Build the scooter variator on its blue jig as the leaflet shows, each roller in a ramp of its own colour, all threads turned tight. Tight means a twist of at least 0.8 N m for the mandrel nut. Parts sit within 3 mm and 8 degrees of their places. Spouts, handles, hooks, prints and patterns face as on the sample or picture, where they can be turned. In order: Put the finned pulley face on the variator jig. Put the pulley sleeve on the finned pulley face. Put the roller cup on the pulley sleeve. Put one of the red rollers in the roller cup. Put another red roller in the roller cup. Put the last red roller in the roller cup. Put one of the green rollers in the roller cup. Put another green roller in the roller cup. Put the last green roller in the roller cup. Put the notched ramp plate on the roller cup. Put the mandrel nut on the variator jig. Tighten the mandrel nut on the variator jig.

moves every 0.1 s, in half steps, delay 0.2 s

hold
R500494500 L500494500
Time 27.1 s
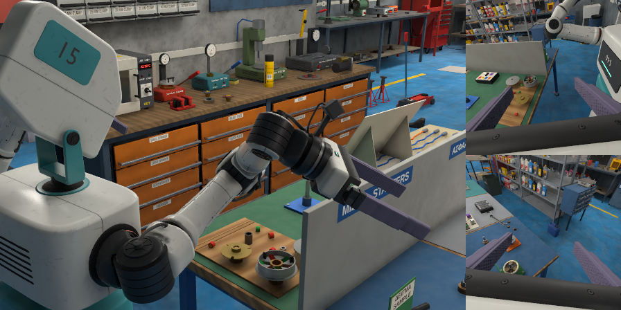C521 R574601442588548499496505400128e504609506 L422611566583540461457501410128e331649583

R500480500e500482500 L500482500e500482500
R500468500e500466500 L500468500e500468498
R500466500e500464502 L500464500e500464498
R500476500e500474502 L500474500e500474498
hold
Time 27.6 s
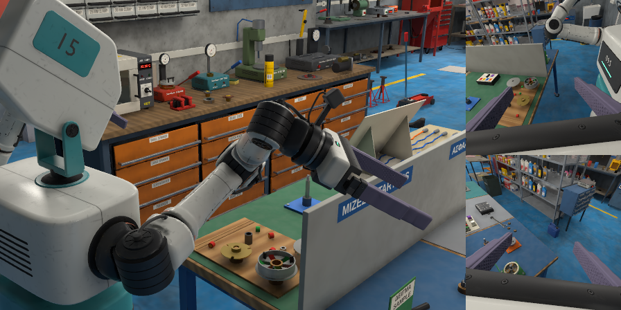C521 R574596442588548499496505400128e504604506 L422606566583540461457501410128e331645583

R500498500
hold
hold
hold
B500500501
B500500506
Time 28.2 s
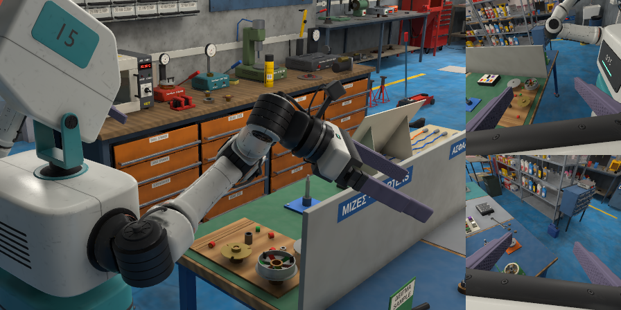C521 R574593442588548499496505400128e504601506 L422603566583540461457501410128e331642583

B500500514
B500500524
R498498502 L498500500 B500500534
R499498504 B500500543
L498500500 B500500551
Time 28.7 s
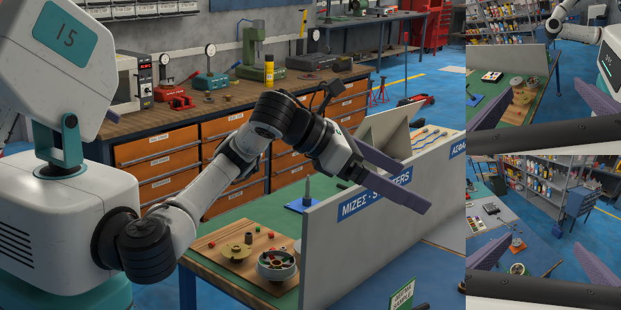C521 R575593451588548504502505400128e503601510 L417603567585540465462501408128e326642579

R500500502 B500500558
B500500564
B500500570
B501500574
B501500577
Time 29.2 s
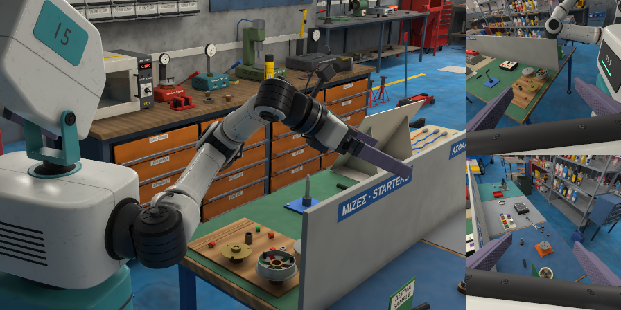C521 R575593489585548523523505403128e492601529 L395603567590540485483501402128e306642561

R500500502 B500500579
B500500580
L498500498 B500500579
B500500577
B500500574
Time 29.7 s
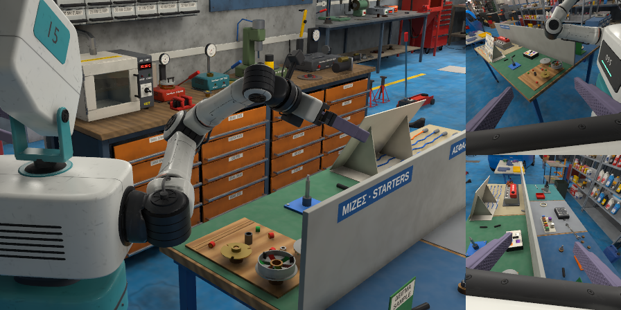C521 R562593539574548547551505414128e471602552 L367603559591540512513501401128e284642527

R500500498 B500500570
B500500564
L502500500 B500500558
B501500551
R502500498 B501500543
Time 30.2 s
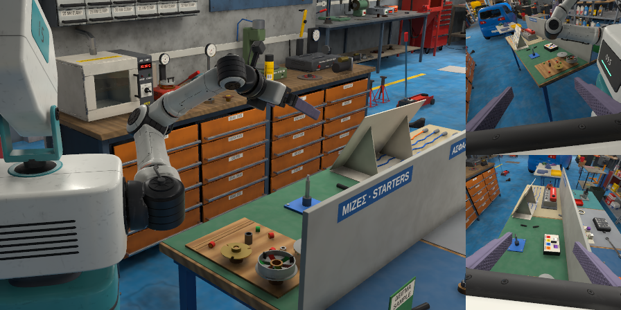C521 R538593577559548565572505431128e446602566 L345603545584540536539501408128e273642491

B500500534
B500500525
L502500500 B500500516
R504500499 L503500504 B500500507
B506500504
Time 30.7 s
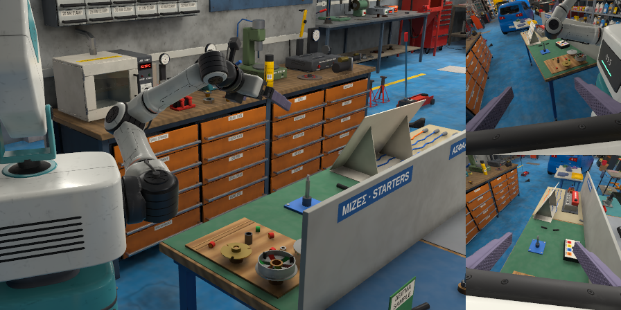C521 R522593594550548572581505441128e431601571 L335603536579540547551502414128e271642470

B516500509
R497502505 B528500517
B539501523
R495500505 L496502503 B549501528
R497500505 B556502533
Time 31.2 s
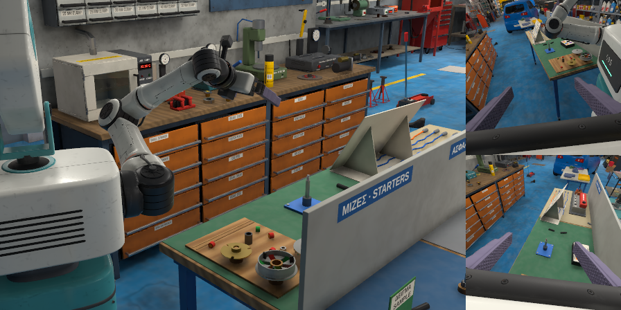C521 R514593607546548575583505445128e426601578 L330603541576540551555502416128e269642471

B560502536
B563502538
B564502539
B563503538
B559502535
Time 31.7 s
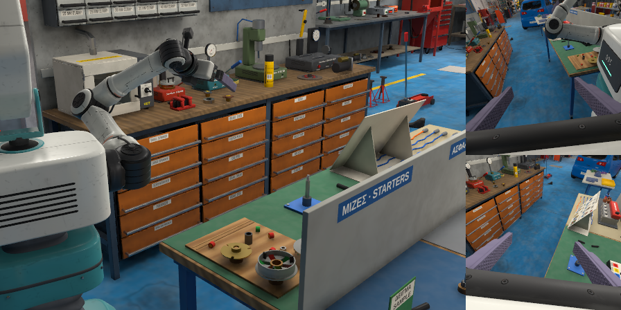C521 R482593650536548580590505456128e399601608 L308603560569540560565501424128e258642482

B554502532
B546501528
B537501522
B526500516
R505498495 L504498497 B515500509
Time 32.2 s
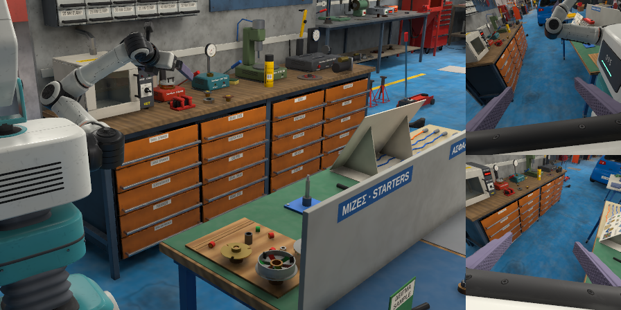C521 R447593686526548584595505468128e369601635 L286604575561540568574501433128e245642492

hold
B502500496
B505500491
B511500486
B515500482
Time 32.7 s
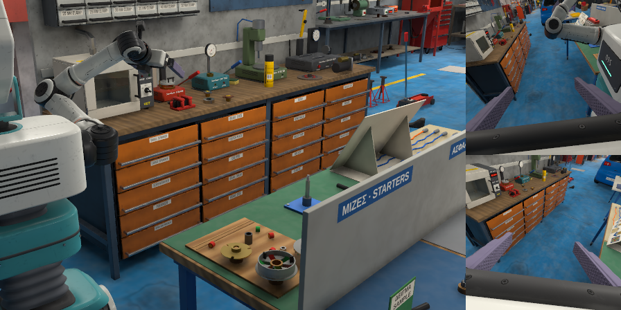C521 R442593691525548584595505469128e362601641 L282603578560540569575502434128e242642495

R498502502 B519500478
B522499473
R500500500 L500500502 B526499468
R502502502 B529499464
B533499459
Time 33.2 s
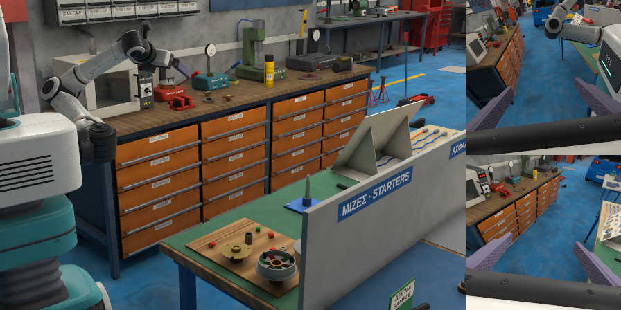C521 R449593692532548582592505461128e365601649 L280603594566540564569501428128e234642511

R500500500 B536499455
B539498451
B542498447
B545498444
B548497440
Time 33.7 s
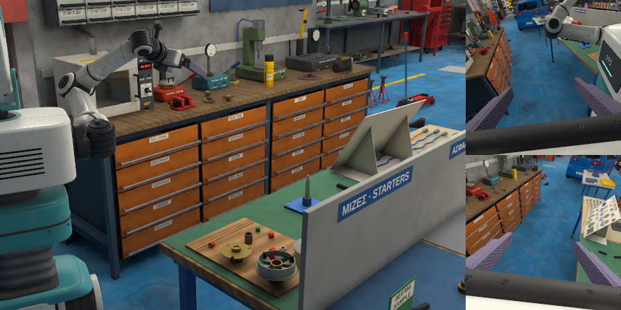C521 R464593693545548575584505446128e373601664 L280603625576540552556501417128e221642550

B550497437
R504502499 L502500502 B553497433
B555496430
B557496428
L502500502 B559496426
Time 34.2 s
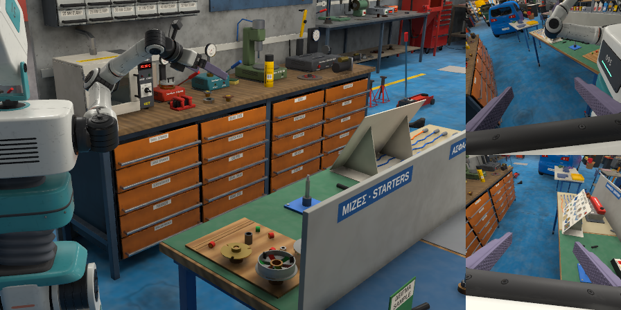C521 R485593690562548562569505428128e389601683 L290603668586540532534501406128e215642607

B561496423
B563495421
B564495419
B565495418
B566495417
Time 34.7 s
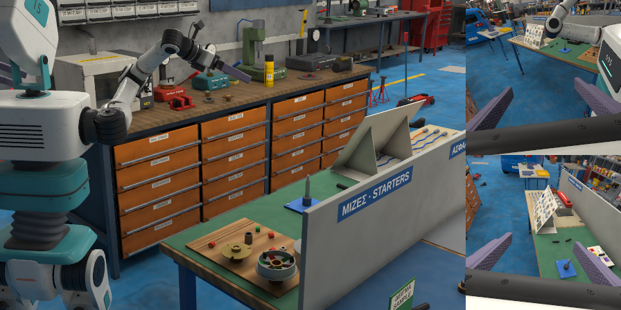C521 R508593679577548542545505411128e414600700 L315603715592540505505501400128e225642678

B567495416
B568495415
B568495415
R502502500500502500500 B568495415
B567494415
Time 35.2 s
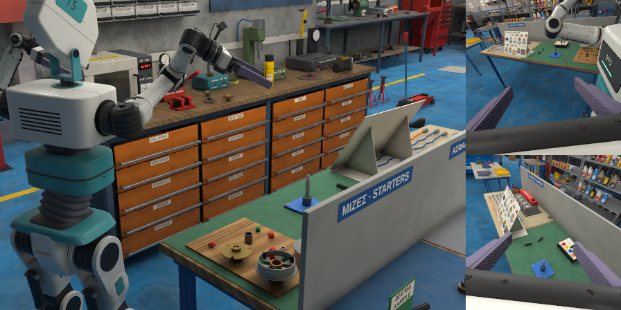C521 R529593661587548515514505401128e446600710 L358603756588540476473501404128e260642750

B567494415
B567495415
B566495417
B565495418
B564495420
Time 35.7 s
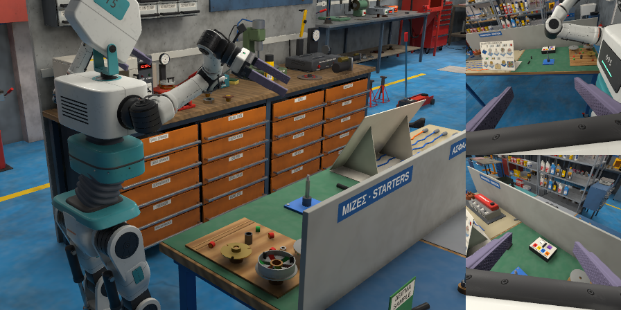C521 R542593636587548485481505402128e480601710 L411603781576540449443501418128e317642807

B562496421
B560496423
B559496426
B557496429
B555496431
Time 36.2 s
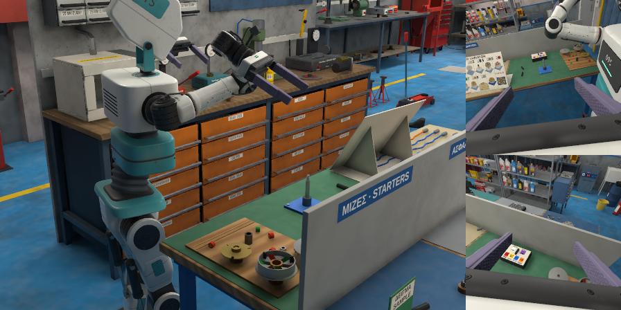C521 R547593610578548460452505412128e510601699 L466603788557540428421501438128e385642841

B553497434
B550497437
B547497440
B544498444
B542498448
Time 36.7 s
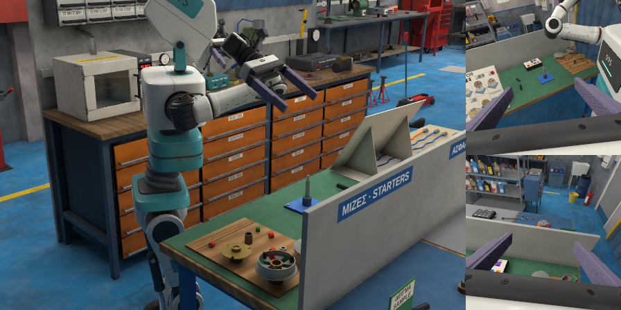C521 R546593588566548442431505427128e533601683 L512603781537540416408501460128e448642853

R500498502 B539498452
B535499456
B531499460
B528499464
B525499469
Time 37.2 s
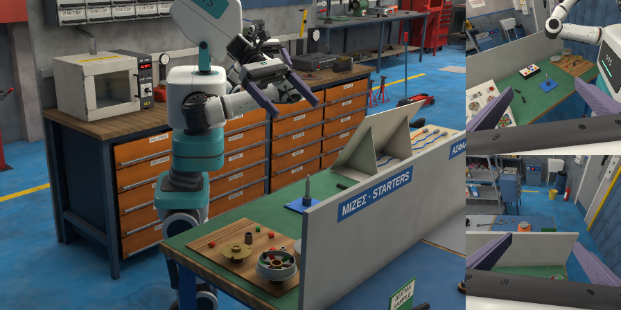C521 R541593572553548430419505442128e547601668 L544603768520540411402501478128e497642851

B521500473
R500500500 L498500502 B517500478
B514500483
R500500502500498500500 B510500488
B506500492
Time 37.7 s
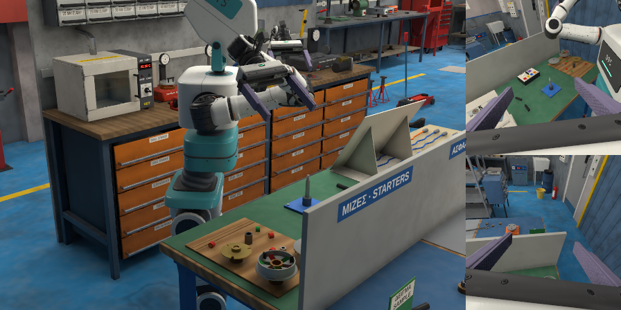C521 R536593564546548425413505451128e553601658 L560603759511540409401501489128e524642845

B502500496
B500500491
B500500479
R500500498 B500500463
R499502496 B500500450
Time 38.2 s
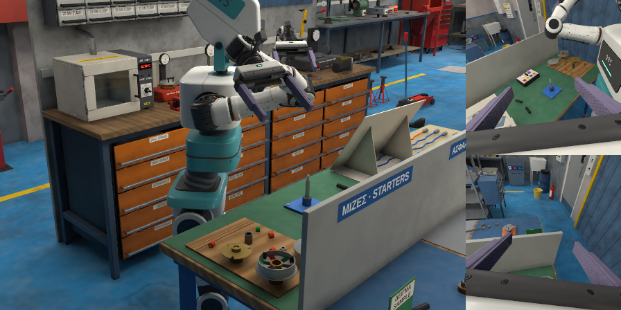C521 R533593562543548424412505453128e553601655 L564603755508540409400501492128e531642843

R495500497 L499500496 B500500440
R496500499500502500500 B501500433
B501500430
B500500431
B500500435
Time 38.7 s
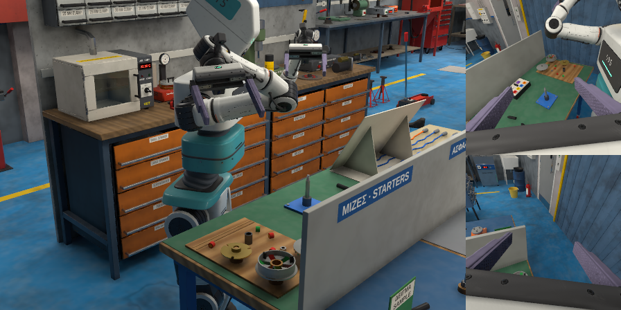C521 R497593553525548416404505474128e539601640 L569603735488540409401501514128e554642829

B500500443
B500500454
L502500502 B500500468
R502500502 B500500483
R504498501500500500500 L501500504
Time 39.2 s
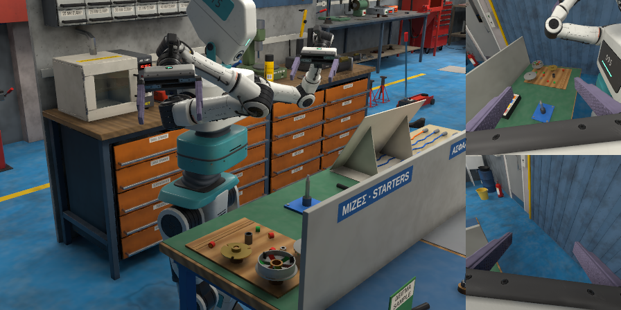C521 R460593551507548412400505495128e519601627 L570603713468540414406501535128e577642807

hold
hold
hold
hold
hold
R496502501500502500500
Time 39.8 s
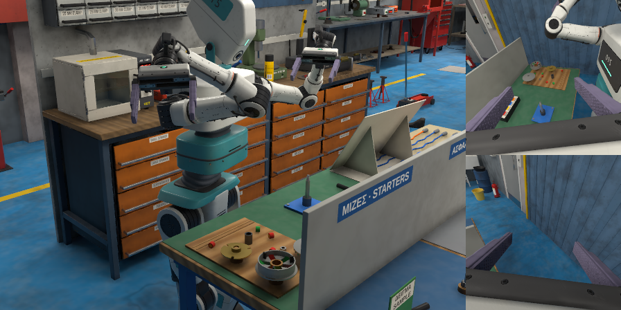C521 R458593552505548412400505497128e516601626 L570603712467540414407501536128e580642804

R490504499502504502500
R483506496503508506500
R477510495503512508500
R469512498505516507500e495526481
R462512500505520509500e490530475
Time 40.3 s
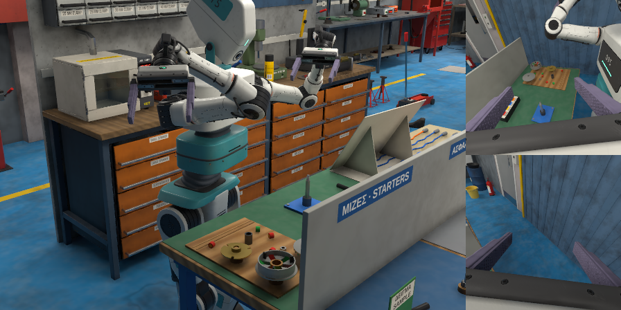C521 R455594551500549413400502501128e516602625 L570603712467540414407501536128e580642804

R455512499506522513500e492538475
R449510499506526515500e490542473
R446508502507528517500e488546472
R440502507505530519500e483546470
R435496512504534524500e479554469
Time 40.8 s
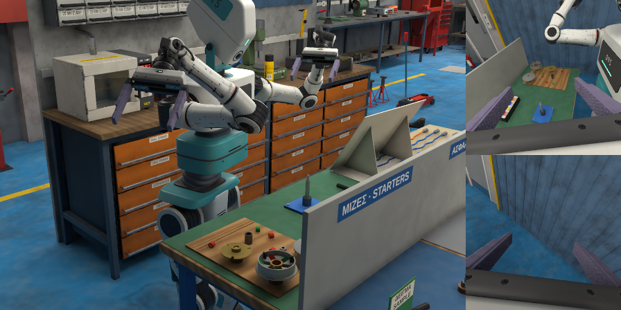C521 R443597551476553418403490522128e514611619 L570603712467540414407501536128e580642804

R434488516502538526500e477564469
R438478519498538531500e471568470
R441466525497538535500e465566471
R446454530496540539500e457570470
R456442533492540542500e451574471
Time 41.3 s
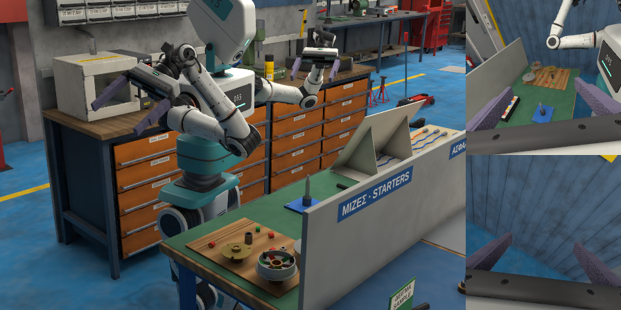C521 R426594555438543434421467552128e508627610 L570603712467540414407501536128e580642804

R473432534489540548500e444574474
R489420536486538553500e436574477
R512412537483536559500e426572481
R538406535481532563500e421568483
R566406533480528568500e415562486
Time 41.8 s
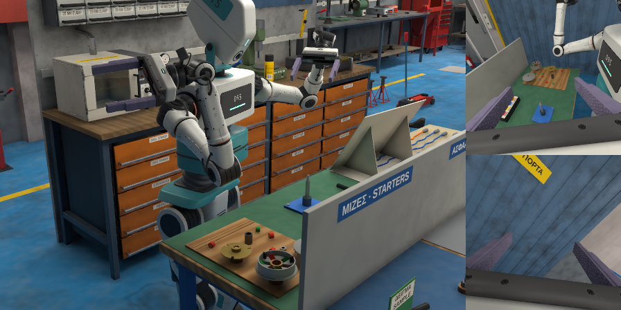C521 R418575565408501462466449579128e493646603 L570603712467540414407501536128e580642804

R594412531481524574500e407556489
R619424525481520580500e400548493
R643440521482518584500e394538495
R661460521482518586500
R675484521485520589500
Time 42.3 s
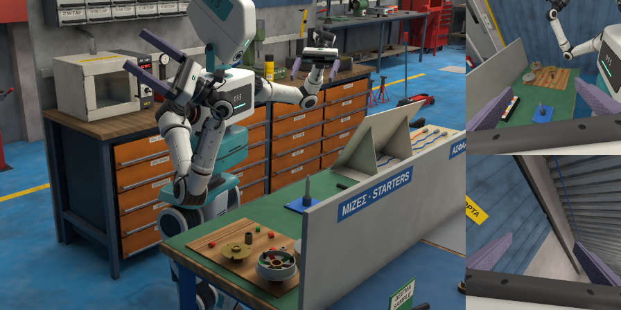C521 R443552573425435489520461590128e469662600 L570603712467540414407501537128e580642804

R681510522485524591500
R685536521484528593500
R685564523480532594500
R687596531471538593500e395446499
R676624543457546589500e415432497
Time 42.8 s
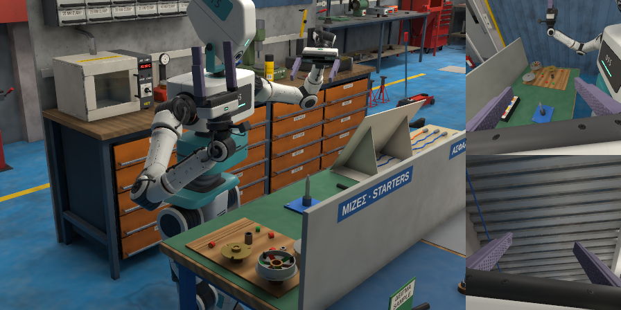C521 R493554579501401511555510583128e438663599 L570603712467540414407501537128e580642804

R644636557438544576500e434424492
R604628572425534554500e462432487
R568612577420520534500e486448486
R548604576425508523500e500466488
R537606571430500520500e508480489
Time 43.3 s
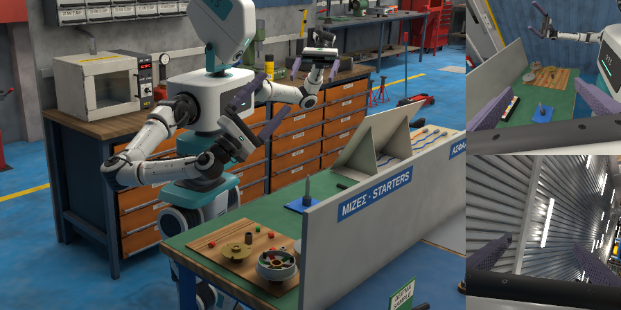C521 R531588594569439539550579536128e418647597 L570603712467540414407501536128e580642804

R530610566436494520500e520488487
R531616558445488522500e528494486
R534622550453486527500e532502487
R532622542458488532500
R531618534463490534500
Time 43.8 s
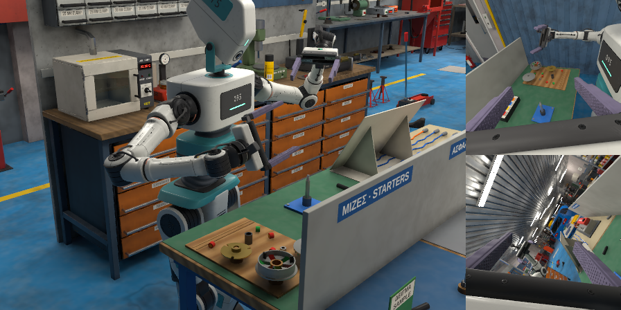C521 R541619611574486566532593484128e422642594 L570603712467540414407501536128e580642804

R528614524464492532500e540496486
R524610515462492532500e540490486
R521604505462496532500e538486486
R518598495462498530500e537486488
R512590484462498528500e535482489
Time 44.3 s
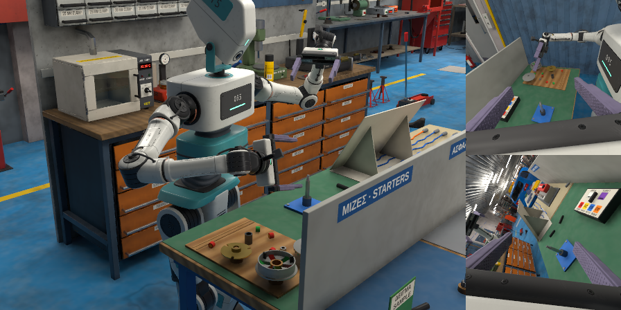C521 R549650618565532569507588453128e433642590 L570603712467540414407501536128e580642804

R510580474461500524500e533478489
R509572464461502522500e531480491
R506562459461504522500e533480493
R503552453461504520500e529478494
R502544447462506518500e527476494
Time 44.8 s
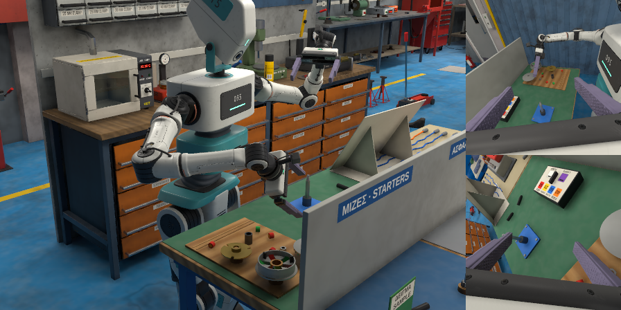C521 R552673612552569551488565425128e442637588 L570603712467540414407501536128e580642804

R502534443464506515500e523476494
R501524441466506513500e519474495
R500516443467506511500e516472496
R500510445471506508500e516478498
R500504447473506508500e512478498
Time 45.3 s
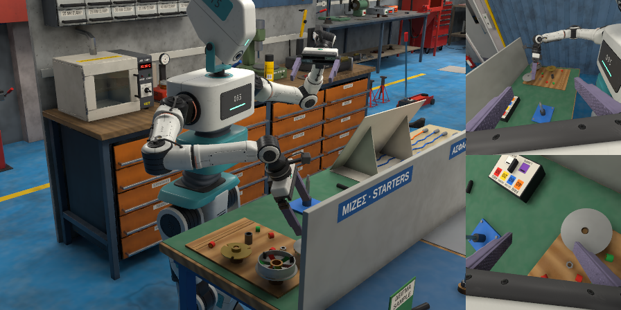C521 R553683597542588521476533409128e449631586 L570603712467540414407501537128e580642804

R499502452475506506500e510480499
R500498458479506505500e508484499
R501496464482504505500e512488500
R499494468484504504500e506488499
R498496476488504502500e502488500
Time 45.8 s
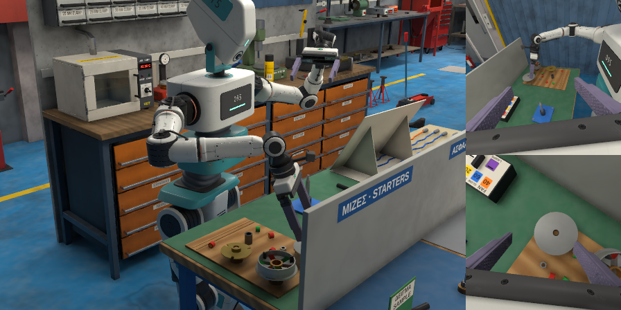C521 R553683584537593497470509405128e453625585 L570603712467540414407501537128e580642804

R499496482490502501500
R500496488
hold
hold
R500500500
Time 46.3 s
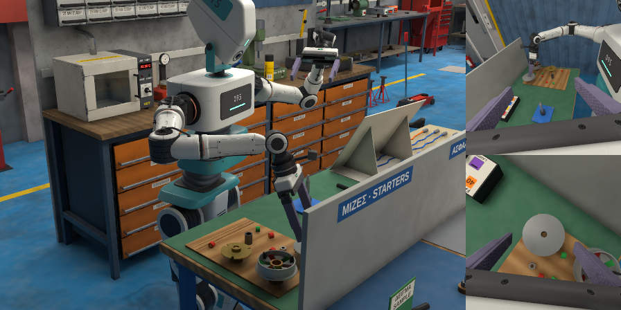C521 R553682578535593488468500405128e454623585 L570603712467540414407501536128e580642804

hold
R502502500
R506510499
R512522496498502500500
R519538493
R523550493
R519554493
R511548494
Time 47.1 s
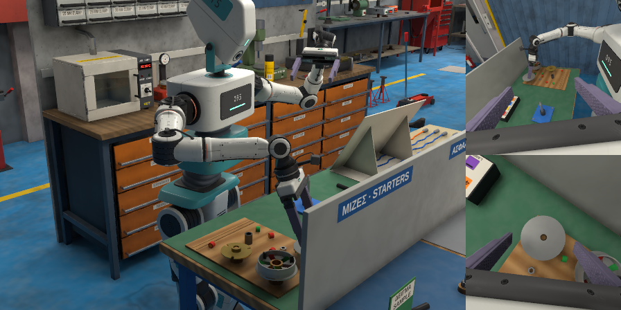C521 R555687578535593487467500406128e457624586 L570603712467540414407501536128e580642804

R508534497
R506520499
R502510500
hold
hold
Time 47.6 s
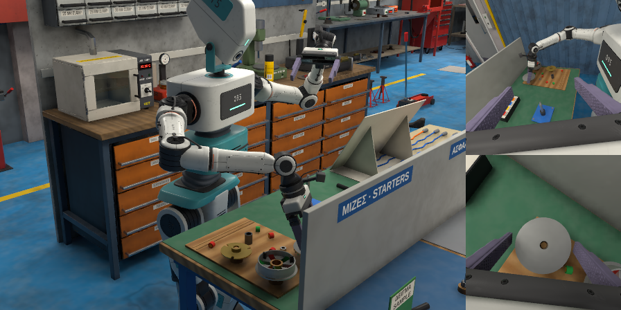C521 R559698576535593487467500406128e461629586 L570603712467540414407501536128e580642804

R500500500500500500477
hold
hold
hold
hold
hold
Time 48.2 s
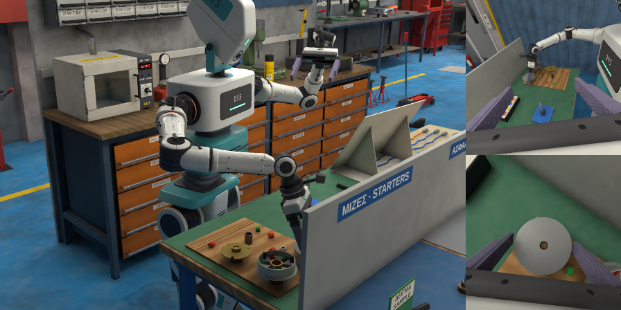C521 R559699576535593487467499406113e461629586 L570603712467540414407501536128e580642804

R500498500
R500492500500500500493
R500482500500500500504
R500462502
R499442508
R496432531
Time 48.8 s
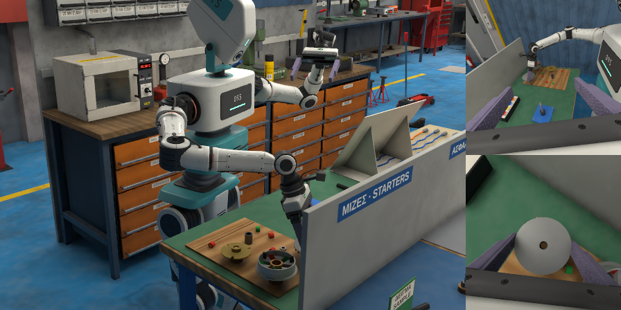C521 R559696576534593488467500406110e461628586 L570603712467540414407501536128e580642804

R492432558
R490444580
R490460595e504478497
R489470601
R489476601
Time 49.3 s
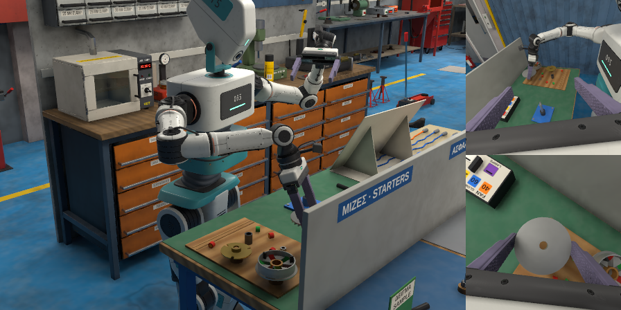C521 R557680591535593487467499406110e460623586 L570603712467540414407501537128e580642804

R489480601
R489484603
R489486603
R489488601
R489492591e551488515
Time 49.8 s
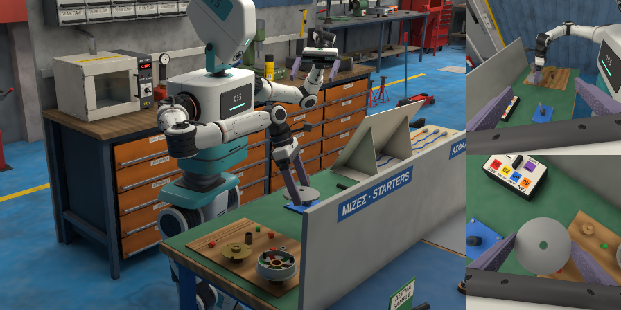C521 R554674619535593487467499406110e466619587 L570603712467540414407501537128e580642804

R489494578e544488514
R492496558e534488513
R495498535
R498498516
hold
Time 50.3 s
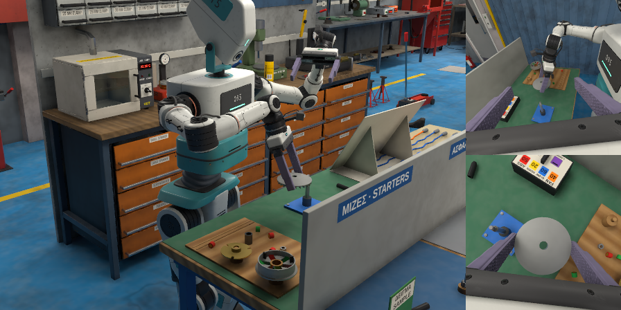C521 R551673639535593487467499406110e479616591 L570604712467540415407501537128e580642804

hold
R505500509
R513500522
R524500539
R537502555
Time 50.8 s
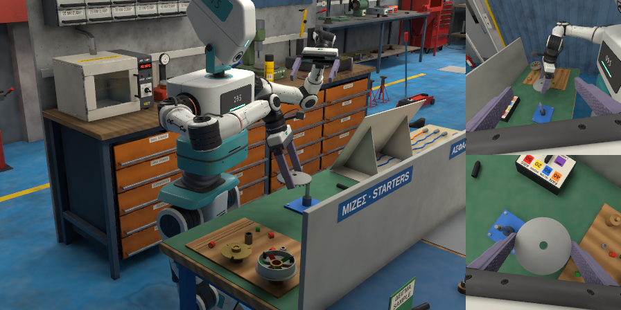C521 R552672642534593488467500406110e481616592 L570603712467540414407501536128e580642804

R547502572
R550504579
R543508570
R532514552
R516524528
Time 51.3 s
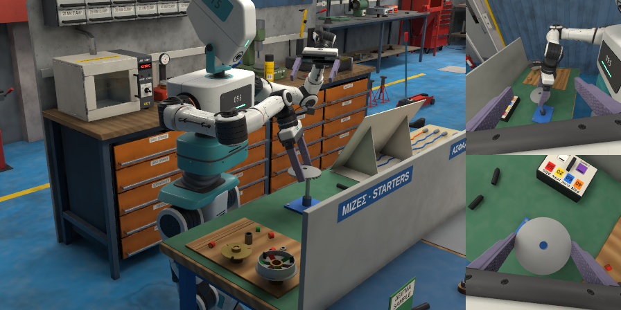C521 R563674659534593487467499406110e499615603 L570603712467540414407501536128e580642804

R505536507
R500548500
R500556498
R498562500
R498558500
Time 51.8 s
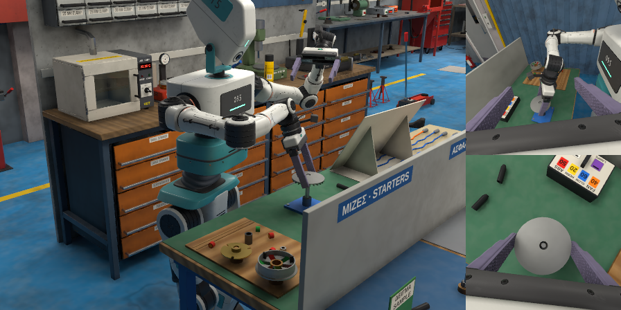C521 R566684665534593487467500406110e506620608 L570603712467540414407501536128e580642804

R500544500
R500530500
R500520500
R498514500
R500506500
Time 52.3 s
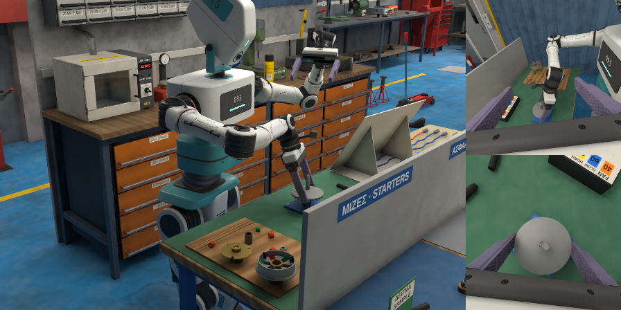C521 R566696664534593487467500406110e506628608 L570603712467540414407501536128e580642804

hold
hold
hold
R500500500500500500518
hold
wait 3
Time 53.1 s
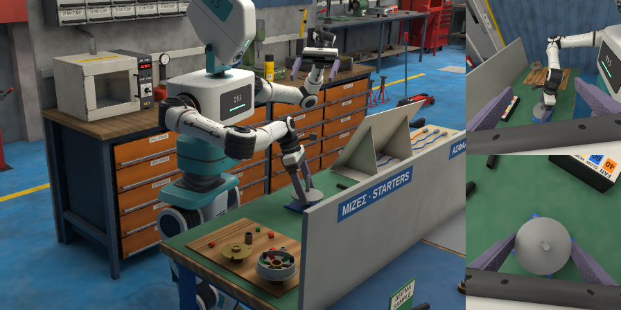C521 R566698664535593487467500406110e505629608 L570603712467540414407501536128e580642804

hold
R498494500
R498484500e500482498
R500466500
R502444500
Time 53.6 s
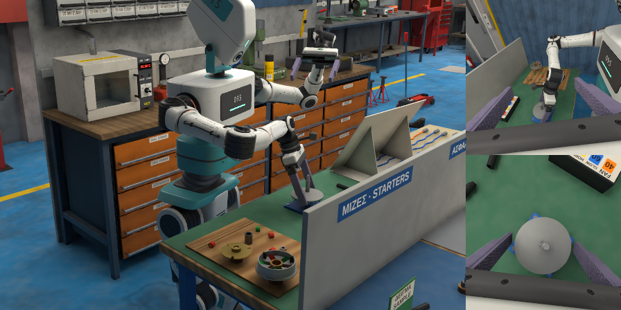C521 R566697664534593488467500406128e505628608 L570603712467540414407501536128e580642804

R497426496
R490410489502502500500
R473420470504506501500
R451450443505512503500
R436480425507516503500
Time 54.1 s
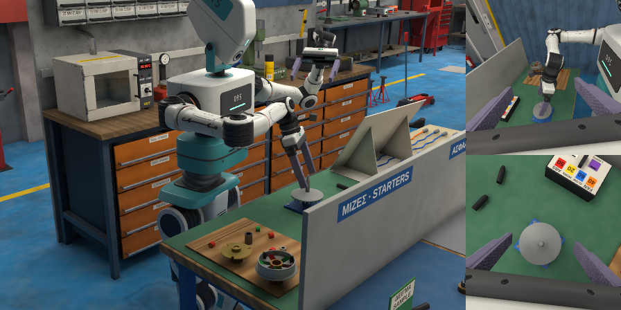C521 R565678663535593488466501406128e504619607 L570603712467540414407501536128e580642804

R429496418507516503500
R427504418507516505500
R429508419505518505500
R429510418503518504500e398506467
R429512418501518504500e395504473
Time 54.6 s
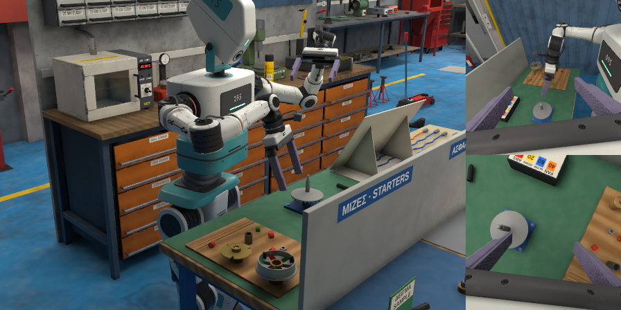C521 R547674642531595489453505412128e482618592 L570603712467540414407501537128e580642804

R427514418499518504500e392502482
R429516418499518504500
R429514418499518504500
R429516419497518505500
R434516425495516505500
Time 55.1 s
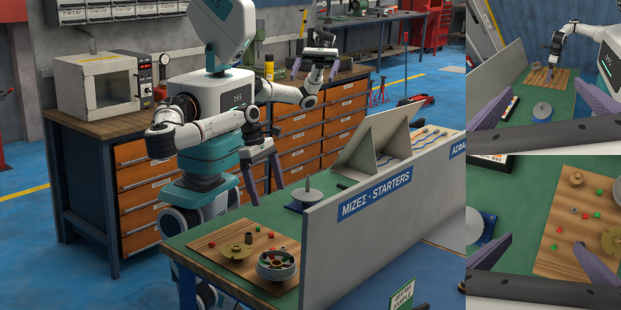C521 R527678619526595485438504421128e452620585 L570603712467540414407501537128e580642804

R444514434497514505500
R458510450496512503500
R473508468496508501500
R485506484498504502500
R495502493
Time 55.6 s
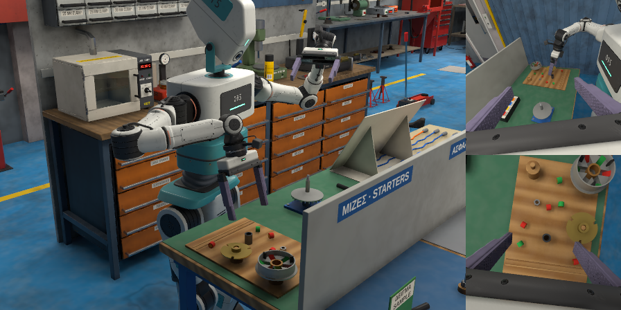C521 R512681602521596479428501430128e428621589 L570603712467540414407501537128e580642804

hold
hold
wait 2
R500506500500500500460
R500512500500500500460
R500516500500500498460
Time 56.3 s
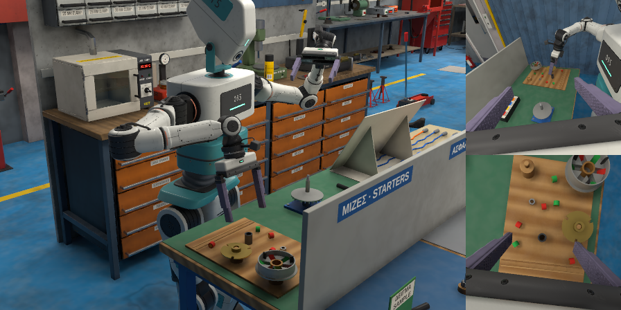C521 R511682600520596479428500431128e426621589 L570603712467540414407501536128e580642804

R500518502
R500518502500500500460
R500518500500500500460
R500518500500500500460
R500518500500500500473
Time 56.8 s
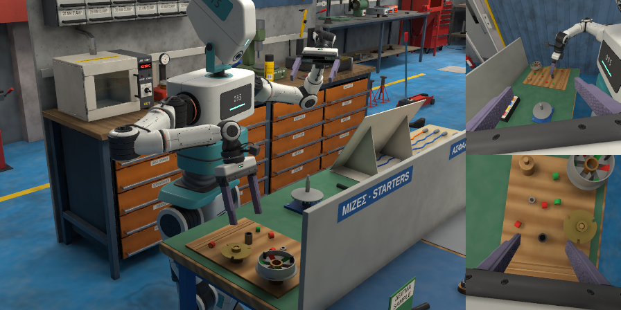C521 R511686600521595479428500431086e426622589 L570603712467540414407501536128e580642804

R500518500
R500518500
R500516500
R500514500
hold
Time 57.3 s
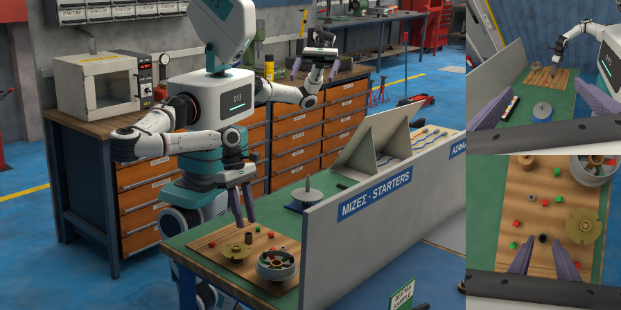C521 R511691600521595479428500431038e426624589 L570603712467540414407501536128e580642804

R500502502
hold
hold
R504508497
R505520493
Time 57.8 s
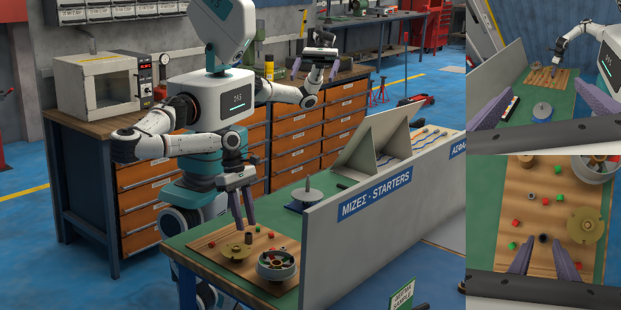C521 R511693601521595479428500431038e426624589 L570603712467540414407501536128e580642804

R507532491500498502500
R509540491
R507536495500500500500
R504522497
R500510498
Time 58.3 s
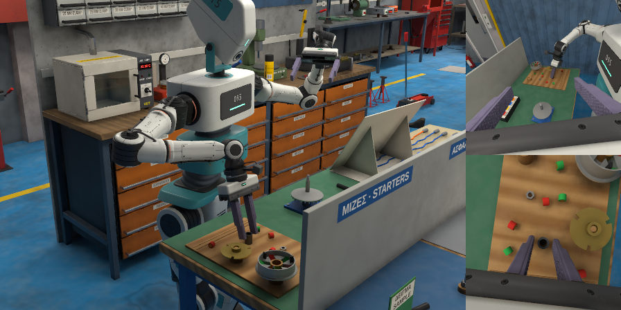C521 R512700599520596479428500430038e428626589 L570603712467540414407501536128e580642804

hold
R500500500
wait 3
R500500500500500500480
Re504494499
hold
hold
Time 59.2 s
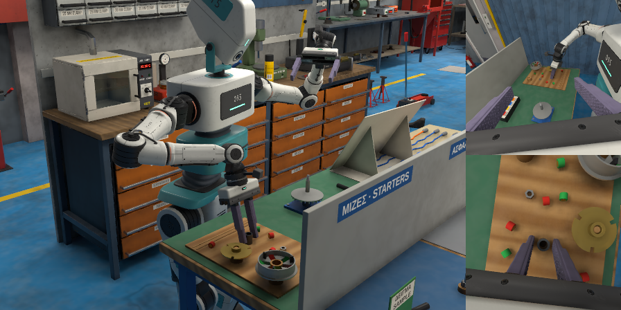C521 R513702599520596479428500431038e429627589 L570603712467540414407501536128e580642804

hold
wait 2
R500500500500500500494
R500494500
R500486500
R503468504
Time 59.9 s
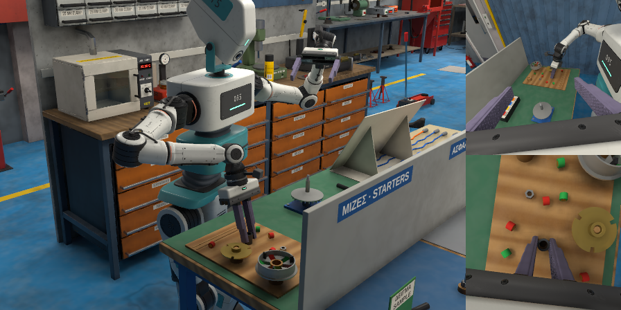C521 R513702599520596479428500431023e429626589 L570603712467540414407501536128e580642804

R507450509500498500500
R520438523500492500500
R535436543500484500500
R549442559500478500500
R557452570500474500500e583484486
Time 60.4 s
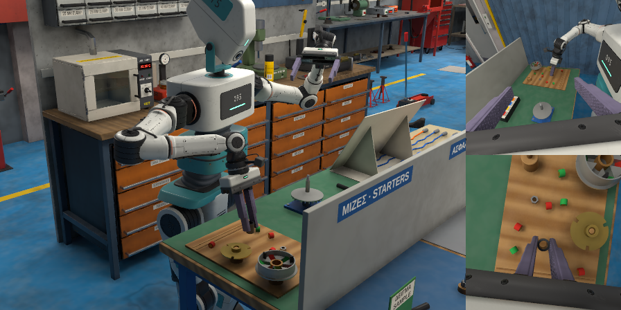C521 R515692601521596479430500429023e431624588 L570603712467540414407501536128e580642804

R562458574500474500500e591484488
R562460576500474500500e592482496
R562464578502472500500
R562468578502472500500
R562470578500472500500
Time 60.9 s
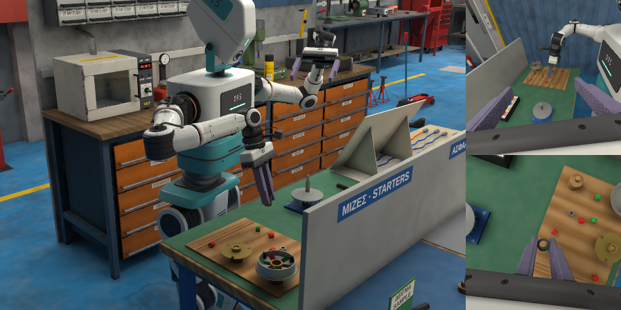C521 R530678620525596484448499414023e453620585 L570603712467540414407501536128e580642804

R564474579500472500500
R565478581502472498500
R565482581502470498500e582482536
R565486581500470498500
R565488581500472498500
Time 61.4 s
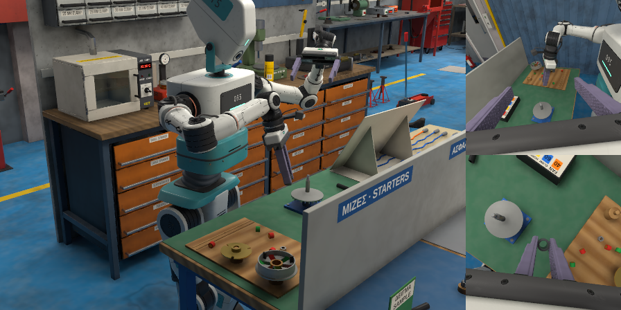C521 R548671642527596492473500404023e480616591 L570603712467540414407501536128e580642804

R558492574502474500500
R548498562502478500500
R532508542502484498500
R517516520
R505514505500498498500
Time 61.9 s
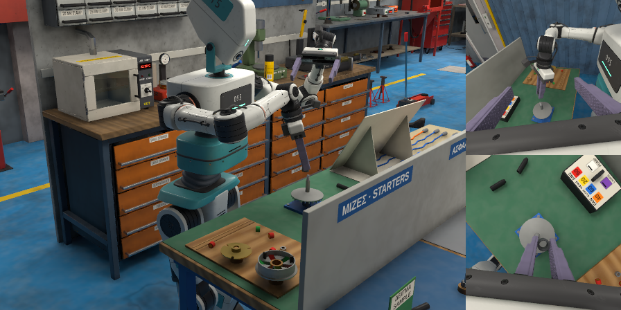C521 R564668662528596499498500400023e500614603 L570603712467540414407501536128e580642804

R500508500
hold
hold
hold
R500508500
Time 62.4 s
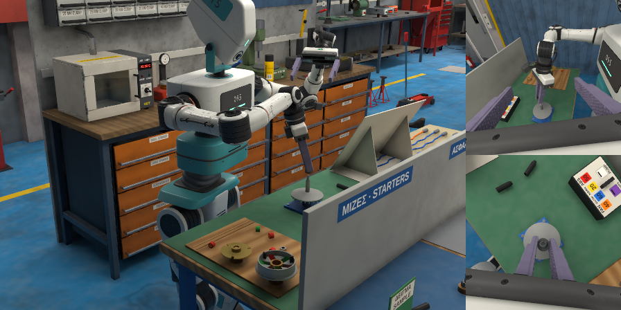C521 R566671665529596500502500400023e502615605 L570603712467540414407501536128e580642804

R500518500
R500532500
R498542498
R498550498
R500552500
R500542500500500502500
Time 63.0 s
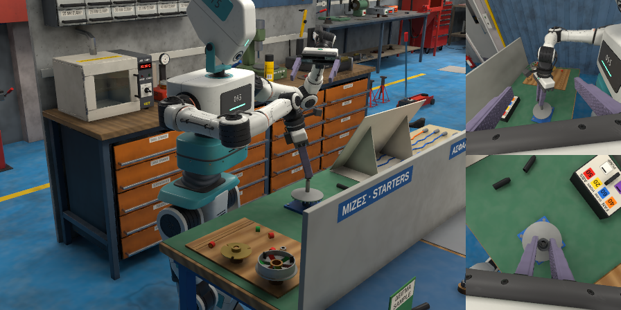C521 R566678665529596500502500400023e502619604 L570603712467540414407501536128e580642804

R500528500
R500520500
R500516500
R500508500
hold
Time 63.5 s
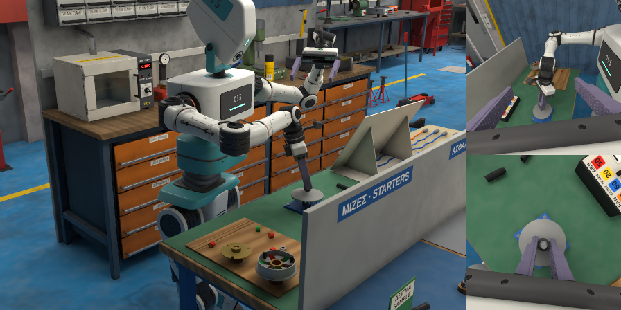C521 R566688665529596500502500400023e502624604 L570603712467540414407501536128e580642804

hold
R500500500500500500540
R500500500500500500540
R500500500500500500540
R500500500500500500540
R500500502500500500540
R500500502500500500540
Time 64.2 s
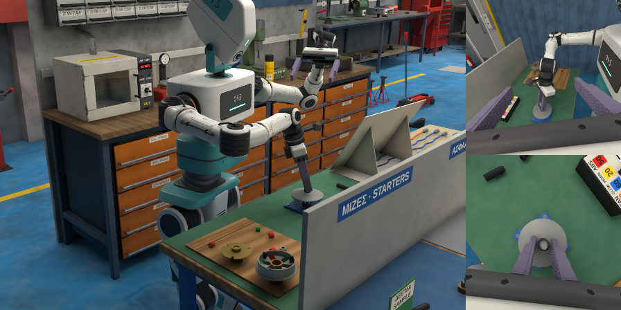C521 R566689665529596500502500400040e502625604 L570603712467540414407501536128e580642804

R500500500500500500540
R500500500500500500540
R500500500500500500529
hold
hold
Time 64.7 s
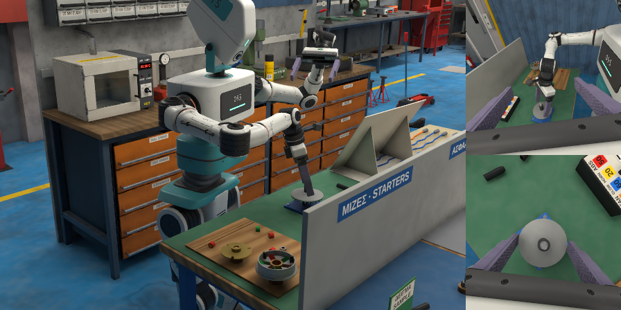C521 R566689665529596500502500400109e502625604 L570603712467540414407501536128e580642804

hold
R500494500
R500486500
R500468500
R498448498
R493438481498502500500
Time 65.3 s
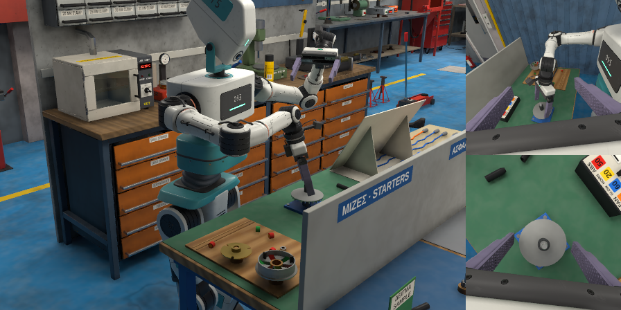C521 R566687665529596500502500400120e502624604 L570603712467540414407501536128e580642804

R485436454498506498500
R475454429498508498500
R468480410496512501500
R467498402494514501500e429494456
R465504400494512499500e426494463
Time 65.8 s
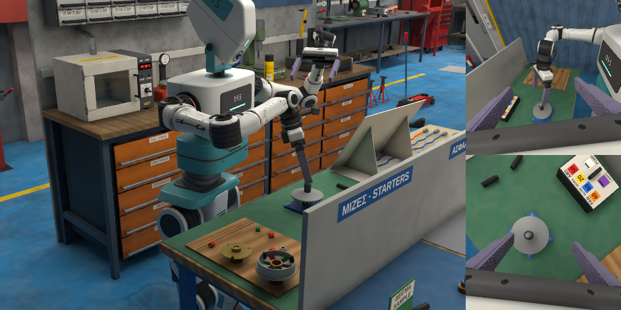C521 R562673653530595497497498400120e495617599 L570603712467540414407501537128e580642804

R465504400494512499500
R465504400496514501500
R465506400498514500500
R465508402498514498500
R465510402498512498500
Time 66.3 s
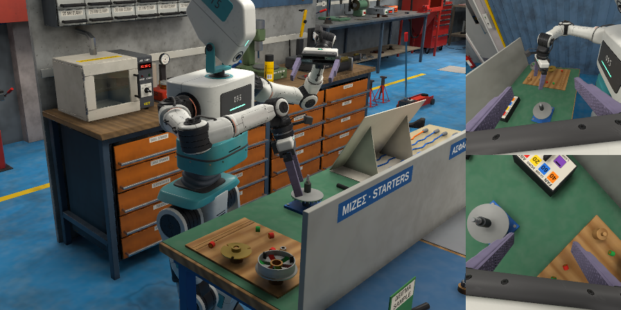C521 R552673626529595490484494401120e474617589 L570603712467540414407501537128e580642804

R467510402498512498500
R467510402498512498500
R465512402500512498500e433504498
R465512402501512496500e436500501
R465512402501512496500
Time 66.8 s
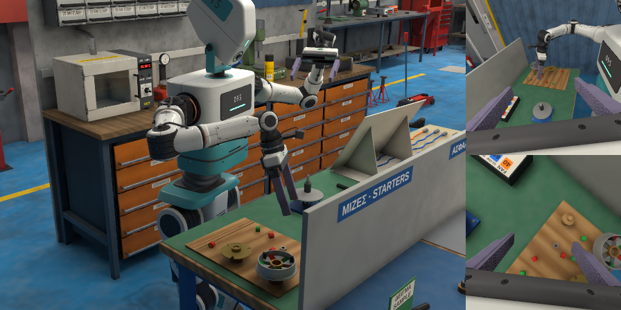C521 R543676599530594485473494404120e453620585 L570603712467540414407501536128e580642804

R466514404502512498500
R468514404502512498500
R468514404501512496500
R468516406501512496500
R471514413501510496500
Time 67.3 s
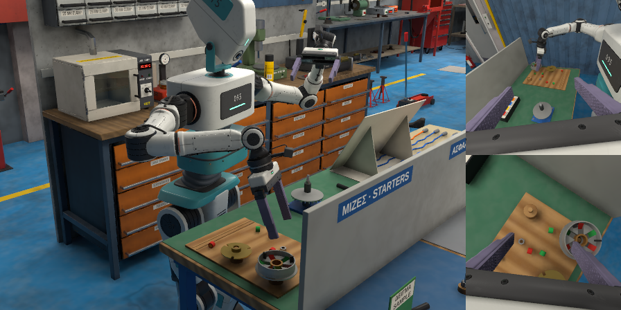C521 R533680572531594484462497407120e438621586 L570603712467540414407501536128e580642805

R475512425501510496500
R479508442500508498500
R487506464500504500500
R495502482
R499500494
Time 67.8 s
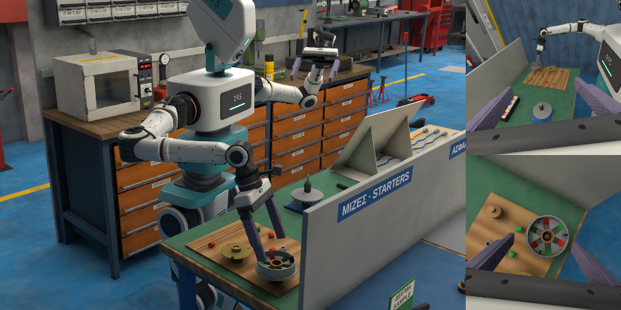C521 R526683552532593483455500411120e433623587 L570603712467540414407501536128e580642805

hold
R500500500
hold
R502504500
R508512497500502498500
R511524494
R513536494
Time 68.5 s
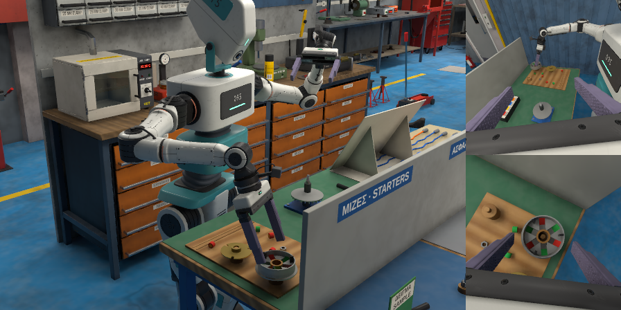C521 R526684550532593483454500411120e433623587 L570603712467540414407501536128e580642805

R511538494
R508530497
R504518499
hold
hold
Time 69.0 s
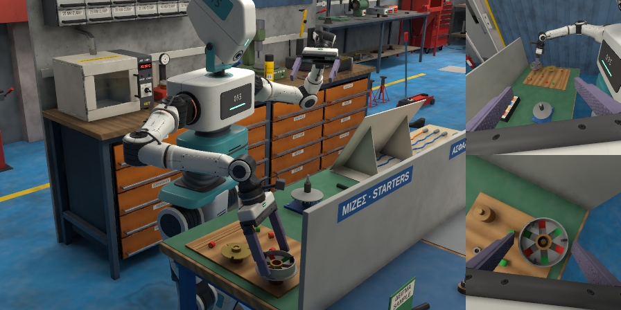C521 R529692549533593483454500411120e436625587 L570603712467540414407501536128e580642805

hold
R500498498500500500474
hold
R500500500
hold
hold
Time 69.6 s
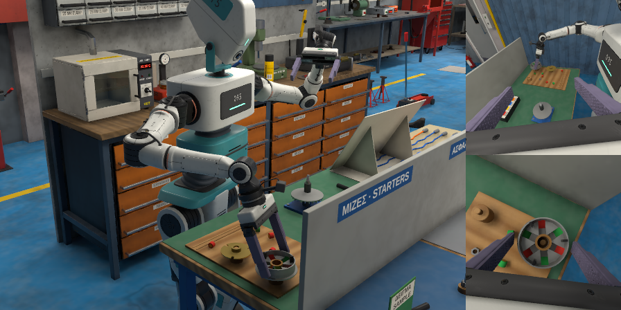C521 R529692548533593483454500411120e437625587 L570603712467540414407501536128e580642805

hold
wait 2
R500494500500500500494
R500486500
R502466502
R503444508e498480498
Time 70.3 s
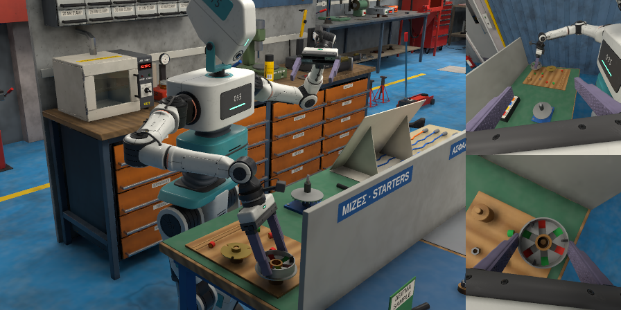C521 R529692549533593483454500411098e437625587 L570603712467540414407501536128e580642805

R508432527
R516436556
R524452579
R530466591
R532476596
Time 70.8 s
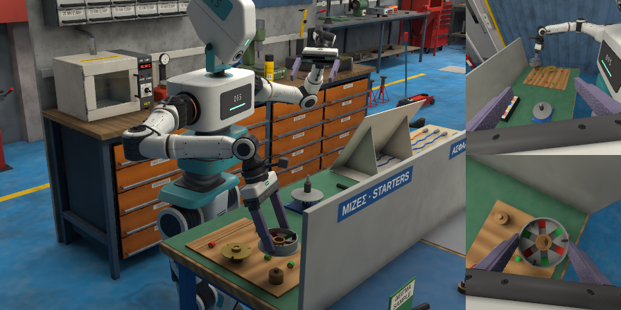C521 R531678557533593483453500412098e436621587 L570603712467540414407501537128e580642804

R531480599500498500500
R531480601
R531480601502498500500e540488496
R531482599e546484497
R531482599
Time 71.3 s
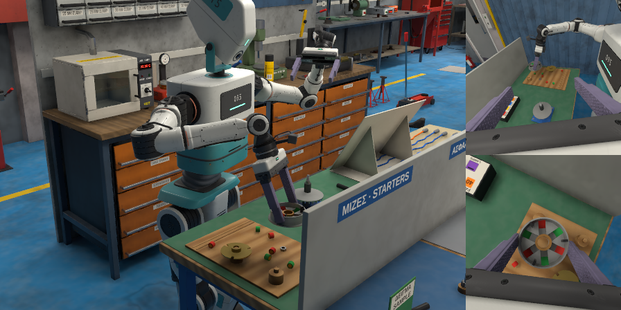C521 R540671584533593482454499411098e443620586 L570603712467540414407501537128e580642804

R529486599
R531486601500498500500
R531488601
R531488601e579484515
R531490599e582478522
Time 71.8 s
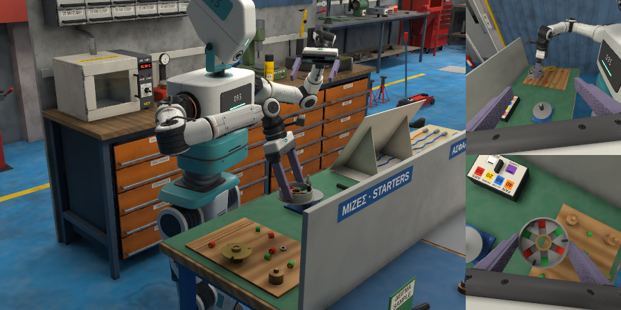C521 R548668612533593483455500411098e459617586 L570603712467540414407501536128e580642804

R531492601
R531494601502498500500
R531494601
R531494599
R531494599500498498500
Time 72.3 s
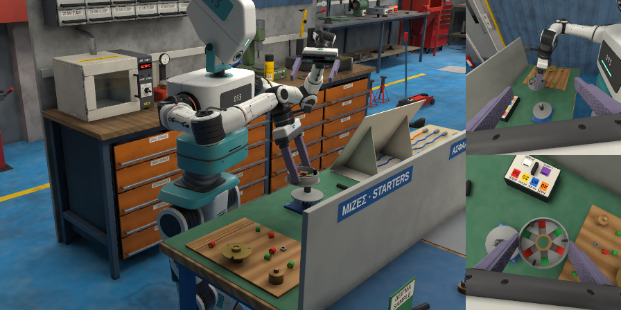C521 R557666639533593484455500410098e483612593 L570603712467540415407501536128e580642804

R528498591
R521502576
R516508552
R508516525
R503516508
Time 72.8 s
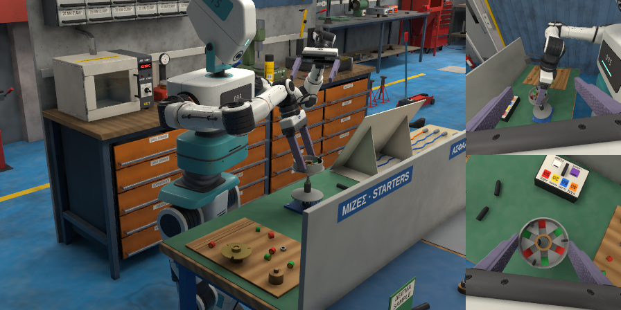C521 R564666663533593483456500410098e504610608 L570603712467540414407501536128e580642804

hold
R498500500
hold
hold
R500508500
R500518500
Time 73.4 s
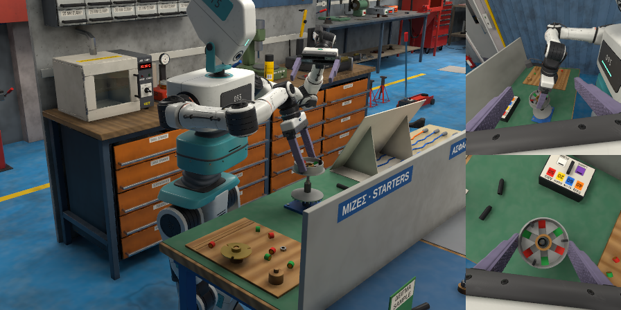C521 R565668665534593484456500410098e507611610 L570603712467540414407501536128e580642804

R500530500
R500538500
R500548500
R500552500
R498542500
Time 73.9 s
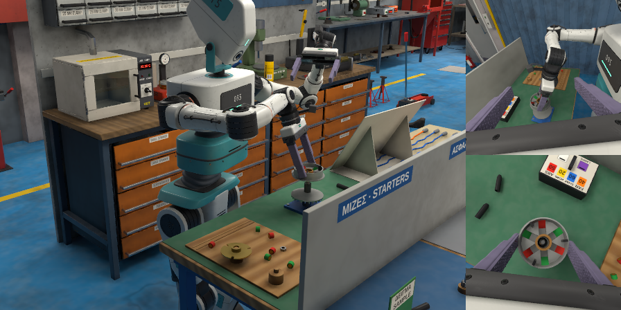C521 R565675665534593484456500410098e507615610 L570603712467540414407501536128e580642804

R500528500
R500518500
R500512500
R498506500e500498500
R498502500e500496500
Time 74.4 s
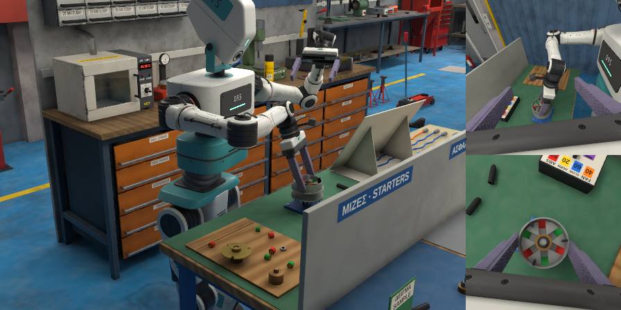C521 R565685665534593484456500410098e507620609 L570603712467540414407501536128e580642804

Re500498500
hold
R500500500500500502518
hold
hold
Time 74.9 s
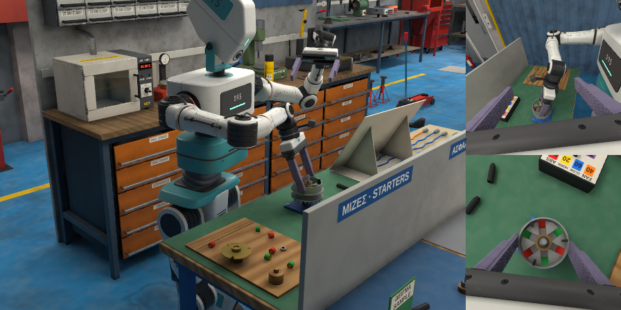C521 R565686665534593484456500410098e507620609 L570603712467540414407501536128e579642805

hold
hold
hold
hold
R500490500
R500478500
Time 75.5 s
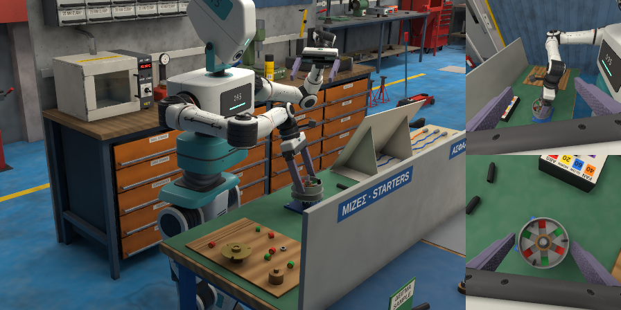C521 R565686665533593484456500410116e507620609 L570603712467540414407501536128e579642805

R500458498
R495442491
R479442467502502500500
R465454441504502501500
R456478420505504503500
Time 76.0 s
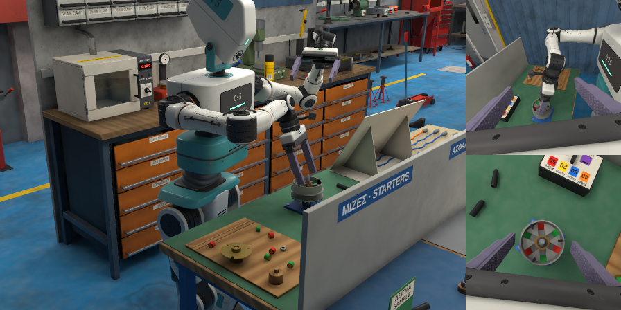C521 R564678664533593484456500410116e506616609 L570603712467540414407501536128e579642805

R451498412505504503500
R448508411505504503500
R446510411503504504500e402504454
R449512413501504504500
R448514411501506504500
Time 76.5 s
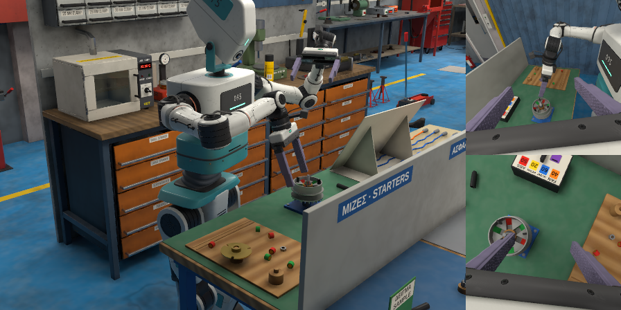C521 R552672643531594487454503412116e485616593 L570603712467540414407501537128e579642805

R448518411
R448520411500504502500
R449522413498506502500
R449522413499506504500
R451524412499506504500
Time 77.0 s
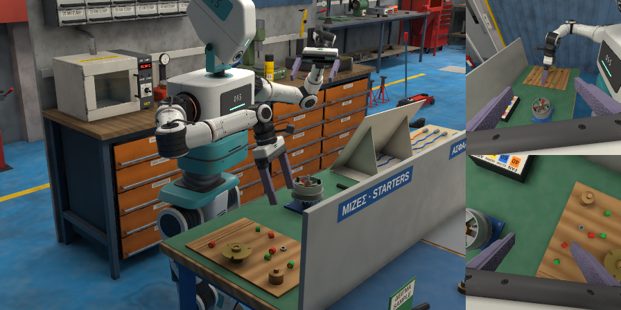C521 R538677619529595487450503413116e456619586 L570603712467540414407501537128e580642804

R451524416
R457522428498504502500
R465518439496504503500
R475512457
R486508476498502500500
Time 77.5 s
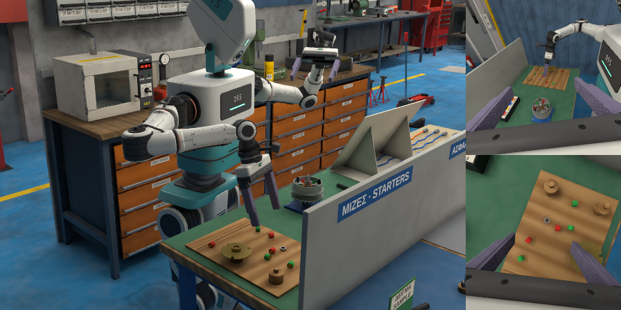C521 R525683596526596485446502416116e435622587 L570603712467540414407501537128e580642804

R494504489
hold
hold
hold
hold
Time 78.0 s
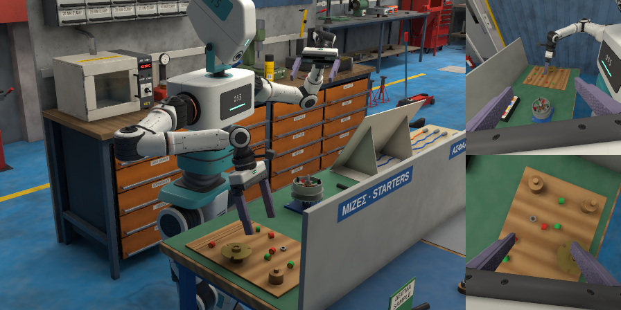C521 R521685589525595484445500416116e430622588 L570603712467540414407501537128e580642804

hold
R500498502
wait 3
R502506500500500500460
R504514497500498500460
R503518495500498500460
R505518495500498500500e504496497
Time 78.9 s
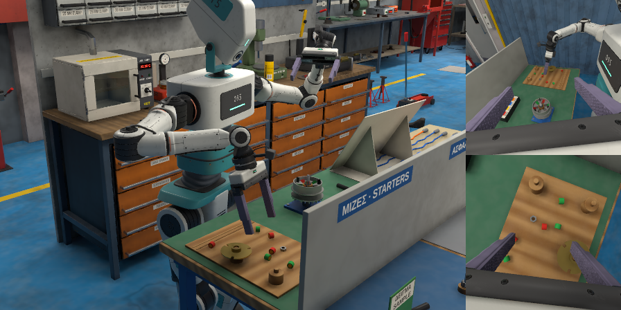C521 R521685589525595484445500416116e430622588 L570603712467540414407501536128e580642804

R506518497500496500460
R504516497500496500460
R504518497500498500460
R503518495500498500460
R505518495500496500500
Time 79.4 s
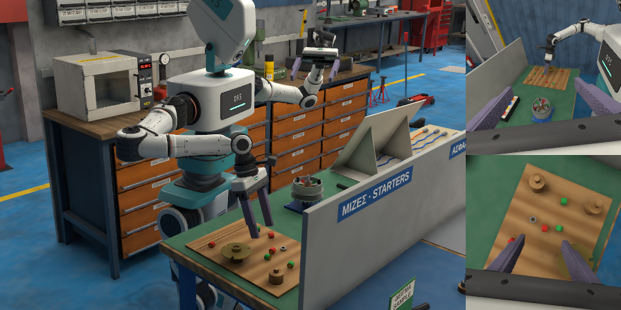C521 R522690588525596484448500415076e431623588 L570603712467540414407501536128e580642805

R506518497500496500466
R504518497
R502514498500498500500
R502508498
hold
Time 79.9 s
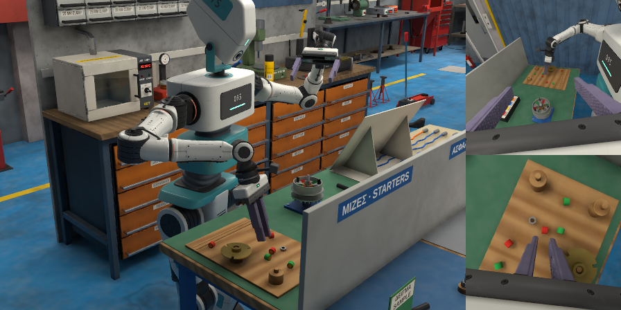C521 R523695587525596485450500414023e432624588 L570603712467540414407501536128e580642805

hold
hold
R502504498
R505512495
R509522495
R509528495
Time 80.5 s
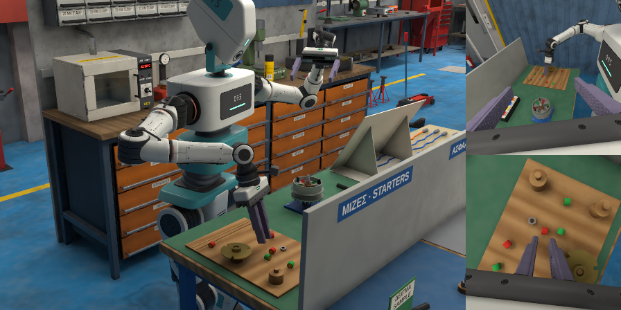C521 R524696587526596485450500413023e432624588 L570603712467540414407501536128e580642805

R508524497
R504518497
hold
R500502500
hold
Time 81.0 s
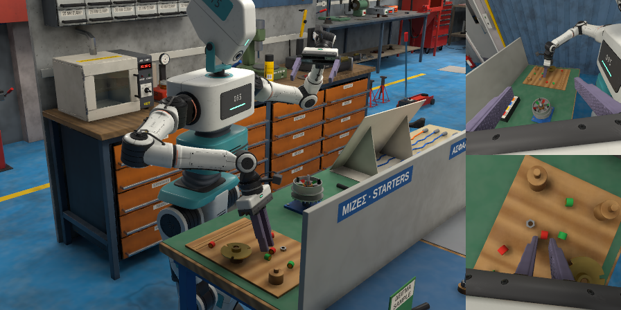C521 R526703586525596485450500413023e435626587 L570603712467540414407501536128e580642805

hold
R500500500500500500488
hold
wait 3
R500500500500500500497
R500494500
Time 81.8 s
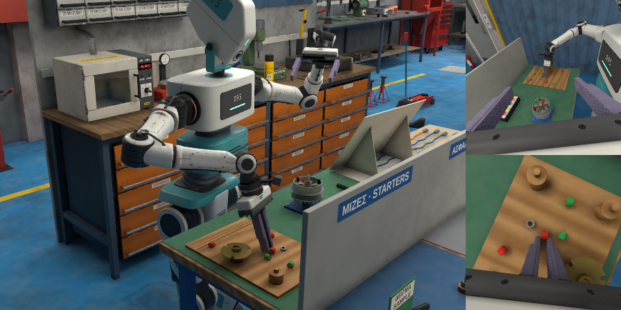C521 R526703586526596485450500413013e435626587 L570603712467540414407501536128e580642805

R500484500500500500497
R501468504500500500497
R505448509500500500497
R514438526500498500497
R530440552500494498497
R541446573500492498497e549484491
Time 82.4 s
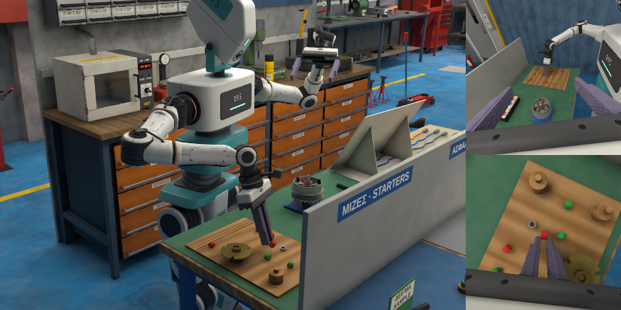C521 R526696587526596485450500413013e435624587 L570603712467540414407501536128e580642805

R546452580500492500497e563484491
R547458584500492500497e572484495
R547462586500490500506
R549464588502490502500
R549468588503492506500
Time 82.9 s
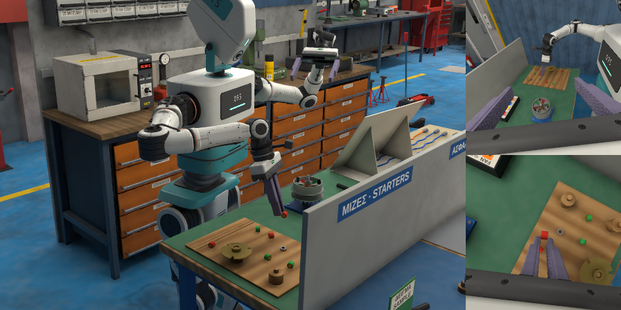C521 R537681606528595487456500410013e449621585 L570603712467540414407501536128e580642805

R549472588504492512500
R549476588506490515500
R550480590507490517500e609478542
R550482590507490521500e609476555
R550486590508490525500
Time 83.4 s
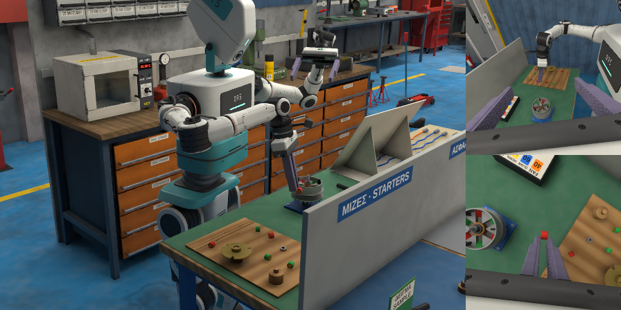C521 R550673630521598492464499407013e477616590 L570603712467540414407501536128e580642805

R550490590510490527500
R549492588510492527500
R547500584510492525500
R536520565507494519500
R521546535504496512500
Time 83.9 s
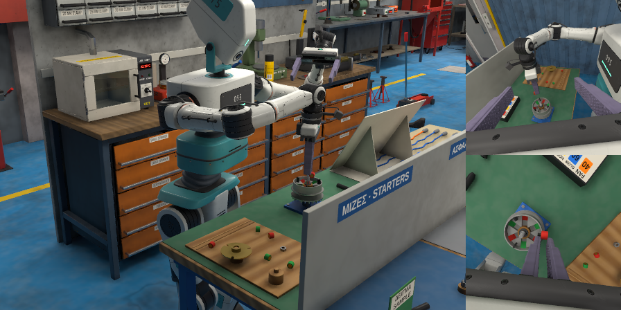C521 R564669654496600500473499404013e507612610 L570603712467540415407501536128e580642804

R510552513
R502540502
R500522500
hold
hold
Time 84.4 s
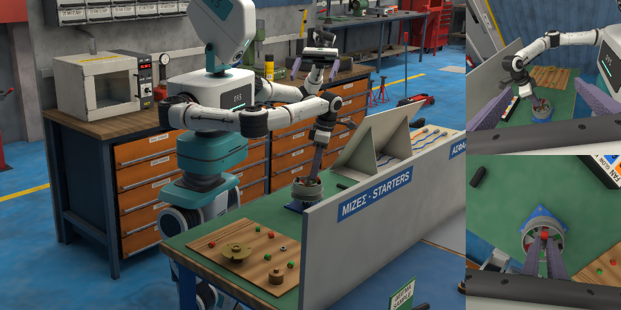C521 R569679664486599504476500403013e516617621 L570603712467540414407501536128e580642804

hold
R500504498
R500508498500500502500
R500514498
R500514500
R500514500
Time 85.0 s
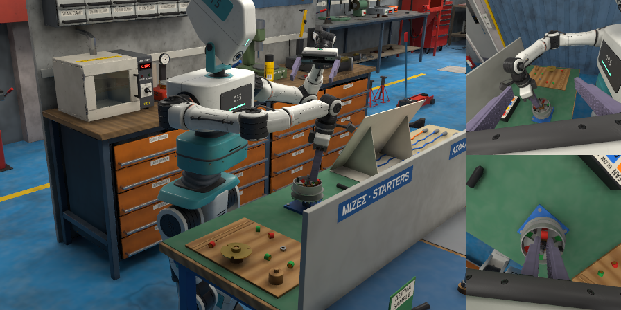C521 R569681664485599504476500403013e516618621 L570603712467540414407501536128e580642804

R500512500
hold
hold
hold
R500500500500500500510
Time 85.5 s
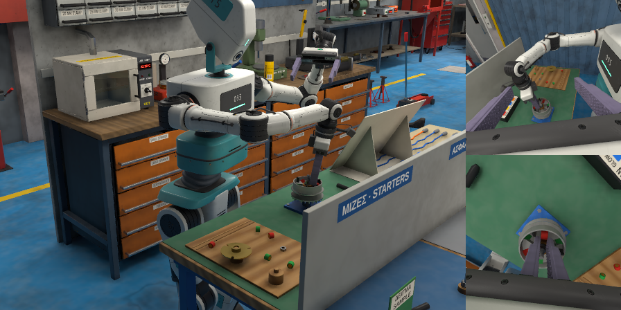C521 R569684664485599504476500403013e516620621 L570603712467540414407501536128e580642804

R500500500500500500504
hold
hold
hold
hold
R500494500
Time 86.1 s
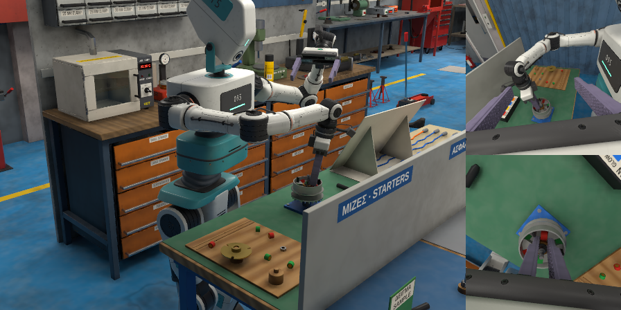C521 R569684664485599504476500403017e516620621 L570603712467540414407501536128e580642804

R500484500
R498466498
R495444497500500498500
R479442483497502494500
R452458461494504487500
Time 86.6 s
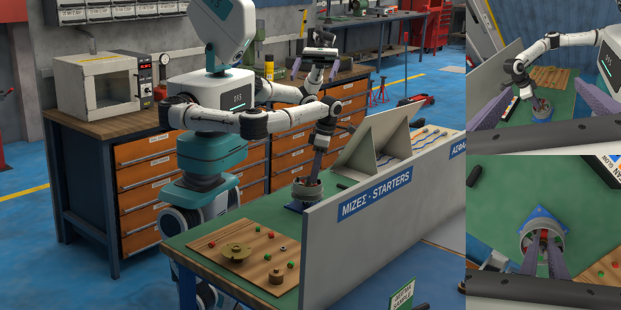C521 R569680664485599504476500403017e516618621 L570603712467540414407501536128e580642804

R429480444493504481500
R418498437493504481500
R418508435493504481500
R418512437493504481500
R416516436493506483500
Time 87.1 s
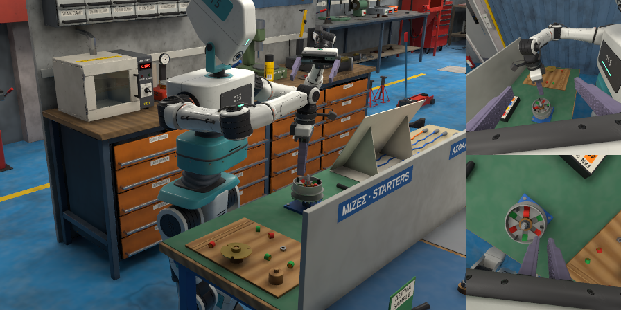C521 R555671653499600499473499404017e500612604 L570603712467540414407501537128e580642804

R416518436494506487500
R418520437496504488500
R418524437497504490500
R418526435497504492500
R418528435497504496500
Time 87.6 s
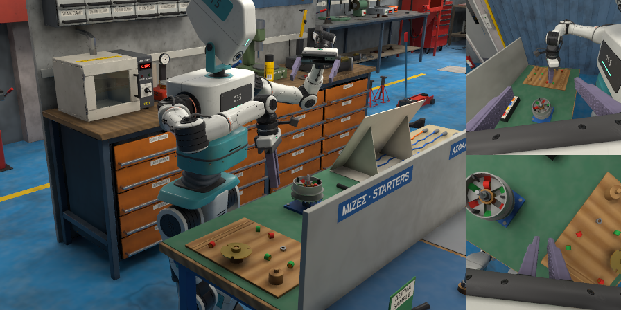C521 R532675635516598493469498405017e468616587 L570603712467540414407501537128e580642804

R420530437500506498500
R420532437500506498500
R418534435500506498500
R418534437
R420534437500504502500
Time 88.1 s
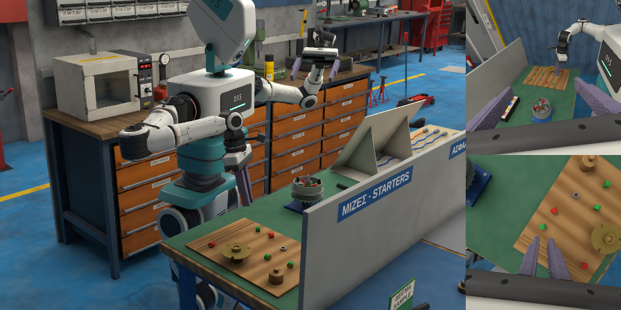C521 R510683618521597491465499406017e430621588 L570603712467540414407501537128e580642804

R422536437500506502500
R427534442502506502500e420494560
R436530451e439496552
R452522463500502502500e463498536
R468514474
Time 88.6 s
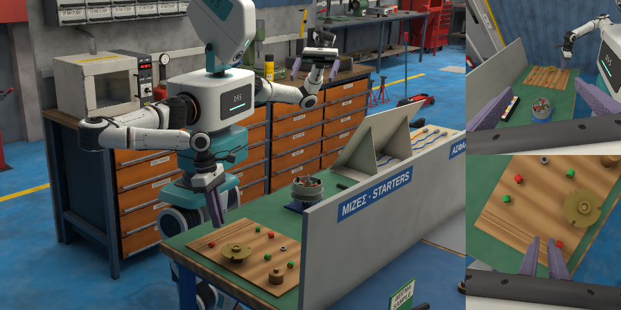C521 R488693601520597491460500408017e400620605 L570603712467540414407501537128e580642804

R484508486500502502500
R493504495
hold
hold
hold
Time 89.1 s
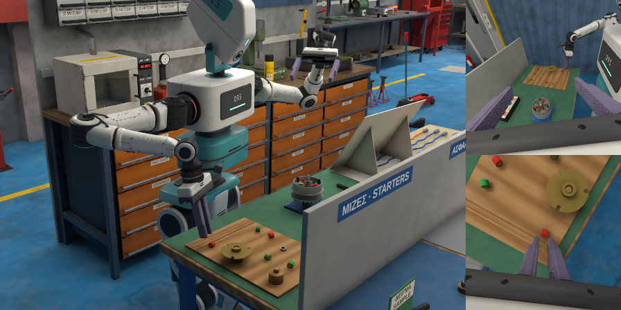C521 R480696595519598492459500409017e394619611 L570603712467540414407501536128e580642805

R508502497500502500506
R515504494500504500500
R521506491500506500500
R521506489498508498500
R523510489498508498500
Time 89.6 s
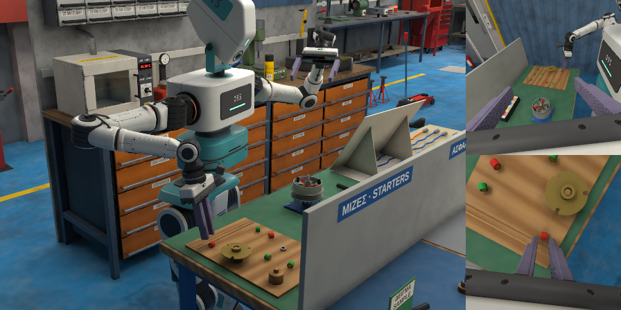C521 R482697594519598491457500410023e395619609 L570603712467540414407501536128e580642805

R523512491500506500500
R515514494500504500500
R506516497
hold
R500502500
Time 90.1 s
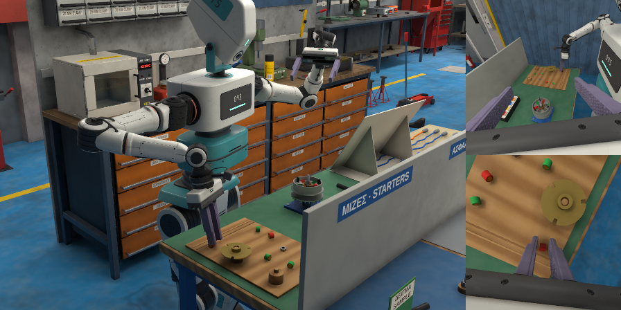C521 R488700591519598489452500412023e401620604 L570603712467540414407501536128e580642805

hold
hold
R500500500500500500487
hold
hold
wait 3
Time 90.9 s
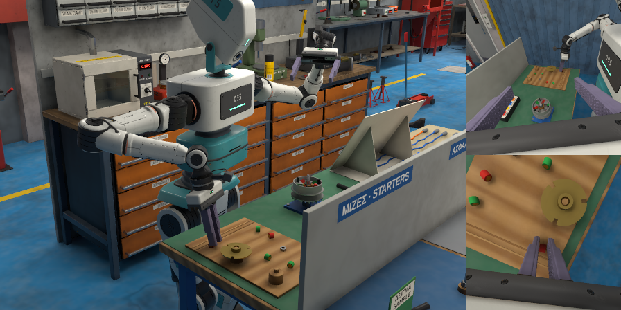C521 R488701591519598489452500412013e401620603 L570603712467540414407501536128e580642805

R500494500500500500497
R500484500500500500497
R503466504500498500497
R509446509500494500506
R526438524496488501500
R549444547494476501500
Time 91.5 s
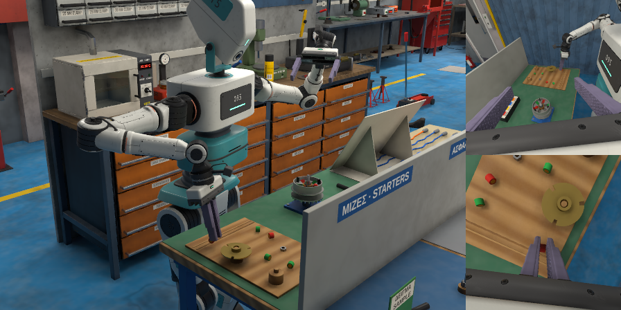C521 R488695592519598489453500412013e401620604 L570603712467540414407501536128e580642805

R566452561492468501500
R572460566492466501500
R573466570492464501500
R573468572492462501500e609492456 Le500498500
R575470570494464501500e616482465
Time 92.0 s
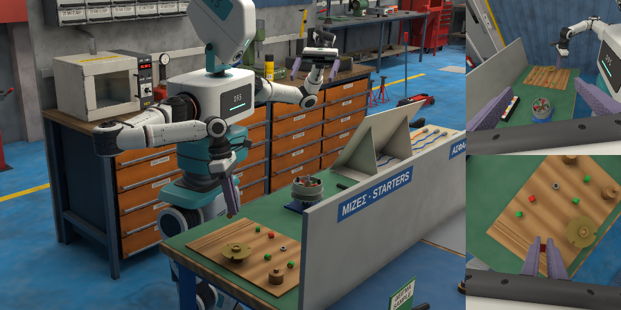C521 R503682606521597488477493403013e414621595 L570603712467540414407501536128e580642805

R575472570494464501500e621486474
R575476570496462503500e623486486
R575478570501462504500
R573480570501464504500
R573482570503464504500
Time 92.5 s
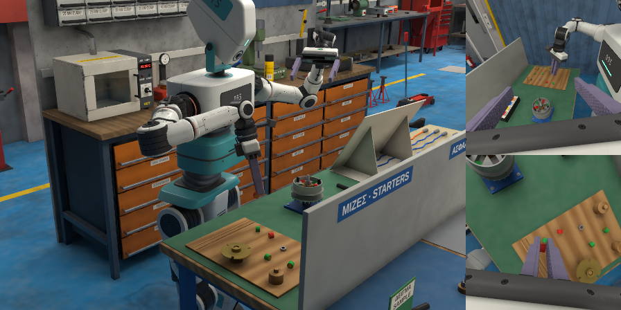C521 R524674625523597490513487402013e447618586 L570603712467540414407501536128e580642805

R573486568505462503500
R571490568505462505500
R571492568505464507500
R571492566507464507500e584492538
R568496565507464505500
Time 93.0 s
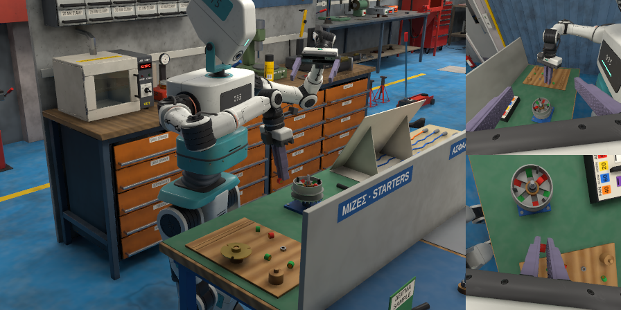C521 R544670645518598500547492412013e477615590 L570603712467540414407501536128e580642805

R566500563507466505500
R554520551505472505500
R533546530504484501500
R514552512502494500500
R503540504
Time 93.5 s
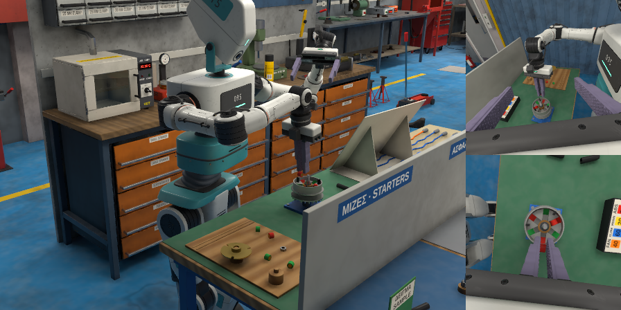C521 R561672661510599510571500430013e499615602 L570603712467540414407501536128e580642805

R500522500
R500508500
hold
hold
hold
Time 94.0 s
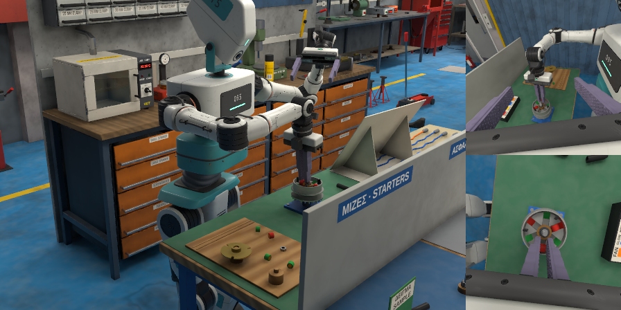C521 R562680662510599511572500431013e500620603 L570603712467540414407501536128e580642805

R500506500
R500510498
R500512498
R500514500
R500514500
R500510500
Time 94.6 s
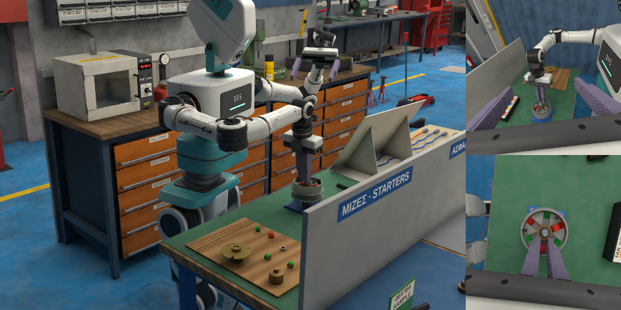C521 R562682661510599511572500431013e500621603 L570603712467540414407501536128e580642805

hold
R500502500
hold
hold
R500502500500500500510
R500502500500500500504
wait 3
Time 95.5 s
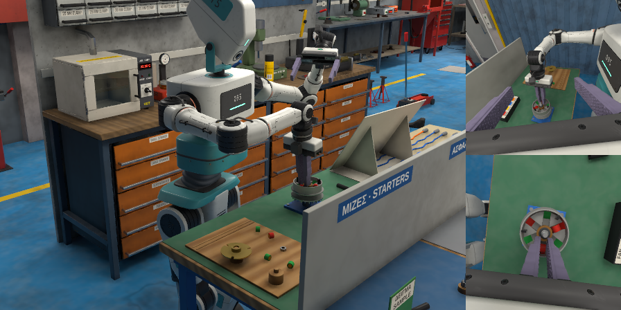C521 R562684661510599511572500431013e500622603 L570603712467540414407501536128e580642805

hold
R500494500
R500482500
R500464498500498500500
R497444494498496498500
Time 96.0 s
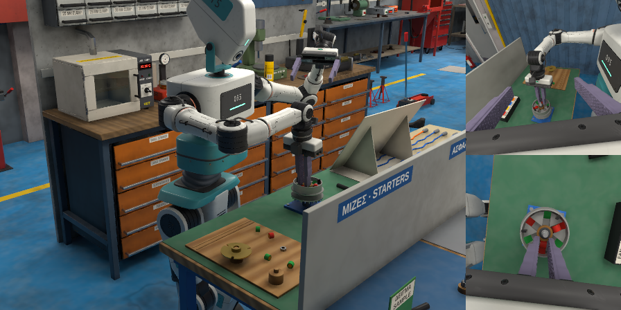C521 R562684661510599511572500431017e500622603 L570603712467540414407501536128e580642805

R489444481493490497500
R478460459487480492500
R469482444484472488500
R467500438482470489500
R467510438482470490500
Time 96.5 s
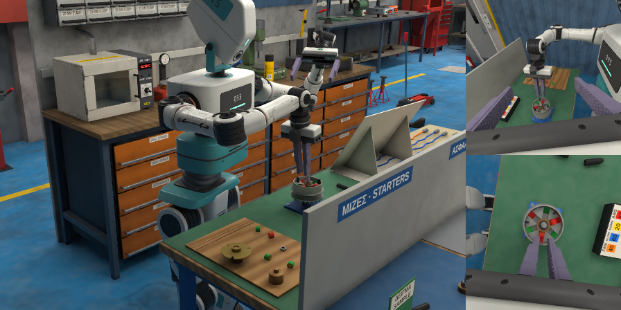C521 R559672657513599506578494437017e497615601 L570603712467540414407501536128e580642805

R467516438481470493500
R466522436481468495500
R464526437484466498500
R464532437484468504500e444504480
R464536437483468509500
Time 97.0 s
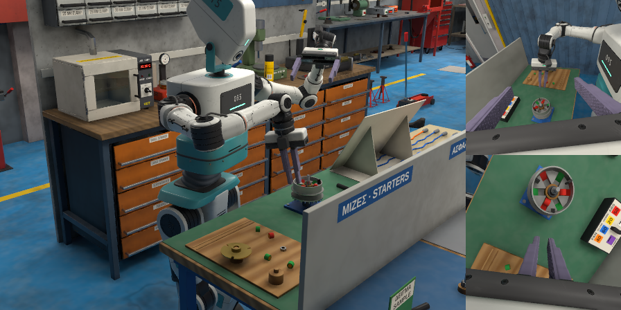C521 R550674640522597495591478465017e481616592 L570603712467540414407501537128e580642805

R466536436483468511500
R466538436484468513500
R466540436484468515500
R466542436486470514500
R467542440486472516500
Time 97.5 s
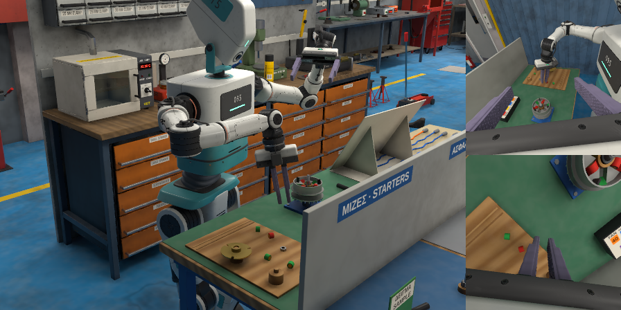C521 R540684622518597487598482499017e467619587 L570603712467540414407501537128e580642804

R469540444486472516500
R477532455488478514500
R483522470491486509500
R489512483495492505500
hold
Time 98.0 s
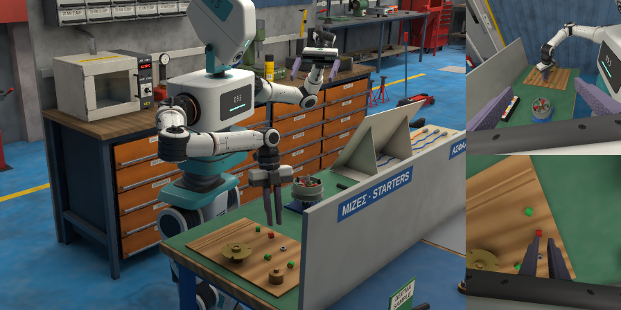C521 R532695606509597478597497526017e460622586 L570603712467540414407501536128e580642804

hold
hold
R502502500500496500506
R502506500500492500500
R502512500498490500500
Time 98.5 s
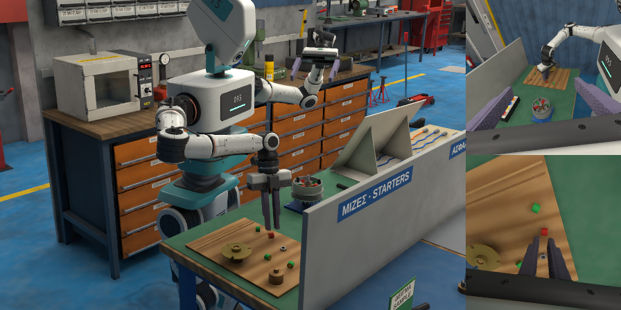C521 R531696604508597476595500530017e459623586 L570603712467540414407501536128e580642804

R502516500498488500500
R502518498498490500500
R500518498
hold
hold
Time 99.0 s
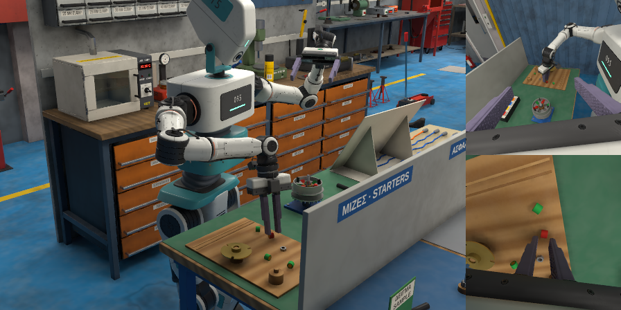C521 R531700604509596475592501538023e459624586 L570603712467540414407501536128e580642804

R502500500
hold
R500500500500500500487
hold
hold
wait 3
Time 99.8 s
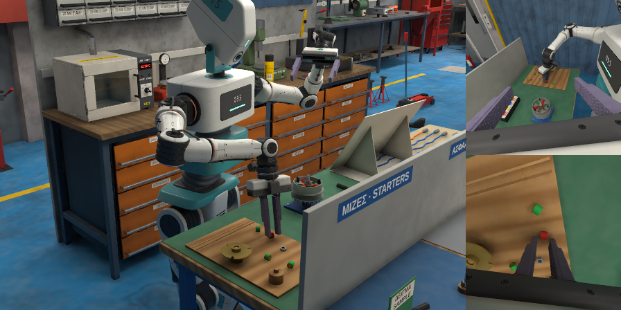C521 R531701604510596475592501538017e459624586 L570603712467540414407501536128e580642804

R500498500
R500490500500500500497
R500480500500500498497e498484500
R503462504500500498497
R506446513502502498497
R517438536507502495506
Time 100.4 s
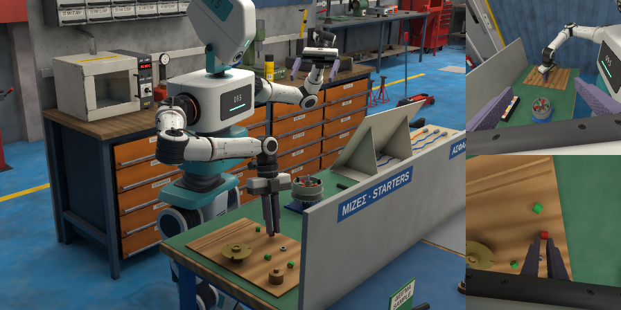C521 R531699604510596475592500538013e459623586 L570603712467540414407501536128e580642805

R529438558511500490500
R537444573510500486500
R543452583512502484500
R543458587512502486500
R543462587511502490500
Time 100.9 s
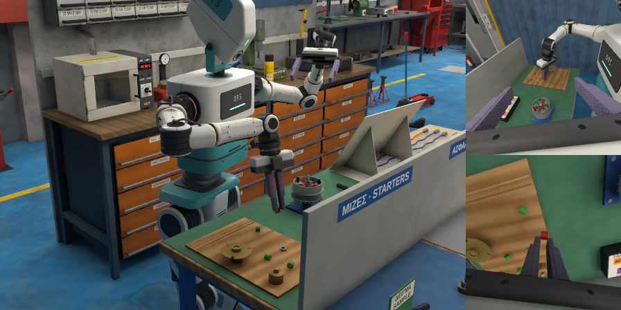C521 R537683616517597481592491537013e463617586 L570603712467540414407501536128e580642805

R543466585509502495500e573476526
R543470587508504499500
R543476587505504505500
R543480587501504510500
R545484586498504514500
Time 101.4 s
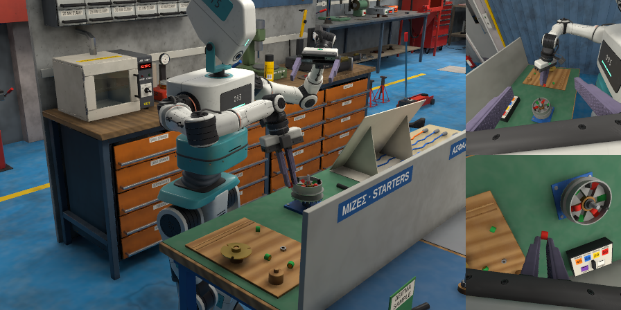C521 R549673639524597489593481533013e481612592 L570603712467540414407501536128e580642805

R543490585496504517500
R540502579496506517500
R535514570496504515500
R523534545497502509500
R511550521
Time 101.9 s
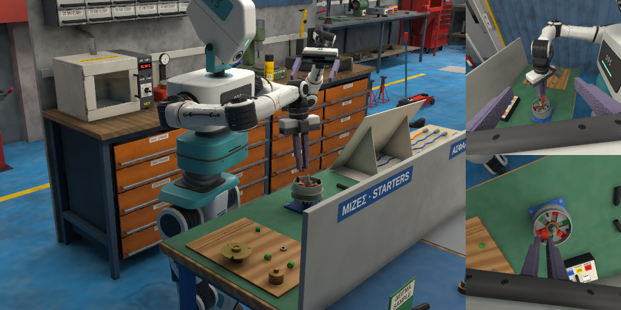C521 R561669663509599487596495528013e508608613 L570603712467540414407501536128e580642805

R503544506
R500528500
hold
R500504500
R500500500
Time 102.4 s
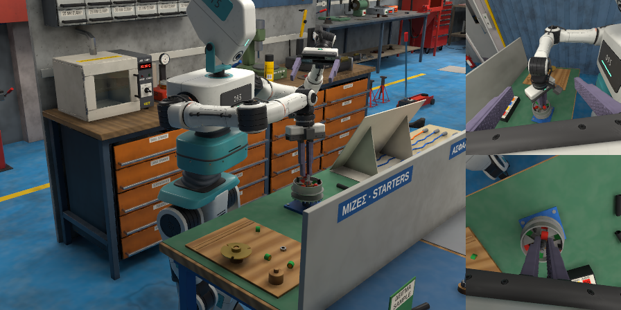C521 R564679669505599485596499528013e515612620 L570603712467540414407501536128e580642805

hold
hold
R500504500500500502500
R500508500
R500512500
R500514500
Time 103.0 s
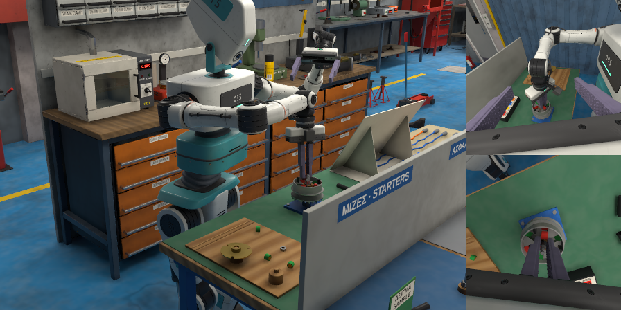C521 R564680669504599485596500528013e515613619 L570603712467540414407501536128e580642805

R500514500
R500510500
R500506500
hold
hold
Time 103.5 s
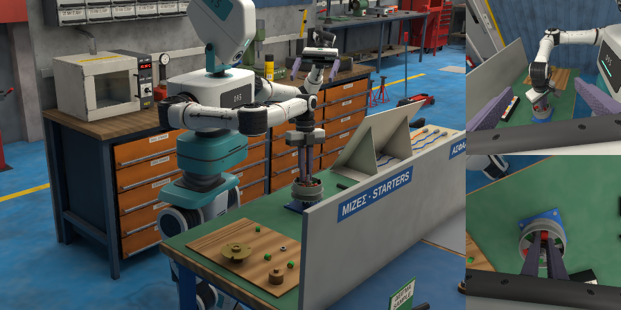C521 R564683669504599485596500528013e515614620 L570603712467540414407501536128e580642805

hold
R500500500500500500510
R500500500500500500504
hold
hold
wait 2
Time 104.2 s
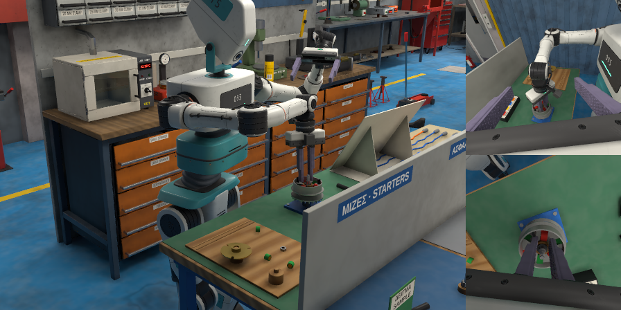C521 R564684669504599485596500528023e515615620 L570603712467540414407501536128e580642805

R500494498
R500486500
R500470500
R498450498
R485444484501502496500
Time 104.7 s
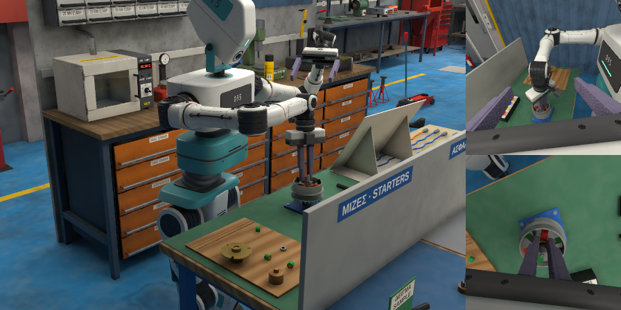C521 R564682669504599485596500528017e515614619 L570603712467540414407501536128e580642805

R468456458504506489500
R452476438508508483500
R443500430509510480500
R440518426508512483500
R440526426504512489500
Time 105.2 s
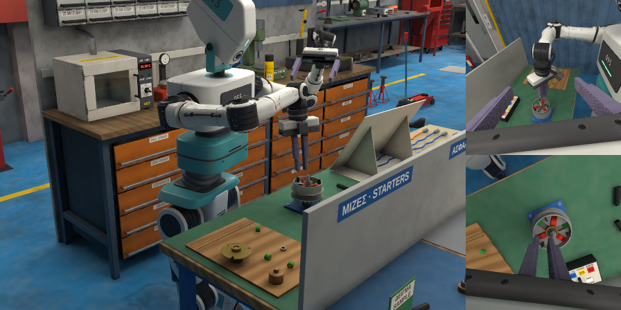C521 R557671661512599488597491524017e505609608 L570603712467540414407501537128e580642805

R440532426501512496500
R440538426500512502500e411520457
R440542426499512506500e418518468
R441546428498512510500e428520476
R441550430498514512500e433516484
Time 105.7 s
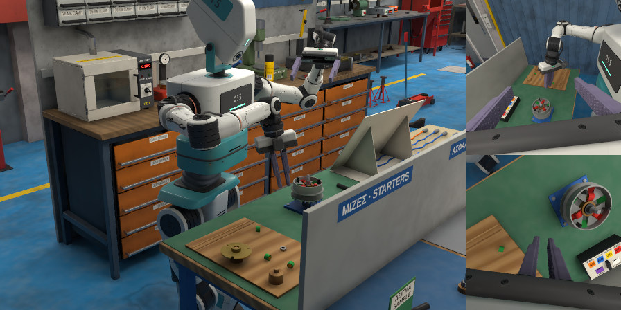C521 R541678640520598491597481513017e478615590 L570603712467540414407501537128e580642805

R443552430496514515500e442516488
R450546437496512517500
R458540446496510517500
R468532458496508513500
R478520475497504509500
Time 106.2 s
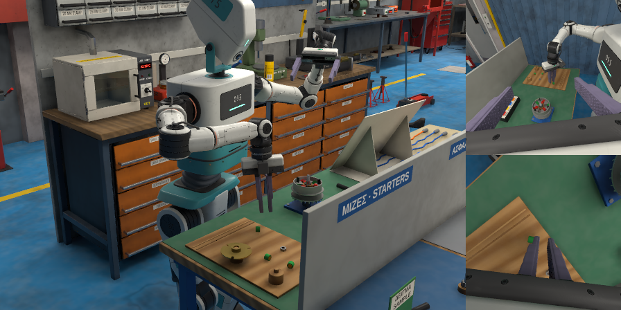C521 R525691621507599487600493501017e460620586 L570603712467540414407501537128e580642805

R488510488499502504500
hold
hold
hold
R502502498500498500506
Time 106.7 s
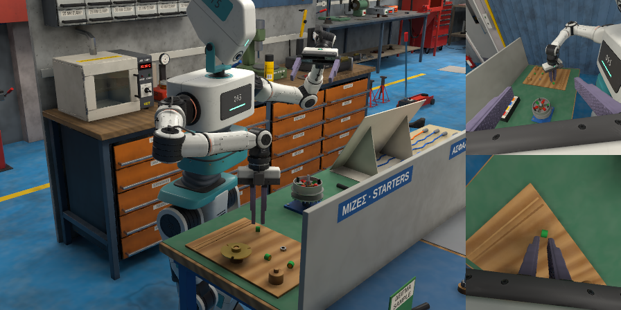C521 R520697615500599485600500497017e457622586 L570603712467540414407501536128e580642805

R501506496498498500500
R501514494498496500500
R501518494498494500500
R501518496
R500516498
hold
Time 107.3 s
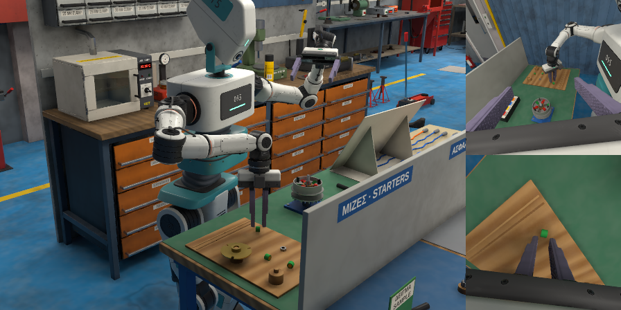C521 R520699614500599484600500500023e457623586 L570603712467540414407501536128e580642805

R500502500
hold
hold
R500500500500500500487
hold
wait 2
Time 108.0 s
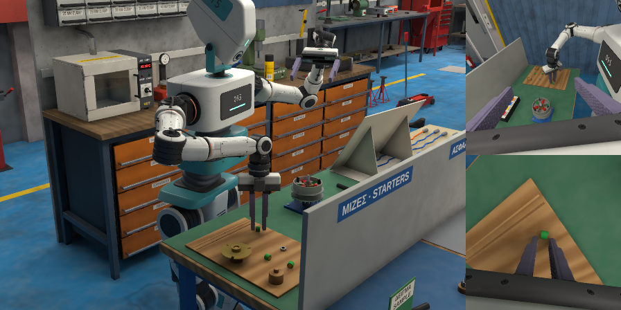C521 R520701614500599484600500501023e457624586 L570603712467540414407501536128e580642805

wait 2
R500498500500500500497
R500490500500500500497
R500478502500500500497
R505458505500502498497
R512440512501504496506
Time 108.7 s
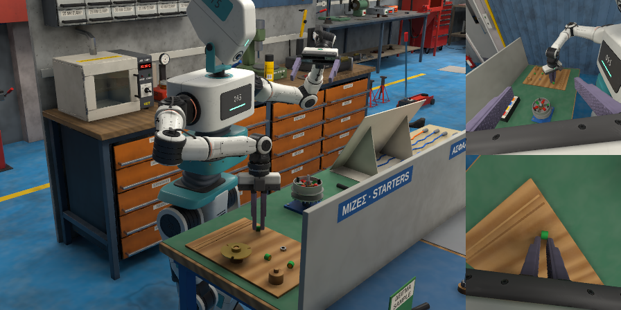C521 R520700614500599484600500501013e457623586 L570603712467540414407501536128e580642805

R529436532506512489500
R546440552510520482500
R554448563509524478500
R558454566511524476500e542480508
R561458572511526478500
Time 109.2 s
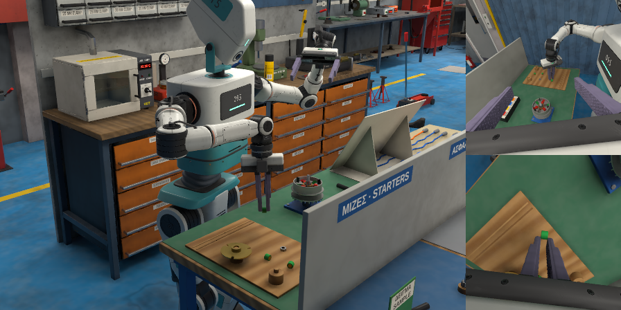C521 R526686620507599487599492491013e460619586 L570603712467540414407501536128e580642805

R565460573510528482500
R568466575507530491500
R567470573506530499500
R565476571503530508500
R563480571502530514500
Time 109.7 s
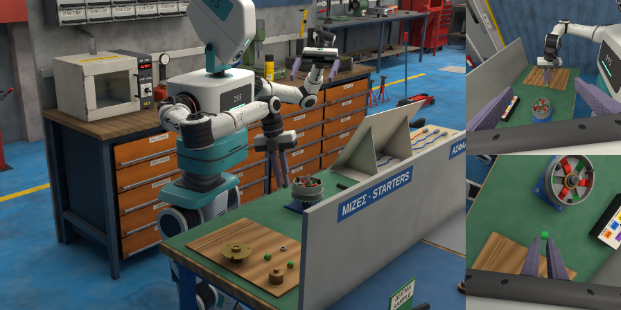C521 R544674640520597491591478465013e479614591 L570603712467540414407501536128e580642805

R559486568501528518500
R556490564499526522500
R554498563499526522500
R549510557499524520500
R534534537500516512500
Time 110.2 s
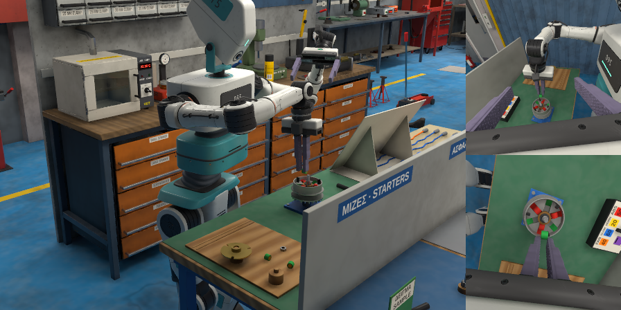C521 R560669659502599489580492441013e508609612 L570603712467540415407501536128e580642805

R517552518501508506500
R507546503
R502530500
R500514500
hold
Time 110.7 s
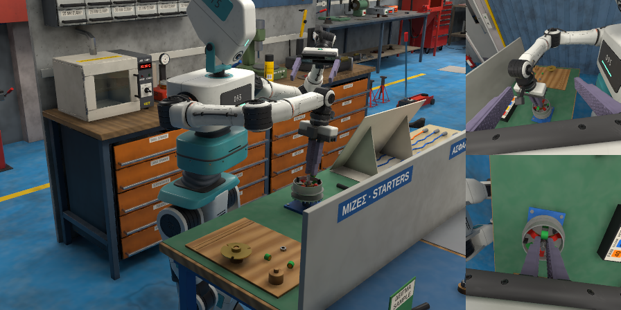C521 R568678668489599489572501431013e519613626 L570603712467540414407501536128e580642805

hold
R500504498
R500510498500498498500
R500514498
R500514498
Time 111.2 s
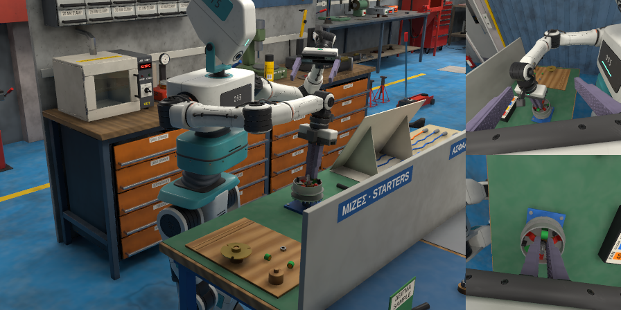C521 R568680668489599489572500431013e519614626 L570603712467540414407501536128e580642805

R500512500
R502512500
hold
R500502500
hold
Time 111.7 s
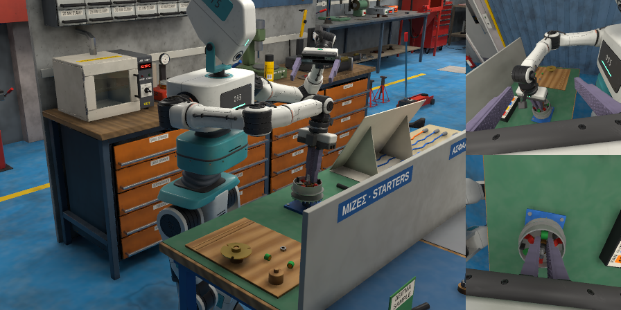C521 R568684668490599489573500431013e519616625 L570603712467540414407501536128e580642805

hold
hold
R500500500500500500510
R500500500500500500504
hold
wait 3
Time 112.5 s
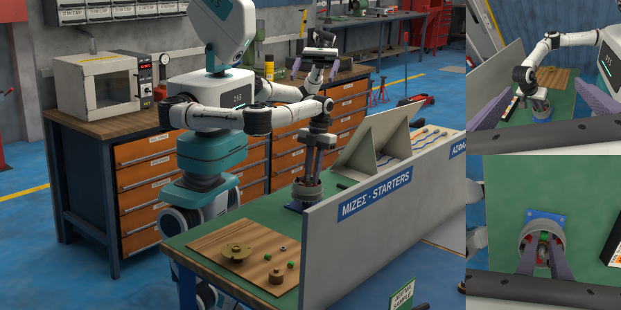C521 R568684668490599489573500431023e519616625 L570603712467540414407501536128e580642805

R500498500
R500490500
R500478500
R500458498
R497444490500500498500
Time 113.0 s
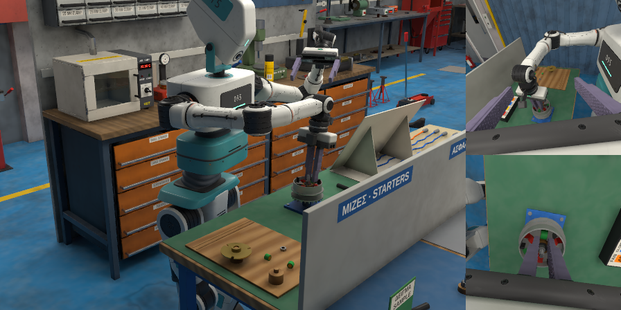C521 R568682668490599489573500431017e519616625 L570603712467540414407501536128e580642805

R483448466501500492500
R471462438500502486500
R461486417499502480500
R458504411499500478500
R457512411499500480500e406504415
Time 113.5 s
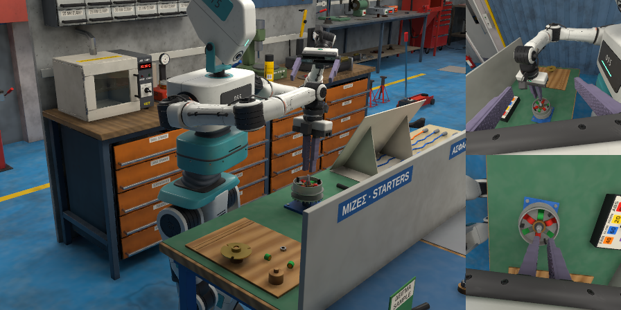C521 R564670658498599489572493431017e512609617 L570603712467540414407501537128e580642805

R457514411499502482500
R456516409500502486500
R456520409501502490500
R458522411
R458526411502502498500
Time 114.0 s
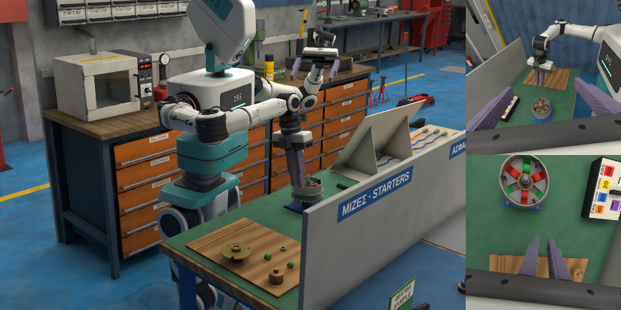C521 R552674633517598488569480430017e486612594 L570603712467540414407501537128e580642805

R458528411504502501500
R457530411
R459532413503502506500
R459534413503502510500
R459534413505502509500e455508499
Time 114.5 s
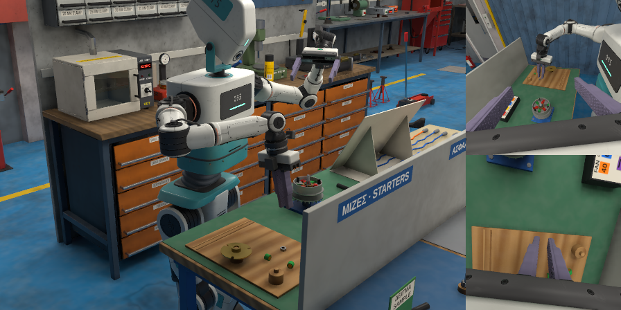C521 R540682609517598491568482429017e461618586 L570603712467540414407501537128e580642805

R459536413506502511500e464504499
R459536415504502512500
R462536419504502514500
R467532428504502514500
R471526442504502512500
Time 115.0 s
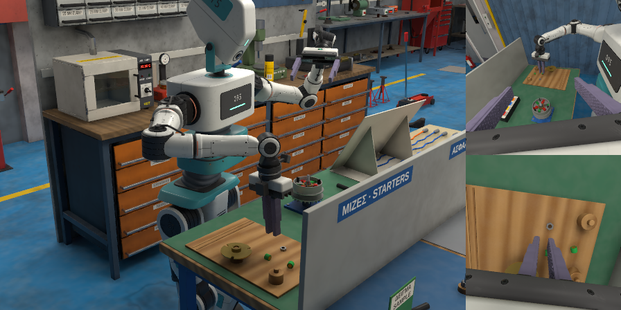C521 R529691585507600496568492427017e449621585 L570603712467540414407501536128e580642805

R480518461
R488510475501500504500
R496504488
hold
R500500500
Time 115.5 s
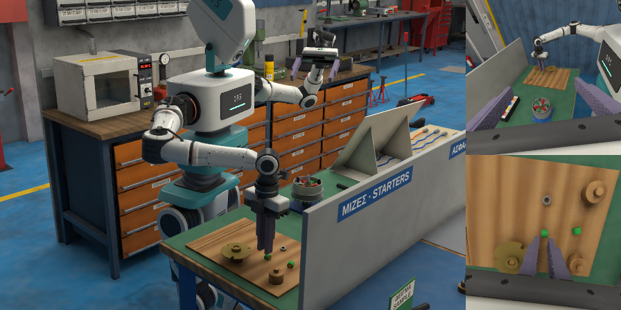C521 R523697573499600499568500426017e449623585 L570603712467540414407501536128e580642805

hold
R500500500500500500506
R505502505
R510504511498496500500
R514506514498494502500
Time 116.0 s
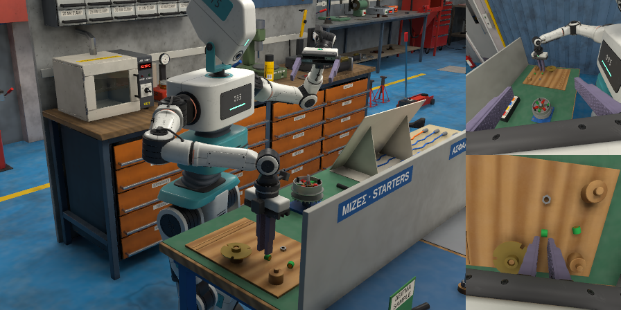C521 R523697573499600499568500426018e450623585 L570603712467540414407501536128e580642805

R516508516498494502500
R516512516498494502500
R514514514498492502500
R509516509
R503516504
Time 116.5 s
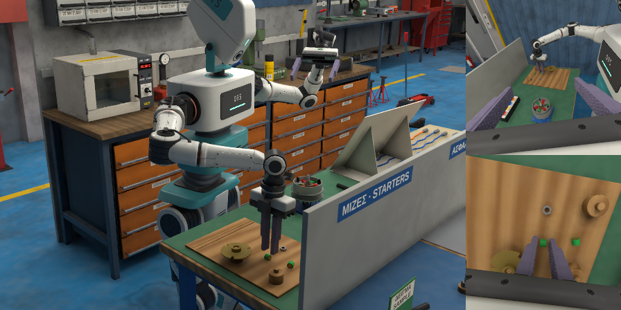C521 R527699577497600497572500430023e454624585 L570603712467540414407501536128e580642805

R500510500
hold
R500500500
hold
R500500500500500500487
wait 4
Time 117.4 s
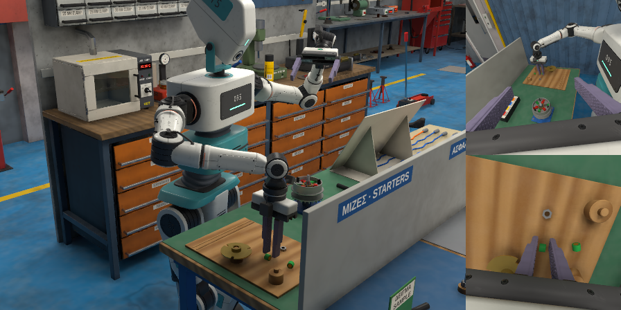C521 R528702578497600497573500431023e455625586 L570603712467540414407501536128e580642805

hold
R500498500
R500490500500500500497
R500476502500500500497
R501456508500502498497
R507440519499506494497
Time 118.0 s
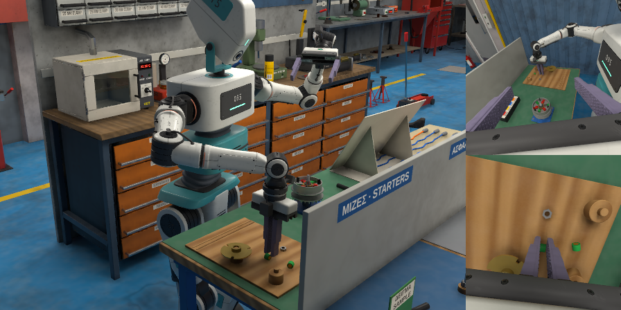C521 R528701578497600497573500431013e455624586 L570603712467540414407501536128e580642805

R517438546498516488497e492476501
R527446573498524484497e490480499
R531454586499528482506e498486500
R534460592501530480500e506486501
R536464594501532480500e512488500
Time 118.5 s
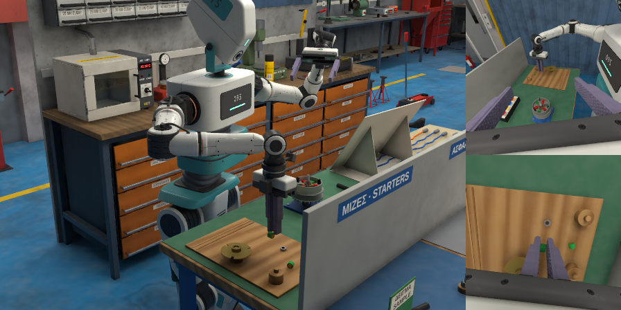C521 R531687587505600495564493424013e453619585 L570603712467540414407501537128e580642805

R534466594501532482500
R536466594502532484500
R536470596504534487500
R537472598504534489500
R537476598505534493500
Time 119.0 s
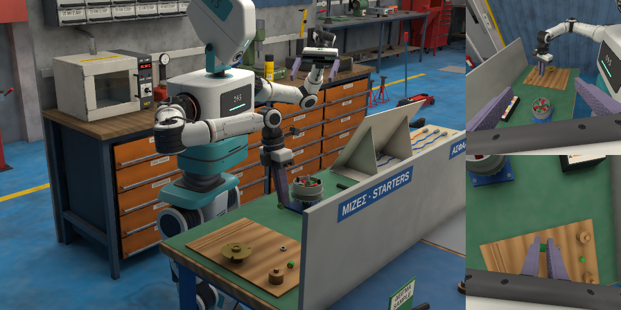C521 R541677613521597491537484409013e460616586 L570603712467540415407501537128e580642805

R537482600510534499500
R537484600512534502500
R537488600513534504500e594478549
R537490602513534506500
R537496600513532506500
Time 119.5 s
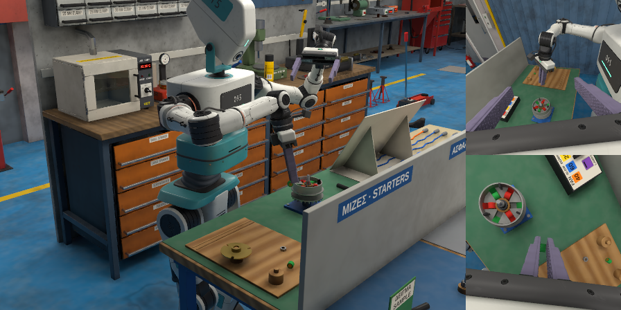C521 R551670640521597490505489401013e484612593 L570603712467540414407501536128e580642805

R534508590513530504500
R523532561510520502500
R512552528506510501500
R503548508502504500500
R500532502
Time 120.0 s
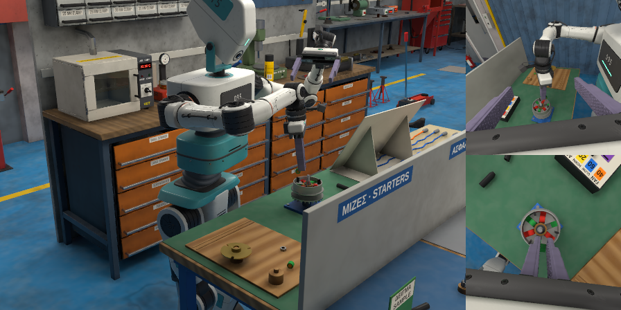C521 R560672665514599496478499402013e505610608 L570603712467540414407501536128e579642805

hold
R500504500
hold
hold
hold
R500504498
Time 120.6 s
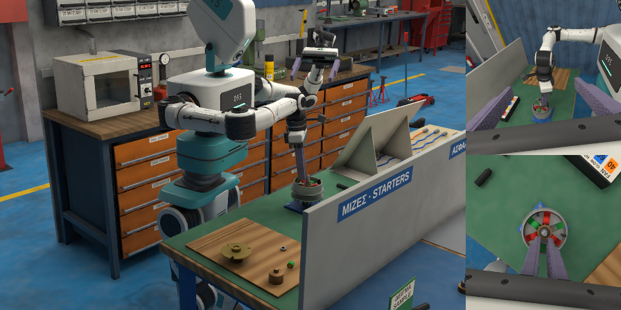C521 R560680666514599496476500403013e506615608 L570603712467540414407501536128e579642805

R502508498
R502512500
R500514500
R500514500
R500510500
R500506500
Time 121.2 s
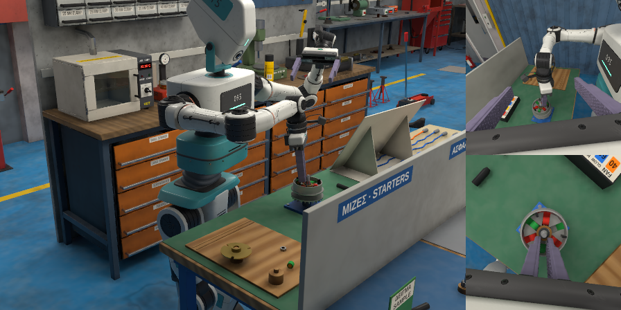C521 R561682666514599496477500403013e506616608 L570603712467540414407501536128e579642805

hold
hold
hold
R500500500502500498510
R500500500502500498504
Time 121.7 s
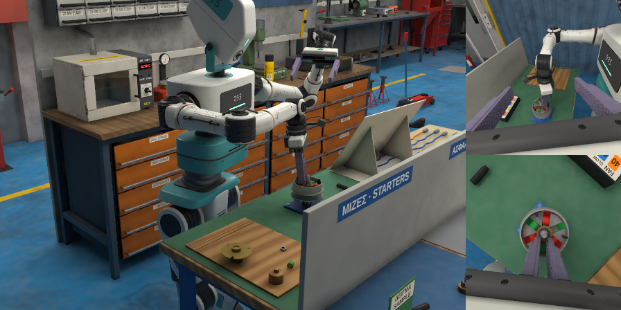C521 R561684666514599496477500403013e506617608 L570603712467540414407501536128e579642805

R500500500500500500500
hold
hold
hold
hold
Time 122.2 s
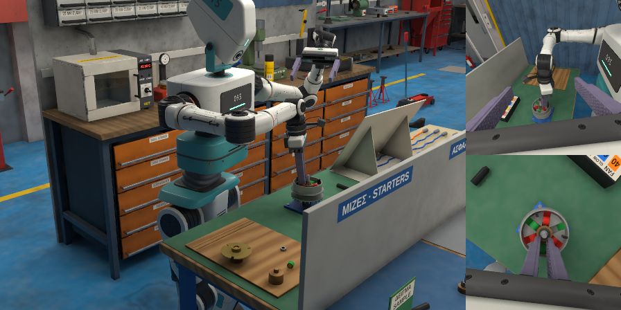C521 R561684666515599497477500403013e506617608 L570603712467540414407501536128e579642805

hold
R500498500
R500490500
R500476500
R499454496
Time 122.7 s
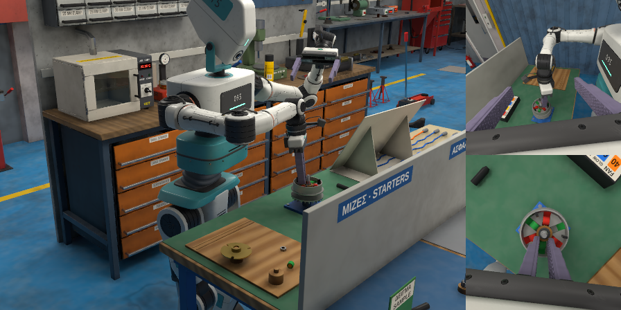C521 R561683666514599497477500403017e506617608 L570603712467540414407501536128e579642805

R496440486
R487450455497502496500
R480468422495506493500
R475490403495506491500
R473506397495506491500
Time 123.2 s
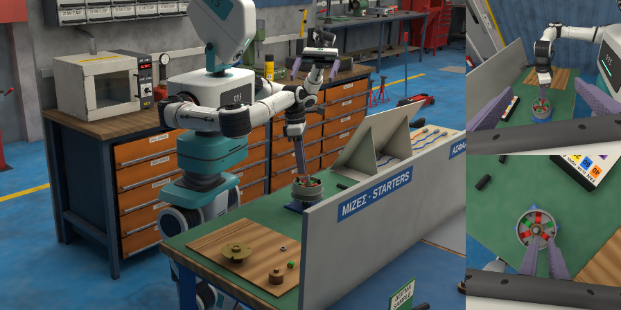C521 R559671659517598495475499403017e502611605 L570603712467540414407501536128e579642805

R473514397495506491500
R473518397495506493500
R473522397497506494500e414514466
R473524399497504494500e413514472
R473526401497504494500e418518480
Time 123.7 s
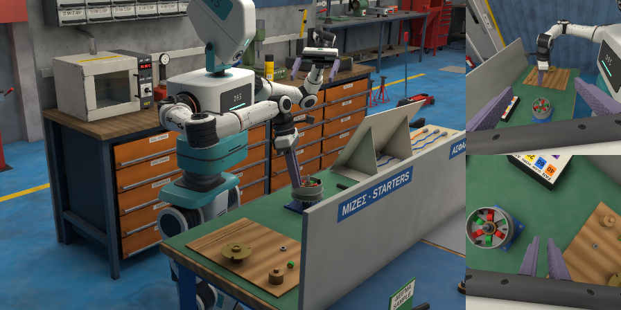C521 R551674631525596490470498405017e479614591 L570603712467540414407501537128e579642805

R475530401497506496500e423516485
R475532401500506498500
R475534401500506498500
R473536401500506500500
R473538403500504500500
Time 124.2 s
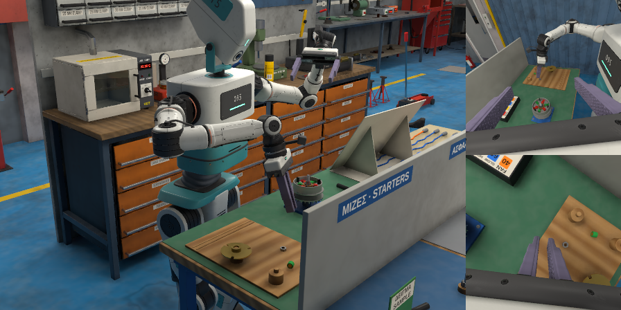C521 R544682603528595488465498406017e457618586 L570603712467540414407501536128e580642805

R476538405502504500500
R476538408502506500500
R480534418
R482528434500504500500
R487520453
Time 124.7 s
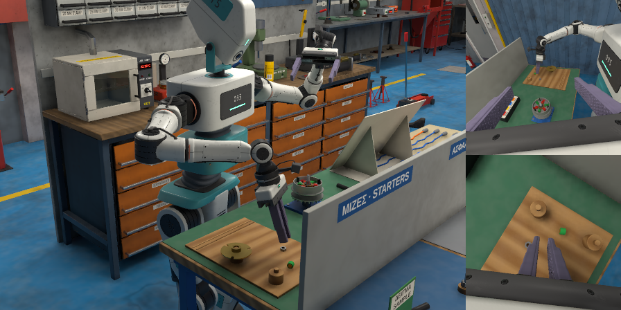C521 R537692577527595488461500408017e444623586 L570603712467540414407501536128e580642805

R494512473
R498504488
hold
hold
R502504500500500500506
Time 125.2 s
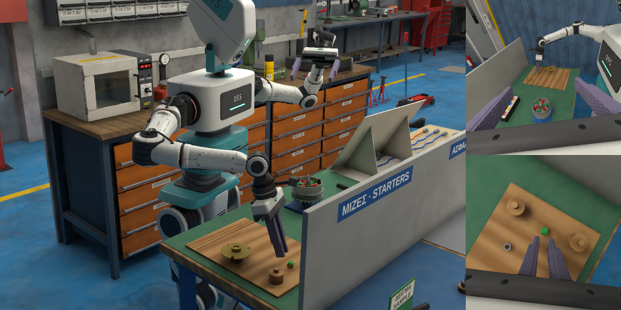C521 R535696568527596488460500408017e442624586 L570603712467540414407501536128e580642805

R504508497
R506510497
R506512497
R506518497
R508524497
R506522497
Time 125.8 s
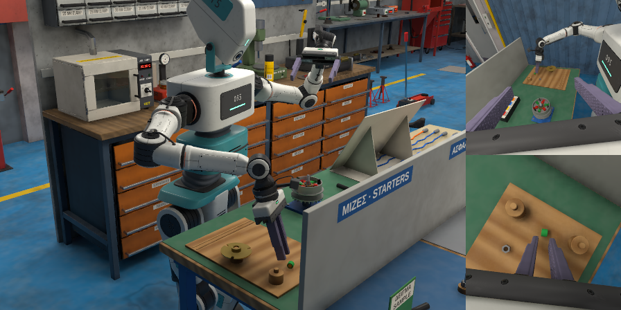C521 R536698567527596488460500408023e444625586 L570603712467540414407501536128e580642805

R502516498
R502508500
hold
R500500500
hold
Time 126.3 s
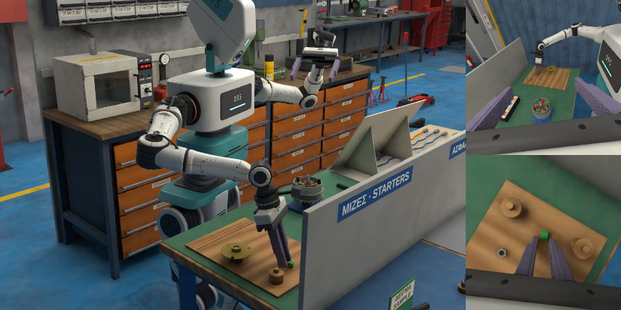C521 R537703567527596488460500408023e445627586 L570603712467540414407501536128e580642805

hold
hold
R500500500500500500487
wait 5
R500494500e502492500
R500486500500500500497e500490500
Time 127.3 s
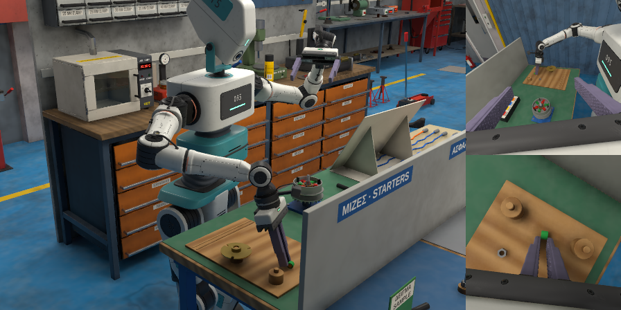C521 R537703567527596488460500408013e445627586 L570603712467540414407501536128e580642805

R503468504500500500497e498486498
R503450510502502500497
R508438527502508500497
R516440556504514497506
R524448577503518495500
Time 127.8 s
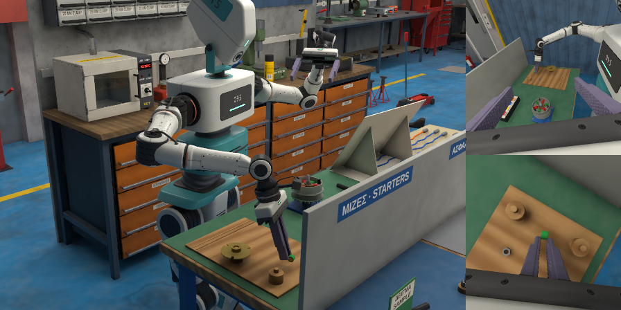C521 R537696567527596488459500409013e445624586 L570604712467540415407501537128e580642805

R527456587505522495500
R530464591507524495500
R530464593507524495500
R528466593506524499500
R530468595508524501500
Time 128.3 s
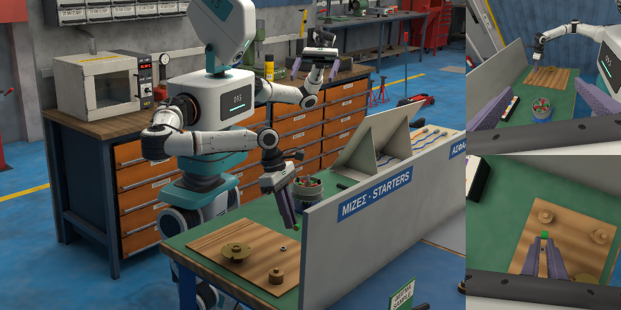C521 R544683588529595487443506418013e450620585 L570603712467540414407501537128e580642805

R530472595510524502500e572478509
R528476595513524504500e579474517
R529478597513526508500
R531480599516526512500
R532484596518524513500
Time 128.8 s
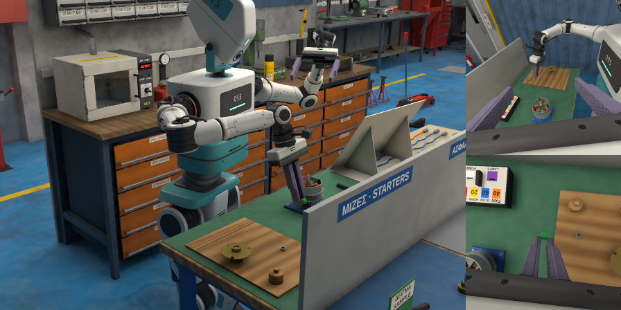C521 R552674614525596488426511433013e468615588 L570603712467540414407501536128e580642805

R530488595518524515500
R528488593519524517500
R530488591521524519500
R529496589521522517500
R527506587519522517500
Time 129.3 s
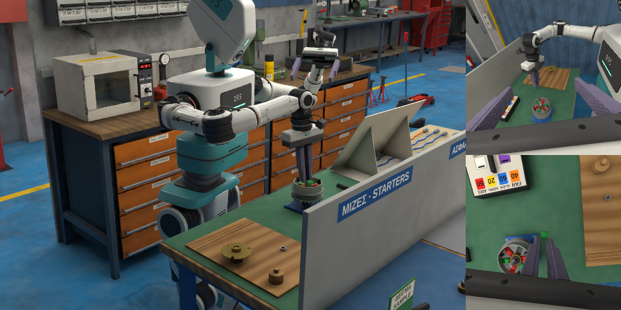C521 R560670640509600500411508455013e493612598 L570603712467540414407501536128e580642805

R520522570514516512500
R512546539509510507500
R506550513
R502538502
R500520500
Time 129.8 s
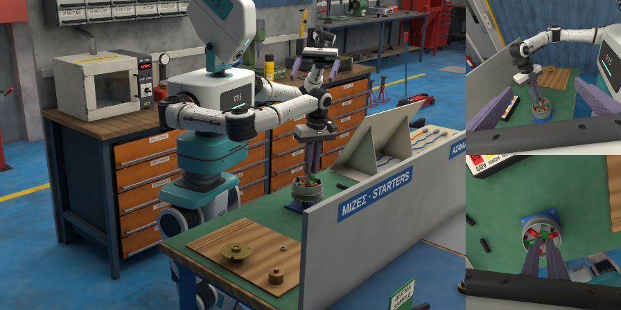C521 R566674660496599514404500471013e507616609 L570603712467540414407501536128e580642805

R498508500
hold
hold
hold
hold
R500504500
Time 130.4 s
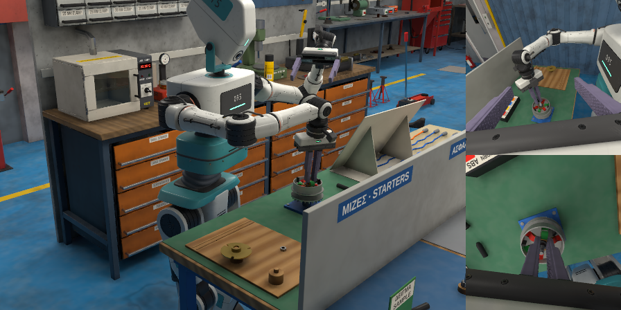C521 R566680660496599514404500472013e507619609 L570603712467540414407501536128e579642805

R500508500
R500512500
R500514500
R500514500
R500512500
hold
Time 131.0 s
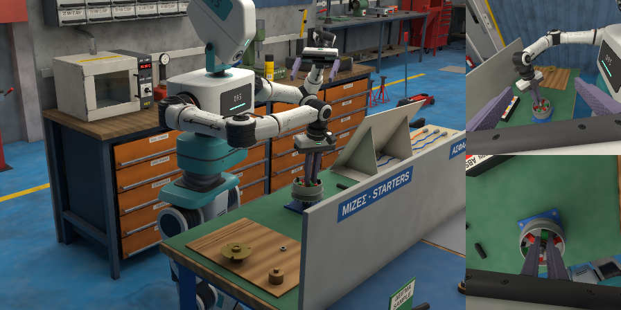C521 R566682660496599514404500472013e507620609 L570603712467540414407501536128e580642805

R500502500
hold
hold
R500500500500498502510
R500500500500498500504
R500500500500500500500
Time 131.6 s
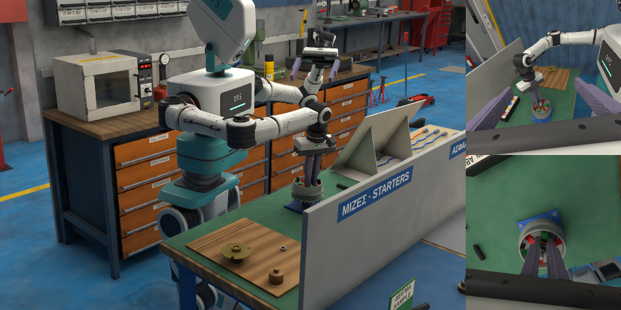C521 R566684660496599514404500471013e506621609 L570603712467540414407501536128e580642805

hold
hold
hold
hold
hold
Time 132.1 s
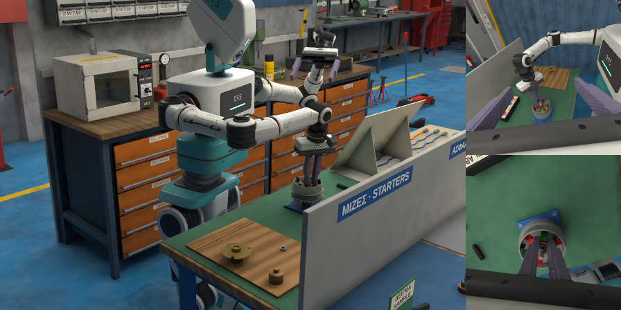C521 R566684660496599515404500471017e507621609 L570603712467540414407501536128e579642805

R500496500
R500490500
R500478500
R500464500
R500456502
R500452502
R500460500
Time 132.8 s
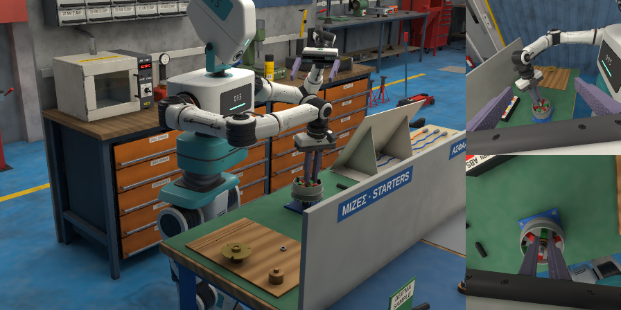C521 R566679660496599514404500471017e507619609 L570603712467540414407501536128e579642805

R500474500
R500486500
hold
hold
hold
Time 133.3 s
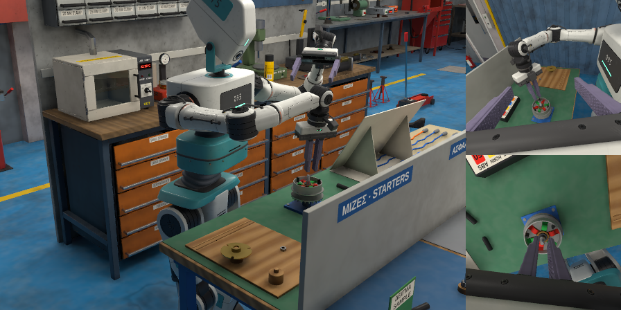C521 R566670661496599515404500471017e507614610 L570603712467540414407501536128e579642805

hold
hold
R500502500
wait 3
R500490498500500500525
R495480493498498498500
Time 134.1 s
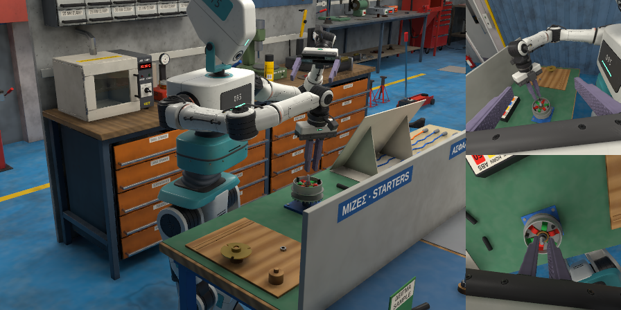C521 R566670660496599515404500471017e507614610 L570603712467540414407501536128e580642805

R482480476495494495500
R466486459491490491500
R450496437486486488500
R442504422484480484500
R437510416481478483500
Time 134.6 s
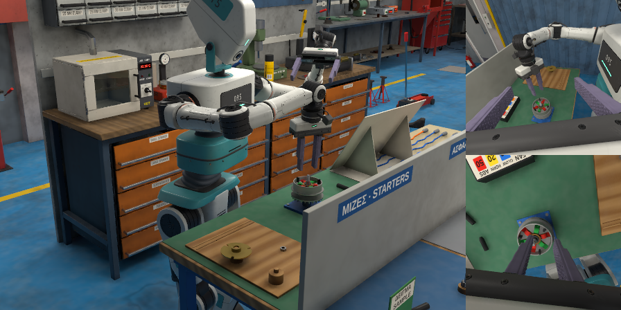C521 R561666654500600509406503466042e502612605 L570603712467540414407501537128e579642805

R435512417482480485500
R435514419482480487500
R437518418484480490500e397510463
R437520418487480492500e393510471
R437522418489480494500
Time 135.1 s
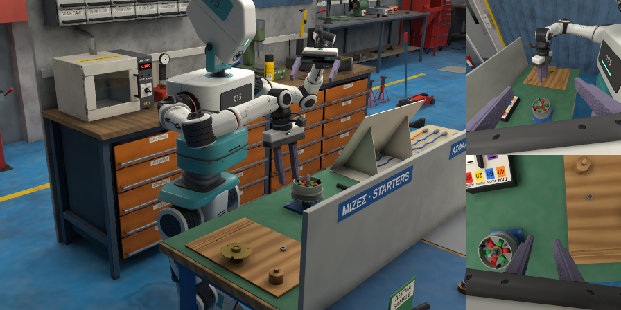C521 R543669631516599494416510447042e477613590 L570603712467540414407501537128e579642805

R438526420489480496500
R440528420490480498500
R440528420491480497500
R438530420492480499500
R438532422492480501500
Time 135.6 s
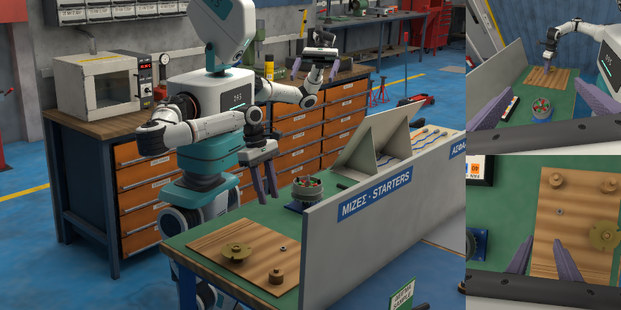C521 R526676609523596488428508431042e446618586 L570603712467540414407501537128e579642805

R440534422492480501500
R442534422492480501500
R442532426494482503500
R450530435494484503500
R460526445494486503500
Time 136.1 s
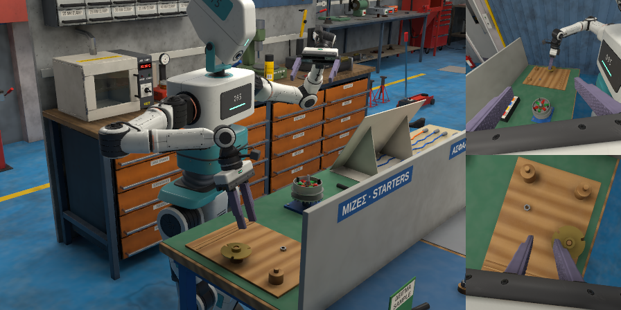C521 R510685587526596486443503418042e419621592 L570603712467540414407501537128e579642805

R470518462496490503500
R483510478
R493504491
R498502498500500500500
R500500500
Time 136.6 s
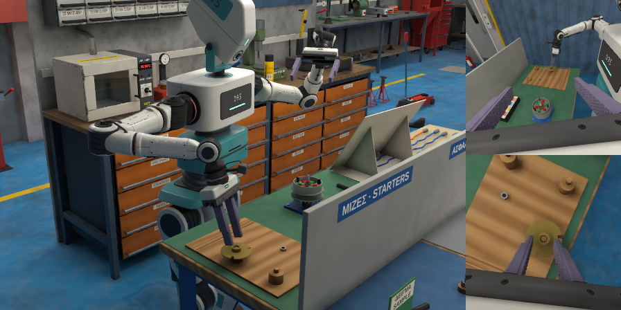C521 R501690576525596486451500413042e410621597 L570603712467540414407501536128e579642805

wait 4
R502498500
hold
hold
hold
R502506500
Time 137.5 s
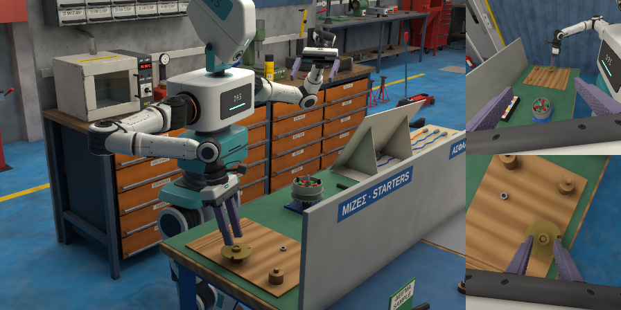C521 R501690576525596486451500413042e410621597 L570603712467540414407501536128e579642805

R504512499
R506520497
R506524497
R504522497
R502516500
hold
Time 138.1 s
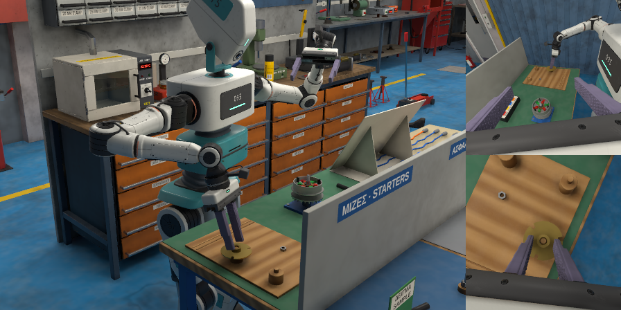C521 R502694575525596486451500413042e411621596 L570603712467540414407501536128e579642805

hold
hold
R500500500500498500481
hold
hold
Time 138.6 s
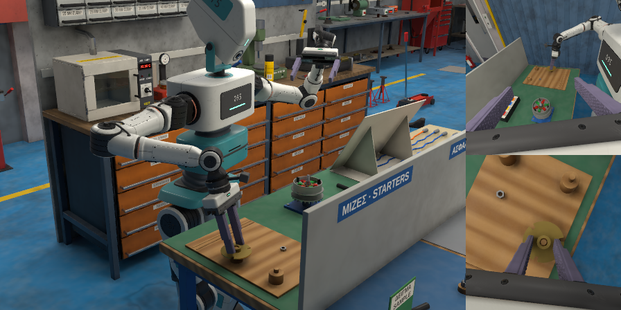C521 R503696575525596486451500413042e412621596 L570603712467540414407501536128e579642805

hold
hold
hold
R500494500
R500484500500502500494
R502468502
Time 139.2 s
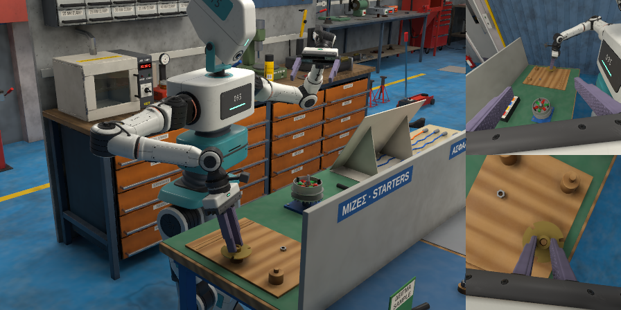C521 R503696575525596486451500413027e412621596 L570603712467540414407501536128e579642805

R505448505500500500500
R515436520
R531438546
R546452566500498500500
R556466579
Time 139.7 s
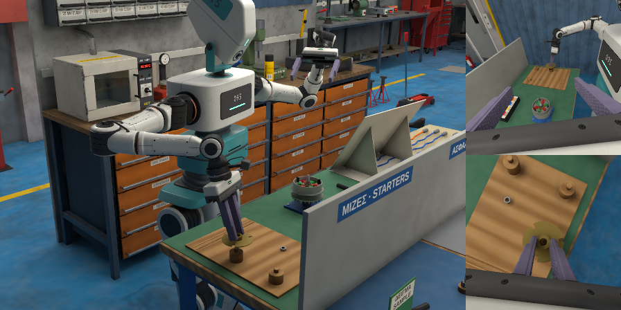C521 R504686577526596486451500413027e412621596 L570603712467540414407501536128e579642805

R559476582e571490471 Le500502500
R559478584
R557478585500498500500
R557482585
R559482584
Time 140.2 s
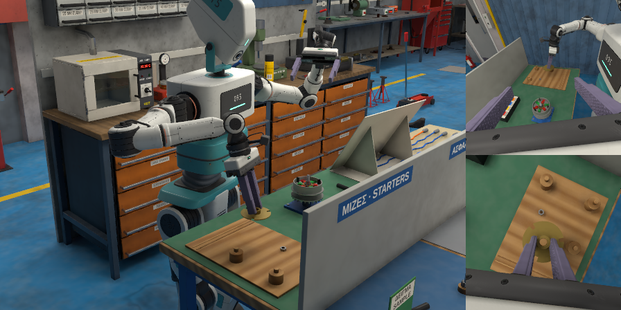C521 R519676598526596486451500413027e429619588 L570603712467540414407501536128e579642805

R559484584
R559486584e606480503
R559486584500498498500e607478512
R561488586e610484522
R561490586e608484531
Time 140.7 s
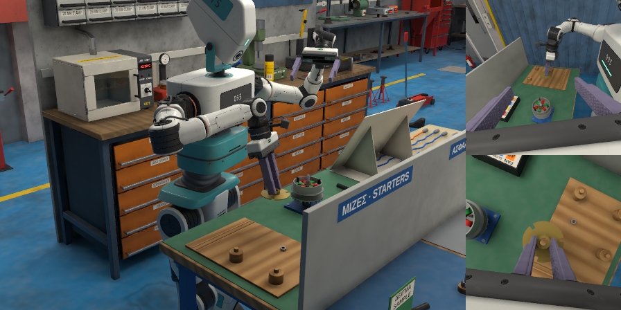C521 R535672622525596486452500412027e458616586 L570603712467540414407501536128e580642805

R559492584502498500500e603482541
R559494584
R559496584
R559494584
R554498579500498498500
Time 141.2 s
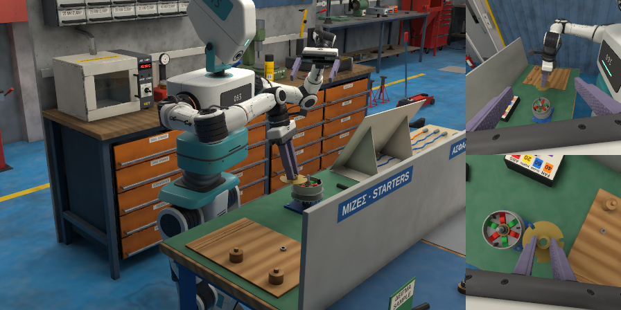C521 R551669645525596486453499411027e488611595 L570603712467540414407501536128e580642805

R544504566
R529510544
R515516520
R505516505
hold
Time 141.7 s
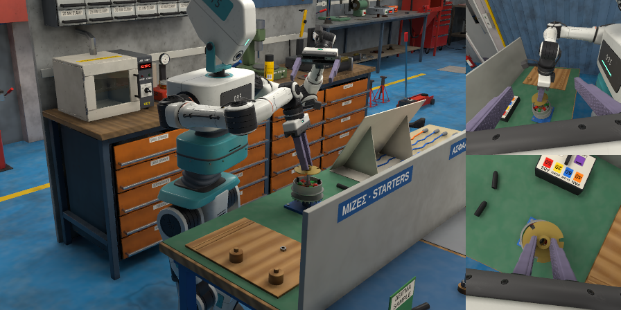C521 R564670664526596486454499411027e507610610 L570603712467540414407501536128e580642805

hold
hold
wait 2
R498500498
hold
hold
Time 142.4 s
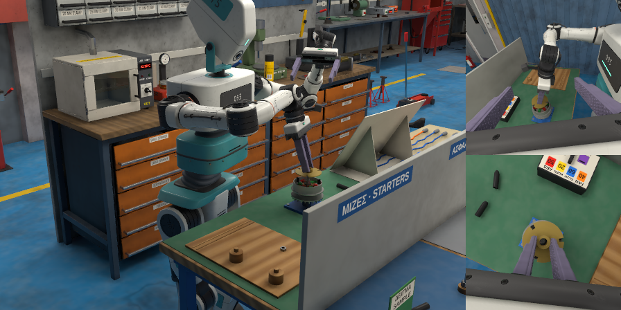C521 R565672665526596486454500411027e507611610 L570603712467540414407501536128e579642805

hold
R500506502500498500500
R500514502502498502500
R500520502
R500522500500500500500
R500520500
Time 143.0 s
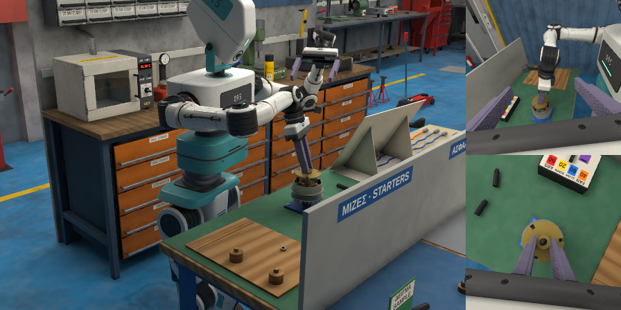C521 R565674665526596487455500411027e507612610 L570603712467540414407501536128e580642805

R500518500
R500518500
R500516500
R500514500
R498514498
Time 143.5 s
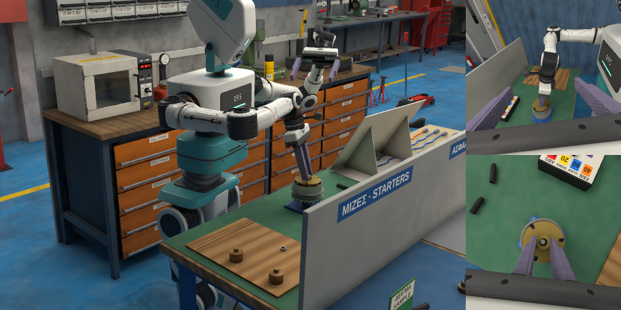C521 R565679665526596487455500411027e507615610 L570603712467540414407501536128e580642805

R498510498
hold
hold
R500500498500500500510
R500500498500500500509
hold
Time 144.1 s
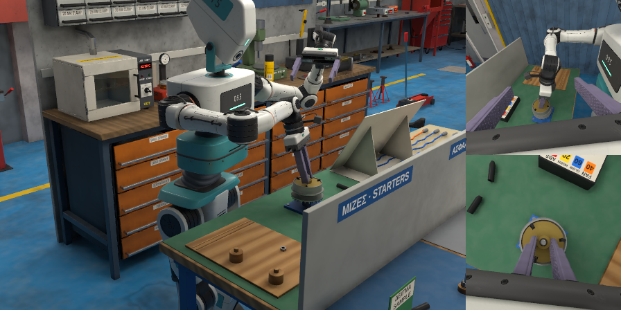C521 R565682665526596488455501411027e507617610 L570603712467540414407501536128e580642805

hold
R500498500
R500490502
R500476500
R496456488498496500500
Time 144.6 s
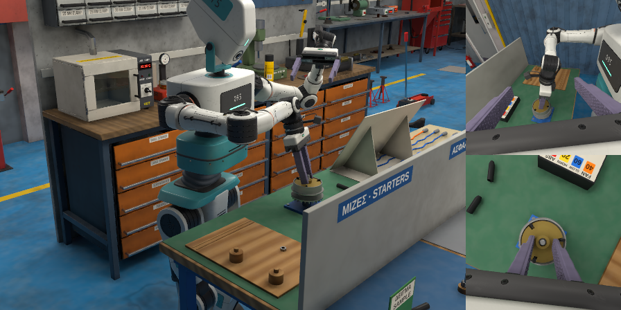C521 R565682665526596488455501411037e507617609 L570603712467540414407501536128e580642805

R490446475496490501500
R482462448494478501500
R473486425492468501500
R469502414490464503500
R469512414490464503500
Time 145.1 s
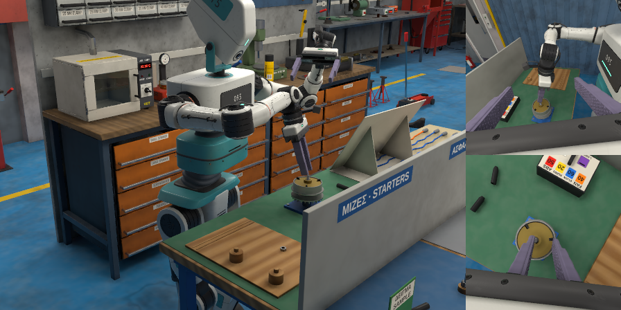C521 R563672659527595487463498407036e502612605 L570603712467540414407501536128e579642805

R469520414492464503500e416508454
R469524414495464505500
R471528415495464509500
R472532417496464513500
R472536419496466513500
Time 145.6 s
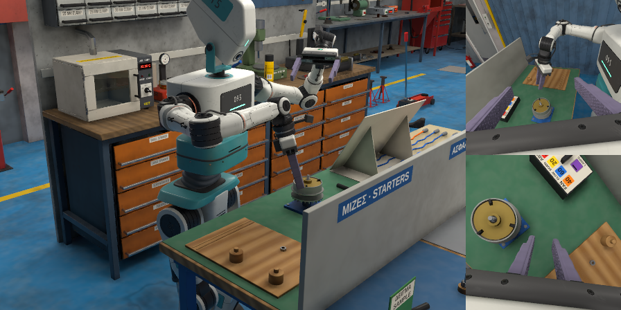C521 R554675635529595490497490401036e479614591 L570603712467540414407501537128e580642805

R472538419498466512500
R470540422498466516500
R472540421498466516500
R472540423500466516500
R472542423501466518500
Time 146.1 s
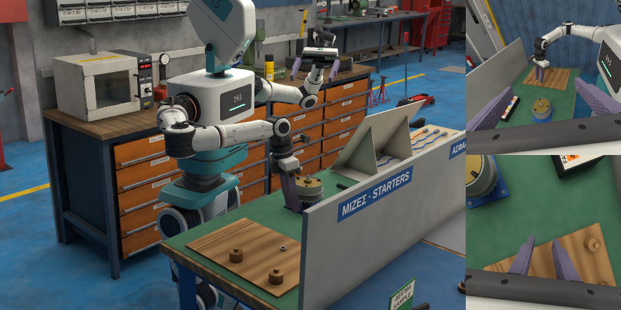C521 R546685612519598496531490405036e464620586 L570603712467540414407501536128e580642805

R473540429501468518500e500504500
R476536435498472516500
R485526452498480510500
R490518471499486506500
R496508486
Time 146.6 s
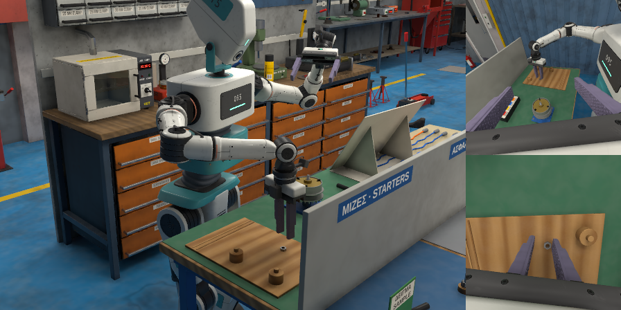C521 R539696592503600500558498419036e462622586 L570603712467540414407501536128e579642805

hold
hold
hold
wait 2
R502500502
hold
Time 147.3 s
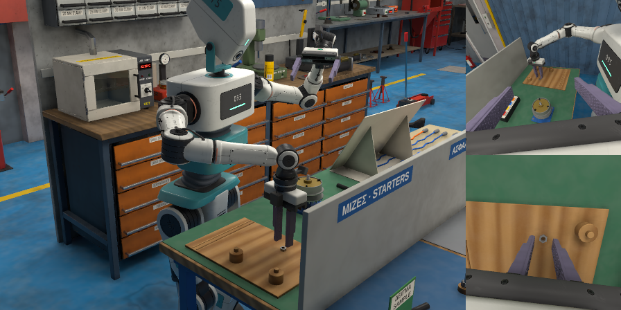C521 R537699588500600500563500423036e462623586 L570603712467540414407501536128e580642805

hold
hold
R500506500500500502496
R498512500
R498520500
R498524498
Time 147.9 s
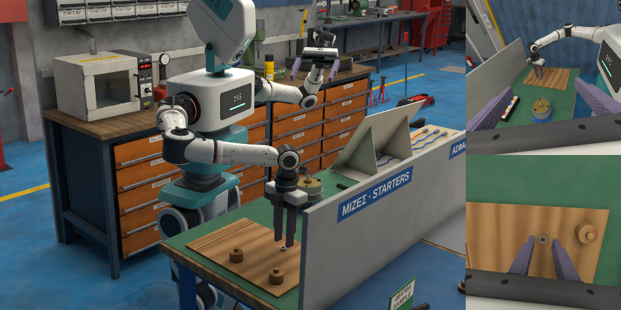C521 R538700589500600500563500423036e463623586 L570603712467540414407501536128e580642805

R500520500
R500514500
R500508500
hold
hold
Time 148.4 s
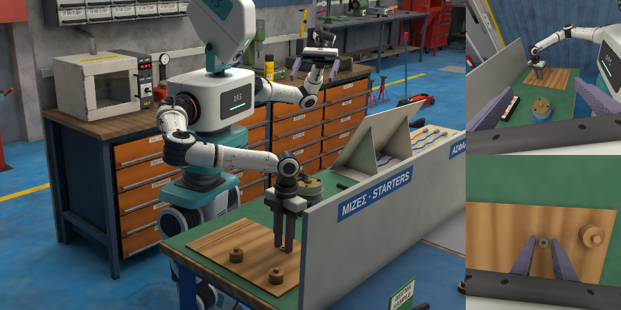C521 R537704589499600500563500423032e464625586 L570603712467540414407501536128e580642805

hold
R500500498500500500480
hold
R500500500
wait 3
R500494500
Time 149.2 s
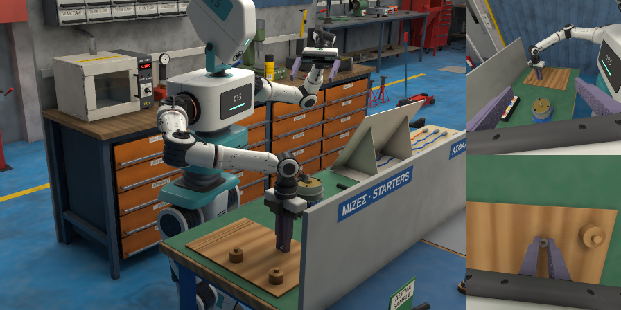C521 R537705588500600500563500423016e463625586 L570603712467540414407501536128e580642805

R500486500500500500495
R502470502500498500500
R503452510
R508440527500494500500
R517436548500488500500
R524440569500484502500
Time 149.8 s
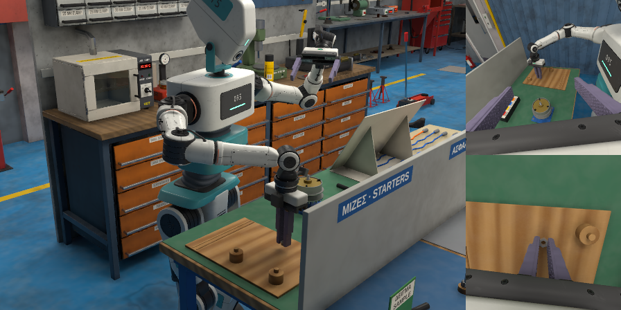C521 R538698589500600500564500423016e463623586 L570603712467540414407501536128e580642805

R530450582500482502500
R531458586500480500500e548478513
R531460586502480500500e551474517
R531462588502480500500
R532468590500480500500
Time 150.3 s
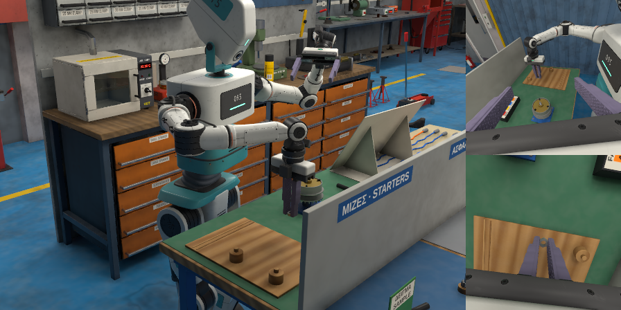C521 R545683608499600499575500434016e472617588 L570603712467540414407501536128e579642805

R534470592500480500500
R534474592500480500500
R534480592502480500500
R534484594502478500500
R534486592500478500500
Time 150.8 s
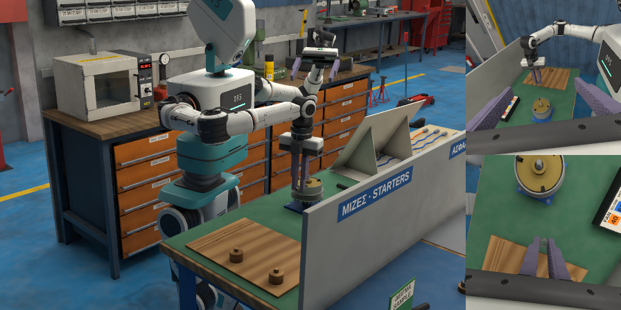C521 R553674633499600499586500449016e489612596 L570603712467540414407501537128e580642805

R534488592500478500500
R531492584502482498500
R527500571502484498500
R517508548500488500500
R507516523
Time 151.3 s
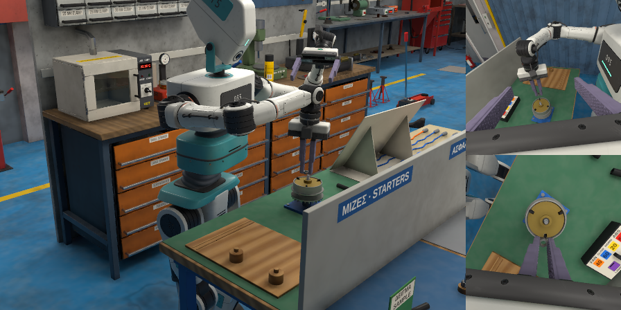C521 R563671658499600499595501467016e506610610 L570603712467540414407501536128e580642805

R503514506
R500508500502500498500
R500502498
hold
R500500500
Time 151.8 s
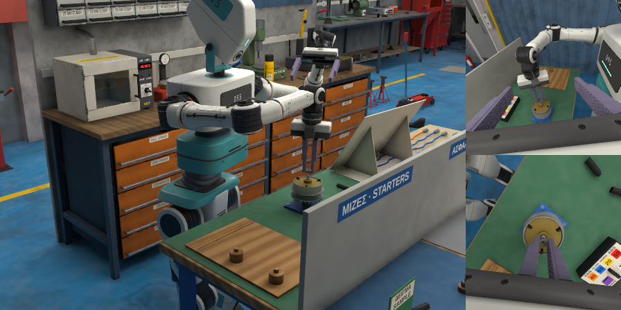C521 R565673665500600499596500473016e510611614 L570603712467540414407501536128e580642805

R500502500
R500506502500500502500
R500510502
R500510500
R500508500
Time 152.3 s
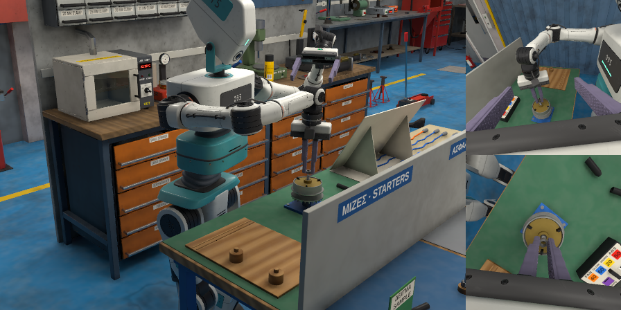C521 R565674665499600500596501473016e510611614 L570603712467540414407501536128e580642805

R500508498
R500508500
R500506500
R500504500
hold
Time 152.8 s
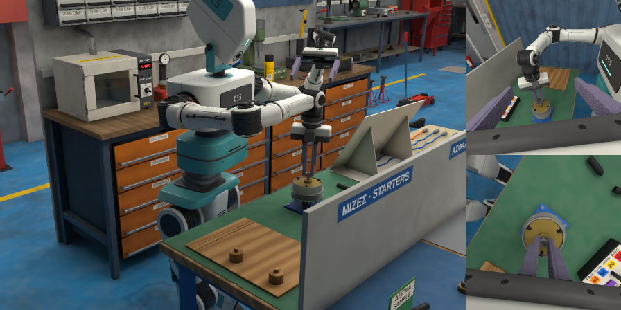C521 R565677665499600500596501473016e511613614 L570603712467540414407501536128e580642805

hold
hold
R500506500
R500512500500506500500
R500508500500536500500
R500502500500568500500e498492498
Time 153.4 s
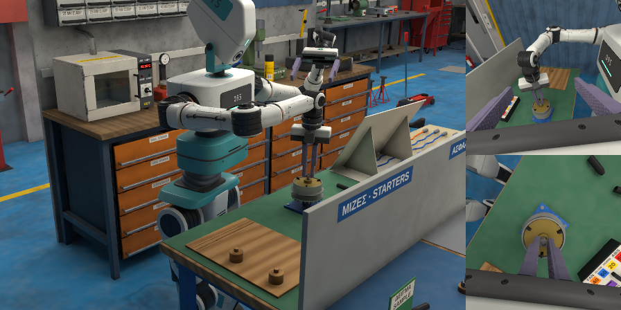C521 R565678665499600500596501472016e511613614 L570603712467540414407501536128e580642805

R500502500498588500500
R500502500498598500500
R500500500498602500500
R500500498498602500500
R500500498498602498500
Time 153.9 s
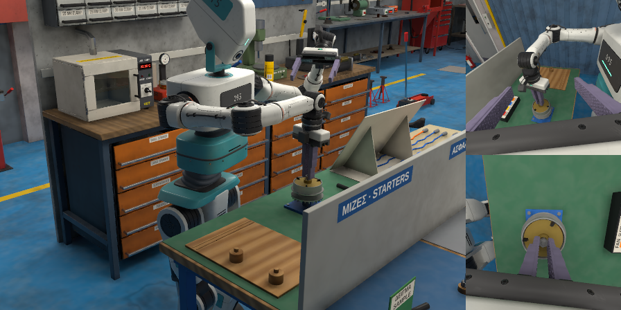C521 R565678665499600500553501415016e511612614 L570603712467540414407501536128e579642805

R500500498498604498500
R500500498498604500500
R500500498498602500500
R500500498498602500500e498484502
R500500498498604500500
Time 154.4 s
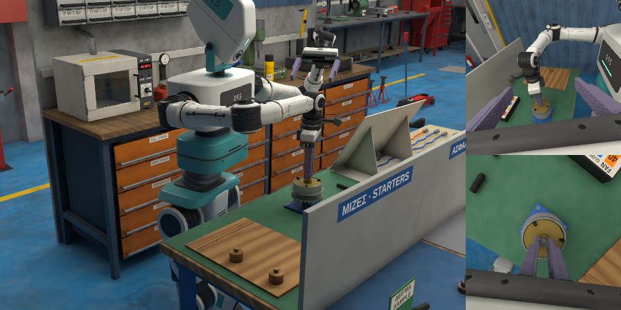C521 R565678665499600500459500409016e510610614 L570603712467540414407501536128e579642805

R500500498498604500500
R500500498498602500500
R500500498498602500500
R500500498498602502500
R500500498498594502500
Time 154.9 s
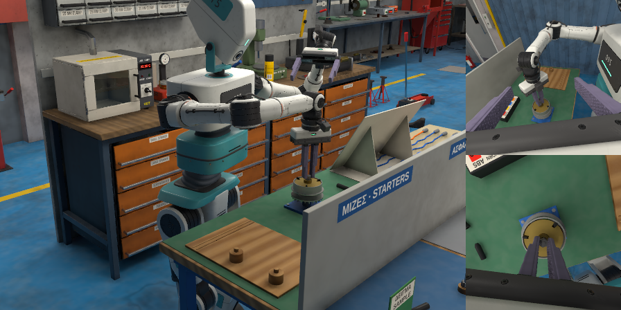C521 R565678665500600501402500483016e510607614 L570603712467540414407501537128e580642805

R500500498496580501500
R500500498498548500500
hold
hold
hold
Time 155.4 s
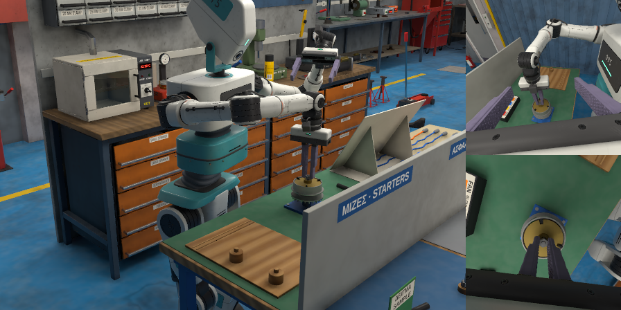C521 R565679665500600500412500548016e510605615 L570603712467540414407501536128e580642805

R500500498500500500510
R500500498500500500509
hold
hold
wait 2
R498500500500480500500
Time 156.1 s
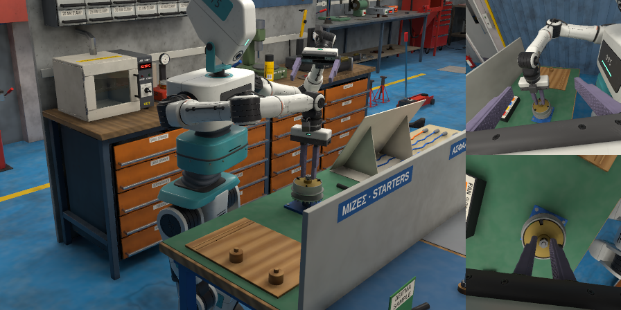C521 R565679665500600500412500548025e510605615 L570603712467540414407501536128e580642805

R498500500500444500500
R500500500500416502500
R500500500500400502500
R500500500500392500500
R500500500502390500500
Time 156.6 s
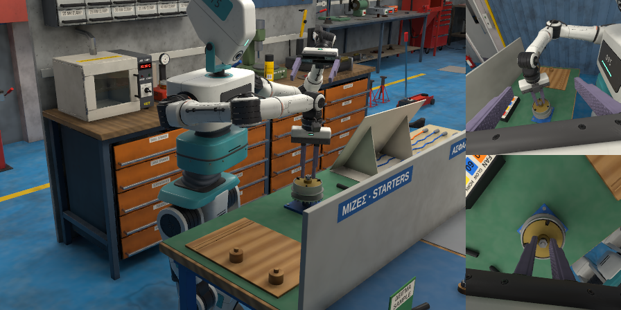C521 R565679665499600500400499504025e510606615 L570603712467540414407501536128e580642805

R500500500502392500500
R502500500502392500500
R500500500500390500500
R500500500500390500500
R500500500502390500500
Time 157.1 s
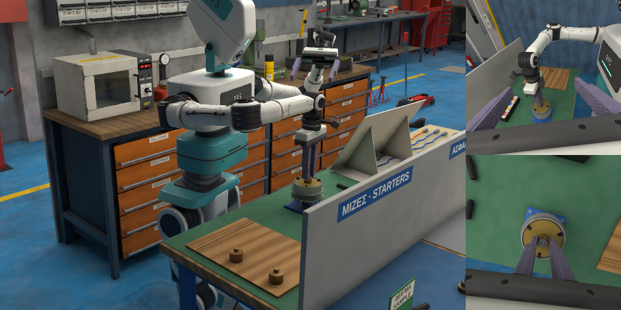C521 R565679665499600500446499416025e510609614 L570603712467540414407501536128e580642805

R500500500502390500500
R500500500500392500500
R500500502500392500500
R500500502502390500500
R500500500502390502500
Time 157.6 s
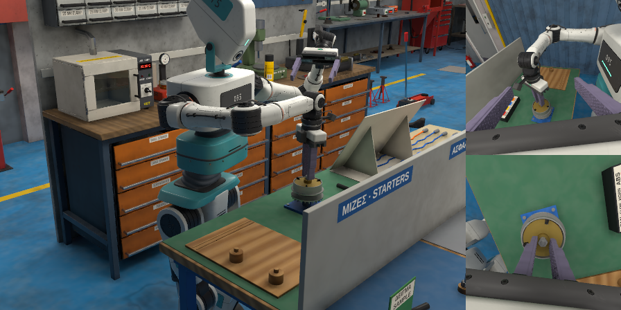C521 R565678665499600499545500411025e510612614 L570603712467540414407501536128e580642805

R500500498500390502500
R500500500500390500500e500500500
R500500500502392500500
R500500500502392500500
R500502500500390500500
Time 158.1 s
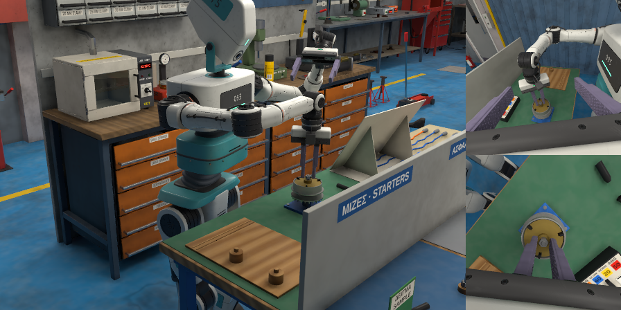C521 R565678665499600500600501494025e511614614 L570603712467540414407501536128e580642805

R500500500500390500500
R500500500500390502500
R500500500500392502500
R500500500502396500500
R500500500502404500500
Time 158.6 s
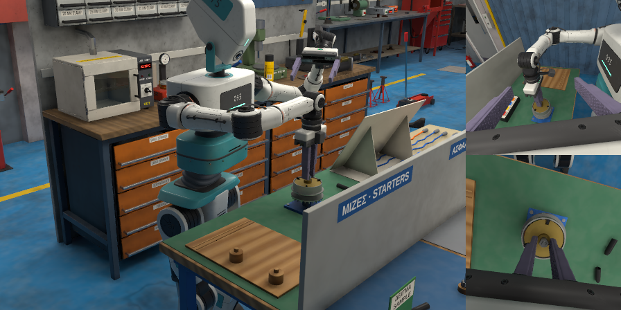C521 R565679665499600500556501583025e511615614 L570603712467540414407501536128e579642805

R500500500500430500500
R500500500500468500500
hold
hold
hold
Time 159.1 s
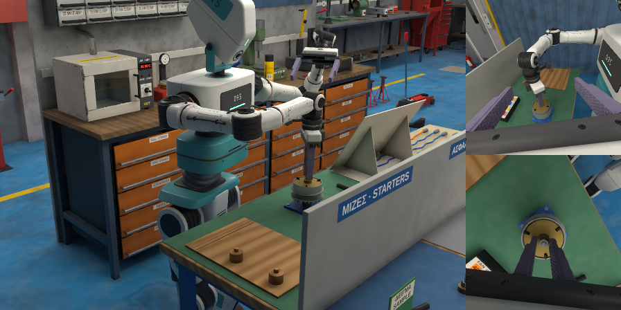C521 R565678665499600500498500600025e511616614 L570603712467540414407501536128e579642805

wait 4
R498500500500500500486
hold
R500500500
hold
hold
hold
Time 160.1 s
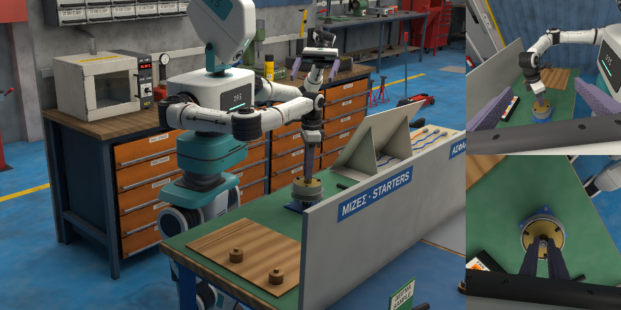C521 R565678665499600500498500600016e511616613 L570603712467540414407501536128e579642805

R502500498498520500493
R502500498498554500500
R502500498498584500504
R502500498498602500500
R502500498498608500500
R499500496498610500500
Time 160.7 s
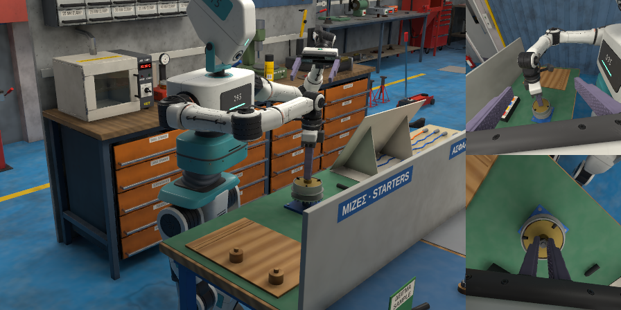C521 R565679665499600500533500594016e511616614 L570603712467540414407501536128e579642805

R499500496498610500500e500486502
R499500496496612501500
R499500496496612501500
R499500496498610500500
R497500496498610500500
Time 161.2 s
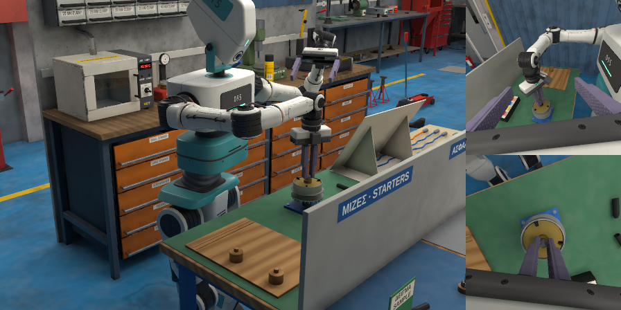C521 R565679665500600501598500520016e510614614 L570603712467540414407501537128e580642805

R497500494498610502500
R497500496498610502500
R495500497496612503500
R495500497498612502500
R495500497498610502500
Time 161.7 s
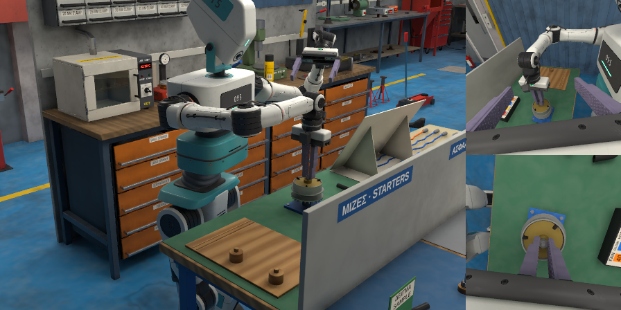C521 R565679665500600501567501426016e510613614 L570603712467540414407501536128e580642805

R495500497498610502500
R494500499498610502500
R494500499498610502500
R494500499498610502500
R494500501498610502500
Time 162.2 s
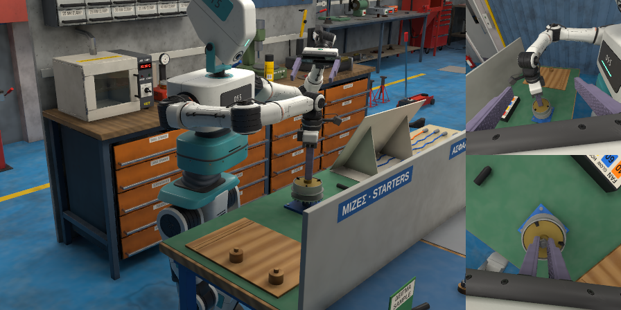C521 R566679665500600500470500405016e510611614 L570603712467540414407501536128e580642805

R496500501498610502500
R496500501498610502500e501480506
R496500501498610502500
R496500501498604502500
R498500502500594502500
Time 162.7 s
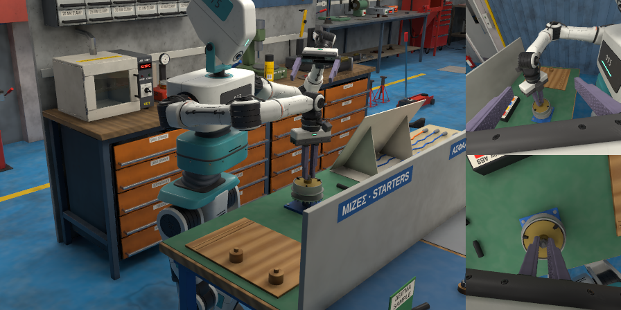C521 R565679665500600500403500478016e510607614 L570603712467540414407501537128e580642805

R498500502500568502500
R498500502500532502500
hold
R498500500500502500500
R498500500500500500500
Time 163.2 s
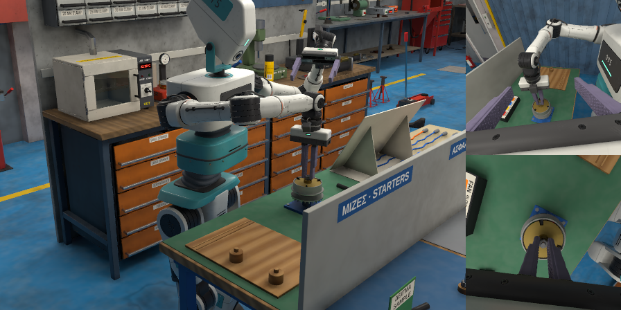C521 R565679665499600500412500547016e510605615 L570603712467540414407501537128e580642805

hold
R500500502500500500510
R500500502500500502509
hold
hold
R500500498
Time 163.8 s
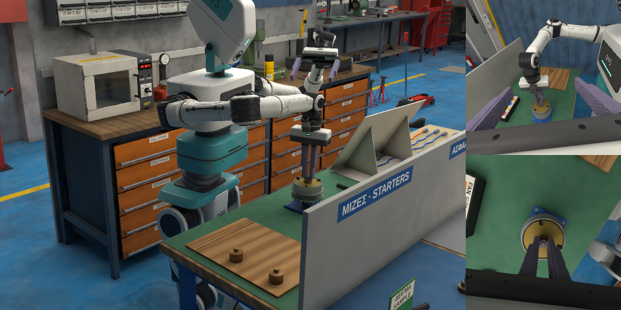C521 R565679665499600500412499548018e510605615 L570603712467540414407501537128e580642805

hold
R500500498500480498500
R500500500500444500500
R500500500500416500500
R502500500502400500500
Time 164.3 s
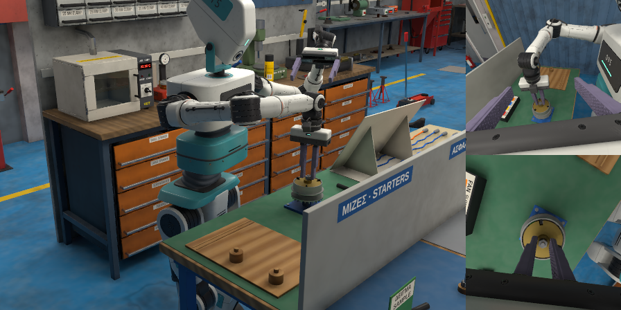C521 R565679665499600500409499542025e510605615 L570603712467540414407501536128e580642805

R500500500502392500500
R500500500500390500500
R500500500500392500500
R500500500500392500500
R500500500500390500500
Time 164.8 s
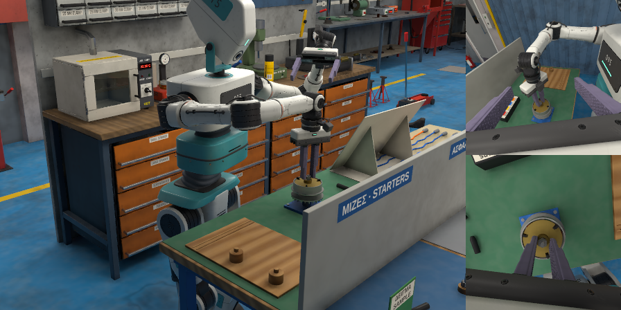C521 R565679665499600500412499452025e510608614 L570603712467540414407501536128e580642805

R500500500502390502500
R500500500502390502500
R500500500502390500500
R500500500500392500500
R500500500500392500500
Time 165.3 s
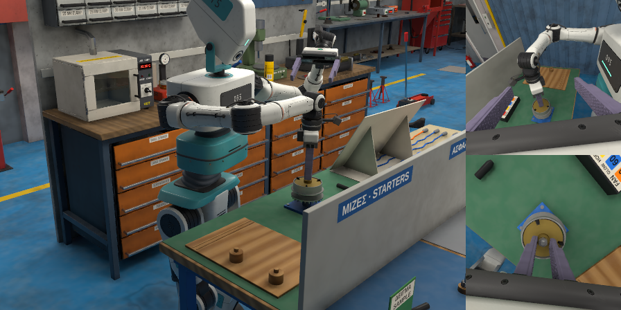C521 R565679665499600500497500400025e510611614 L570603712467540414407501536128e580642805

R500500502502390500500
R500500500502390500500
R500500498500390500500
R500500500500392500500
R500500502502392502500
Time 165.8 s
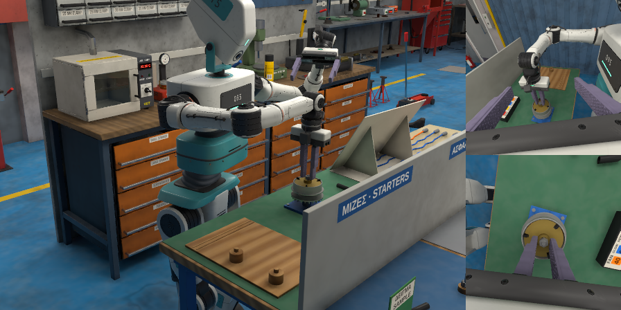C521 R565679665499600500584500446025e510613614 L570603712467540414407501536128e580642805

R500500500502390502500
R500500500500390500500
R500500500500390500500
R500500500500390500500
R500502500502392500500
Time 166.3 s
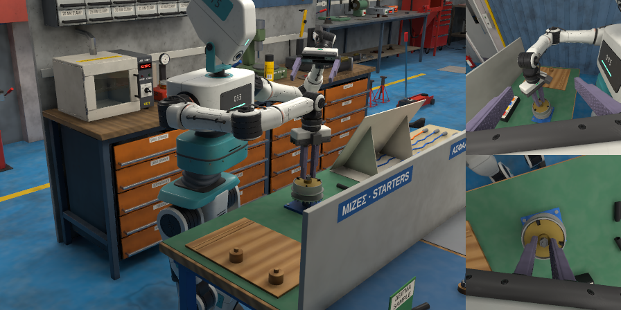C521 R565679665499600500589501545025e511615614 L570603712467540414407501536128e580642805

R500502500502396502500
R500500500500404500500
R500498500500430500500
R500500500500468500500
hold
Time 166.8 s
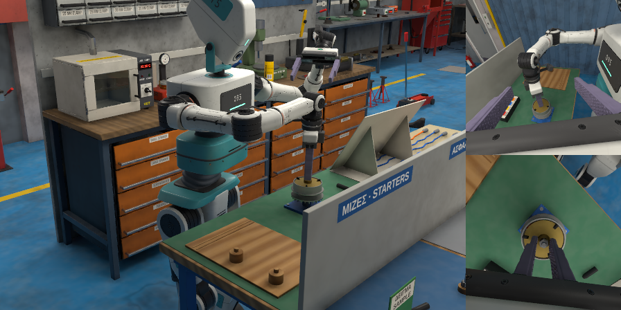C521 R565679665499600500511500599025e511617614 L570603712467540414407501536128e580642805

hold
hold
R500500500500500500486
hold
hold
hold
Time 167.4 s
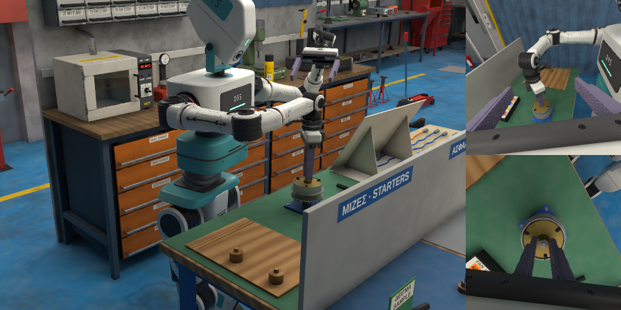C521 R565679665499600500496500600025e511617614 L570603712467540414407501536128e580642805

hold
R500500498500500500493
R500500498500520500500
R500500498498556500504e498490498
R500500498498584500500
R500500498498600500500
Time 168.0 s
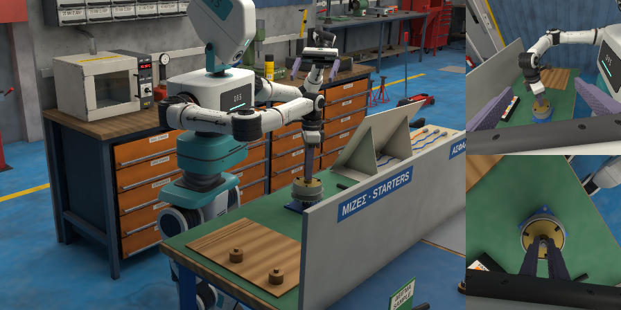C521 R565679665499600500508500600016e511617613 L570603712467540414407501536128e580642805

R500500498498608500500
R500500498498610500500
R499500496498610500500
R499500496498610500500
R499500496496610501500
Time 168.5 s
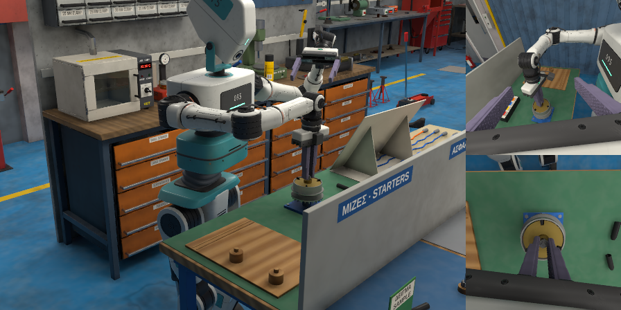C521 R565679665499600501587500550016e511615613 L570603712467540414407501536128e579642805

R497500496496610503500
R497500496498610502500
R497500496498610500500e498486500
R497500496498610500500
R495500497498610502500
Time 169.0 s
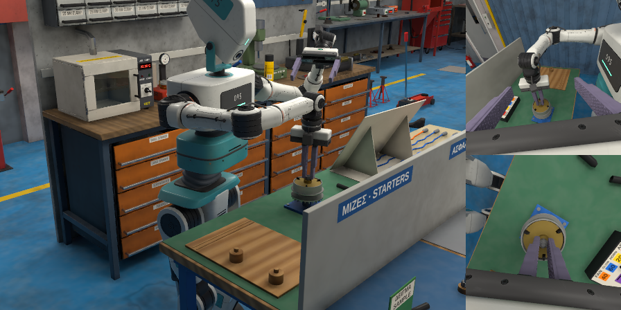C521 R565679665500600501587501450016e510614613 L570603712467540414407501536128e579642805

R495500497498610502500
R495500497498610502500
R496500499498610502500
R496500499498610502500
R496500499498608502500
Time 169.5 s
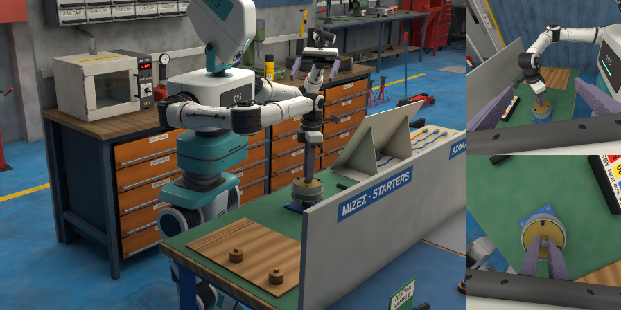C521 R565679665500600501501501400016e510612613 L570603712467540414407501536128e580642805

R496500499498608502500
R496500499498610502500
R496500501498610502500
R496500501498610502500e501482506
R496500501498610502500
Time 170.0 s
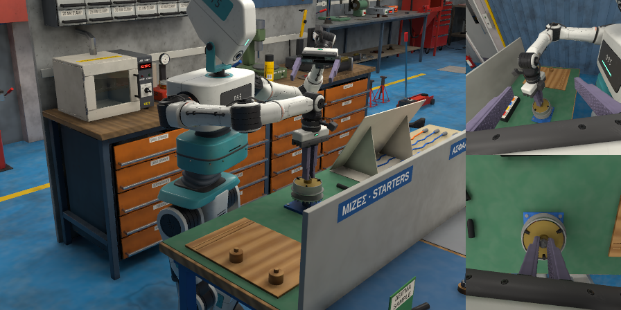C521 R565679665500600500414500449016e510610614 L570603712467540414407501536128e579642805

R498500500498604502500
R498500500498594502500
R498500500500570500500
R498500500500532500500
hold
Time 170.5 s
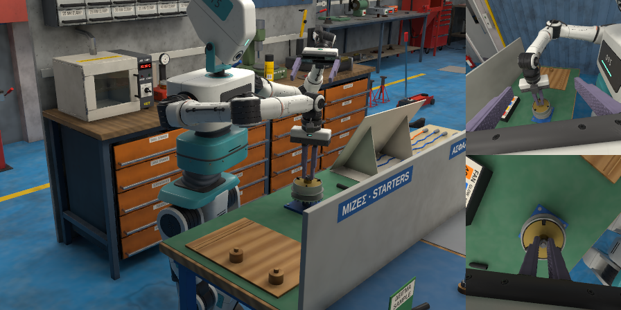C521 R565679665499600500408500540016e510606615 L570603712467540414407501537128e580642805

hold
R498500500500500500510
R498500500500500500509
hold
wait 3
R502500500500494500500
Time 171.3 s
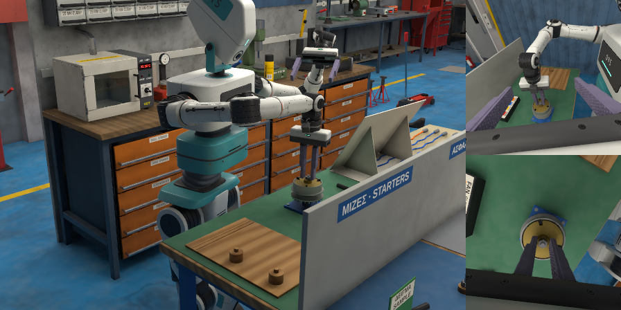C521 R565679665499600500412500547025e510606614 L570603712467540414407501536128e580642805

R502500500500464500500
R500500500500430500500
R500500500500406500500
R500500500500394500500
R500500500500392502500
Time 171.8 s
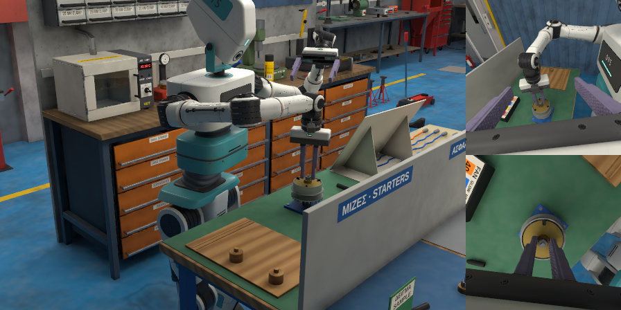C521 R565679665499600500402499522025e510606614 L570603712467540414407501536128e580642805

R500500500500392502500
R500500500502390500500
R500500500502390500500
R500500500502390500500
R502500502502390500500
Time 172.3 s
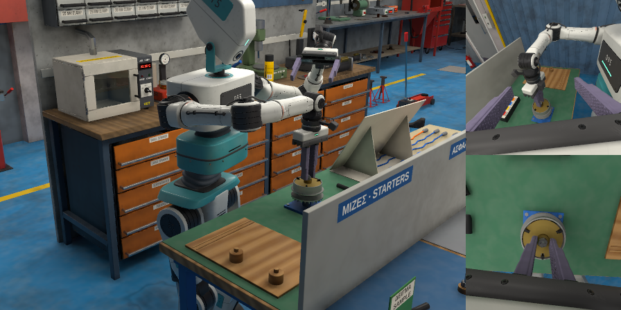C521 R565679665499600500431499428025e510610614 L570603712467540414407501536128e580642805

R500500500500392500500
R500500500500392500500
R500500500502390500500
R500500500502390500500
R500500500500390500500
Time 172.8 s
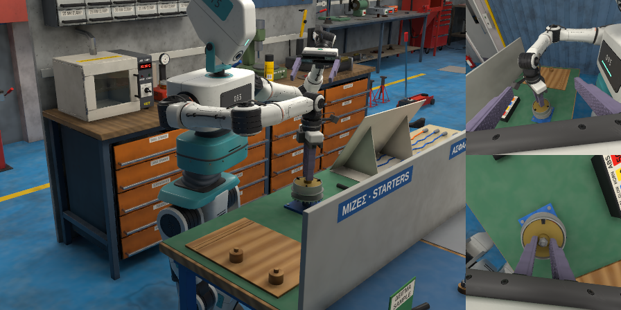C521 R565679665499600500527500404025e510612614 L570603712467540414407501536128e580642805

R500500500500392500500
R500500500500392502500
R500500500500390502500
R500500500502390500500
R500500500502390500500
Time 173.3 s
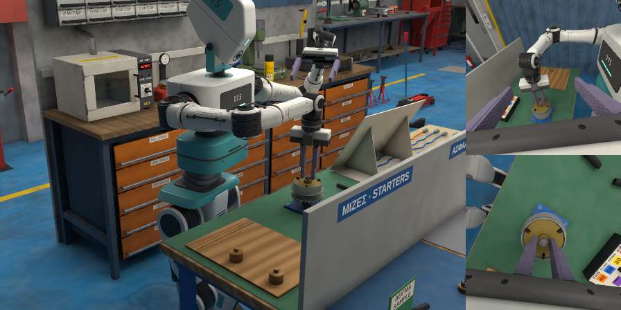C521 R565679665499600500597501474025e511614614 L570603712467540414407501536128e580642805

R500500500500392500500
R500500500500392500500
R500500500500390502500
R500500500500392502500
R500500500502400500500
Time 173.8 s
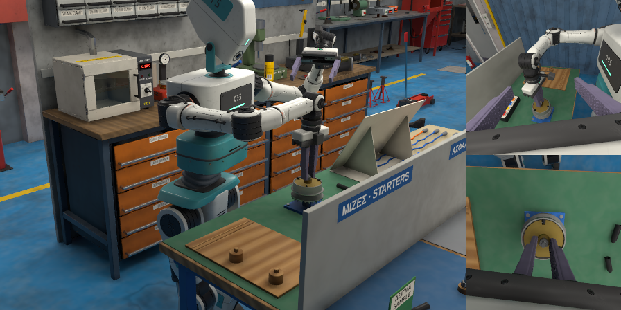C521 R565679665499600500571501570025e511616614 L570603712467540414407501536128e580642805

R500500500502414500500
R500500500500448500500
hold
hold
hold
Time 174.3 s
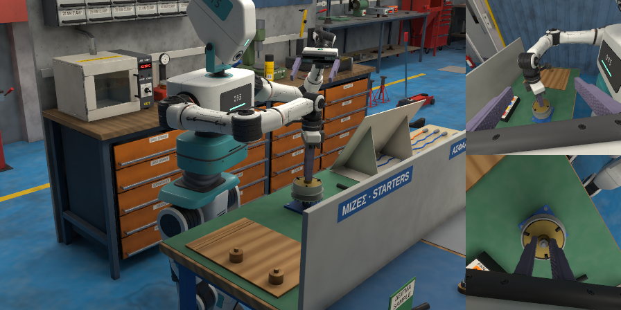C521 R565679665499600500498500600025e511617614 L570603712467540414407501536128e580642805

R500500500500500500486
hold
hold
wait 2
R500500498
R500500498500506500500
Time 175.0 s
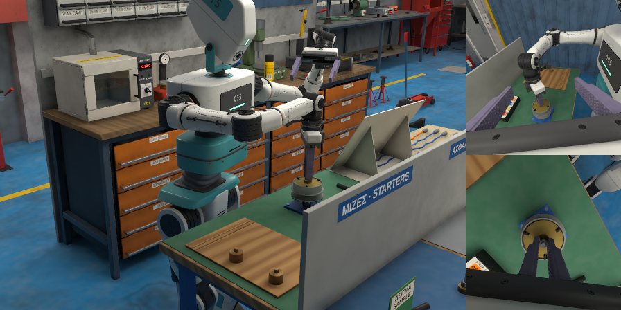C521 R565679665499600500497500600016e511617614 L570603712467540414407501536128e580642805

R500500498500538500493
R500500498500572500500e498490498
R500500498498594500504
R500500498498604500500
R500500498498608500500
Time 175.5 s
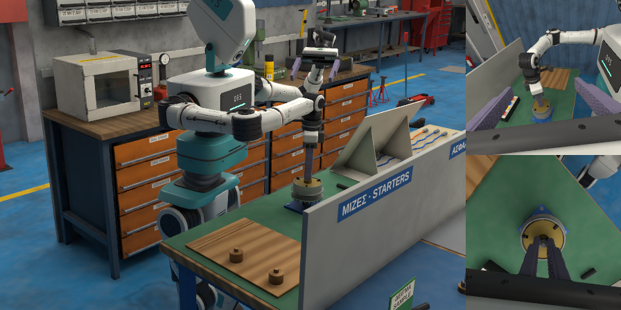C521 R565679665499600500524500597016e511616614 L570603712467540414407501536128e580642805

R500500498498610500500
R499500496498610500500
R499500496498610500500
R497500496496610501500
R497500496496610501500
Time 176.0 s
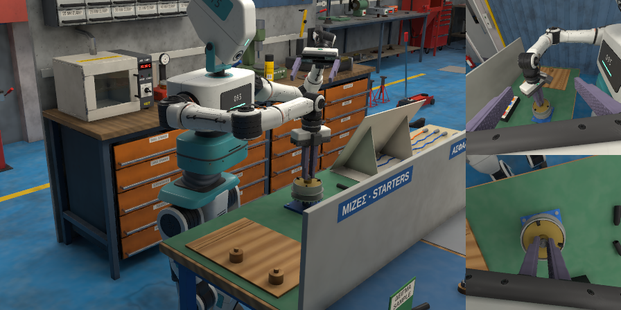C521 R565679665499600501595500530016e510615613 L570603712467540414407501536128e579642805

R497500496498608500500
R497500496498608502500
R497500496498610502500
R497500496498610500500
R495500497498610500500e500486502
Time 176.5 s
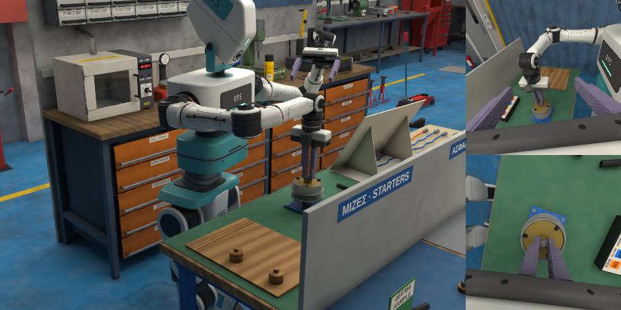C521 R565679665500600500575501433016e510614614 L570603712467540414407501536128e579642805

R496500499498608502500
R496500499498608502500
R496500499498610502500
R496500499498610502500
R496500499498608502500
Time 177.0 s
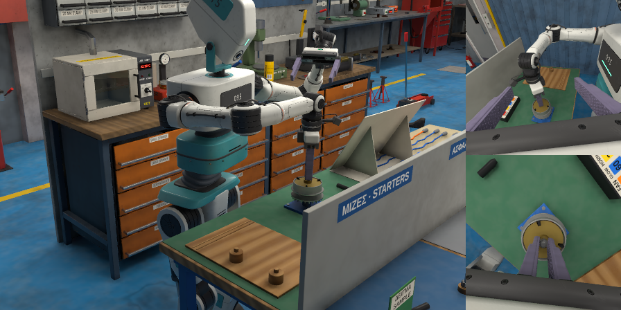C521 R565679665500600501480501402016e510611613 L570603712467540414407501536128e579642805

R496500499498608502500
R496500501498610502500
R496500501498610502500
R498500500498608502500
R498500500498600502500e501484506
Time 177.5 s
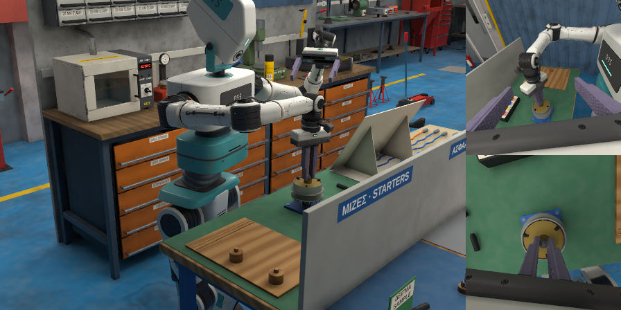C521 R565679665500600500405500468016e510609614 L570603712467540414407501536128e579642805

R498500500498584502500
R498500500498550502500
R498500500500518502500
hold
R498500500500500500500
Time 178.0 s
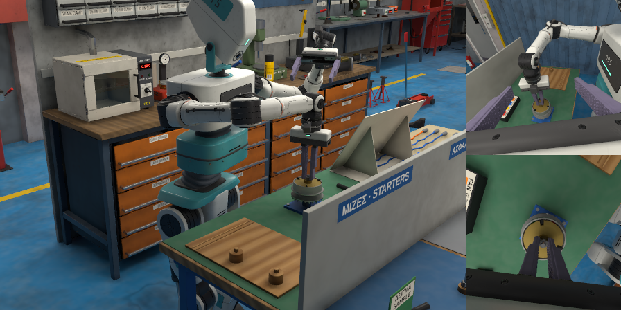C521 R565680665499600500411500546016e510606615 L570603712467540414407501537128e580642805

hold
hold
R498500500500500500510
R498500500500500500509
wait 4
R502500500500492500500
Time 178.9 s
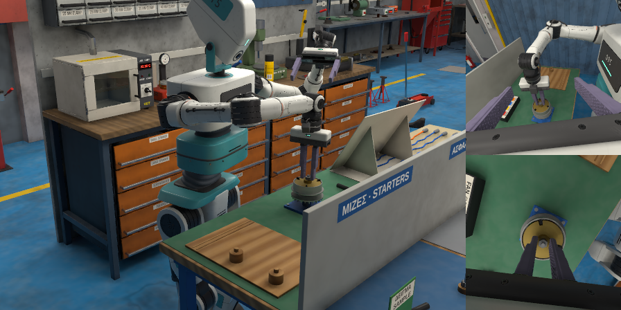C521 R565680665499600500412499548025e510606615 L570603712467540414407501536128e580642805

R502500500500462500500
R500500500500428500500
R500500500500406500500
R500500500502396502500
R500500500502392502500
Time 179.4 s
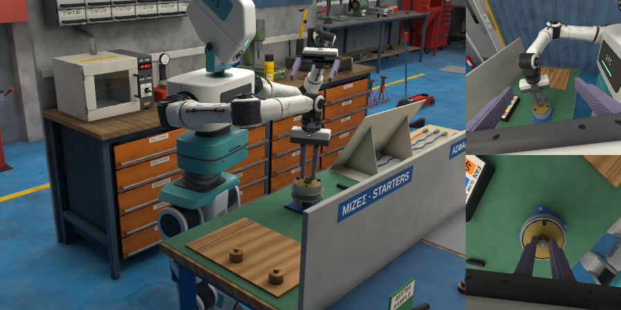C521 R565680665499600499402500521025e510607614 L570603712467540414407501536128e580642805

R500500500500392500500
R500500500500390500500
R500500500502390500500
R500500500502392500500
R500500500502392500500
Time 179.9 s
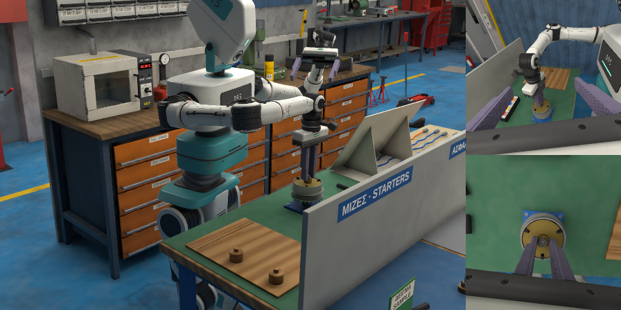C521 R565680665499600499431499428025e510610614 L570603712467540414407501536128e580642805

R500500500500390500500
R500500500500390500500
R500500500502390500500
R500500500502390500500
R500500500500390500500
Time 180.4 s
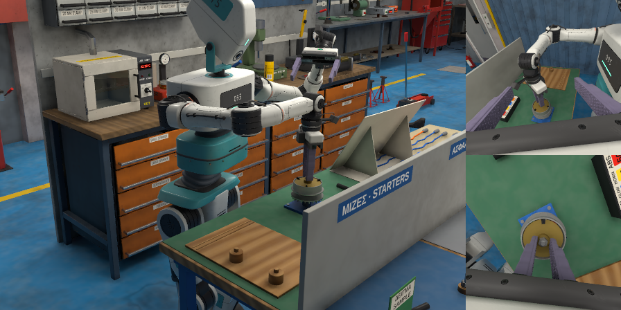C521 R565680665499600499527500404025e510613614 L570603712467540414407501536128e580642805

R500500500500392502500
R500500500500392502500
R500500500502390500500
R500500500502390500500
R500500500500392500500
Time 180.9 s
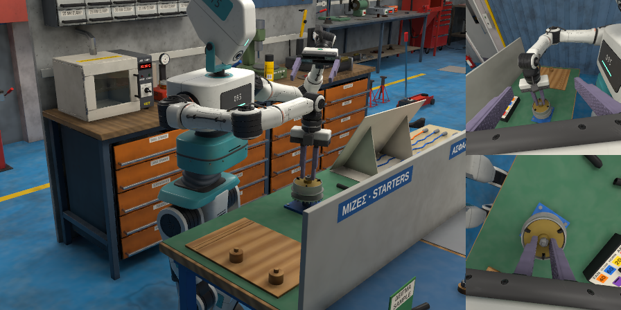C521 R565679665499600499597501474025e511615614 L570603712467540414407501536128e580642805

R500500500500392500500
R500500500500390502500
R500500500500390502500
R500500502502392500500
R500500500502400500500
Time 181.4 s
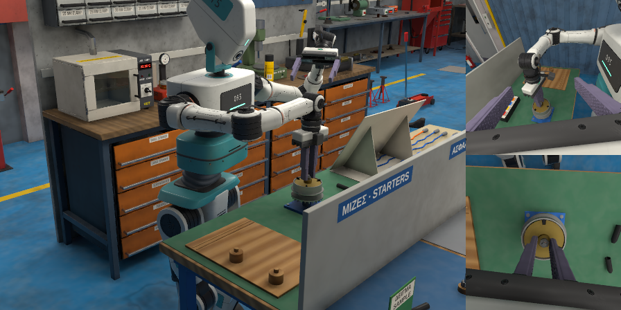C521 R565679665499600499571501570025e511616614 L570603712467540414407501536128e580642805

R500500498500414500500
R500500500500448500500
hold
hold
hold
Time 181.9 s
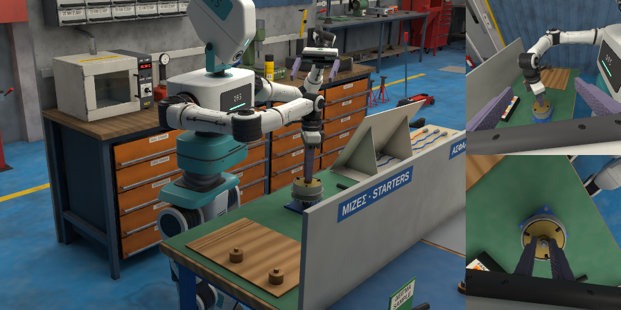C521 R565679665499600500497500600025e511617613 L570603712467540414407501536128e580642805

R500500500500500500486
hold
hold
hold
hold
hold
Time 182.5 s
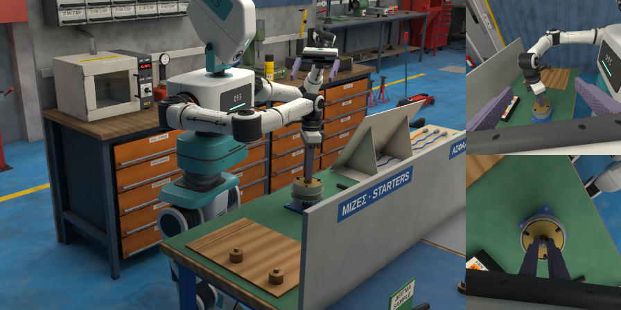C521 R565679665499600500496500600016e511617613 L570603712467540414407501536128e580642805

R500500498498520500493
R500500498498556500500e498490498
R500500498498584500504
R500500498498600500500
R500500498498608500500
R500500498498610500500
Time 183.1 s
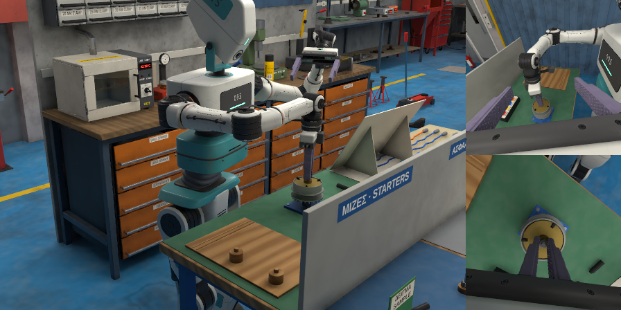C521 R565679665499600500542500591016e511616613 L570603712467540414407501536128e579642805

R499500496498610500500
R499500496498610500500
R499500496496608501500
R497500496496608503500
R497500496498610502500
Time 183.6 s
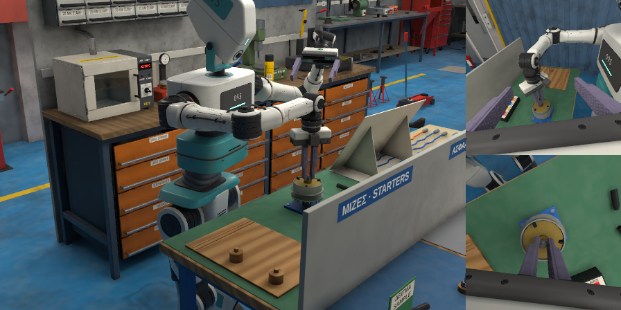C521 R565680665500600501600500510016e510615613 L570603712467540414407501536128e579642805

R497500496498610500500
R497500496498610500500e498486500
R495500497498610500500
R495500497498610502500
R495500497498608502500
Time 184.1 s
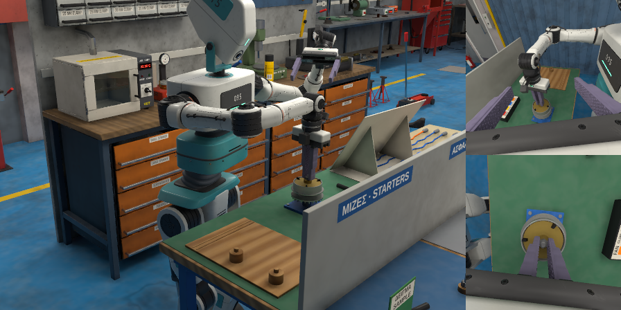C521 R565680665500600500559500419016e510613614 L570604712467540414407501537128e579642805

R495500497498608502500
R496500499498610502500
R496500499498610502500
R496500499498610502500
R496500499498608502500
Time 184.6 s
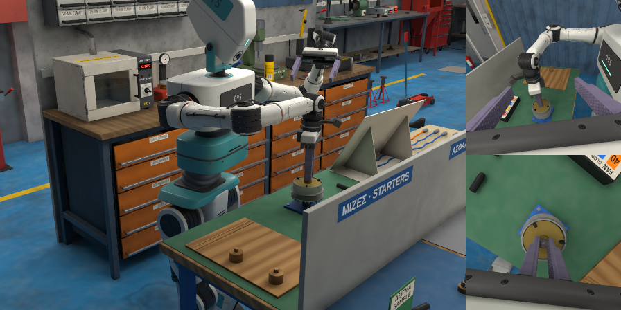C521 R565680665500600500460500408016e510612614 L570603712467540414407501536128e580642805

R496500501498608502500
R496500501498610502500
R496500501498610502500
R496500501498604502500
R498500500498594502500e501484506
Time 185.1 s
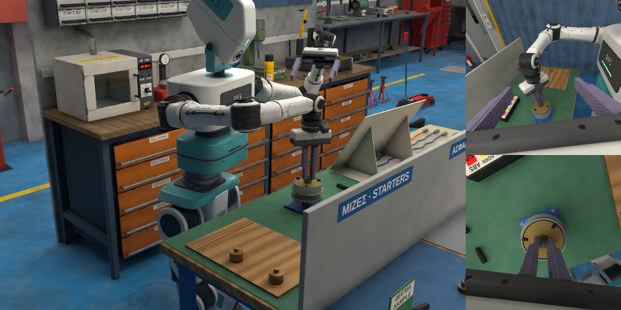C521 R565680665500600500401500488016e510609614 L570603712467540414407501536128e580642805

R498500500498570502500
R498500500500534500500
R498500500500508500500
hold
hold
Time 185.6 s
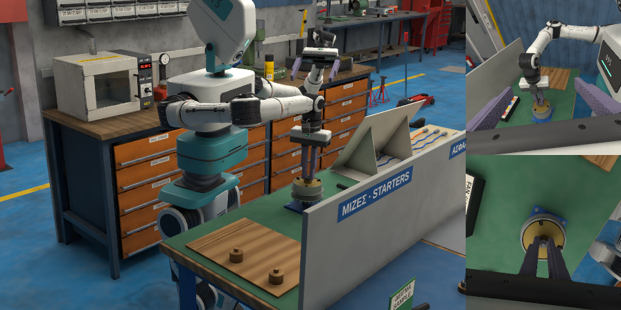C521 R565680665500600500412500548016e510606614 L570603712467540414407501537128e580642805

R498500500500498500510
R498500500500498500509
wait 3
R502500500
R502500500500480500500
R500500500500448500500
R500500500500420500500
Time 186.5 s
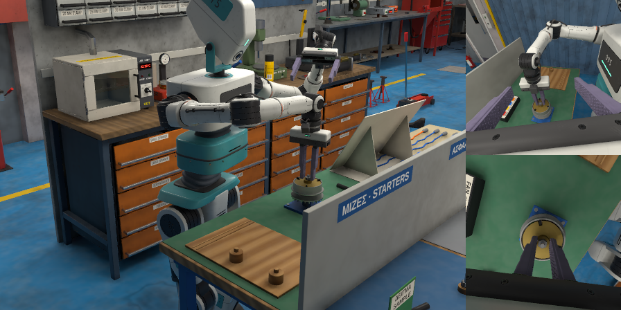C521 R565680665500600500412500547025e510607614 L570603712467540414407501536128e580642805

R500500500500404502500
R500500500500398502500
R500500500502396500500
R500500500502396500500
R500500500500396500500
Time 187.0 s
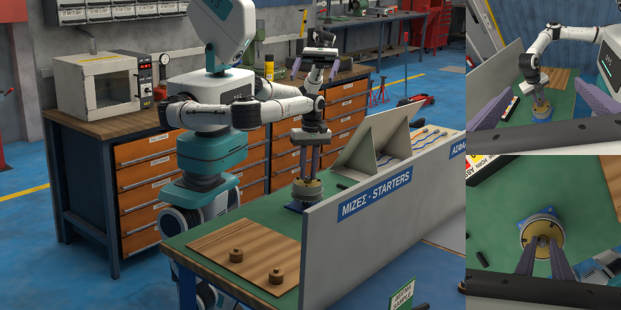C521 R565680665499600500403499475025e510609614 L570603712467540414407501536128e580642805

R500500500500396500500
R500500500502396500500
R500500500502396500500
R500500500500396500500
R500500500500396500500
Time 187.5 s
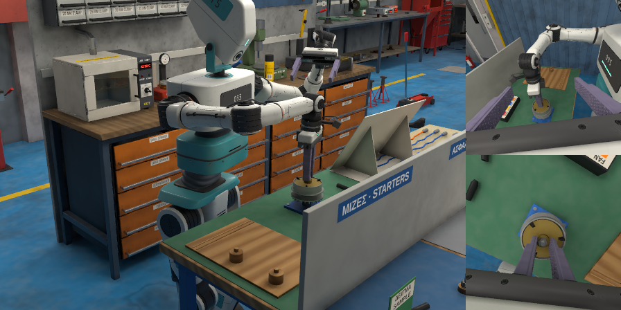C521 R565680665499600500467499405025e510612614 L570603712467540414407501536128e580642805

R500500502502396500500
R502500500502398500500
R500500500500398500500
R500500500500396502500
R500500500500396502500
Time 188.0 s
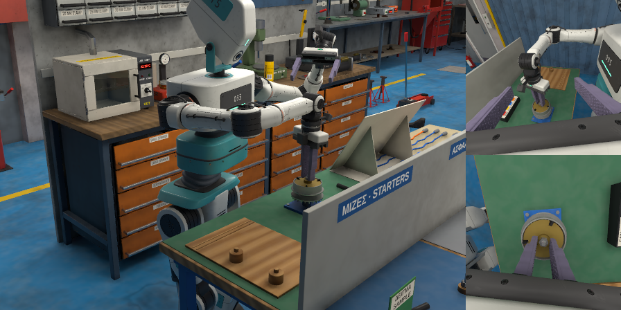C521 R565680665500600500561500421025e510614613 L570603712467540414407501536128e580642805

R500500500502396500500
R500500500502396500500
R500500500500400500500
R500502500500408500500
R500502500500434500500
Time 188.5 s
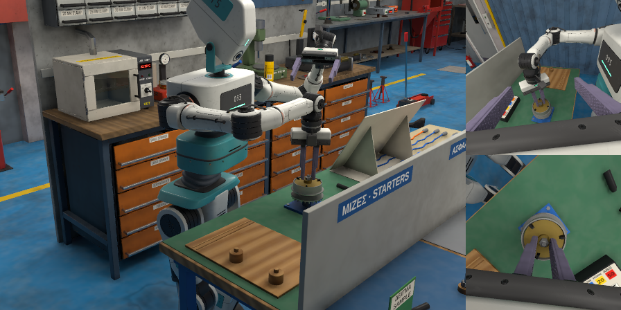C521 R565680665499600500600501507025e510615613 L570603712467540414407501536128e580642805

R500500500500470500500
hold
hold
hold
R500500500500500500475
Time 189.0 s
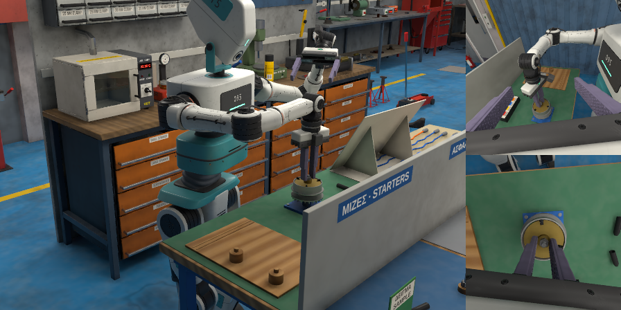C521 R565680665499600500585501553025e511616613 L570603712467540414407501536128e580642805

hold
hold
hold
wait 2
R498500498500520502500
R498500498500554502500e498490498
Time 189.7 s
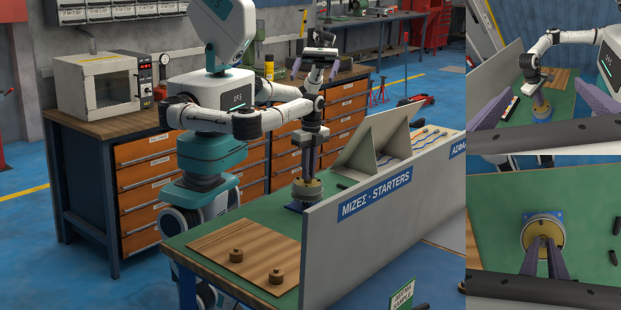C521 R565680665500600500585500553016e511616614 L570603712467540414407501536128e580642805

R498500498498582500500
R498500498498598500500
R498500498498606500500
R498500498498608500500
R498500498498608500500
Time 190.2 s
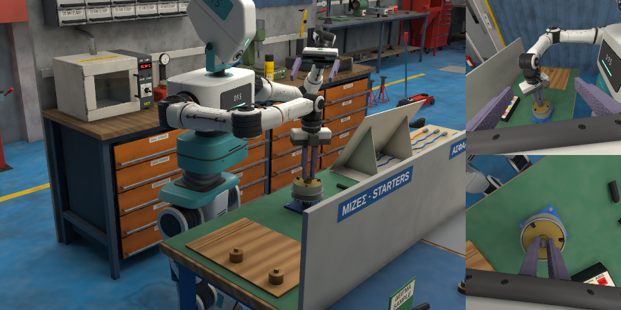C521 R565680665500600500600500501016e510615613 L570603712467540414407501536128e579642805

R498500498498608502500
R498500498498608502500
R498500498498606500500
R498500498498606500500
R498500498498606500500
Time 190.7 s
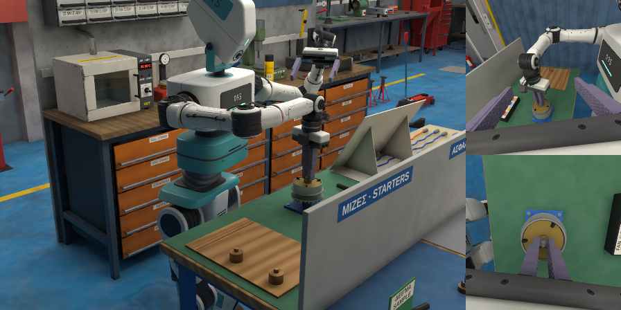C521 R565680665500600500554500416016e510614614 L570603712467540414407501536128e579642805

R498500498498608502500
R498500498498608502500
R498500498498606500500e501484504
R498500498498606500500
R498500498498606502500
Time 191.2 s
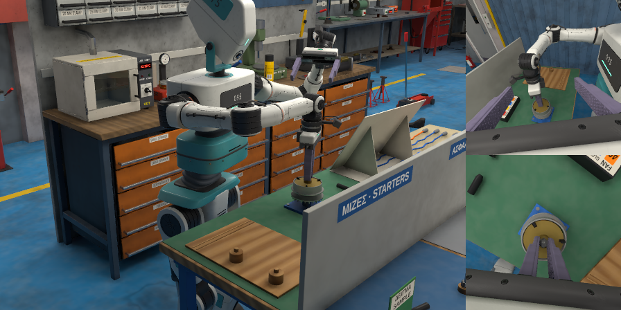C521 R565680665500600501457500410016e510612613 L570603712467540414407501536128e579642805

R498500498498606502500
R498500498498590502500
R498500498498560502500
R498500498498532500500
hold
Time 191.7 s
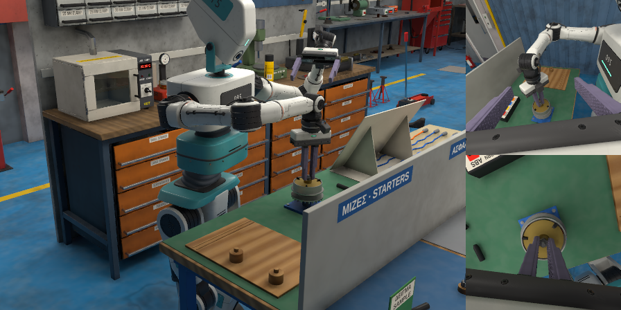C521 R565680665499600500402500480017e510609614 L570603712467540414407501536128e580642805

hold
R498500498500494502500
R498500498500482502500
R498500498500478502500
R498500498500482500500
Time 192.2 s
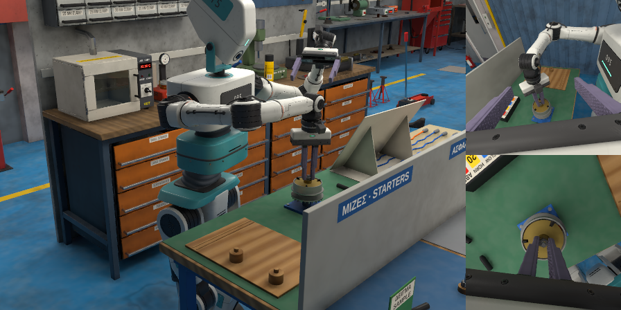C521 R565680665500600500400500490018e510609614 L570603712467540414407501536128e580642805

R498500498500500500500
R498500500500518502500
R498500500500522502500
R498500498500518500500
R498500498500516500500
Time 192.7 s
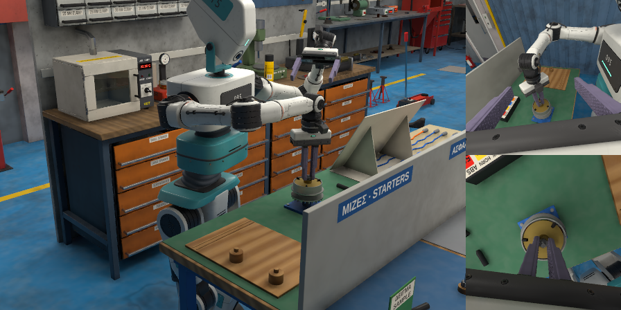C521 R565680665500600500401500484017e510609614 L570603712467540414407501536128e580642805

hold
R498500498498496502500
R498500498498482502500
R498500498500476502500
R498500498500482500500
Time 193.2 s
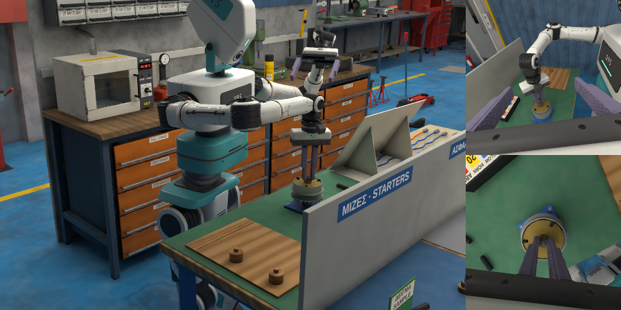C521 R565680665500600500400500491018e510609614 L570603712467540414407501536128e580642805

R498500500500500500500
R498500500500518502500
R498500500500522502500
R498500500500518500500
R498500498500514500500
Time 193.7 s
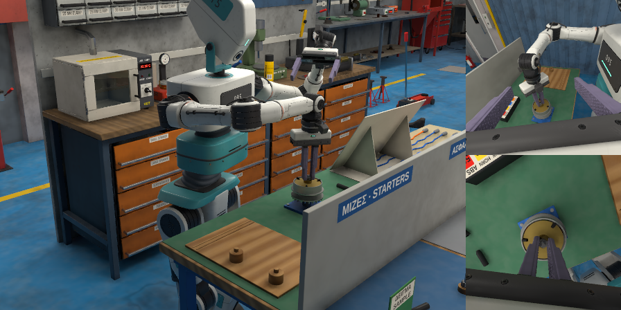C521 R565680665500600500401500484017e510609614 L570603712467540414407501536128e580642805

R498500498500512502500
R498500498498498502500
R498500498498482500500
R498500498500476500500
R498500500500480502500
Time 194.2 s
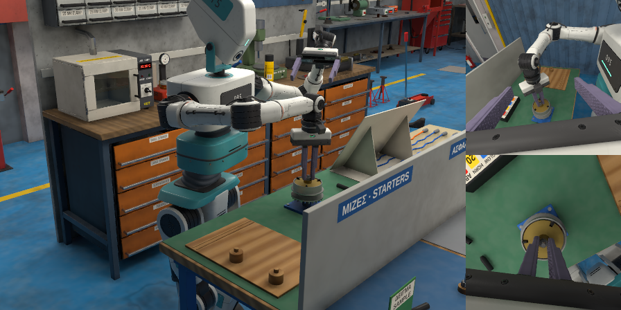C521 R565680665500600500400500491018e510609614 L570603712467540414407501536128e580642805

R498500500500500502500
R498500500500518502500
R498500500500522502500
R498500500500518500500
R498500500500516500500
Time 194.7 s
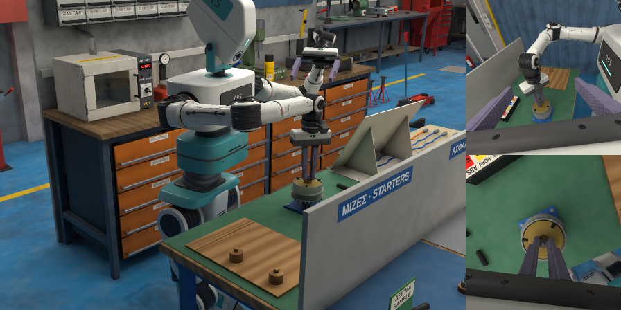C521 R565680665500600500401500484017e510609614 L570603712467540414407501536128e580642805

R498500498500514502500
hold
hold
R498500498498504500533
hold
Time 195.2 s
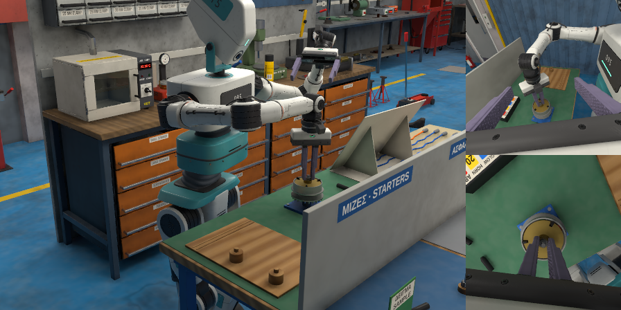C521 R565680665500600500400500494018e510609614 L570603712467540414407501536128e580642805

hold
hold
hold
hold
R500498502
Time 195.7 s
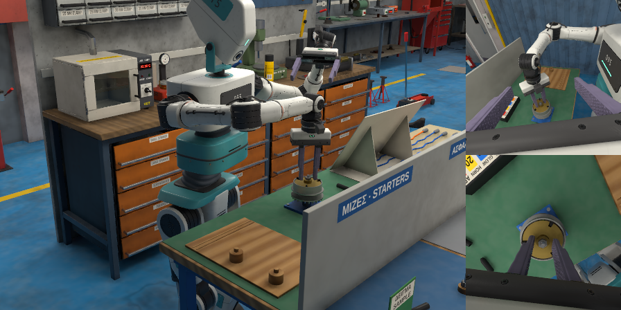C521 R565680665499600499400499495048e510609614 L570603712467540414407501537128e580642805

R500490500
R500480500
R500464500500498500500
R500450500500494498500
R496448501499484494500
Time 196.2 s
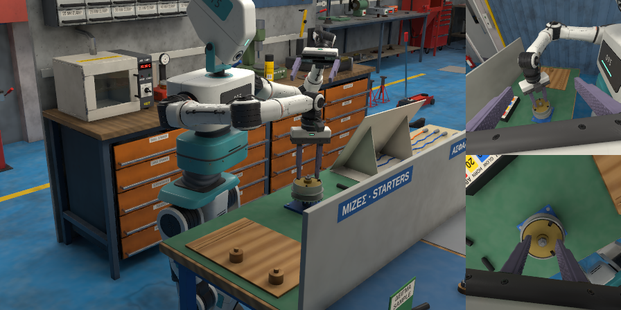C521 R565678665499600499400499496051e510608614 L570603712467540414407501536128e580642805

R492454499499476490500
R490464498498470488500
R490472499498470488500
R490478499496470488500
R492478499496470488500
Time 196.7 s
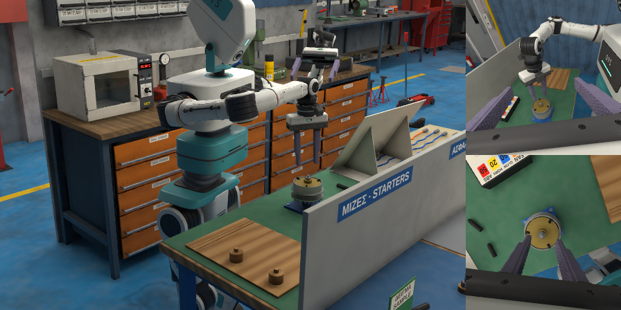C521 R563665665507600499403506478051e506602612 L570603712467540414407501537128e580642805

R492478501498472488500
R492482501499474490500
R494488501499482492500
R496494501499490496500
hold
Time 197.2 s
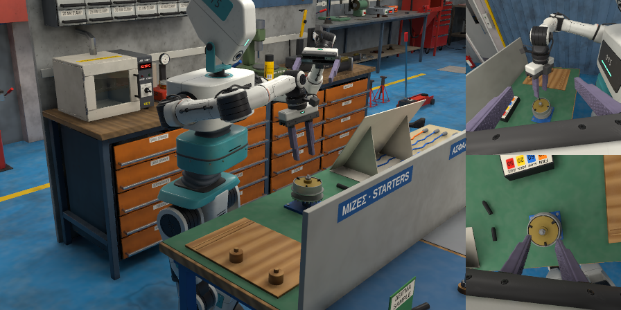C521 R561659665518598500413516453051e501600607 L570603712467540414407501537128e580642805

R500500500500498500500
hold
hold
hold
hold
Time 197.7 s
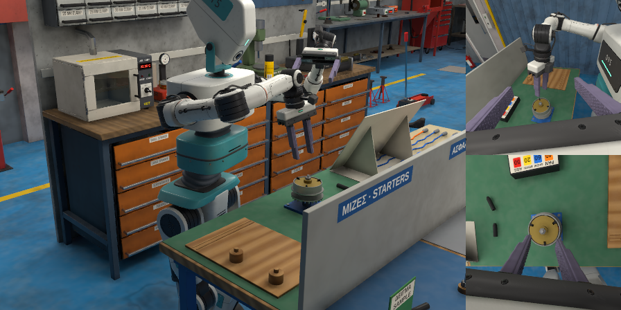C521 R560659665520598500416517448051e500600606 L570603712467540414407501537128e580642805

hold
hold
hold
hold
hold
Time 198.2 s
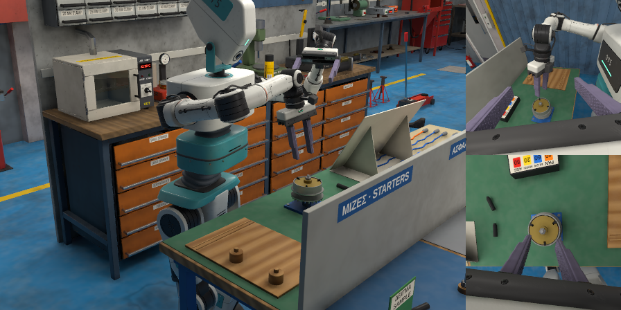C521 R560659665520598500416517448051e500600606 L570603712467540414407501536128e580642805

hold
hold
hold
hold
hold
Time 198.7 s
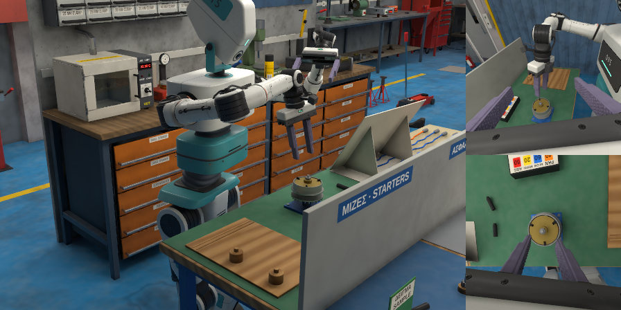C521 R560659665520598500416517448051e500600606 L570603712467540414407501536128e580642805

done
